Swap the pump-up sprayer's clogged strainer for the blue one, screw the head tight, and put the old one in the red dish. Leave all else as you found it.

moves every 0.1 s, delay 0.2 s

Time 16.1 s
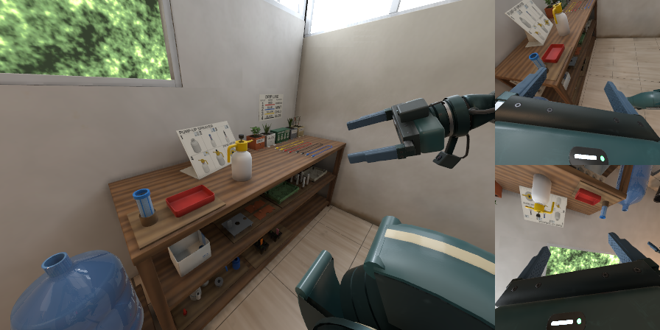C524 R558526343424542551464538415110e614568278 L425549279541542581574536443110e387582187 E456524

hold
R500498500 L500498500
R500493500e500493500 L500493500e500493500
R500486500e500486499 L500486500e500486499
R500479500e500479500 L500479500e500479500
R500475500e501475502 L500475500e499476502
R500475500e501475502 L500475500e499476502
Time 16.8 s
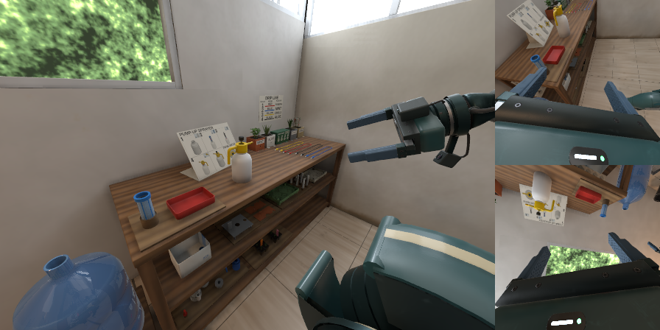C524 R558525343424542551464538415110e614567278 L425548279541542581574536443110e387582187 E456524

R500476500e500477502 L500476500e499477502
R500477500e500478501 L500478500e500478501
R500479500e500479500 L500479500e500479500
R500480500e500480499 L500480500e500480499
R500480500e500480500 L500480500e500479499
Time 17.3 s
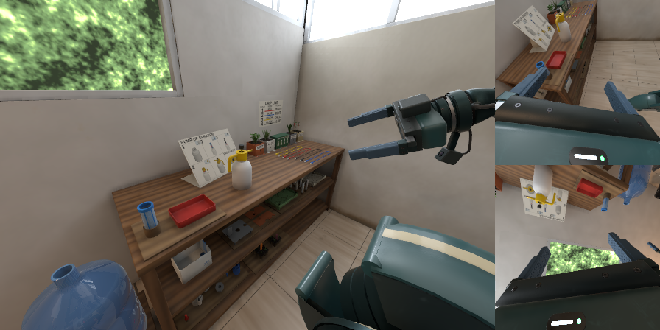C524 R558524343424542551464538415110e614566279 L425547279541542581574536443110e387581188 E456524

R500480500e500480499 L500480500e501480499
R500478500e500479500 L500478500e500478500
R500479500e500479500 L500479500e500479500
R500481500e500480499 L500481500e500480499
R500485500e499484497 L500485500e502483497
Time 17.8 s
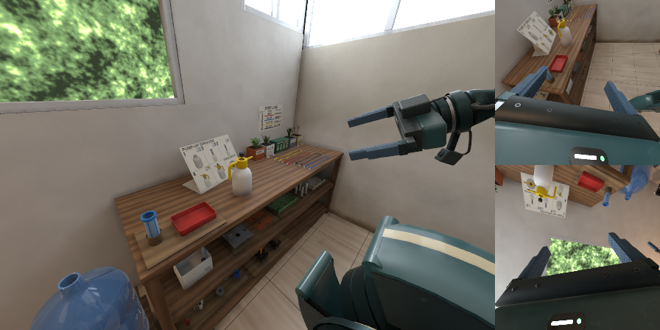C524 R558524343424542551464538415110e614566279 L425547279541542581574536443110e387581187 E456524

R500491500e499489497 L500490500e502489497
R500497500
hold
L500500500
hold
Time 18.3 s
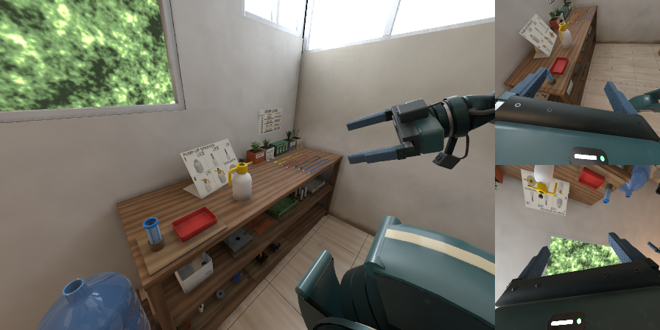C524 R558526343424542551464538415110e614568277 L425549279541542581574536443110e387582187 E456524

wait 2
B501498500
B502495500
B503491500
B504489500
B506487500
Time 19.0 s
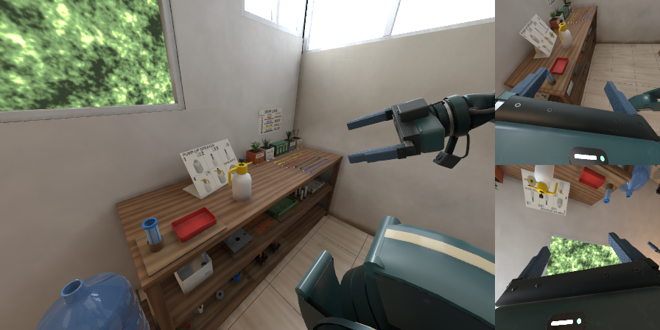C524 R558526343425542551464538415110e614568278 L425549279541542581574536443110e388582187 E456524

B507484500
B507481500
B508479500
B509477500
B511475500
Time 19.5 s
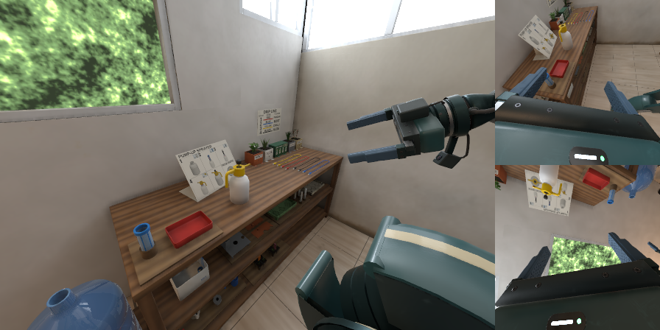C524 R558526343424542551464538415110e613568278 L425549279541542581574536443110e387582187 E456524

B511472500
B512470500
B512468500
B513467500
B514465499
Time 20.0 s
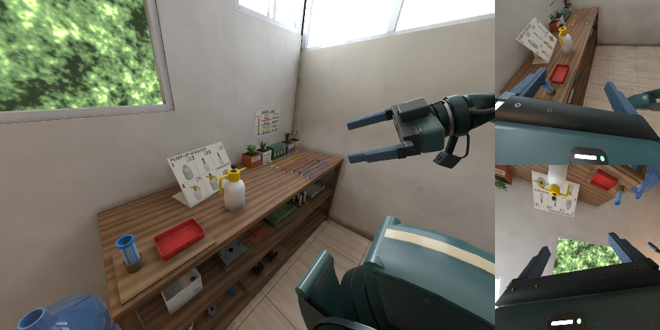C524 R558526343424542551464538415110e614568278 L425549279541542581574536443110e387582187 E456524

B515464499
B515463500
B516462500
B516460500
B516459500
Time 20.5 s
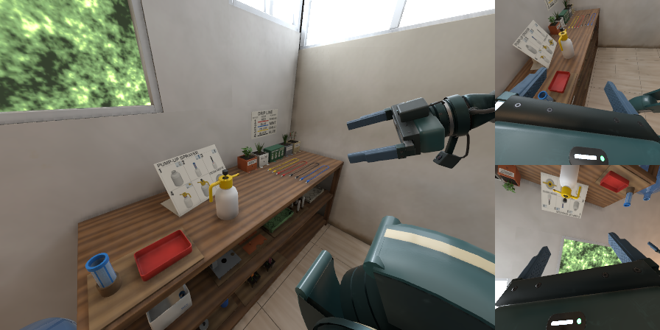C524 R558526343424542551464538415110e614568278 L425549279541542581574536443110e387582187 E456524

B516459500
B517459500
B517459500
B517459500
B516459500
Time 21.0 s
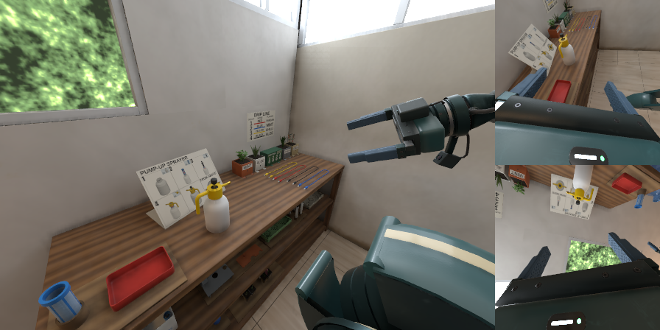C524 R558526343424542551464538415110e614568278 L425549279541542581574536443110e388582187 E456524

B516459500
B516460500
B516461499
B515461499
B515462500
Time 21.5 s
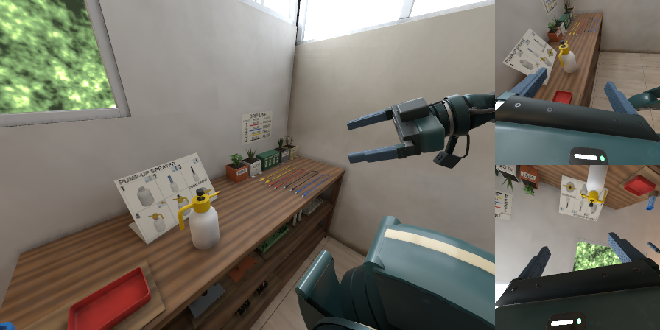C524 R558526343424542551464538415110e614568278 L425549279541542581574536443110e387582186 E456524

B515464500
B514466500
B513467500
B513468500
B512470500
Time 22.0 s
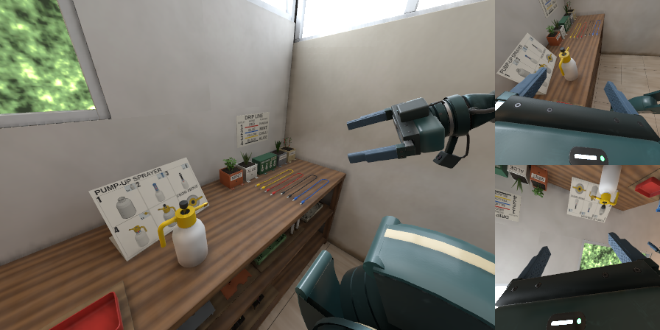C524 R558526343424542551464538415110e614568278 L425549279541542581574536443110e388582187 E456524

B511472500
B510475500
B509477500
B508479500
B507481500
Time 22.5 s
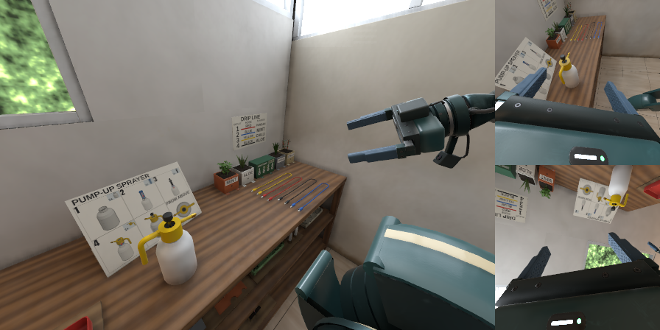C524 R558526343424542550464538415110e614568278 L425549279541542581574536443110e387582186 E456524

B507484500
B506487500
B504490500
B503492500
B502495500
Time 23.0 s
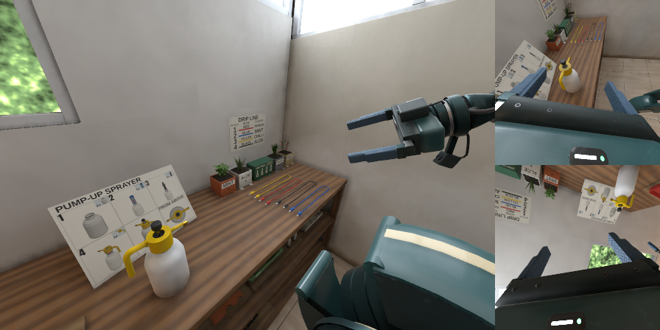C524 R558526343424542550464538415110e614568277 L425549279541542581574536443110e388582186 E456524

hold
hold
hold
hold
hold
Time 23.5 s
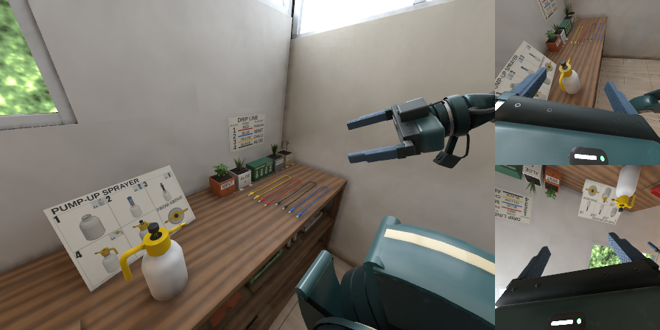C524 R558526343424542551464538415110e614568278 L425549279541542581574536443110e387582187 E456524

E505501
E524506
E554514
E589523
E619531
E638535
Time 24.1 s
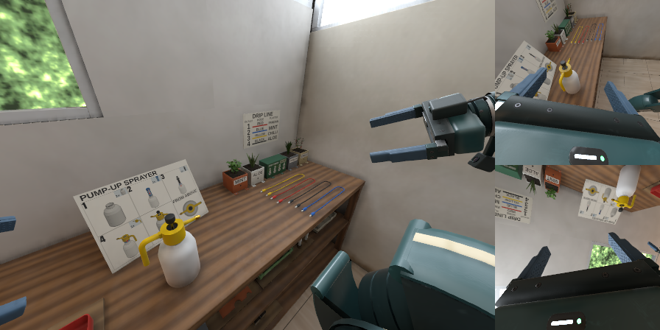C526 R577525331435542563450538423110e621567257 L436548291555542572563536431110e382581207 E466527

E643537
E633534
E610528
E576519
hold
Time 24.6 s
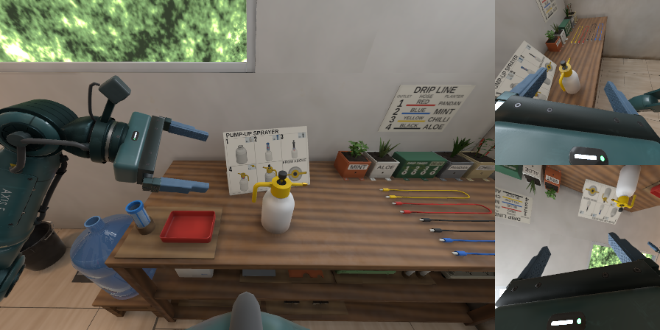C537 R626521259491542590412538473110e612563174 L492544320589542520503536407110e397577291 E507537

hold
hold
hold
hold
hold
hold
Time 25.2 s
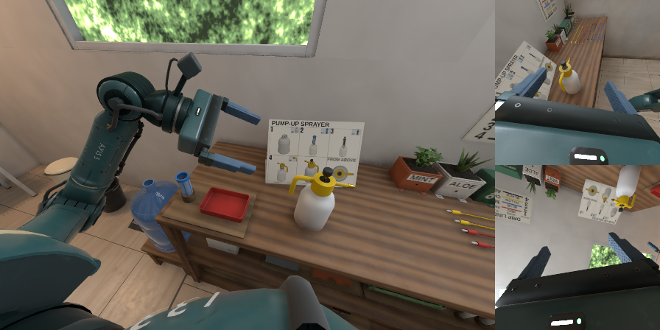C539 R629520241504542591409538486110e602562159 L506543321590542506490536407110e407576305 E515539

R491507515496503506500 L504511502499498499500
R482514530491506512497 L507523504497496498500
R477518538489507514500 L508529505496496497500
R477517537489508513500 L508528505497496497500
R477517535490508513500e516473509 L509528504497495498500
R477517535490509513497 L509528504497495498500
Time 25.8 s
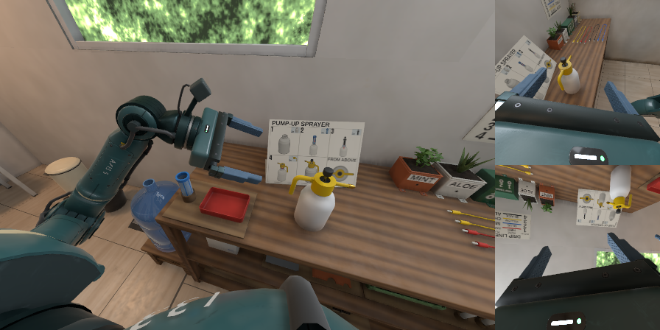C539 R621527254504555584402520492107e605552158 L509554322591539510496533406110e406583299 E515539

R478517536490509513500 L509528505497495497500
R478518536489510512500 L509528505497496497500
R478517536489511511500 L509528505497496497500
R478517536489511511500e538483550 L509528505497495498500
R478517536490511511500 L508528505496495498500
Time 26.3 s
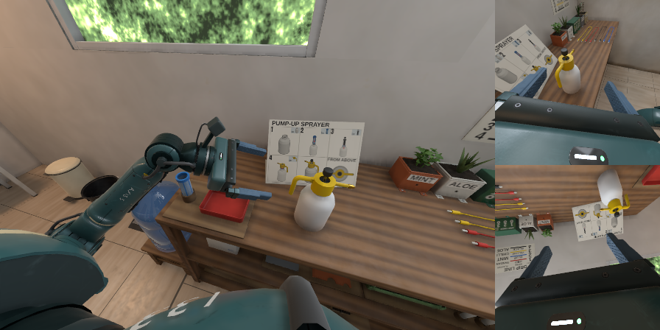C539 R609536273504571571400498508104e618537171 L514569325592536515505527404110e407592291 E515539

R478517535490512510496 L508528505496496497500
R478517535489512510500 L508528505497496497500
R477517536489512510500 L509528505497496497500
R478517536489513509500e509518588 L509528505497496497500
R477517536489514508497 L509528504496496497500
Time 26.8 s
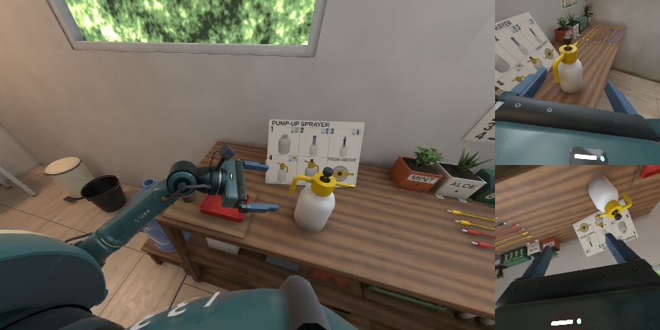C539 R597545292502583555406482531100e635540212 L518584327592532520514521403110e409600283 E515539

R477516535490514507500e492503565 L508528505497495497500
R477516535490513507500e490494552 L509528505497496497500
R478516535490514507500e488485543 L510528505497496497500e505506493
R478516535490514506497e486482540 L510527505496496497500e512512488
R478516535490514505500e482486540 L511527506496496497500e516514486
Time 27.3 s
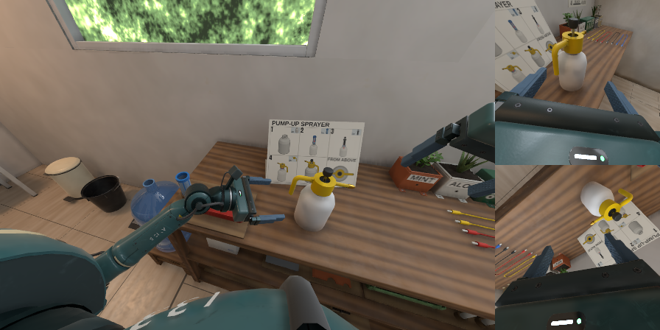C539 R585554311502593537420479557097e631540245 L523599330593528525522514403110e413605276 E515539

R477515535490515505500e480487539 L513525506497496497500
R477515535490515505500e476491540 L515525507497496497500
R478515536490515505500e473492539 L516524507496496496500
R478516536490515504500e470494538 L518522508497496496500
R478515536490515503496e467493536 L519521508497496497500
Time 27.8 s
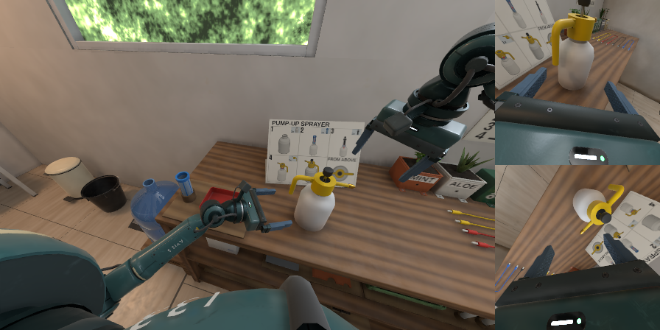C539 R572562329501598517440487579094e620534266 L531612333592524530529507405110e422611271 E515539

R477515535490515502500e463494535 L520519509497496497500
R479514533491514502500 L520518509497496497500
R486509521494509502500 L513511506
R495503508498503501500 L504504502
L500500499500500500500
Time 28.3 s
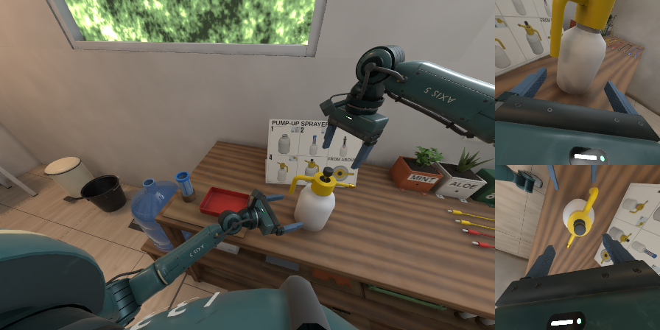C539 R562569345500600500462501592090e602532282 L540621337591521534535500406110e432614270 E515539

hold
R500502501501501500500 L502501501
R499509500500507500500 L512506503500499500500
R499516499500514501497 L524510504500497500500
R499520499500517501500 L528512505499497500500
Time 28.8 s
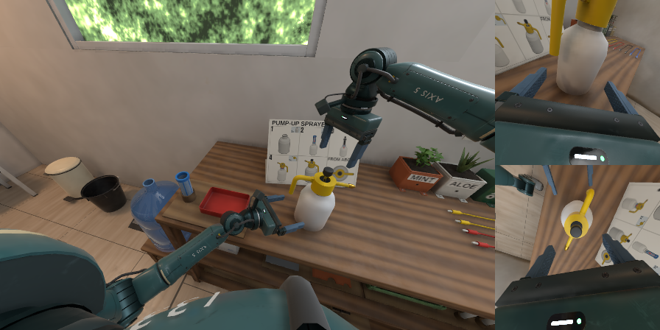C539 R562570345501600500466500594090e602532283 L542622338591521535536500407110e434614271 E515539

R499521499500518500496 L526511506
R498523499500518500500 L520508507500499500500
R498527499500517500495 L517505507
R499532499500512500500 L515504506500499500500
R499535499500506500496 L513503505
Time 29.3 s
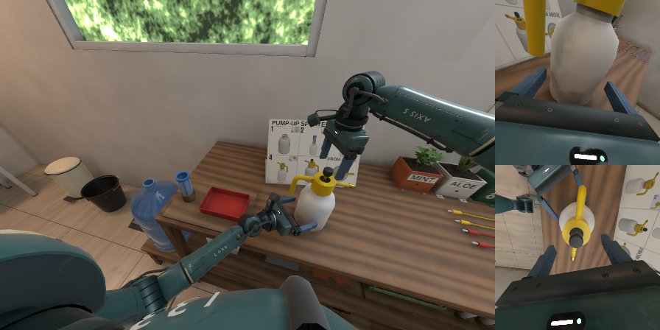C539 R561582345500600500497500600081e604538282 L554627341590521538538500408110e446615273 E515539

R500533500500502500500 L507502503
R500526500
R500514500 L500500500
hold
R500500500
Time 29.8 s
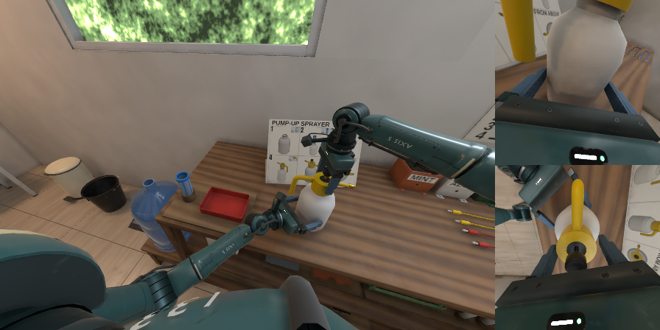C539 R560597344500600500503500600077e604545282 L558628342590521538539500408110e449614275 E515539

R500500500500500500460 L500500500500500500487
R500500500500500500460
R500500500500500500460
R500500500500500500460
R500500501500500500490
R500500501500500500490
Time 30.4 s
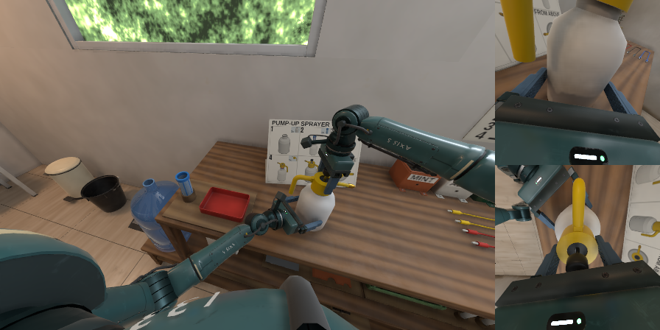C539 R560597344500600500502500600065e604545282 L558628342590521538539500408108e449614275 E515539

R500500500501500500490
hold
hold
R500500501
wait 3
R500500501500496500500
R500500501500490500500
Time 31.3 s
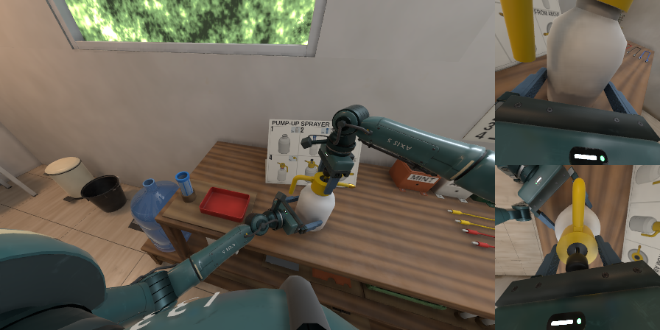C539 R561597344500600500502500600065e604545282 L558628342590521538539500408108e449614275 E515539

R500500500501484500500
R500500500501479500500
R500500501500471500500
R500500501500464500500
R500500500501455501500
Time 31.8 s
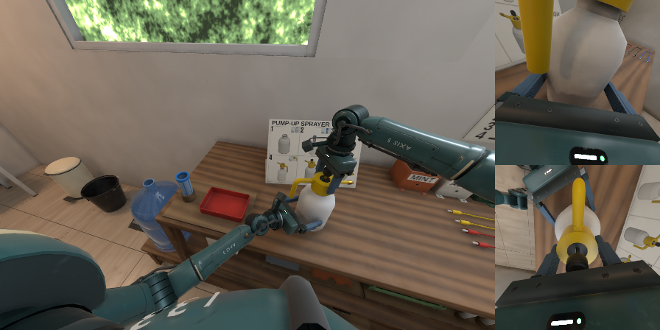C539 R561597344500600500471500596065e604545282 L558628342590521539540500408108e450615274 E515539

R500500500501447501500
R500500500500443501500
R499500500500443501500
R500500500500443501500
R500500500500443502500
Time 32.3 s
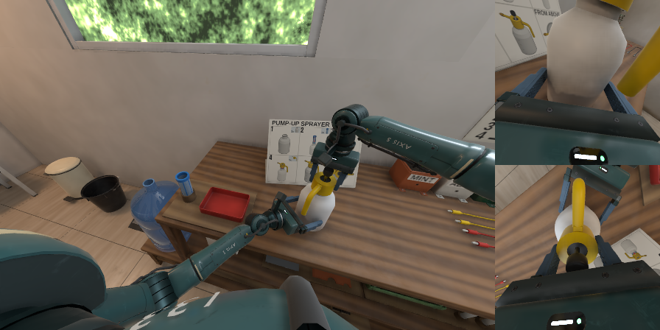C539 R561596344500600500406500534065e604544282 L558628342590521539540500408108e450615274 E515539

R500500500500443502500
R500500500500443501500
R500500500499442501500
R500500500499442501500
R500500499499443501500
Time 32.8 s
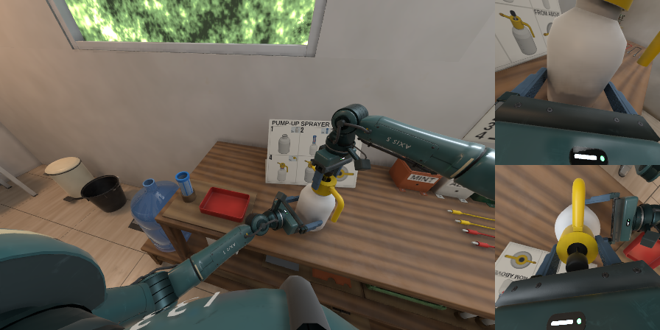C539 R560596345501600500423500436065e604544282 L558628342590521539540500408108e450615274 E515539

R500500499499443501500
R500500500499443501500
R500500500499443501500
R501500500499443501500e500495500
R501500500499443500500
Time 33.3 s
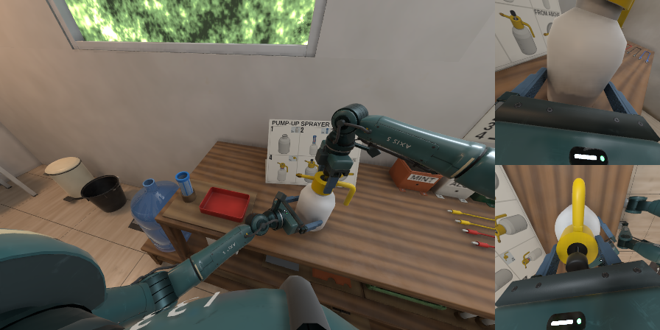C539 R560596345500600501515500401065e604544282 L558628342590521539540499408108e450615274 E515539

R500500500499443500500
R500500500499442500500
R501500500499442500500
R501500500500443500500
R500500500500443500500
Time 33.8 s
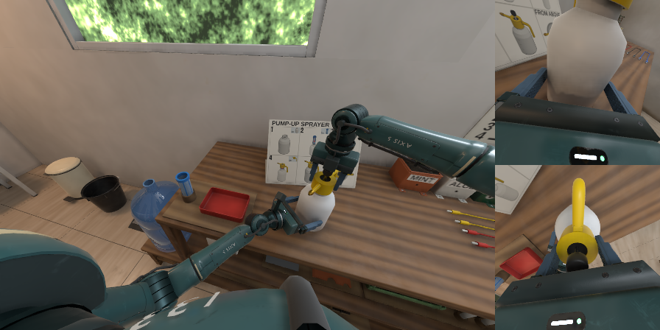C539 R560596345500600500593500463065e604543282 L558628342590520539540499408108e450614275 E515539

R500500500500447499500
R500500500500466499500
R501500500500486499520
hold
hold
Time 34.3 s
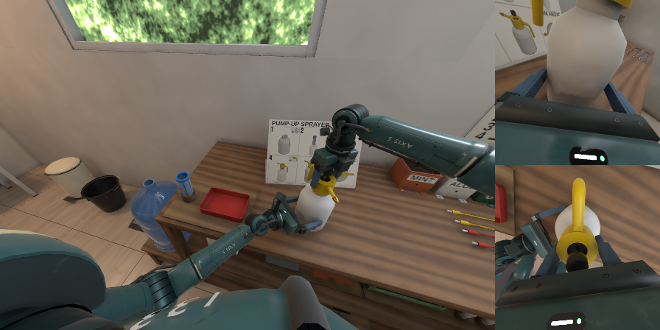C539 R560596344500600501594500533066e605543282 L558628342590521539540499408108e449614275 E515539

hold
hold
hold
R499483500500508500500
R499469500500518500500
R499474501500529500500
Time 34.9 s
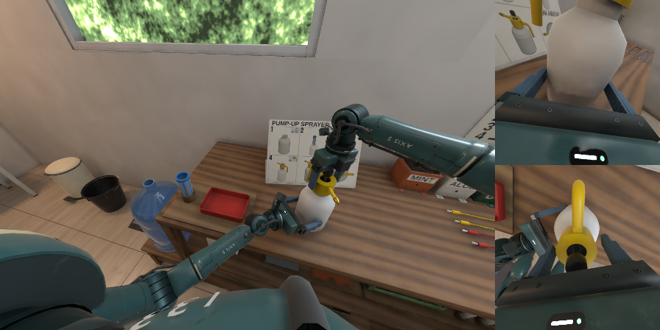C539 R561596344501600500595499532085e604542282 L558628342590521538539500408108e449614275 E515539

R500491500499537500500
R500499500499546500500
R500500500500553500500
R500500500500557499500
R501500500500557499500
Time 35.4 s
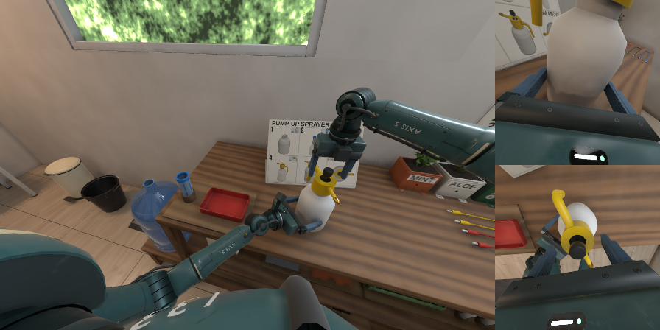C539 R560587344501600500595499469085e604539282 L558628342590521538539500408108e449614275 E515539

R500500500500557500500
R500500500500557500500
R500501500500558500500
R500500500500558500500
R500500500500557500500e501496499
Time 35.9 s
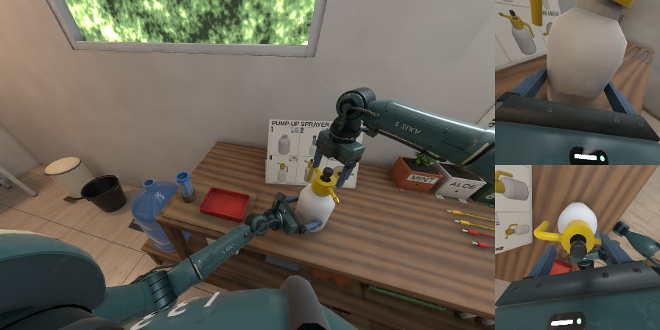C539 R560587344500600499521499402085e604539282 L558628342590521538539500408108e449614275 E515539

R500500500499557500500
R500500500499557499500
R500500500500556499500
R500500500500550499500
R500502500500543500500
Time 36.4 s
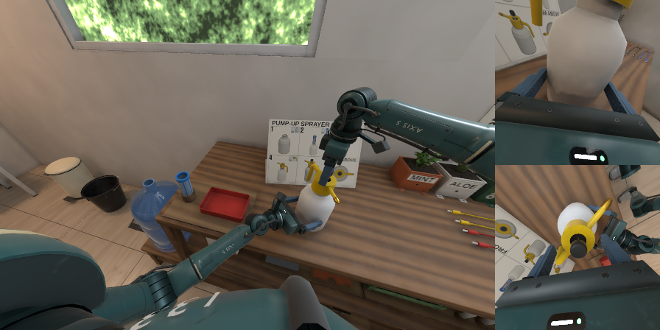C539 R560587344500600499426499432085e604538282 L558628342590521538539500408108e449614275 E515539

R500514500500533500500
R500526500500524500491
R500524499500513500500
R500513500
hold
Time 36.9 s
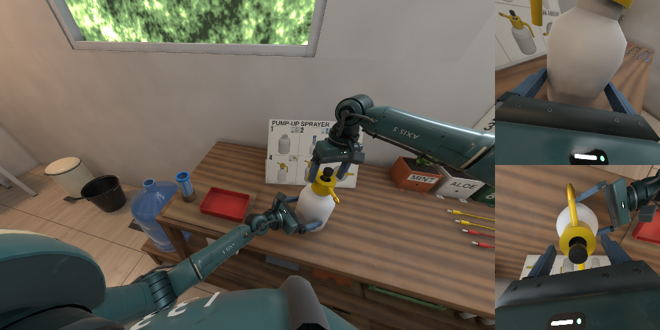C539 R560594344499600500401499489078e604541282 L558628342590521538539500408108e449614275 E515539

hold
hold
R500500500500500500460
R500500500500500500460
R500500500500500500460
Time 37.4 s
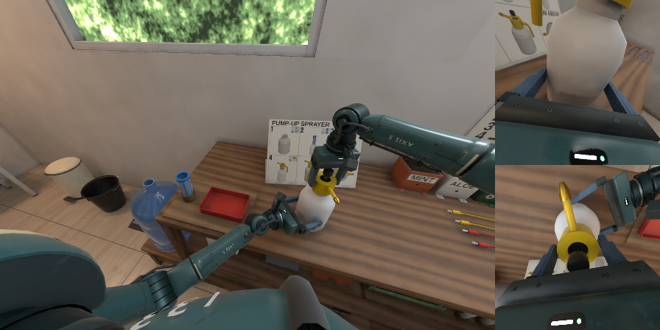C539 R560596344499600500400499490072e604542282 L558628342590521538539500408108e449614275 E515539

R500500500500500500460
R500500500500500500490
R500500500500500500490
R500500500500500500490
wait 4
R500500500500479500500
R500500500500458500500
R500500500500449500500
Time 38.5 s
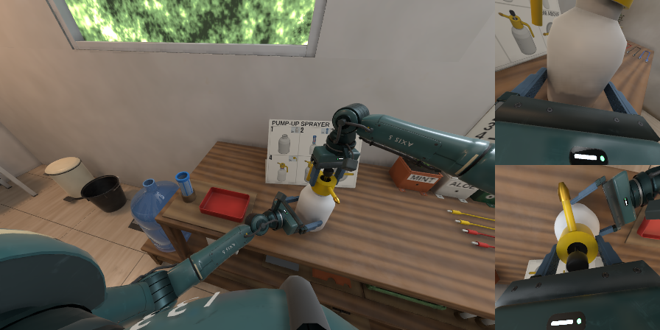C539 R560596344499600500401499488066e604542282 L558628342590521538539500408108e449614275 E515539

R501500500500449501500
R501500500500448501500
R501500500500448501500
R500500500500448500500
R500500500500448500500
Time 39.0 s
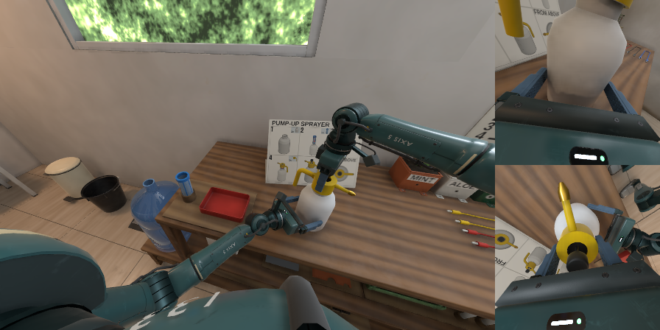C539 R560596344500600499449499414066e604542282 L558628342590521538539500408108e450614275 E515539

R501500500500448501500
R501500500500448501500
R501500500500448501500
R500500501500448500500
R500500501500448501500
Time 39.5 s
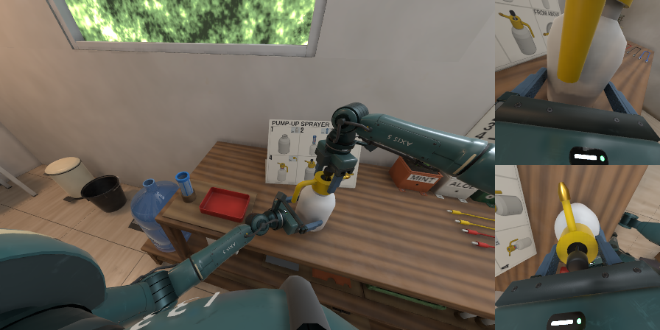C539 R560596344501600499540499408066e604542282 L558628342590521538539500408108e450614275 E515539

R500500501500448501500
R500500500500448501500e501497500
R500500500500448501500
R500500501500448501500
R500500501500451501500
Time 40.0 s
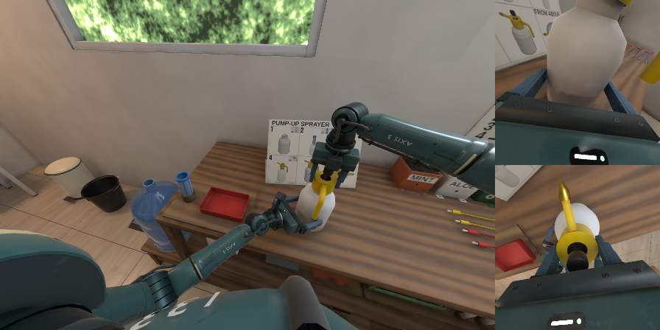C539 R561595344501600500598499478066e604541282 L558628342590521538539499408108e450614275 E515539

R499501501500468500500
R499501500500488500519
hold
L500501499
hold
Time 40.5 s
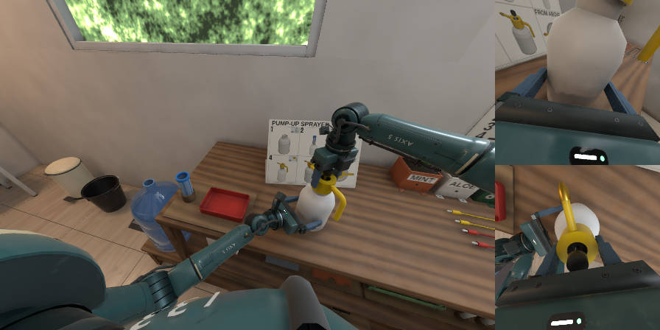C539 R561595344501600501594499533071e604541282 L558628342590520539540500408108e449614275 E515539

hold
hold
R500483500500508500500
R500468500500517500500
R500474500500528500500
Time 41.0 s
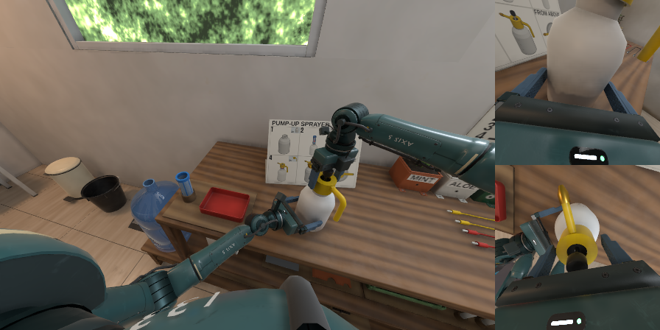C539 R561594344501600500596499529085e604541282 L558628342590521538539500408108e449614275 E515539

R500491500500537500500
R500500500500546500500
R500500500500553500500
R500500500499556500500
R500500500499557500500
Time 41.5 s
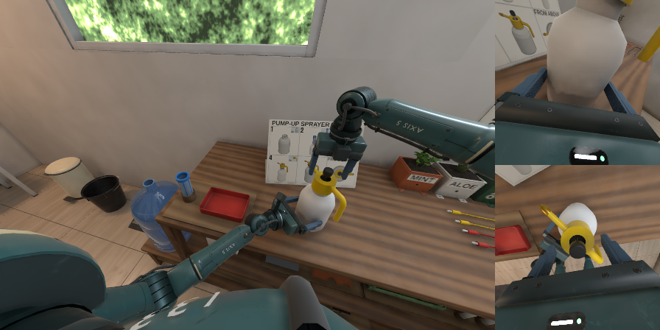C539 R561587344501600500591499459085e604537282 L558628342590521538539500408108e449614275 E515539

R500500500500557500500
R500500500500557499500e499496501
R500500500499556499500
R500500500500556500500
R500501500500556500500
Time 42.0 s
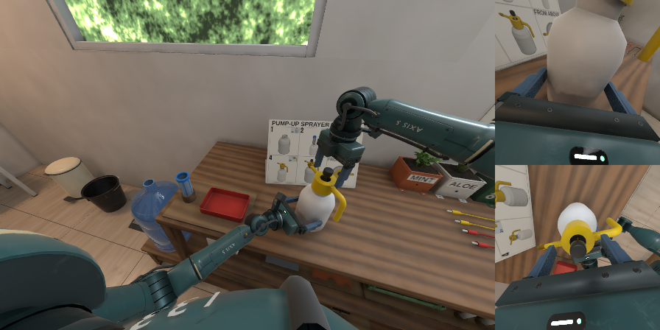C539 R560587344501600499512499401085e603537282 L558629342590521538539500408108e449614275 E515539

R500500500500557500500
R500500500499557500500
R500500500500557499500
R500500500500556499500
R500500500500556500500
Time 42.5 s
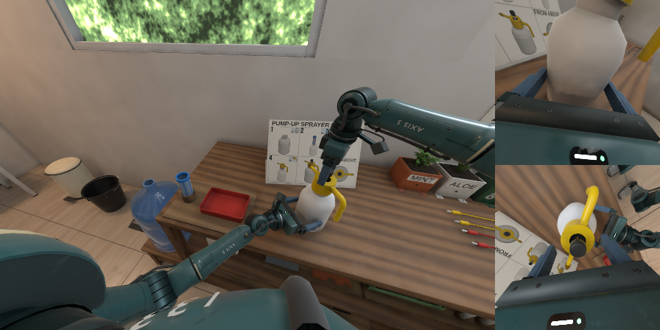C539 R560587344500600499421499439085e604537282 L558629342590521538539500408108e449614275 E515539

R500500500499557500500
R500500500499557500500
R500500500500556499500
R500500500500556499500e500496500
R500500500500556500500
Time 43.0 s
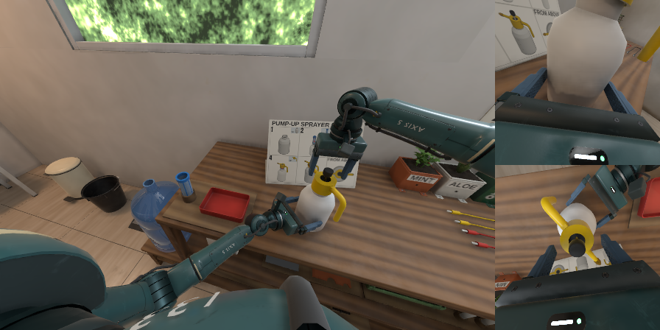C539 R560587344499600500406499535085e604537282 L558629342590521538539500408108e449614275 E515539

R500500501500557500500
R501500500499557500500
R500500500499555500500
R500500500499550500500
R500503500500543499500
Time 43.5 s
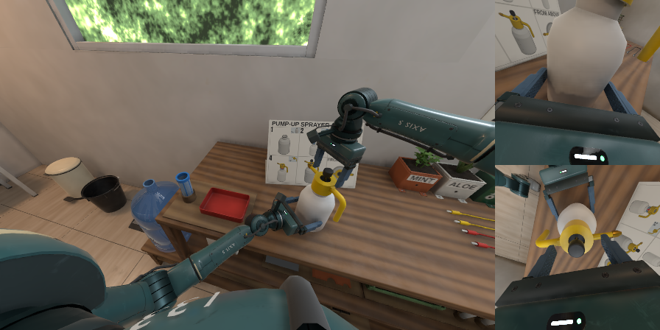C539 R561587344499600501481499598085e604536282 L558629342590521538539500408108e449614275 E515539

R500515500500533499500
R500526500500524500491
R500523500500513500500
R501512500
R500504500500500500500
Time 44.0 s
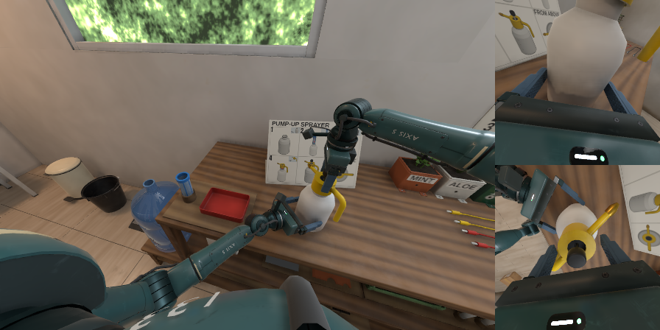C539 R560595344500600501535499594076e604539282 L558629342590521538539500408108e449614275 E515539

hold
hold
R500500500500500500460
R500500500500500500460
R500500500500500500460
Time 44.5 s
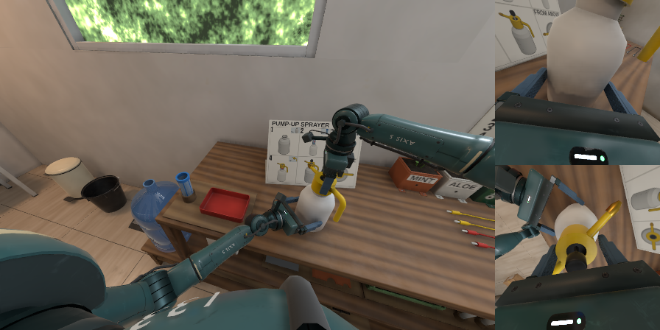C539 R561596345500600501535499594071e604539282 L558629342590521538539500408108e449614275 E515539

R500500501500500500490
R500500501500500500490
R500500501500500500490
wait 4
R500500501500478500500
R500500501501455501500
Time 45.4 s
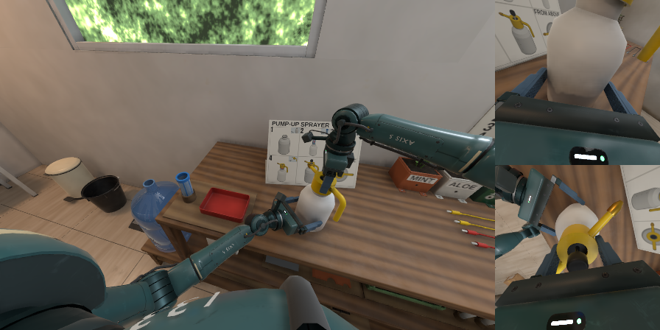C539 R560596344500600500535499594065e604539282 L558629342590521538539499408108e449614275 E515539

R500500500501445501500e502498498
R500500501501444501500
R500500501500444501500
R500500501500444501500
R500500500501444501500
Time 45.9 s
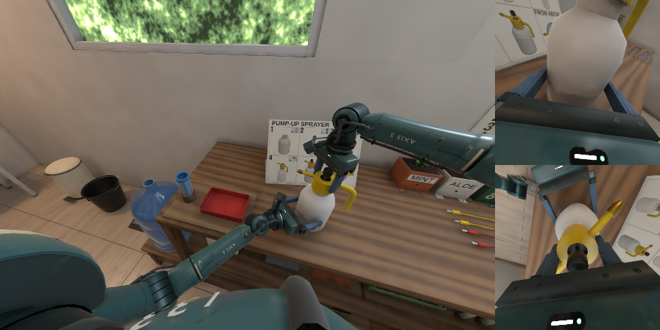C539 R561596344500600500448500585065e604539282 L558628342590521539540499408108e450614275 E515539

R500500500501444501500
R500500501500445501500
R500500501500445501500
R500500500500444501500
R500500500500444501500
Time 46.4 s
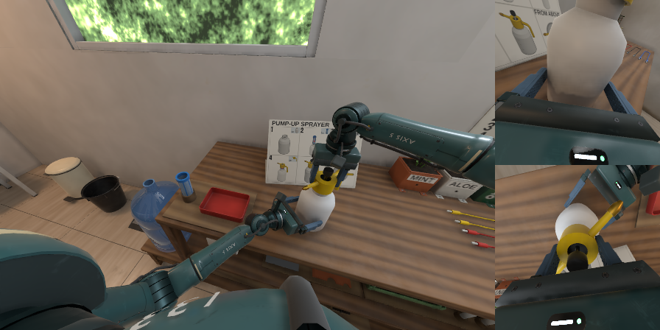C539 R561595344500600500400500501065e604540282 L558628342590521539540499408108e450614275 E515539

R500500500500444501500
R500500500500444501500
R500500500500444501500
R500500500499445501500e499496500
R500499500499445501500
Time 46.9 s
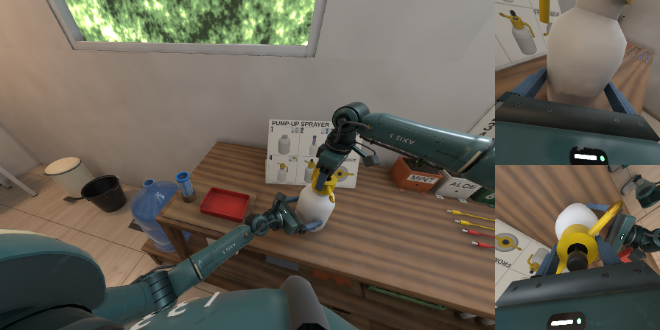C539 R561595344500600500446500416065e604540282 L558628342590520539540500408108e449614275 E515539

R500499500499444501500
R500500500499444501500
R500500500499444501500
R500500500499444500500
R500499500499448500500
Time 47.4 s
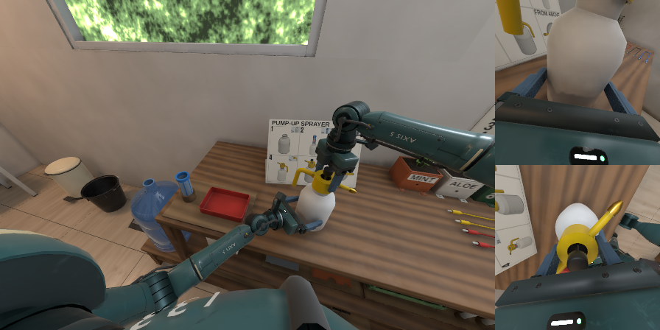C539 R561595345501600500542500409065e604539282 L558628342590520539540499408108e450614275 E515539

R500496500499467500500
R500493501500487501500
R500493501
hold
hold
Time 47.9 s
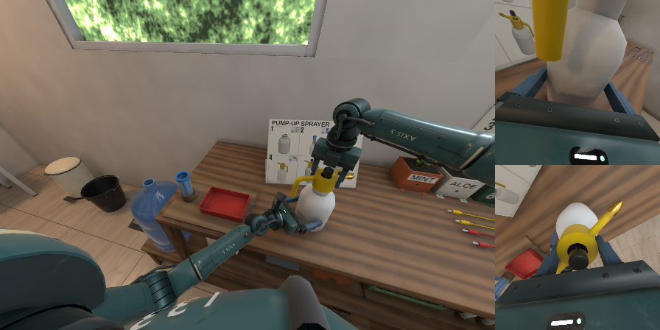C539 R561592345500600500581500441065e604539282 L558628342590520538539500408108e449614275 E515539

hold
R500479500
R500457500 L500500500500500500510
R499445500
R501447499
R509451496
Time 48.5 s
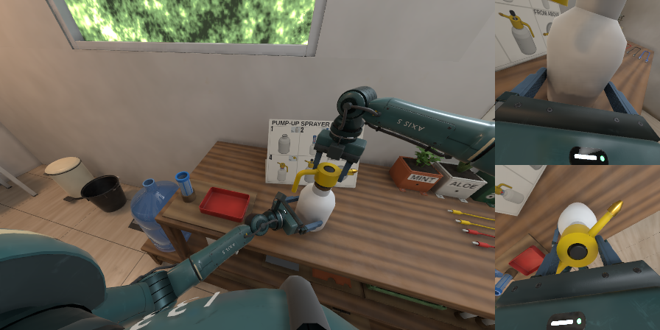C539 R561581344500600500580500441065e603532282 L558628342590520538539500408110e449614275 E515539

R519458492 L499499500
R532474486 L490497495
R542490481501500500500 L479495491
R547499480504500498500e534500468 L473491489499500501500
R546500482508500495500 L475485489498500503495
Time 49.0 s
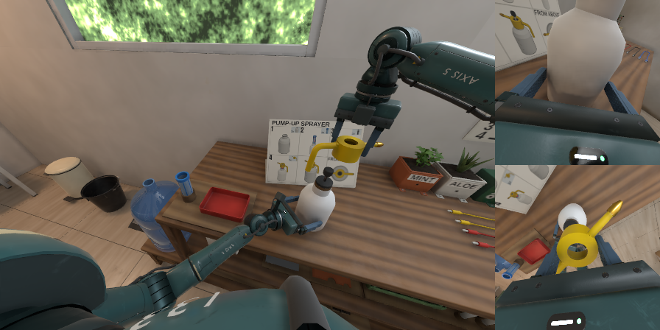C539 R571561340501600500580499440065e610525275 L555627341590521538539500408110e446615272 E515539

R541500485512500493500 L484474490496499508500
R536500488514500492500 L492464493494498512491
R534499490516500492500 L497458497493497515500
R533499490516500492500 L499457498492497516495
R533499490516500491500 L500456498492497516500
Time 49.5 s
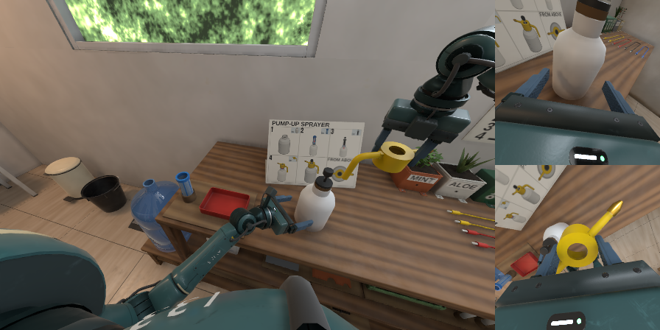C539 R593561333511597519581503441065e625527256 L546615336586535538541499409100e448617265 E515539

R533499490516500491500 L501456497492497516493
R533498490516501491500 L504457498492498516500e528476552
R531498491515501492500 L507458500492498516487e521464565
R520499494509500495500 L515463506493498516500e519451569
L521468511493498515500e521445559
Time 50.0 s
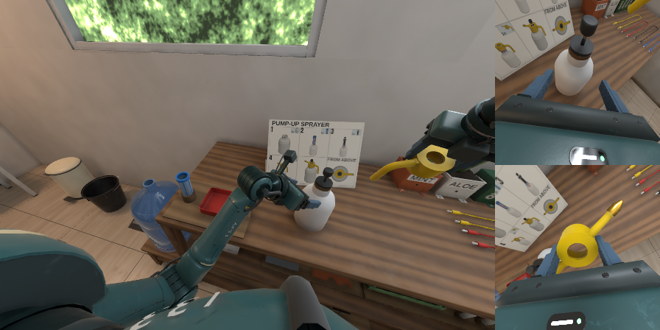C539 R610560327526584547581508442065e633533236 L547592335570562536547498412083e463606288 E515539

L515481509495499509500e515462535
R499500501500500500500
R499499500 L500500500500500500500
hold
L502502501500500500495
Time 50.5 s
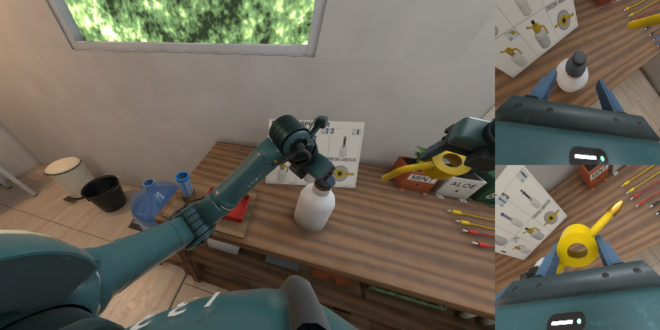C539 R614560326528581551582508443065e634533233 L553581338557576532549499413074e469591304 E515539

L509511505e495496505
L517521511501500500493e492492509
L520526514e497495505
L521526514e504498500
L518521510e504497501
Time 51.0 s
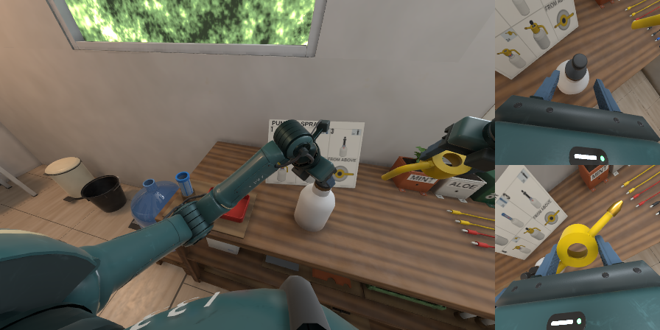C539 R613560326528581552582508443065e634533233 L557587342557576533550500413063e468589306 E515539

L513515507e500494505
L506508504e498496505
hold
hold
L500500499500500500460
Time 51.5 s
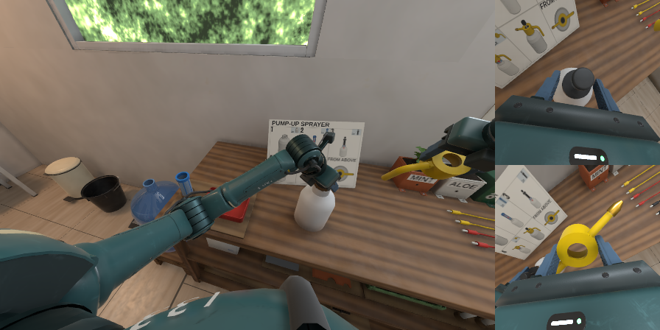C539 R613560326528581551582508443065e634533233 L564595346557575533550500413063e468587308 E515539

L500500500500500500460
L500500500500500500460
L500500500500500500460
L500500500500500500490
L500500500500500500490
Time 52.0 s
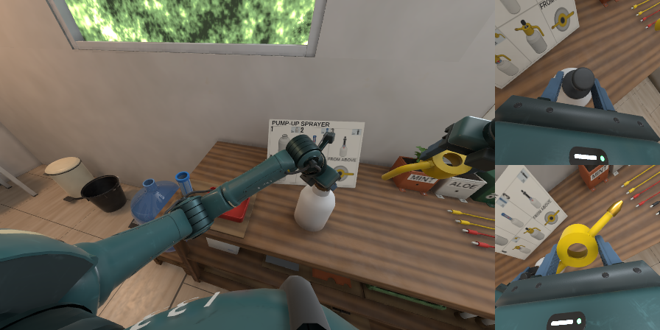C539 R613559326528581552582508443065e634533233 L564595346557575533550500413051e468587308 E515539

L500500500500500500490
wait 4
L500488500
L500475500
L500463500
L500458499
L500454499
L500453500
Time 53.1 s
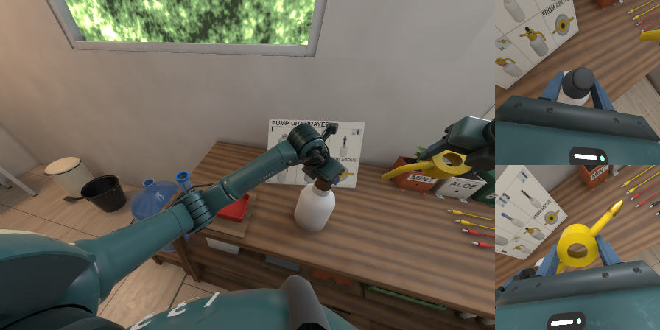C539 R613559326528581552582508443065e634533233 L564584346557575533550500413051e471580311 E515539

L500454500e513474508
L500457500e510472508
L500473500e504479507
hold
L500500500
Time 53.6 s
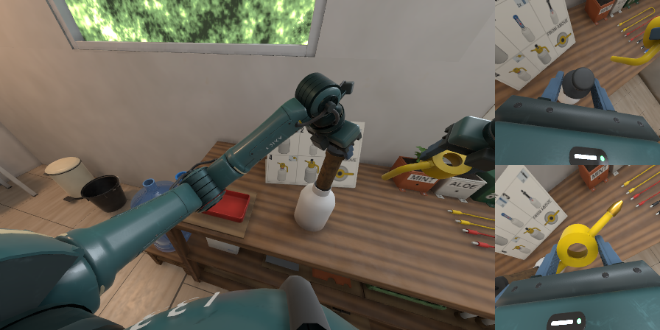C539 R613560326528581552582508443065e634533233 L564561346557575533550500413051e476567316 E515539

hold
L497499501
L479500510500495500500
L460500519500489500500e470504509
L450502524500486500500e461502511
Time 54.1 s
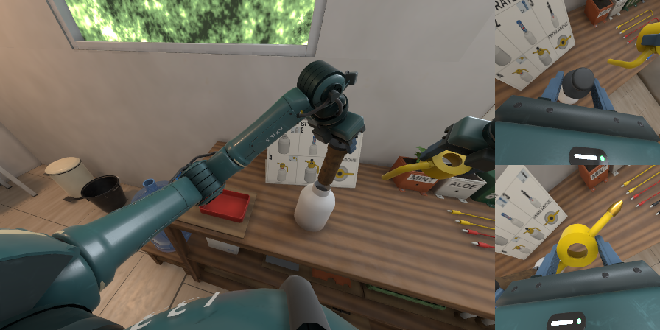C539 R613560326528581552582508443065e634533233 L563560346557575533550500414051e474567317 E515539

L450504524500487500500
L453513522500488501500
L457523520500490501500
L466535516500493500500
L474543512500496500500
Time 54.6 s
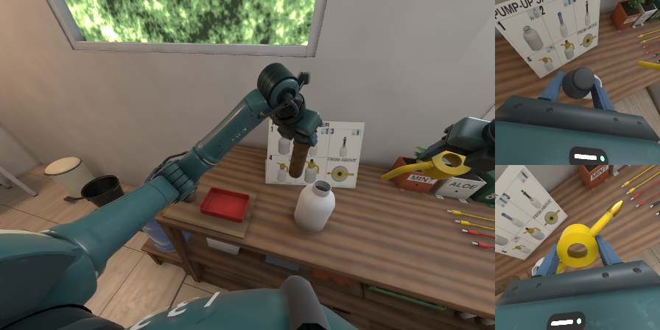C539 R613560326528581552582508443065e634533233 L538564358548575546569501427051e454572320 E515539

L481548509
L485550507
L489552505e482527481
L493553503
L497552501
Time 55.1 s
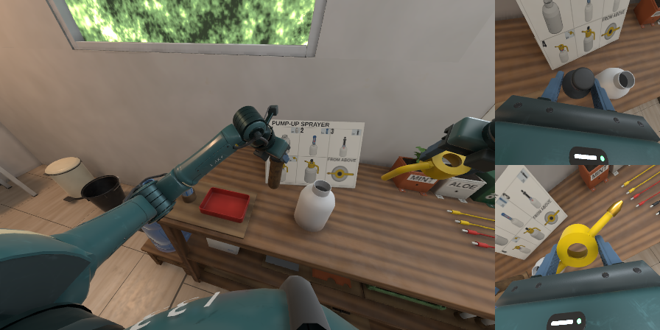C539 R613560326528581552582508443065e634533233 L526588363545575548572501431051e440586312 E515539

L499548500
L500536500
L500522500
L500509500
hold
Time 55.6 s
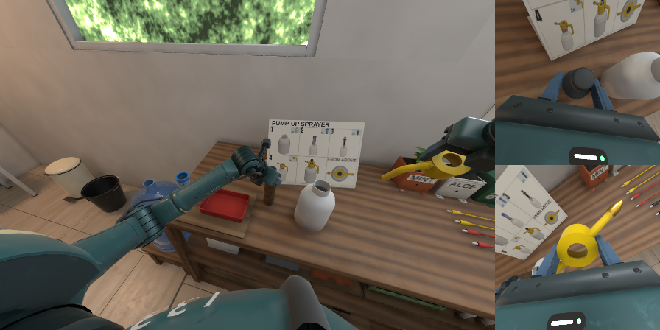C539 R613560326528581552582508443065e634533233 L525611364545575548572501430051e437594305 E515539

hold
L500500500500499500517
hold
hold
hold
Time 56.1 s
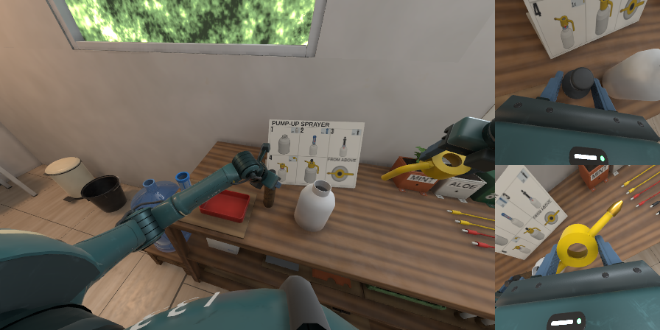C539 R613560326528581552582508443065e634533233 L525613364545575548572501431062e437594304 E515539

L499498498
L492487491
L484475484
L478469481
L473471483500498500500
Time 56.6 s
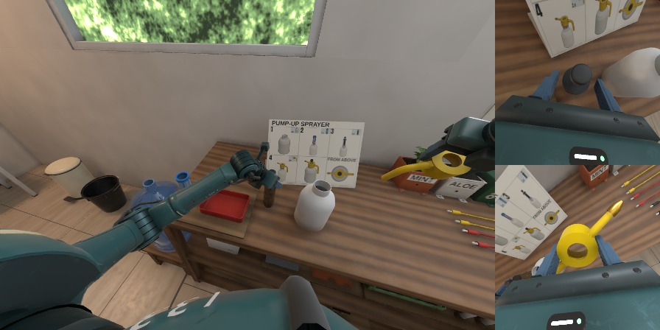C539 R613560326528581552582508443065e634533233 L522608360545575548572501431068e434594304 E515539

L464480489499494500500
L454489496499491500503
L448496500499488500500
L447498502499487501500
L447498502499487501500
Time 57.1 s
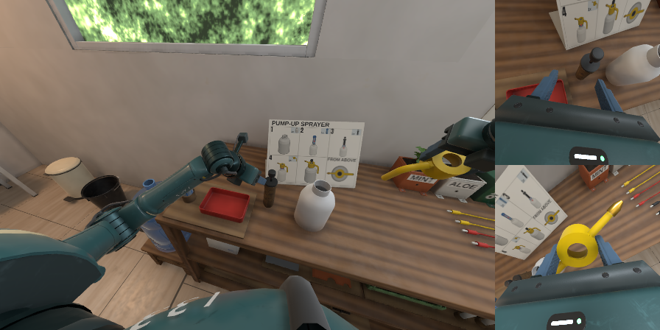C539 R614560326528581552582508443065e634533233 L501598356539575553580500440071e418591301 E515539

L447498502500487501500
L446499502500487500500
L447499502499487500503
L447499502499487501500e468487477
L447499502500487501500
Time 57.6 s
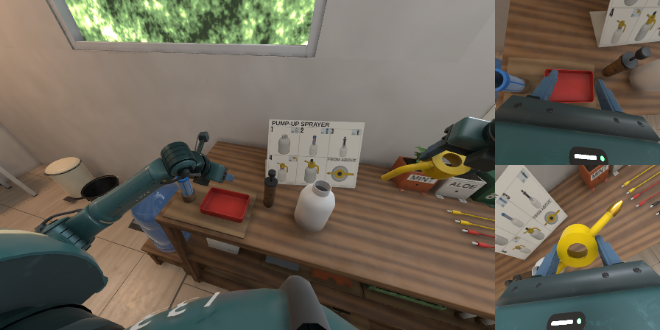C539 R614560326528581552582508443065e634533233 L473597356526576560592500461072e399586290 E515539

L447499502500487501500
L447498501499487500500
L446498501499487500500
L450499501499488501500
L469499501500492501500
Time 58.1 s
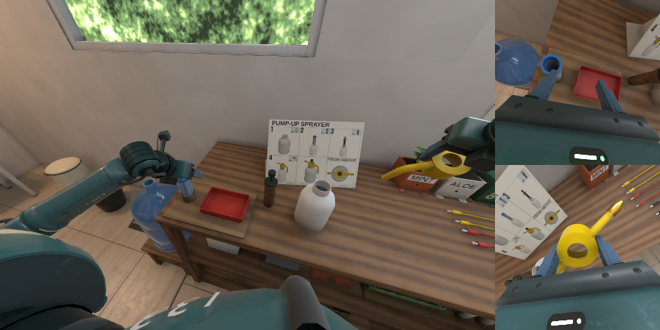C539 R613560326528581552582508443065e634533233 L445596357511576564599500483074e383574276 E515539

L488499500
L498500500
hold
L501502502500500500495
L501511511
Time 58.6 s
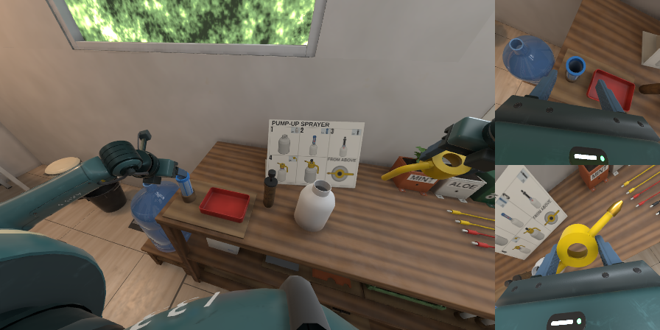C539 R614560326528581552582508443065e634533233 L437596357506576564600500490074e379570273 E515539

L501521521500500500494
L501527527
L501526526
L501522521500500499500
L501516514
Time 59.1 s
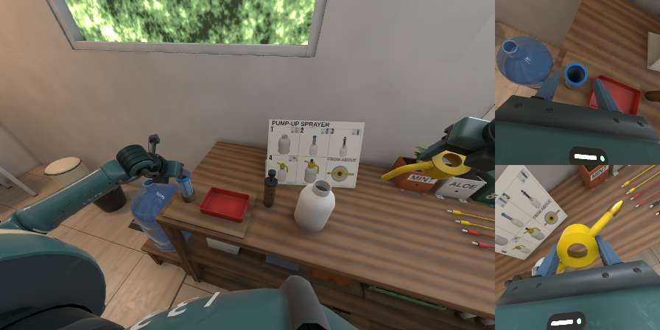C539 R613560326528581551582508443065e634533233 L437606367506577564600500490063e385578277 E515539

L500508507500500500500
L500503502
hold
L500500500500500500460
L500499500500500500460
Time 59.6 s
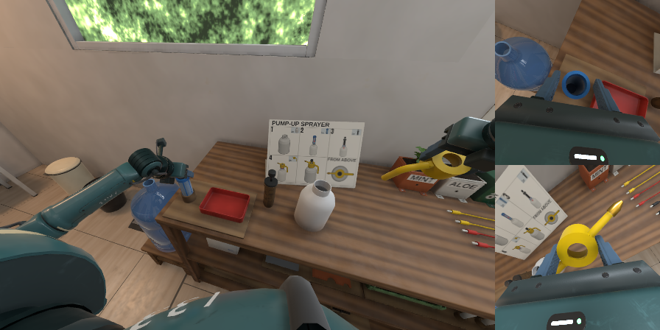C539 R613560326528581552582508443065e634533233 L438611371506577564600500490063e387581278 E515539

L500500500500500500460
L500500500500500500460
L500500500500500500490
L500500500500500500490
L500500500500500500490
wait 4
L500484500
L500466500
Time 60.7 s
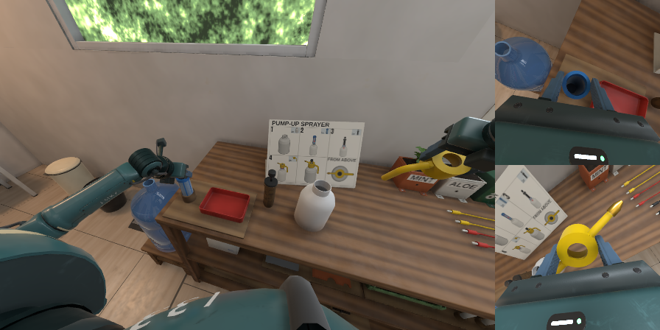C539 R613560326528581552582508443065e634533233 L438610371506577564600500490050e387581279 E515539

L504453499500501500500
L511452497500503500500
L526460492500507500500
L540471488500511500500
L549479486500514500500
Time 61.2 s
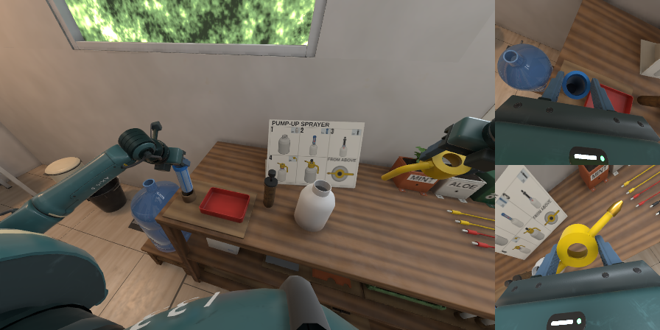C539 R613560326528581552582508443065e634533233 L441591370508577564599500487050e388575286 E515539

L552481485500515500500
L552482485500514500500
L551482485500514500500
L551483485500514500500
L551482484500515499500
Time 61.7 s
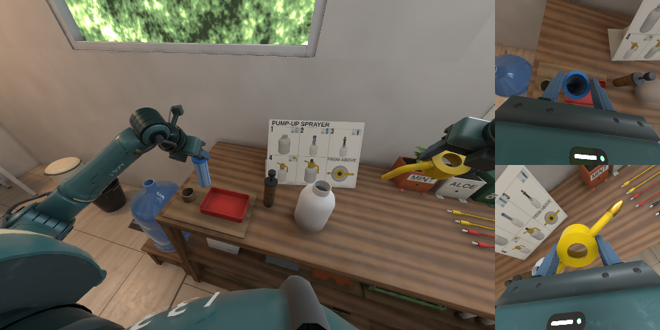C539 R613560326528581551582508443065e634533233 L467580363523577560593500464050e401578299 E515539

L551482484500514499500e537501525
L551482484500514500500
L552483484500514500500
L551482484500515500500
L551482484500515499500
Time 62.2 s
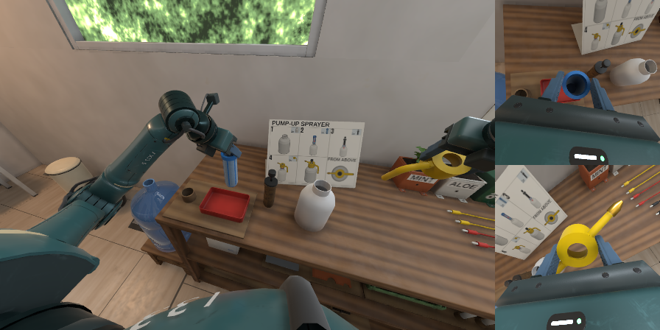C539 R613560326528581551582508443065e634533233 L494571355537577552581500441050e420577312 E515539

L551482484500514499500
L551483483500514499500
L551484483500514500500e543489510
L551485484500514500500
L548486485500514500500
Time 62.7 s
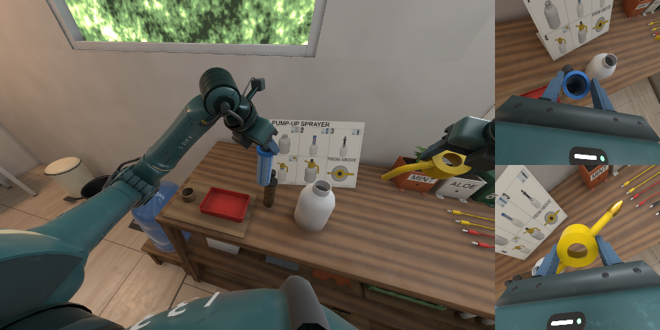C539 R613560326528581551582508443065e634533233 L521562346550577540563500422050e442570320 E515539

L530491490501509499500
hold
L500500500
hold
L500500500
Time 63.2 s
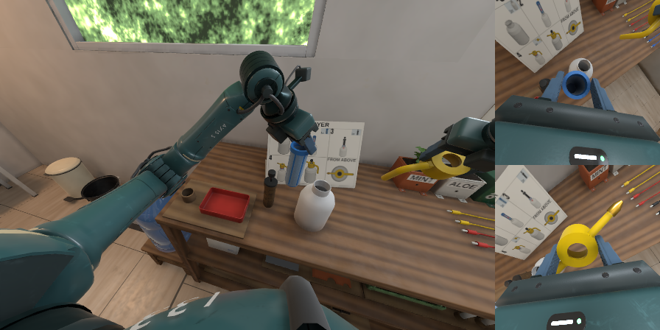C539 R613560326528581552582508443065e634533233 L537558341556577532550500413050e452567322 E515539

hold
L510500502
L530500506
L547499508
L552499508499500500500
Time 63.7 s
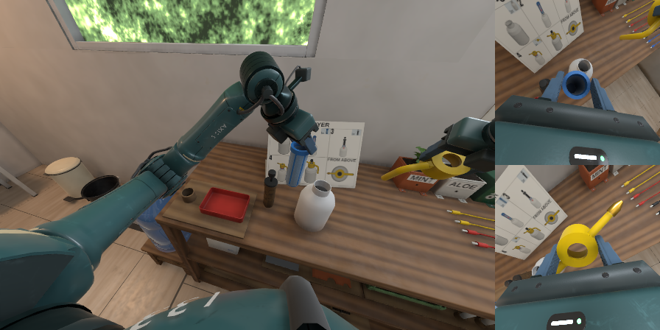C539 R614560326528581552582508443065e634533233 L540558342556577532550500413050e456565322 E515539

L546502508
L536507506e528497493
L523512504e516504494
L511516502
L502516501
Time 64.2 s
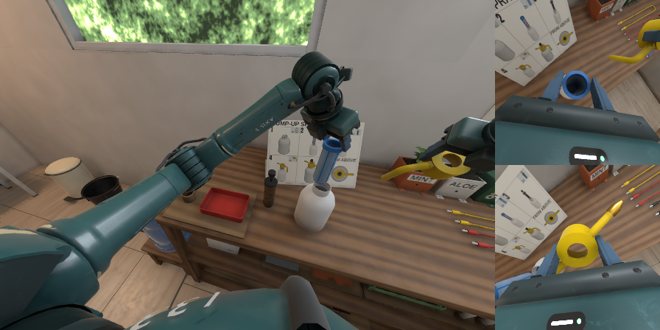C539 R613560326528581551582508443065e634533233 L563559346555577531550500413050e472561320 E515539

L499514500
L500518500
L500527500
L500535500
L499540500
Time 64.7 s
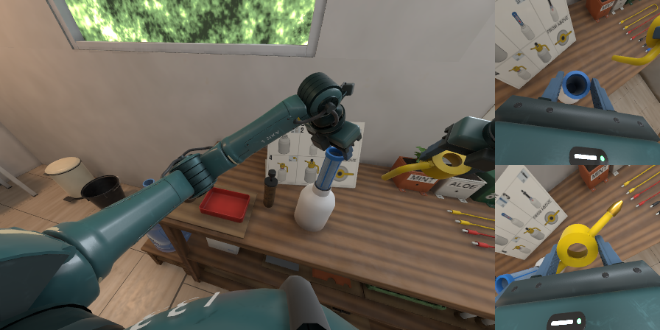C539 R613560326528581552582508443065e634533233 L564569346555577532550500413050e470567319 E515539

L500541500
L500542500
L500536500
L500527500
L500516500e499511494
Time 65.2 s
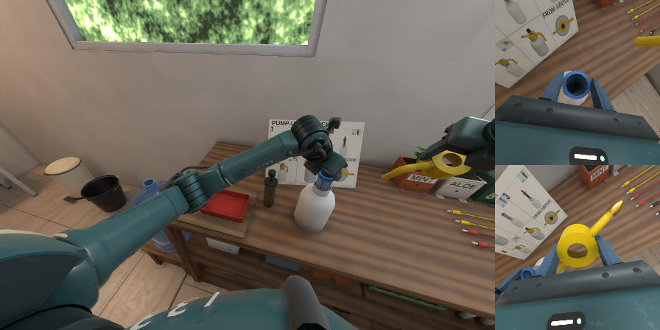C539 R613560326528581552582508443065e634533233 L564590346555577532550500413050e466577315 E515539

Le500507496
hold
hold
L500500500500500500516
hold
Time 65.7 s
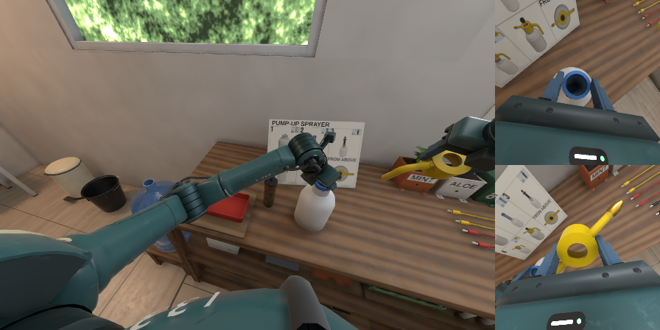C539 R614560326528581551582508443065e634533233 L564595346555577532550500413050e465580314 E515539

hold
hold
hold
hold
L494492496
L484478490
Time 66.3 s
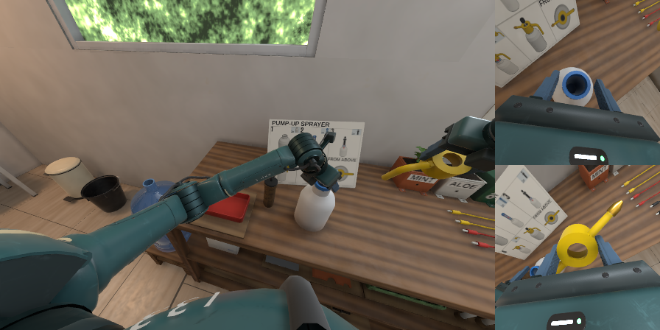C539 R613560326528581552582508443065e634533233 L564595346555577532550500413066e465580314 E515539

L473469489500499500500
L466470491500497500500
L459482500500495500497
L453498513500492500500
L449510521500489500500
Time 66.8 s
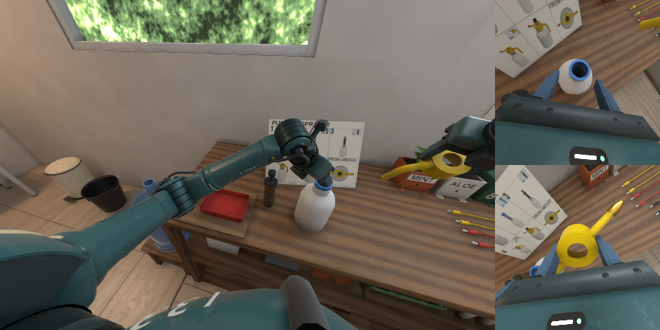C539 R613560326528581552582509443065e634533233 L550583342555577534553500415066e455579316 E515539

L448514524501488500500
L449515524501488499497
L449515524500488499500
L460512518500491500500
L480505509
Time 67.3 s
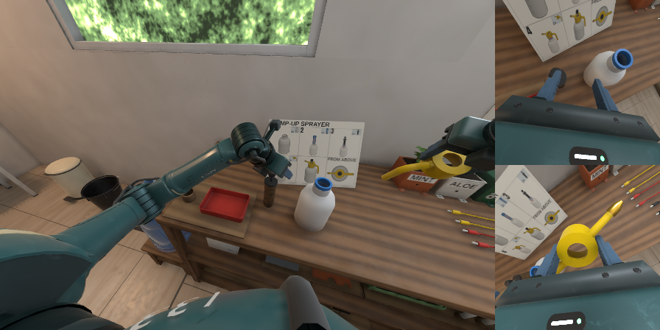C539 R613560326528581552582508443065e634533233 L523590354547576545569499428060e432583312 E515539

L495501502500499500500
hold
hold
L508512508500500500491
L515523516500500500483
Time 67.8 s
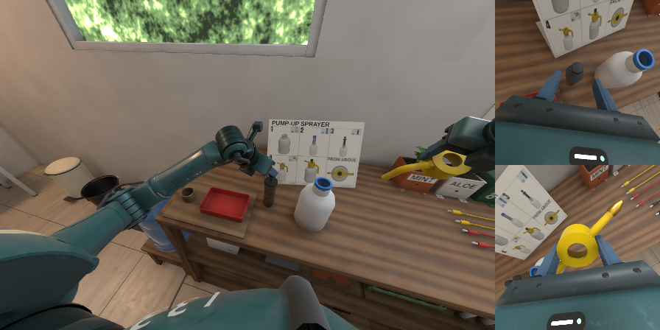C539 R613560326528581552582508443065e634533233 L517591356546576547572499431060e428583311 E515539

L518529519
L517527518501500500492
L514523514
L510517510
L505509506
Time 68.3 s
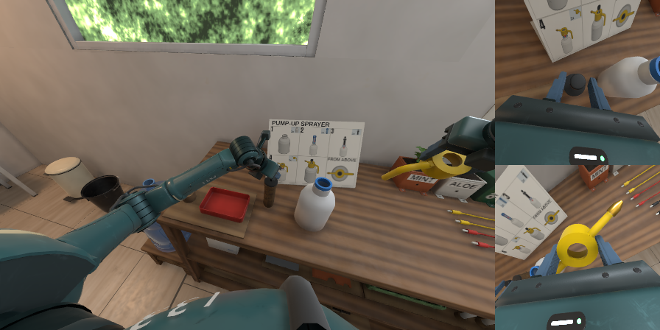C539 R613560326528581552582508443065e634533233 L525604365545576547572500431042e435587311 E515539

hold
L500500500500499500500
L500500500500499500460
L500500500500500500460
L500500500500500500463
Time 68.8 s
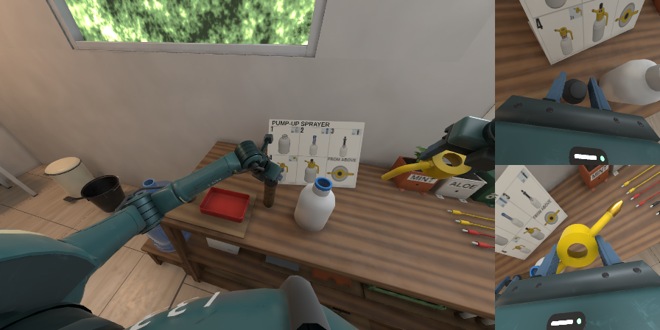C539 R613560326528581552582508443065e634533233 L527606366545575548573500431036e437587310 E515539

hold
hold
hold
L500484500
L500467500
L500453500
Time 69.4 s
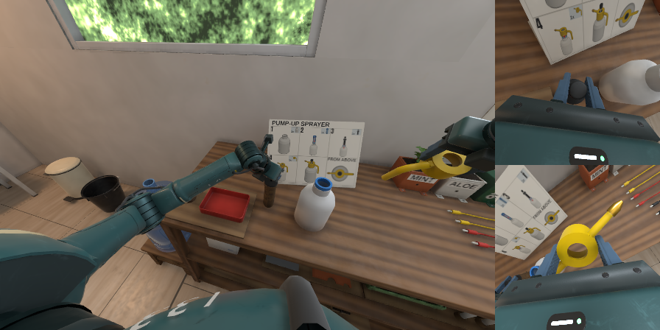C539 R613560326528581552582508443065e634533233 L527606366545576548573500431027e437586311 E515539

L500449500e510481513
L500446500
L501447499500501500500
L501447498500502500500
L504449494500503500500
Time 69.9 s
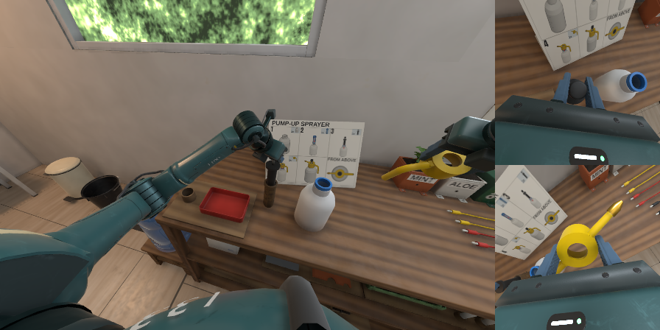C539 R613560326528581552582508443065e634533233 L527581366545575548573500431027e442575318 E515539

L513459483500508500500
L522471472500514500500
L527482465500518500500
L526488465500517500500
L516494477500511500500
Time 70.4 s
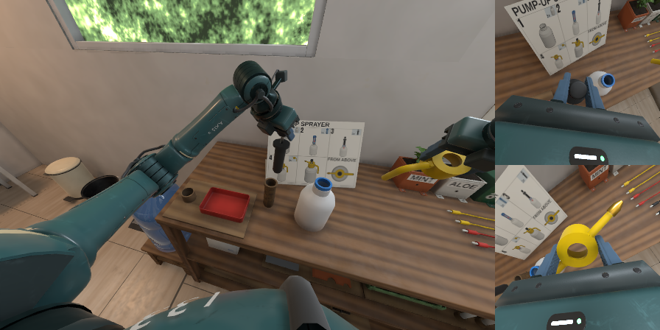C539 R613560326528581551582508443065e634533233 L533559358552575540561500421027e449565323 E515539

hold
L500500500500501500500
hold
L503500500
L521499498
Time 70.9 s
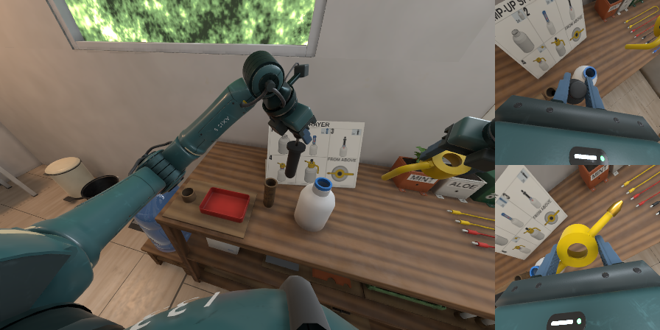C539 R613560326528581552582508443065e634533233 L539557350557576533550500414027e452564323 E515539

L541498496e535493498
L553498494
L552498494
L541503496
L528508497
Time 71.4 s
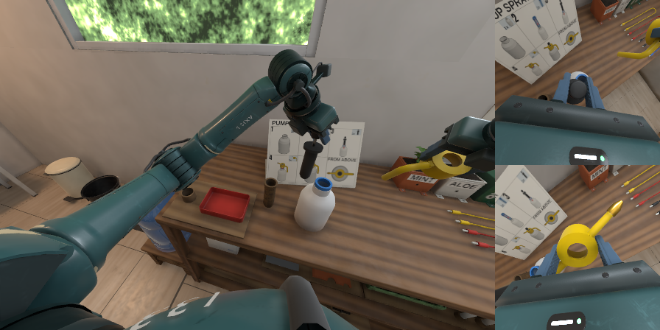C539 R613560326528581551582508443065e634533233 L556557348556576533550500414027e468559321 E515539

L514513499500500499500
L505515500
L500517500
L500521500
L500530500
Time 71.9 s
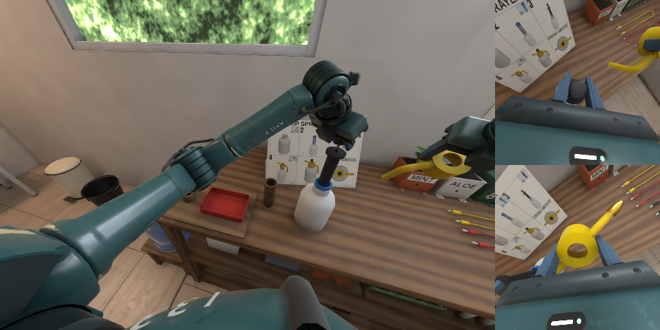C539 R613559326528581552582508443065e634533233 L567562348557575533550500414027e472561319 E515539

L500539500e492526493
L499543500
L500542500
L500533500
L500523500
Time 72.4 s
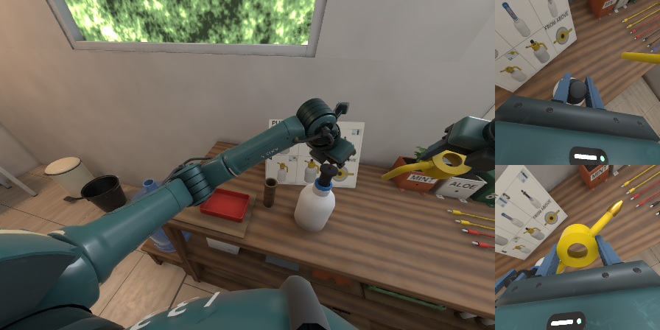C539 R613560326528581552582508443065e634533233 L566581348557575533550500413027e468573316 E515539

L499511500
hold
hold
L500501500500500500500
L500501500500500500519
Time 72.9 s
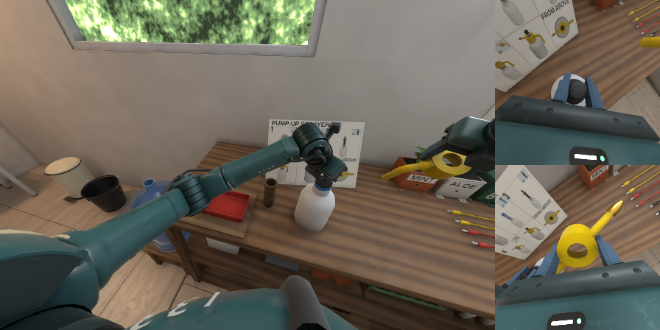C539 R613560326528581552582508443065e634533233 L566589348557575533550500413027e467576315 E515539

hold
hold
hold
L497499498500500499519
L481496489502501495500
L464495480505502491528
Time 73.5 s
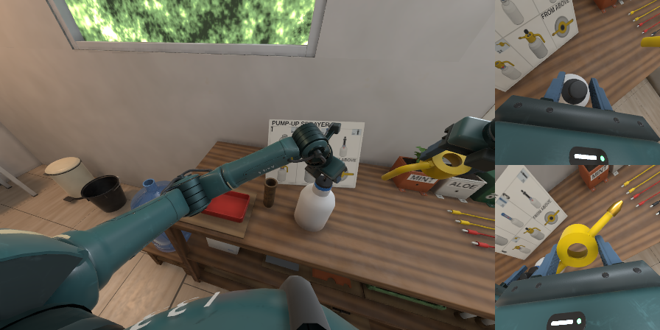C539 R613560326528581552582508443065e634533233 L566589348557575533550500413050e467576315 E515539

L457502477507502488500
L460513479507503485520
L471528487507503483500
L481540494508503483511
L487548498509503483500
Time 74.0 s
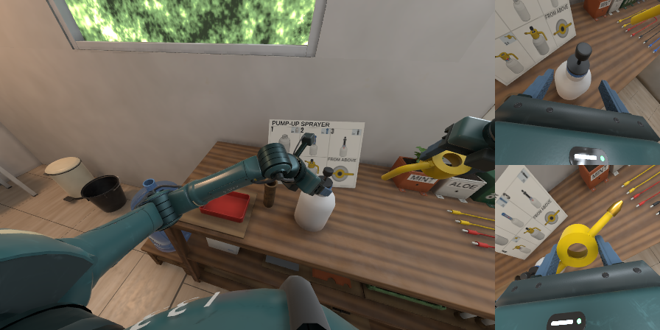C539 R613560326528581552582509443065e634533233 L549592338572559537546499411093e439592307 E515539

L488550499509504482509e468528455
L488550498509504482500e477526454
L488546498508503483500e485518463
L492528500505501489500
L497510501
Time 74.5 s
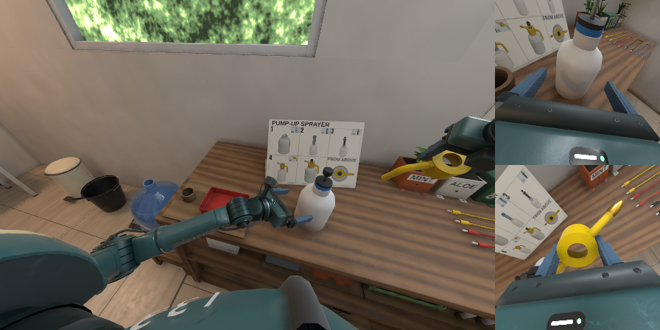C539 R614560326528581552582508443065e634533233 L542617336588528538540500408110e424605285 E515539

L500500501501500499500
L500499500
L500499500
R498500501499500501500 L502500501
R486501504494500504500 L513505504e514505500
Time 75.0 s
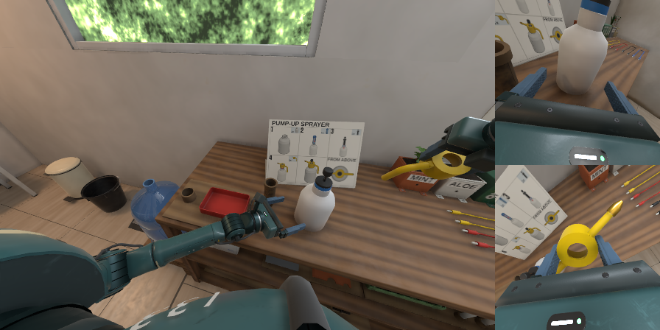C539 R613560326528581552582508443065e634533233 L540622336590521538539500408110e423606284 E515539

R472502509487500507500 L523510507e527508501
R464502512483500509500 L527511508e531508502
R463501512482500510500 L525510509
R464500510483500510500 L521507507499500500500
R464500510483500510500 L517504506
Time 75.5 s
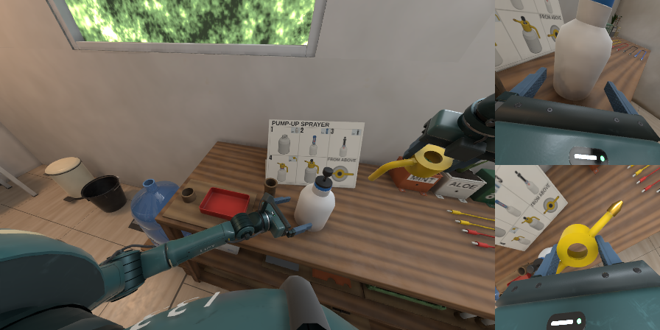C539 R602561330519592535581506441065e628529250 L549626339590520538539500408110e434608285 E515539

R463501511483500510500e475491538 L514504505
R461500513484500509500 L512503505
R456499516488500507500 L507502504
R450500520493500504500
R448500522 L500500500
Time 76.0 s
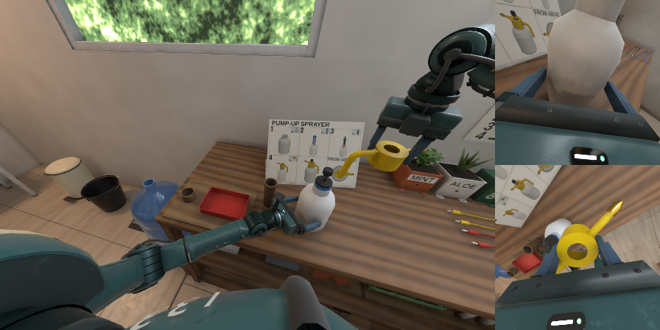C539 R582561336502600505580501440065e614525270 L558628342590521538539500408110e441608288 E515539

R451500521
R470500513
R489500505
hold
L501500500500500500487
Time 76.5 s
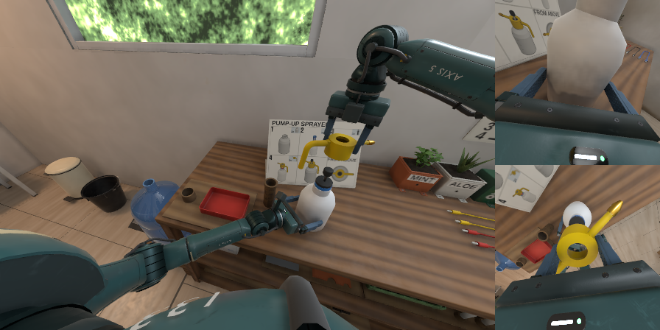C539 R560561344501600501580500440065e601524282 L558628342590521538539500408110e442608288 E515539

L500500500
hold
hold
hold
hold
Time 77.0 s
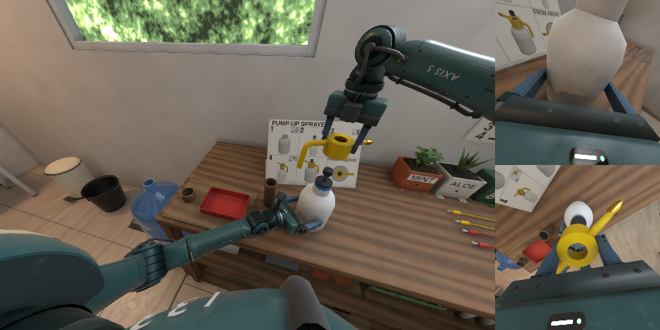C539 R560561345500600501580500440065e601524282 L558628342590521538539500408108e441608288 E515539

R501518500499500500500
R501536499
R501545499
R501541500
R500538500499500500500
R500535500
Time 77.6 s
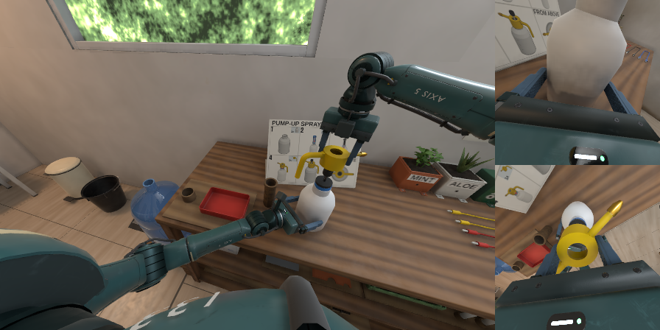C539 R561575344500600500580500440065e603532282 L558628342590521538539500408108e441608288 E515539

R500529500
R500523499
R500520499
R500518500
R500511500
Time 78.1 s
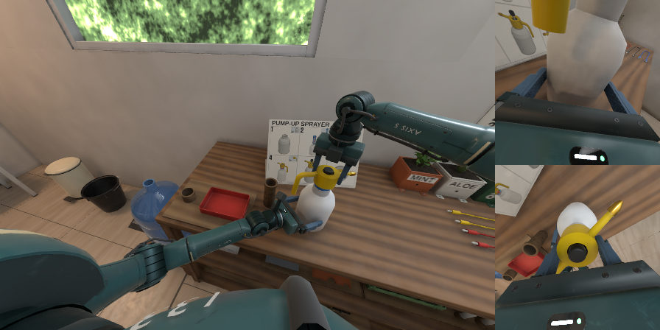C539 R561591344500600499580499440065e604539282 L558628342590521538539500408108e441608288 E515539

R500504500
hold
hold
R500502500500514500507e500497500
R500502500500529500500
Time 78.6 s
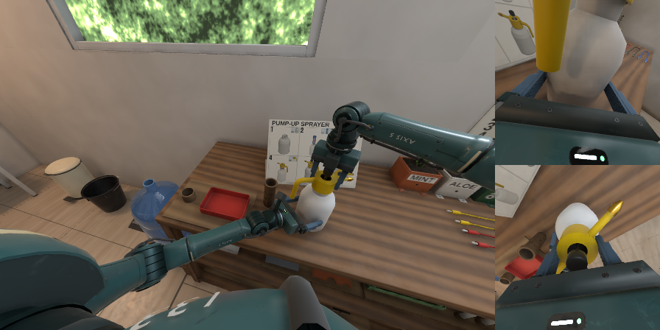C539 R561595344500600500580500440065e604540282 L558628342590521538539499408108e442608289 E515539

R500502501499542500500
R501502501499551500500
R500502500500556500500
R500502500500556500500
R500502500500556500500
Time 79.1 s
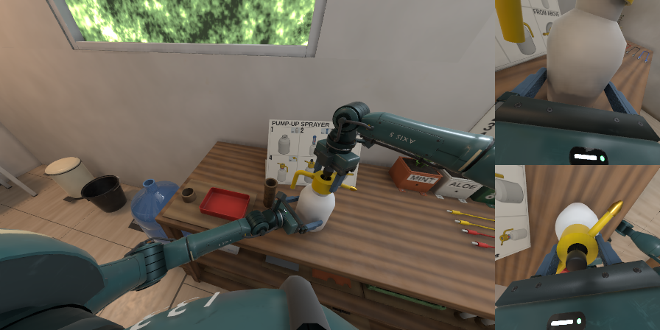C539 R561595344500600500518500402065e604540282 L558628342590521538539499408108e442608289 E515539

R500502501500556500500
R500502501500557500500
R500502501500557500500
R501502501500556500500
R501502500500556500500
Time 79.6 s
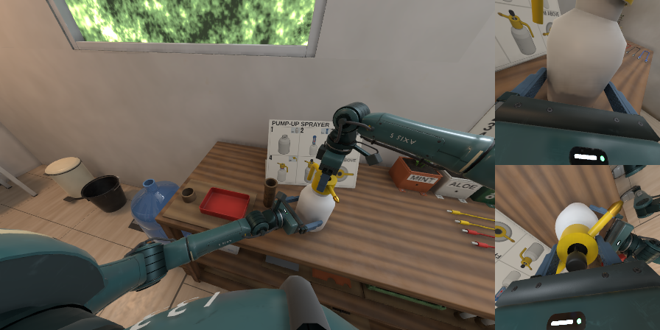C539 R561595344500600500426500432065e605540282 L558628342590521538539499408108e441608289 E515539

R501502500500557500500
R500502501500557500500e499498501
R500502501500556500500
R500502501500556500500
R501502501500557500500
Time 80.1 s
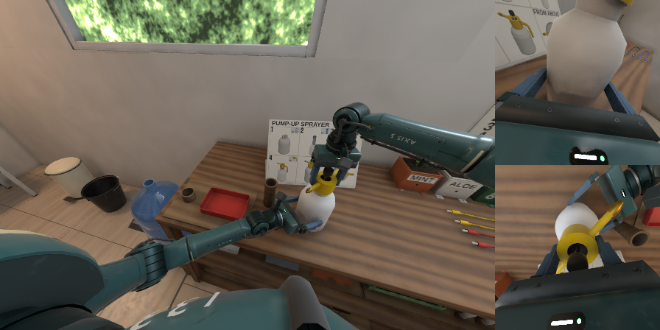C539 R561595344500600501403500526065e605539282 L558628342590521538539499408108e442608289 E515539

R501502501500557500500
R500502501500556500500
R500502500500556500500
R500502500500557500500
R501502501500557500500
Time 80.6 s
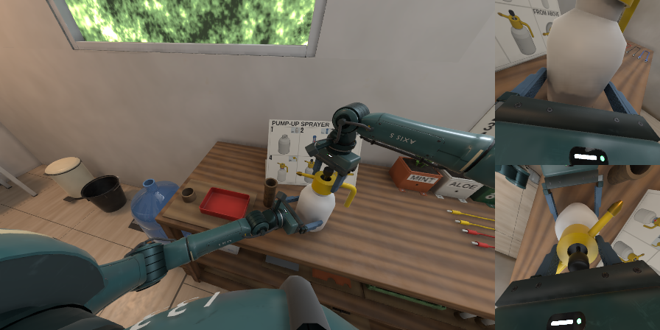C539 R561596344501600500470500595065e604539282 L558628342590521538539499408108e441608289 E515539

R501502501499556500500e499496500
R500502501500553500500
R500502500500534500500
R500502500500514500519
hold
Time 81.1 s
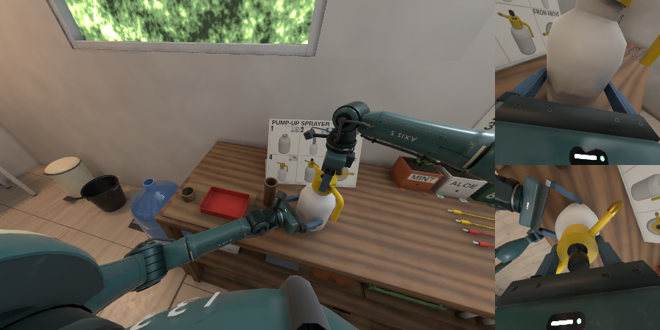C539 R561595344501600500554500584065e604537282 L558627342590521538539499408108e441608289 E515539

hold
R500500500
hold
hold
R500483500500492500500
R500469500500482500500
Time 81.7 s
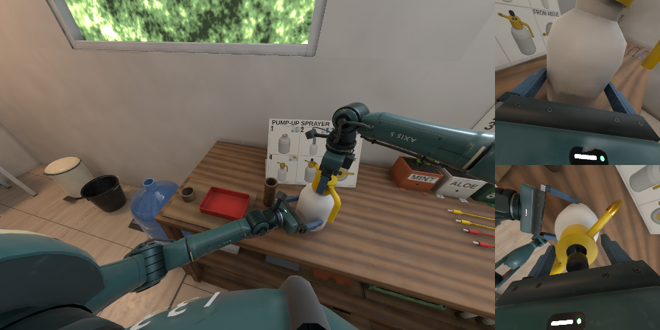C539 R561596344501600500557500582084e604537282 L558627342590521538539500408108e441608288 E515539

R500474501500471500500
R500491500500463500500
R500499500500454500500
R500500500500448500500
R499500500500445501500
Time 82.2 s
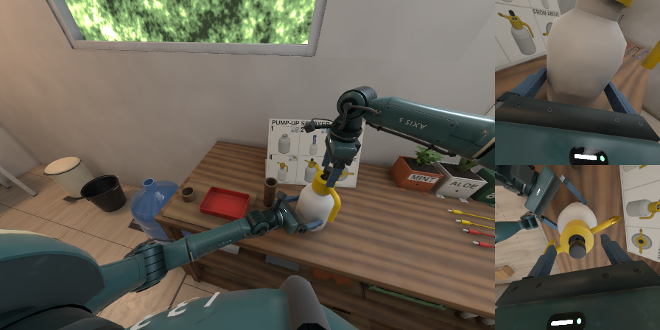C539 R561587344501600500504500600084e604534282 L558627342590521538539500408108e441608288 E515539

R500501500500444501500
R500501500501444500500
R500500500501444500500
R500499500500444500500
R500500500500444501500
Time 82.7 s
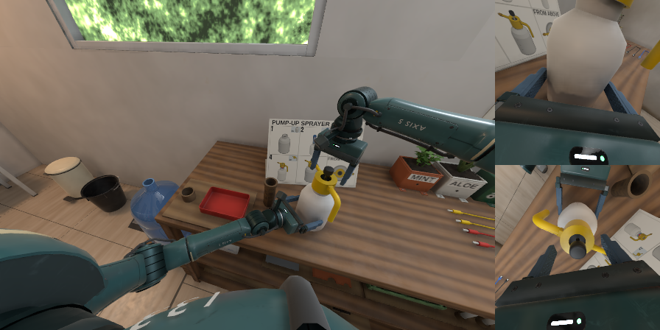C539 R561587344500600501418500557084e604535282 L558627342590521538539500408108e441608288 E515539

R500500500500443501500e501498499
R500500500501444501500
R500500500501444500500
R500501500500444500500
R500500500500444500500
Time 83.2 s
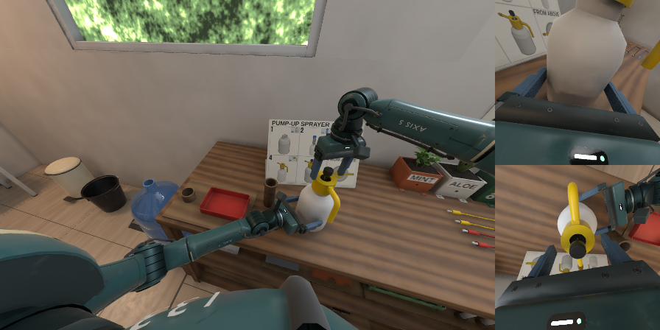C539 R561587344500600501409500460084e604536281 L558628342590521538539500408108e441608289 E515539

R499500500500444501500
R500500500500444501500
R500500500501444501500
R500500500501444500500
R500500500500444500500
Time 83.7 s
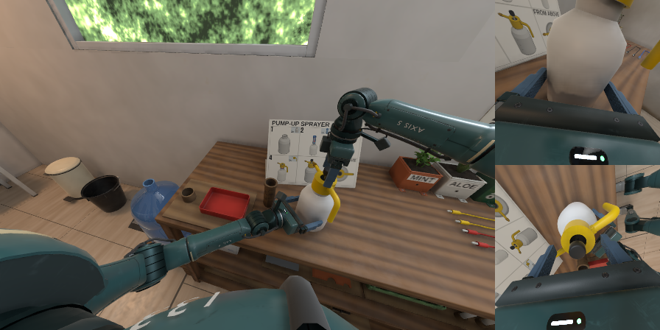C539 R561587344499600500486500401084e604537282 L558628342590521538539500408108e441608288 E515539

R500500500500444500500
R500500500500444501500
R500500500501444501500
R500500500501445500500e500497500
R500500500500450500500
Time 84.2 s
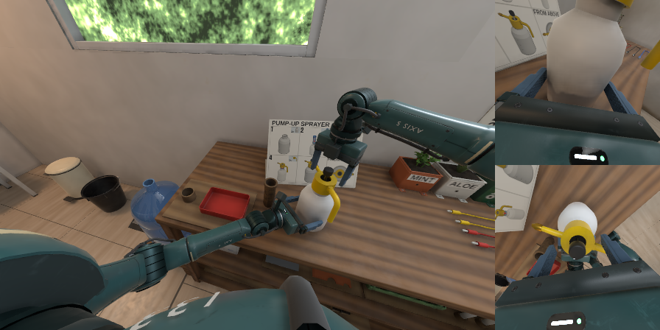C539 R561587344499600500577500436084e604538282 L558628342590521538539500408108e441608288 E515539

R500502500500457500500
R500514500500467500500
R500526500500476500497
R500523499500487500500
R500512500500496500497
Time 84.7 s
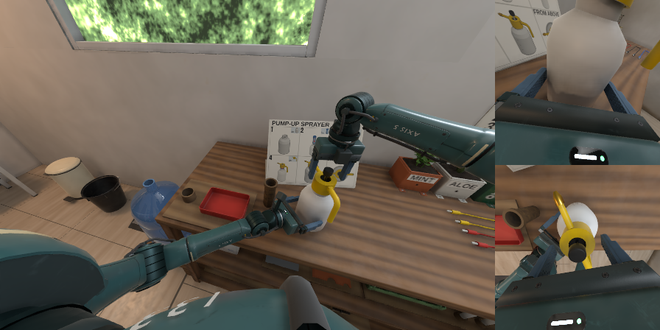C539 R561593344500600499600500502082e604540282 L558628342590521538539500408108e441608288 E515539

hold
R500501500500500500497
hold
R500500500500500500497
hold
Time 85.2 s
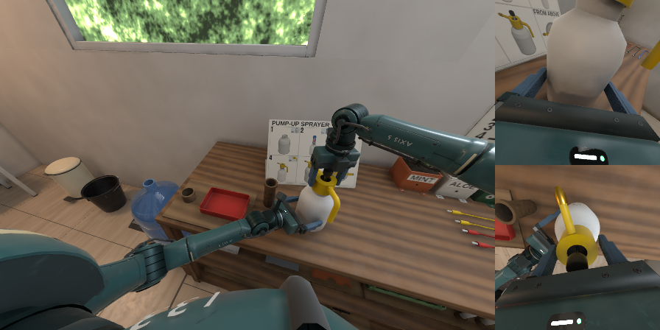C539 R561596344500600499600500506076e604542282 L558628342590521538539500408108e441608288 E515539

R500500500500500500497
hold
R500500500500500500497
hold
R500500500500500500497
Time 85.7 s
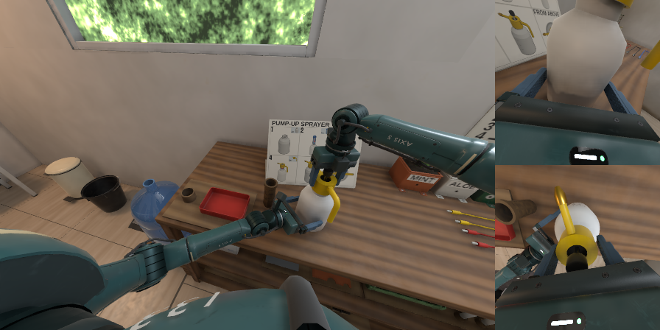C539 R561596344500600499600500506067e604542282 L558628342590521538539500408108e442608288 E515539

hold
hold
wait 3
R500500500500523500500
R500500500500546500500
R500500500500557499500
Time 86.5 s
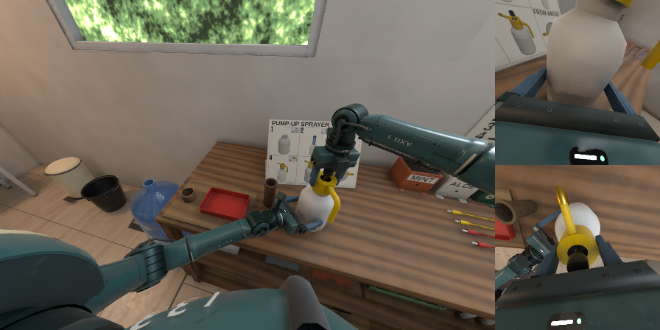C539 R561596344500600499600500495066e604542282 L558628342590521538539500408108e442608289 E515539

R500500500500557499500
R500501500500557500500
R500501500500557500500
R500501500500557500497
R499501500499558500500
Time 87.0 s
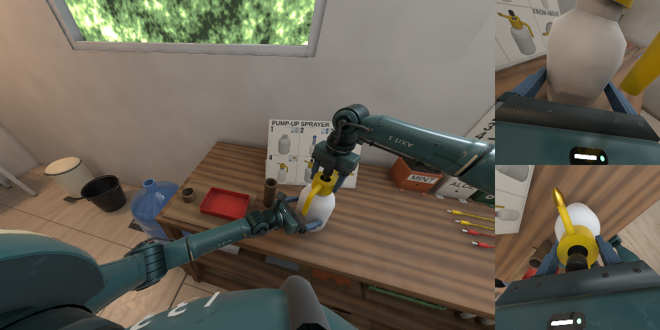C539 R561596344499600500547500412066e604542282 L558628342590521538539500408108e441607289 E515539

R499501500499558500500
R500501500500557499500
R500501500500557499500
R500501500499557500500
R500501501499557500500e500497500
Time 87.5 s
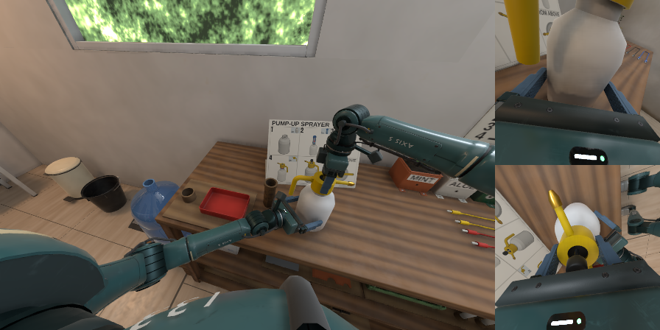C539 R561597344500600501448500414065e605543282 L558628343590521538539499408108e441608289 E515539

R500501501499558500500
R500501500499558500500
R500501500499557500500
R500501500500557499500
R500501501500558499500
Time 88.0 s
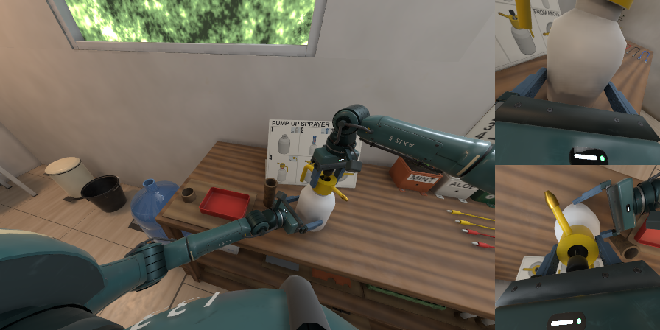C539 R561597344500600501400500500065e605542282 L558628342590521538539499408108e442608289 E515539

R501501501500558500500
R501501501500557500500
R501501500499557500500
R500501500499557500500
R500501500500557500500
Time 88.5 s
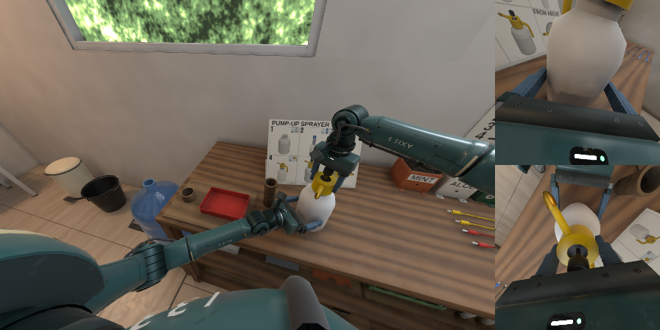C539 R561597344500600500449500586065e604542282 L558628342590521538539499408108e442608289 E515539

R500501500500557499500
R501501500499558499500
R501501500499554500500
R500501500500534500500
R500501500500513500519
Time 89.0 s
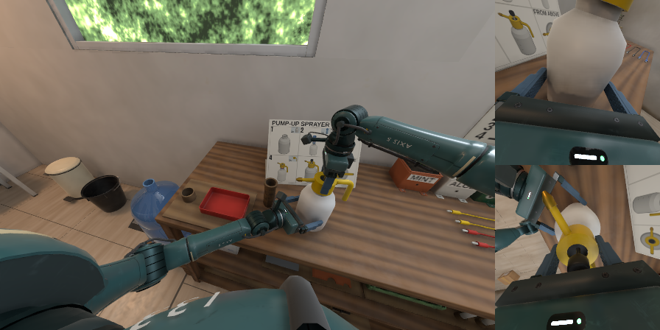C539 R561597344500600500547500588065e604543282 L558628342590521538539500408108e442608289 E515539

hold
hold
hold
hold
hold
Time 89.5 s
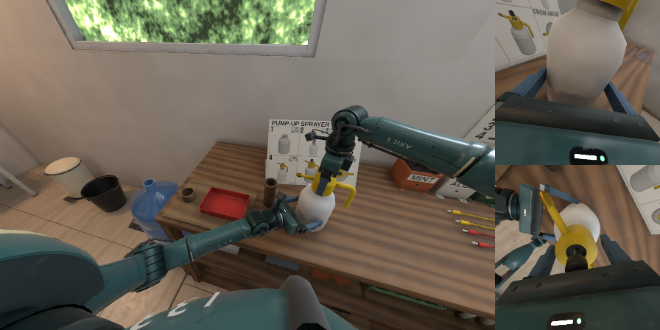C539 R561597344500600500557500582084e604543282 L558628342590521538539500408108e441608288 E515539

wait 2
R500483500500492500500
R500468500500482500500
R500473500500472500500
R499491500500463500500
R500500501500454500500
R500501500500449501500
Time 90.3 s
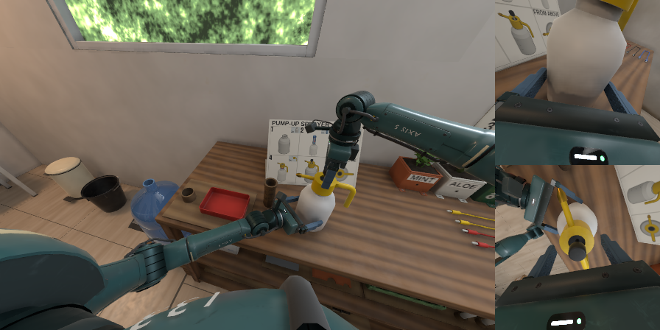C539 R561588344501600500530500596084e604539282 L558628342590521538539500408108e442608288 E515539

R500500500500446501500
R500500500501445500500
R500500500501445500500
R500500500500445500500
R500500500500445501500
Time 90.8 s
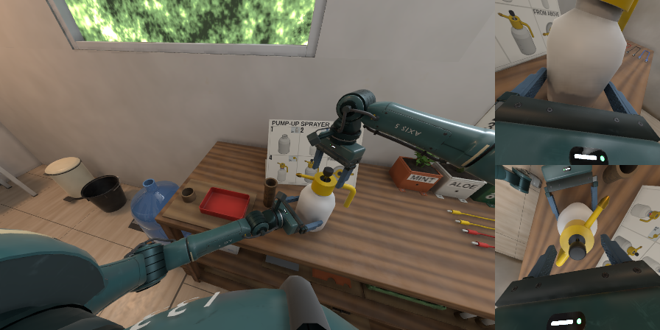C539 R561588344501600501440500580084e604539282 L558628342590521538539500408108e441608288 E515539

R500500500500445501500e501498499
R500500500501446501500
R500499500501446500500
R500500500500445500500
R500500500500446500500
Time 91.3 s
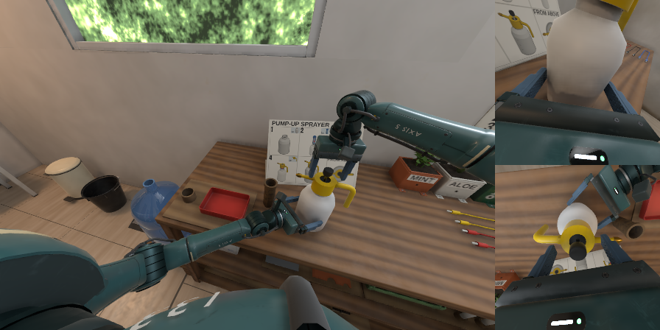C539 R561589344499600501400500493084e604539282 L558628342590521538539500408108e441608289 E515539

R500500500500451501500
R500502500501457501500
R500515500500467500500
R500526500500477500497
R500523500500487500500
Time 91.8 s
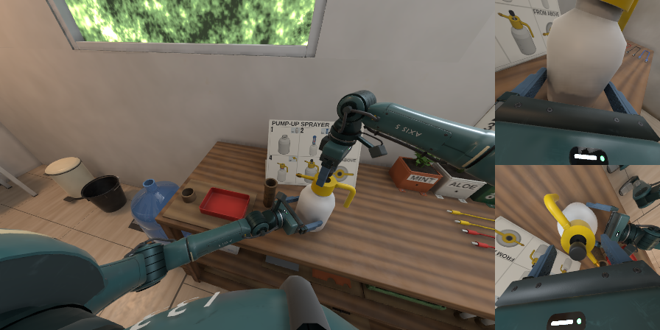C539 R561589344499600501442500419084e604541282 L558628342590521538539500408108e441608289 E515539

R500512500500495500497
hold
hold
R500500500500501500497
hold
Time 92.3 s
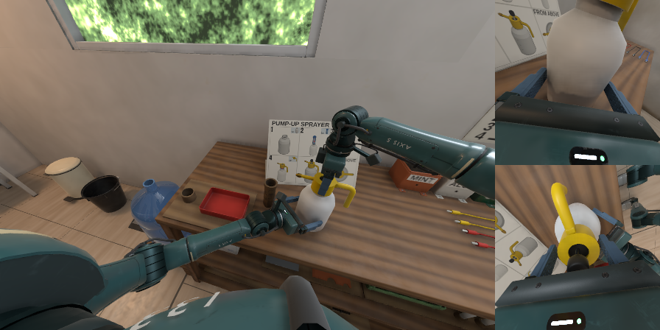C539 R561597344500600500456500410078e604544282 L558628342590521538539500408108e442608288 E515539

R500500500500500500497
hold
R500500500500500500497
hold
R500500500500500500497
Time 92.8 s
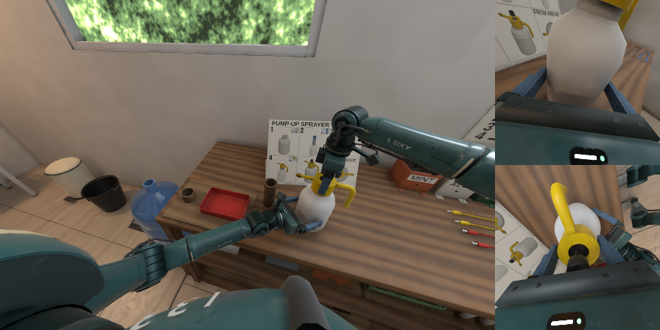C539 R561597344499600500455500411069e604544282 L558628342590521538539500408108e441608288 E515539

hold
R500500500501500500497
hold
R500500500500504500500
R501500501500522500500
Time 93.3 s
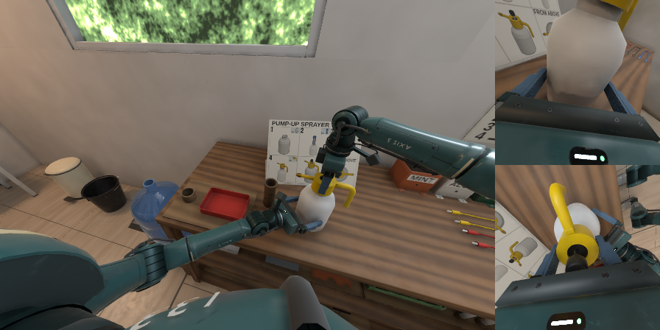C539 R560597344499600500455500411066e605544282 L558628342590521538539500408108e442608288 E515539

R501500501500541500500
R501501500500552499500
R500501500500554499500
R500501500500554499500
R500501500500554500500
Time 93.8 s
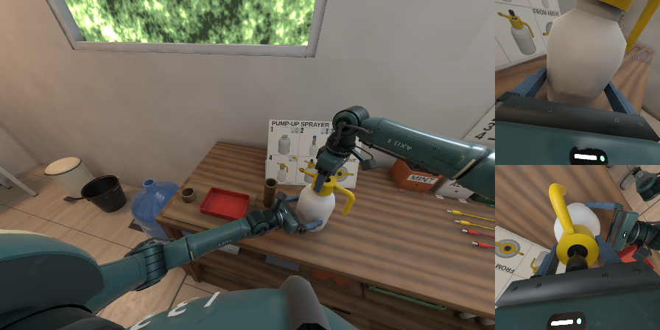C539 R561597344499600500413500451066e605544282 L558628342590521538539499408108e442608289 E515539

R500501500500554500500e499497502
R500501501499554500500
R500500501499554500500
R501500500500554500500
R500500500500554499500
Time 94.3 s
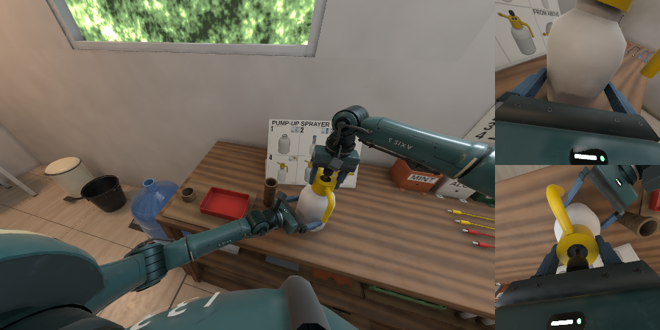C539 R561597344500600500410500544065e604543282 L558628342590521538539499408108e442608289 E515539

R500500500500553500497
R500500500500547500500
R500500500500540500500
R500500500500532500500
R500500500500525500500
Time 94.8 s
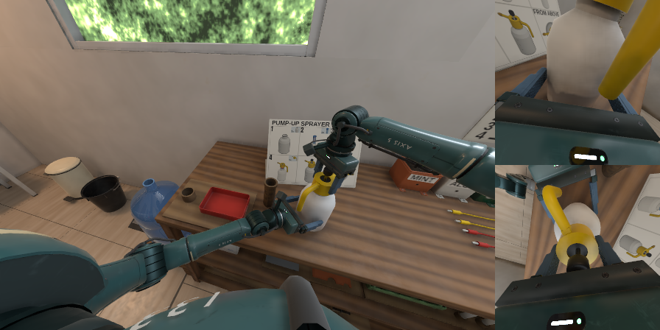C539 R561597344501600501480500598065e604544282 L558628342590521538539500408108e441608289 E515539

R500500500500520500500
R500500501500517500500
R500500501500515500500
R500500500500513500500
R500500500500508500500
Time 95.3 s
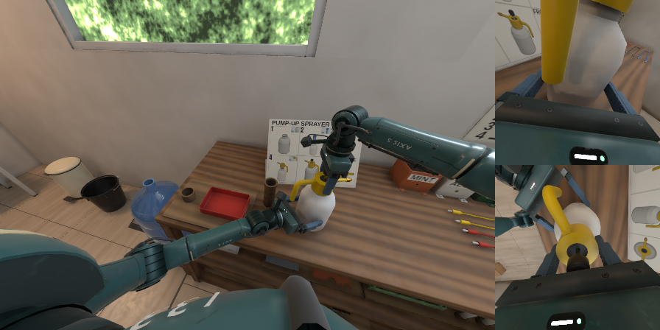C539 R561597344501600500520500598065e604544282 L558628342590521538539499408108e441607289 E515539

hold
hold
R500500501500502500490
R500500501500504500490
R500500500500506500490
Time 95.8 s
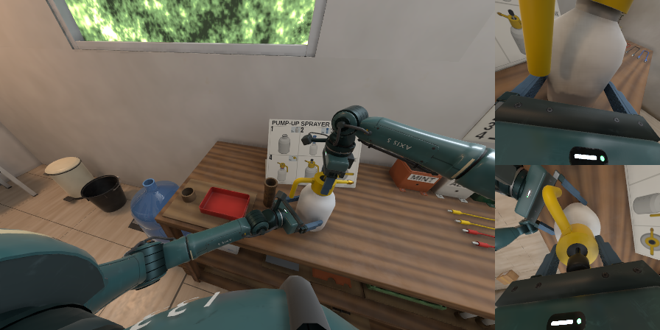C539 R561597344500600500528500596065e604544282 L558628342590521537538499408108e441607289 E515539

R500500500500508500500
hold
R500500501500504500500
hold
hold
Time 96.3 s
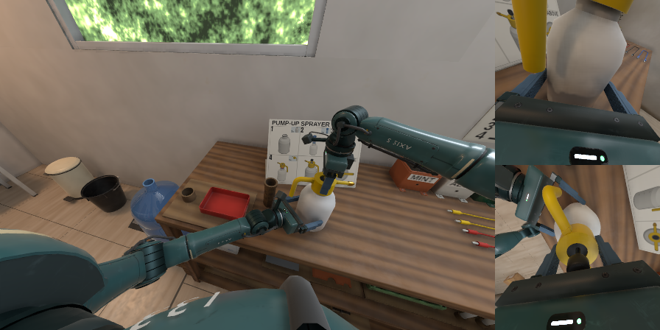C539 R561597344501600500535500594064e604544282 L558628342591521537538499407108e441607290 E515539

R500500501500502500521 L500500500501498500510
hold
R500500501500502500500
hold
hold
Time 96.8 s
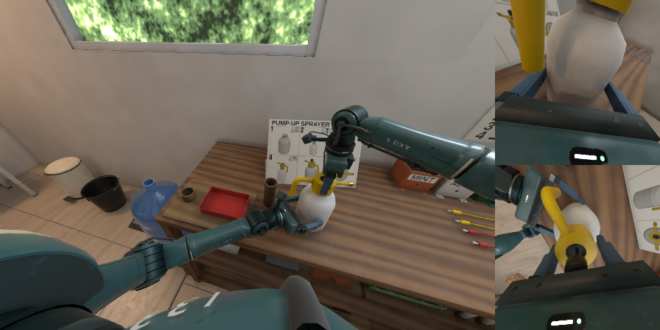C539 R561597344501600500536500593079e604544282 L558627342590521538539500408110e441608288 E515539

hold
hold
hold
R500478499500500500514 L481493493
R500455499501500500525 L462485484
R504445496503499499500 L451481480
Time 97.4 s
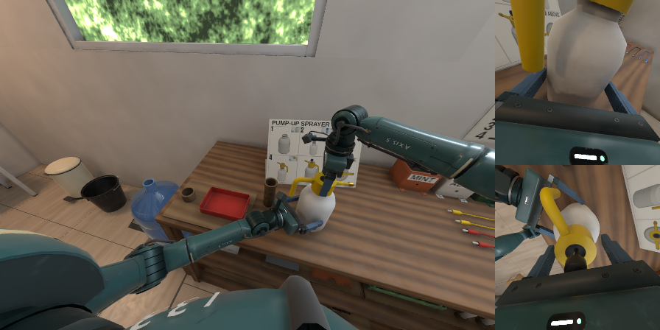C539 R561597344501600500537500593085e604543282 L557627342590521538539500408110e439609286 E515539

R512453492506498497500 L452481480
R525470486510497495500 L453482481e451488484
R532485480514496493500 L454482483500500500491
R536492477516495492500 L456485498500500501500
R536493478517494492500 L460490516499499501482
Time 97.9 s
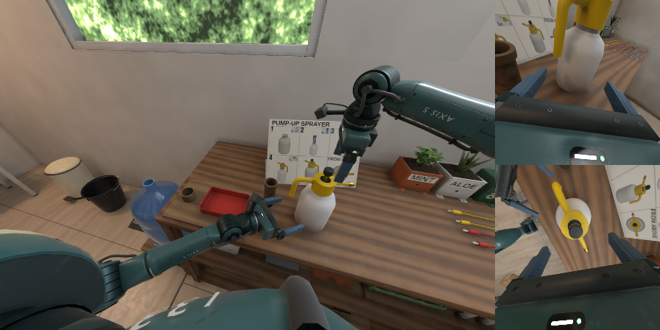C539 R568575340506599512534487593110e614534273 L533618332590521539540500408110e414606276 E515539

R536493479517494492500 L466495534499498501500
R535493478517495492500 L473499543499498502483
R534493478516496493500 L477500546499498503500
R532493480515496494500 L479501544499498503500
R522494486510497495500 L484501531
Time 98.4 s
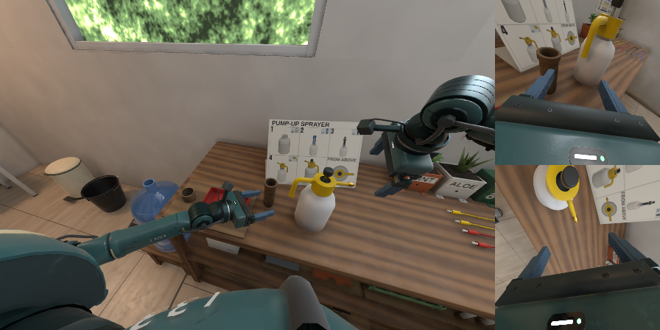C539 R587571329517589543521454586110e630536247 L514614345588524541542500409075e400588290 E515539

L491500515
hold
hold
hold
hold
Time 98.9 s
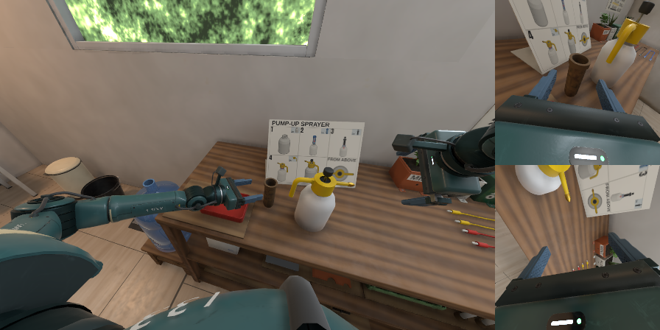C539 R594569324520582554515443581110e633537238 L509614356587526542543500410075e399576298 E515539

L501500500500499500500
L501500499
L500500499500500500500
L500499500
hold
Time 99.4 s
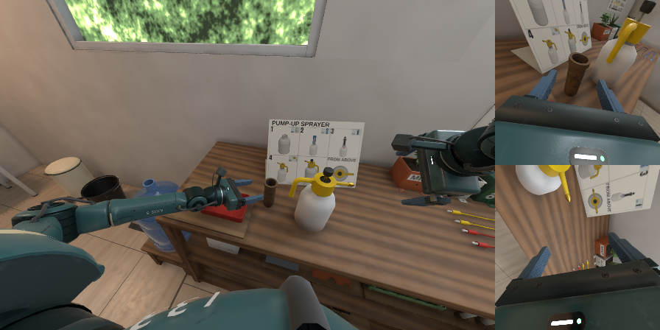C539 R594569324520582554515443581110e633537238 L509614355587526542544500410075e399578297 E515539

hold
L513511505500500500494
L526521511500500500484
R501501500 L534520515
L532512516501500500494
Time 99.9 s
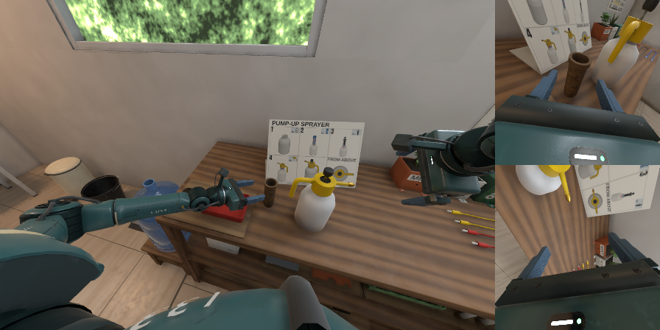C539 R594569324520582554515443581110e633537238 L514619358587526542544500410064e405581300 E515539

L526508513
L518506510
L509504505
L503501502
hold
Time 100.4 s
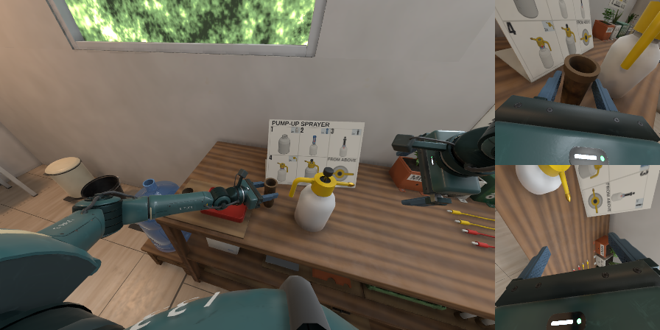C539 R594569324520582554515443581110e633537238 L526623364587525542544500410058e417584306 E515539

L500500500500500500460
L500500500499500500460
L500499500500500500460
L500499500500500500460
L500500500500500500490
L500500500500500500490
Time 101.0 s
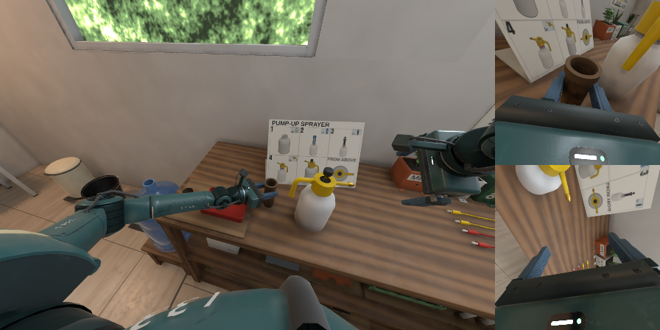C539 R594569324520582554515443581110e633537238 L526623364587526542544500410044e417584306 E515539

L500500500500500500490
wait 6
L499500501
hold
hold
hold
L500480499499502507500e494496500
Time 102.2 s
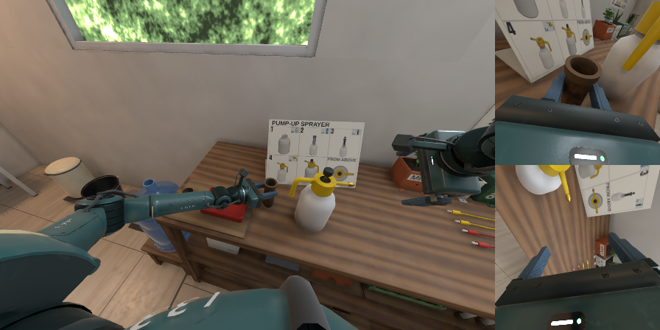C539 R594569324520582554515443581110e633537238 L526623364587526542544500410043e417583306 E515539

L499462498498504514500e490485505
L495459499497505518500e491472513
L492471497497506518500e493466516
L486485496497506517500
L482496496497505517500
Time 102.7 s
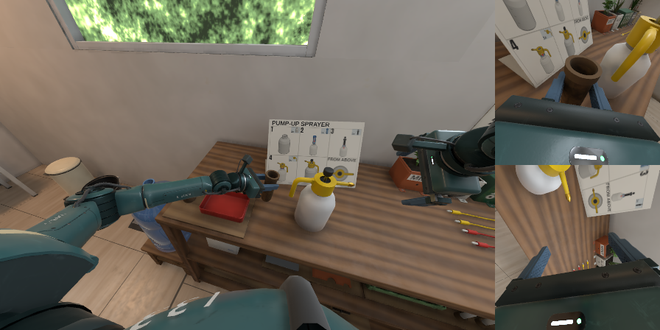C539 R594569324520582554515443581110e633537238 L525610364582544537538505408043e413574311 E515539

L479503495497505518500
L478505496497505518500
L477506496496506517500
L477506496496506517500
L476506496497505518500
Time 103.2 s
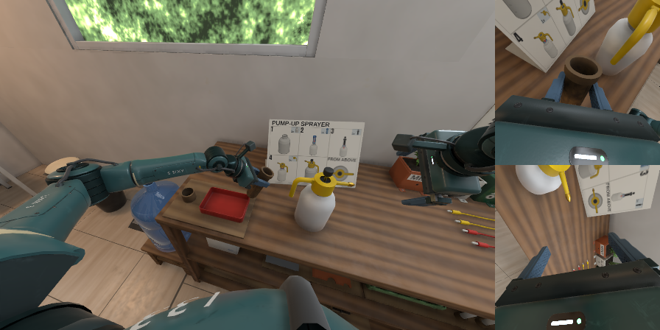C539 R594569324520582554515443581110e633537238 L515609361567569527527510404043e411563314 E515539

L476506496497505518500
L476505496497505518500
L476505496497505518500
L476504496497505517500
L476505496497505517500
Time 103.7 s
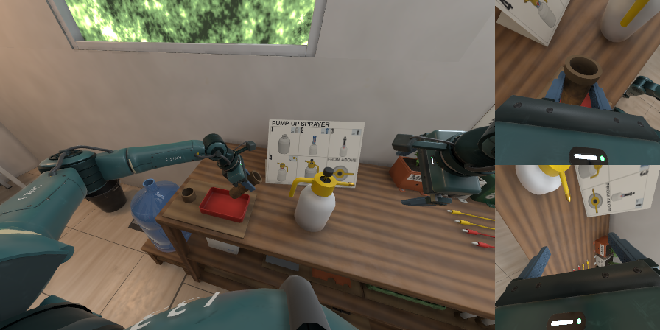C539 R594569324520582554515443581110e633537238 L502612359544588517515511402043e412557316 E515539

L477505497497505518500
L477506497497505518500
L480508497497505518500
L483511497497506518500
L488513498497505517500
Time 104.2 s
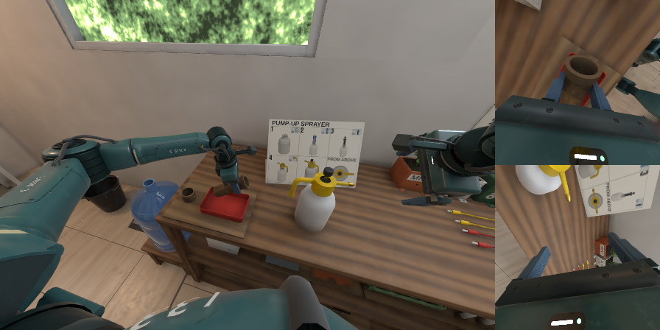C539 R594569324520582554515443581110e633537238 L489614357515599509503508400043e416553319 E515539

L492516499497505517500
L495518499497505518500
L496517499497505517500
L497511500499503510500
hold
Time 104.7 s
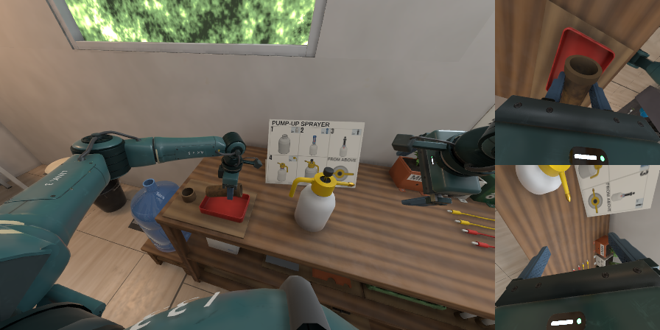C539 R594569324520582554515443581110e633537238 L484622356483599503492501400043e429554323 E515539

L499500500500500500500
hold
L501502500
L501514499
L501527499
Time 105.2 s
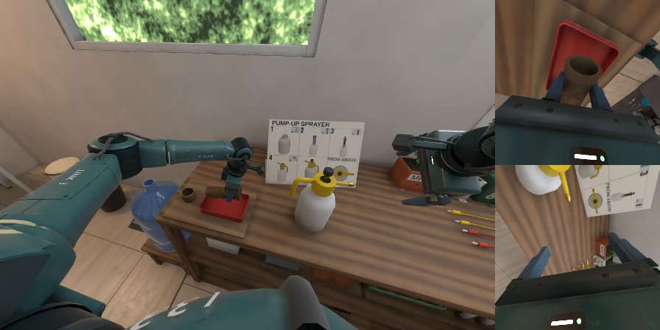C539 R594569324520582554515443581110e633537238 L484624356478597502490500401043e430554323 E515539

L501530500e507512499
L501525500500500500500e508508500
L500519500
L500514499
L500507500
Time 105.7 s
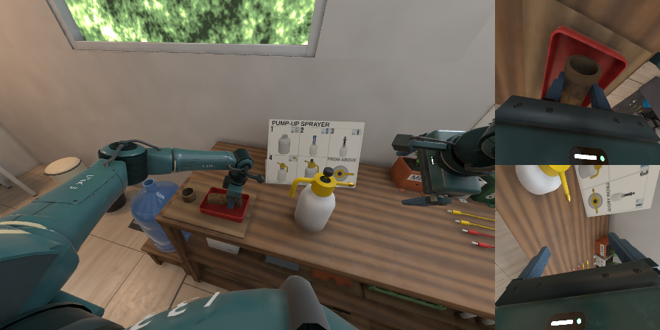C539 R594569324520582554515443581110e633537238 L484636356477597502490500401043e434559323 E515539

hold
hold
L500500500
L500500500500500500515
hold
hold
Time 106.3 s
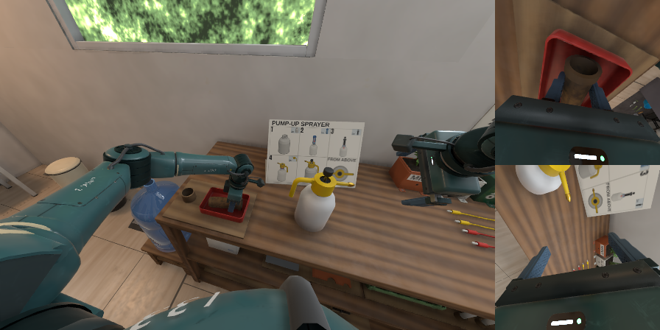C539 R594569324520582554515443581110e633537238 L484639356477597502490500401043e434560323 E515539

hold
L500497500
L500480500
L500461499502500499511
L499455497506501495500
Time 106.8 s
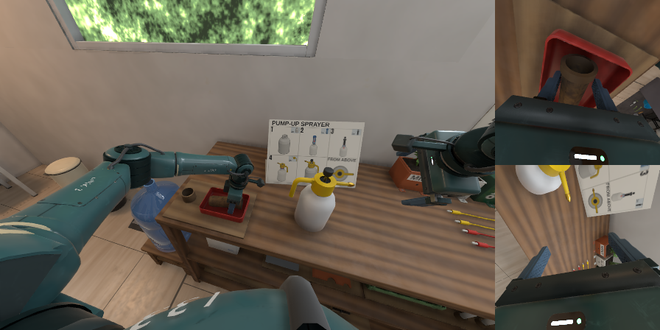C539 R594569324520582554515443581110e633537238 L484638356477597502490500401058e433559323 E515539

L499460494510503492516
L499466493512503490500
L500470492513503490511
L499472492513503490500
L500472492513504489511
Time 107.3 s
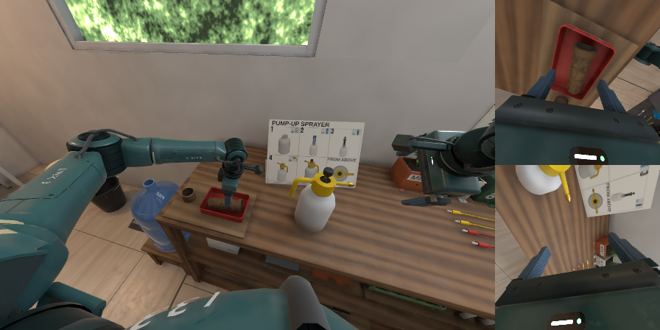C539 R594569324519582554515443581110e633537238 L484617354490598518487516402084e418550320 E515539

L499471492513504489500
L499470493514503489512
L500470493514503489500
L500473492512503490500
L500483495507502494500
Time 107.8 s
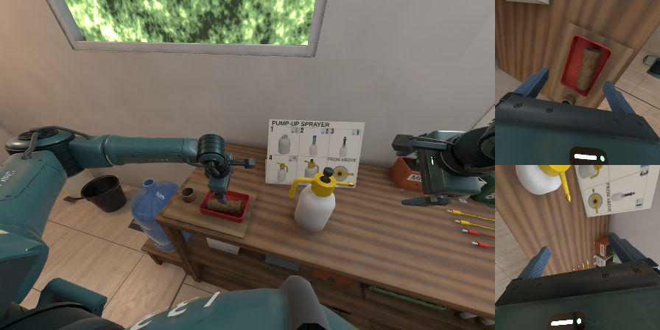C539 R594569324519582554515443581110e633537238 L484602349510590542487543411110e403546312 E515539

hold
hold
L500501500500500500500
hold
hold
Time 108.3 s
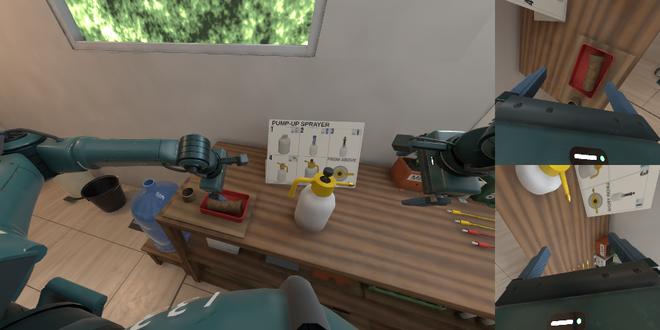C539 R594569324520582554515443581110e633537238 L484596348518585549488552415110e400545310 E515539

hold
hold
hold
hold
hold
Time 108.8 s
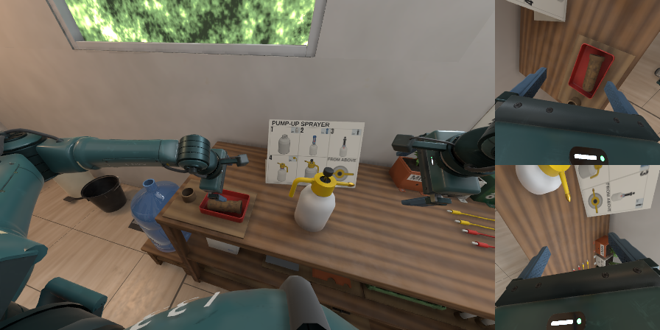C539 R594569324520582554515443581110e633537238 L484596348518585550488552415110e400545310 E515539

hold
hold
hold
hold
hold
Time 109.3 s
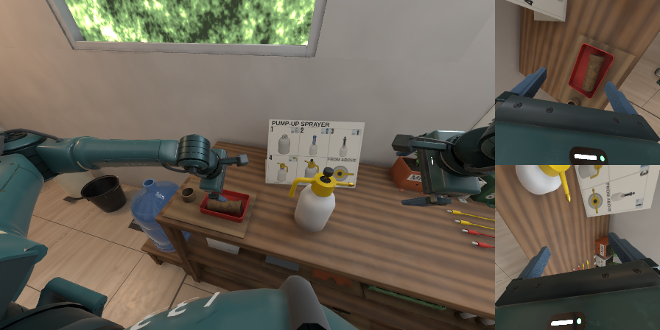C539 R594569324520582554515443581110e633537238 L484596348518585550488552415110e400545310 E515539

done
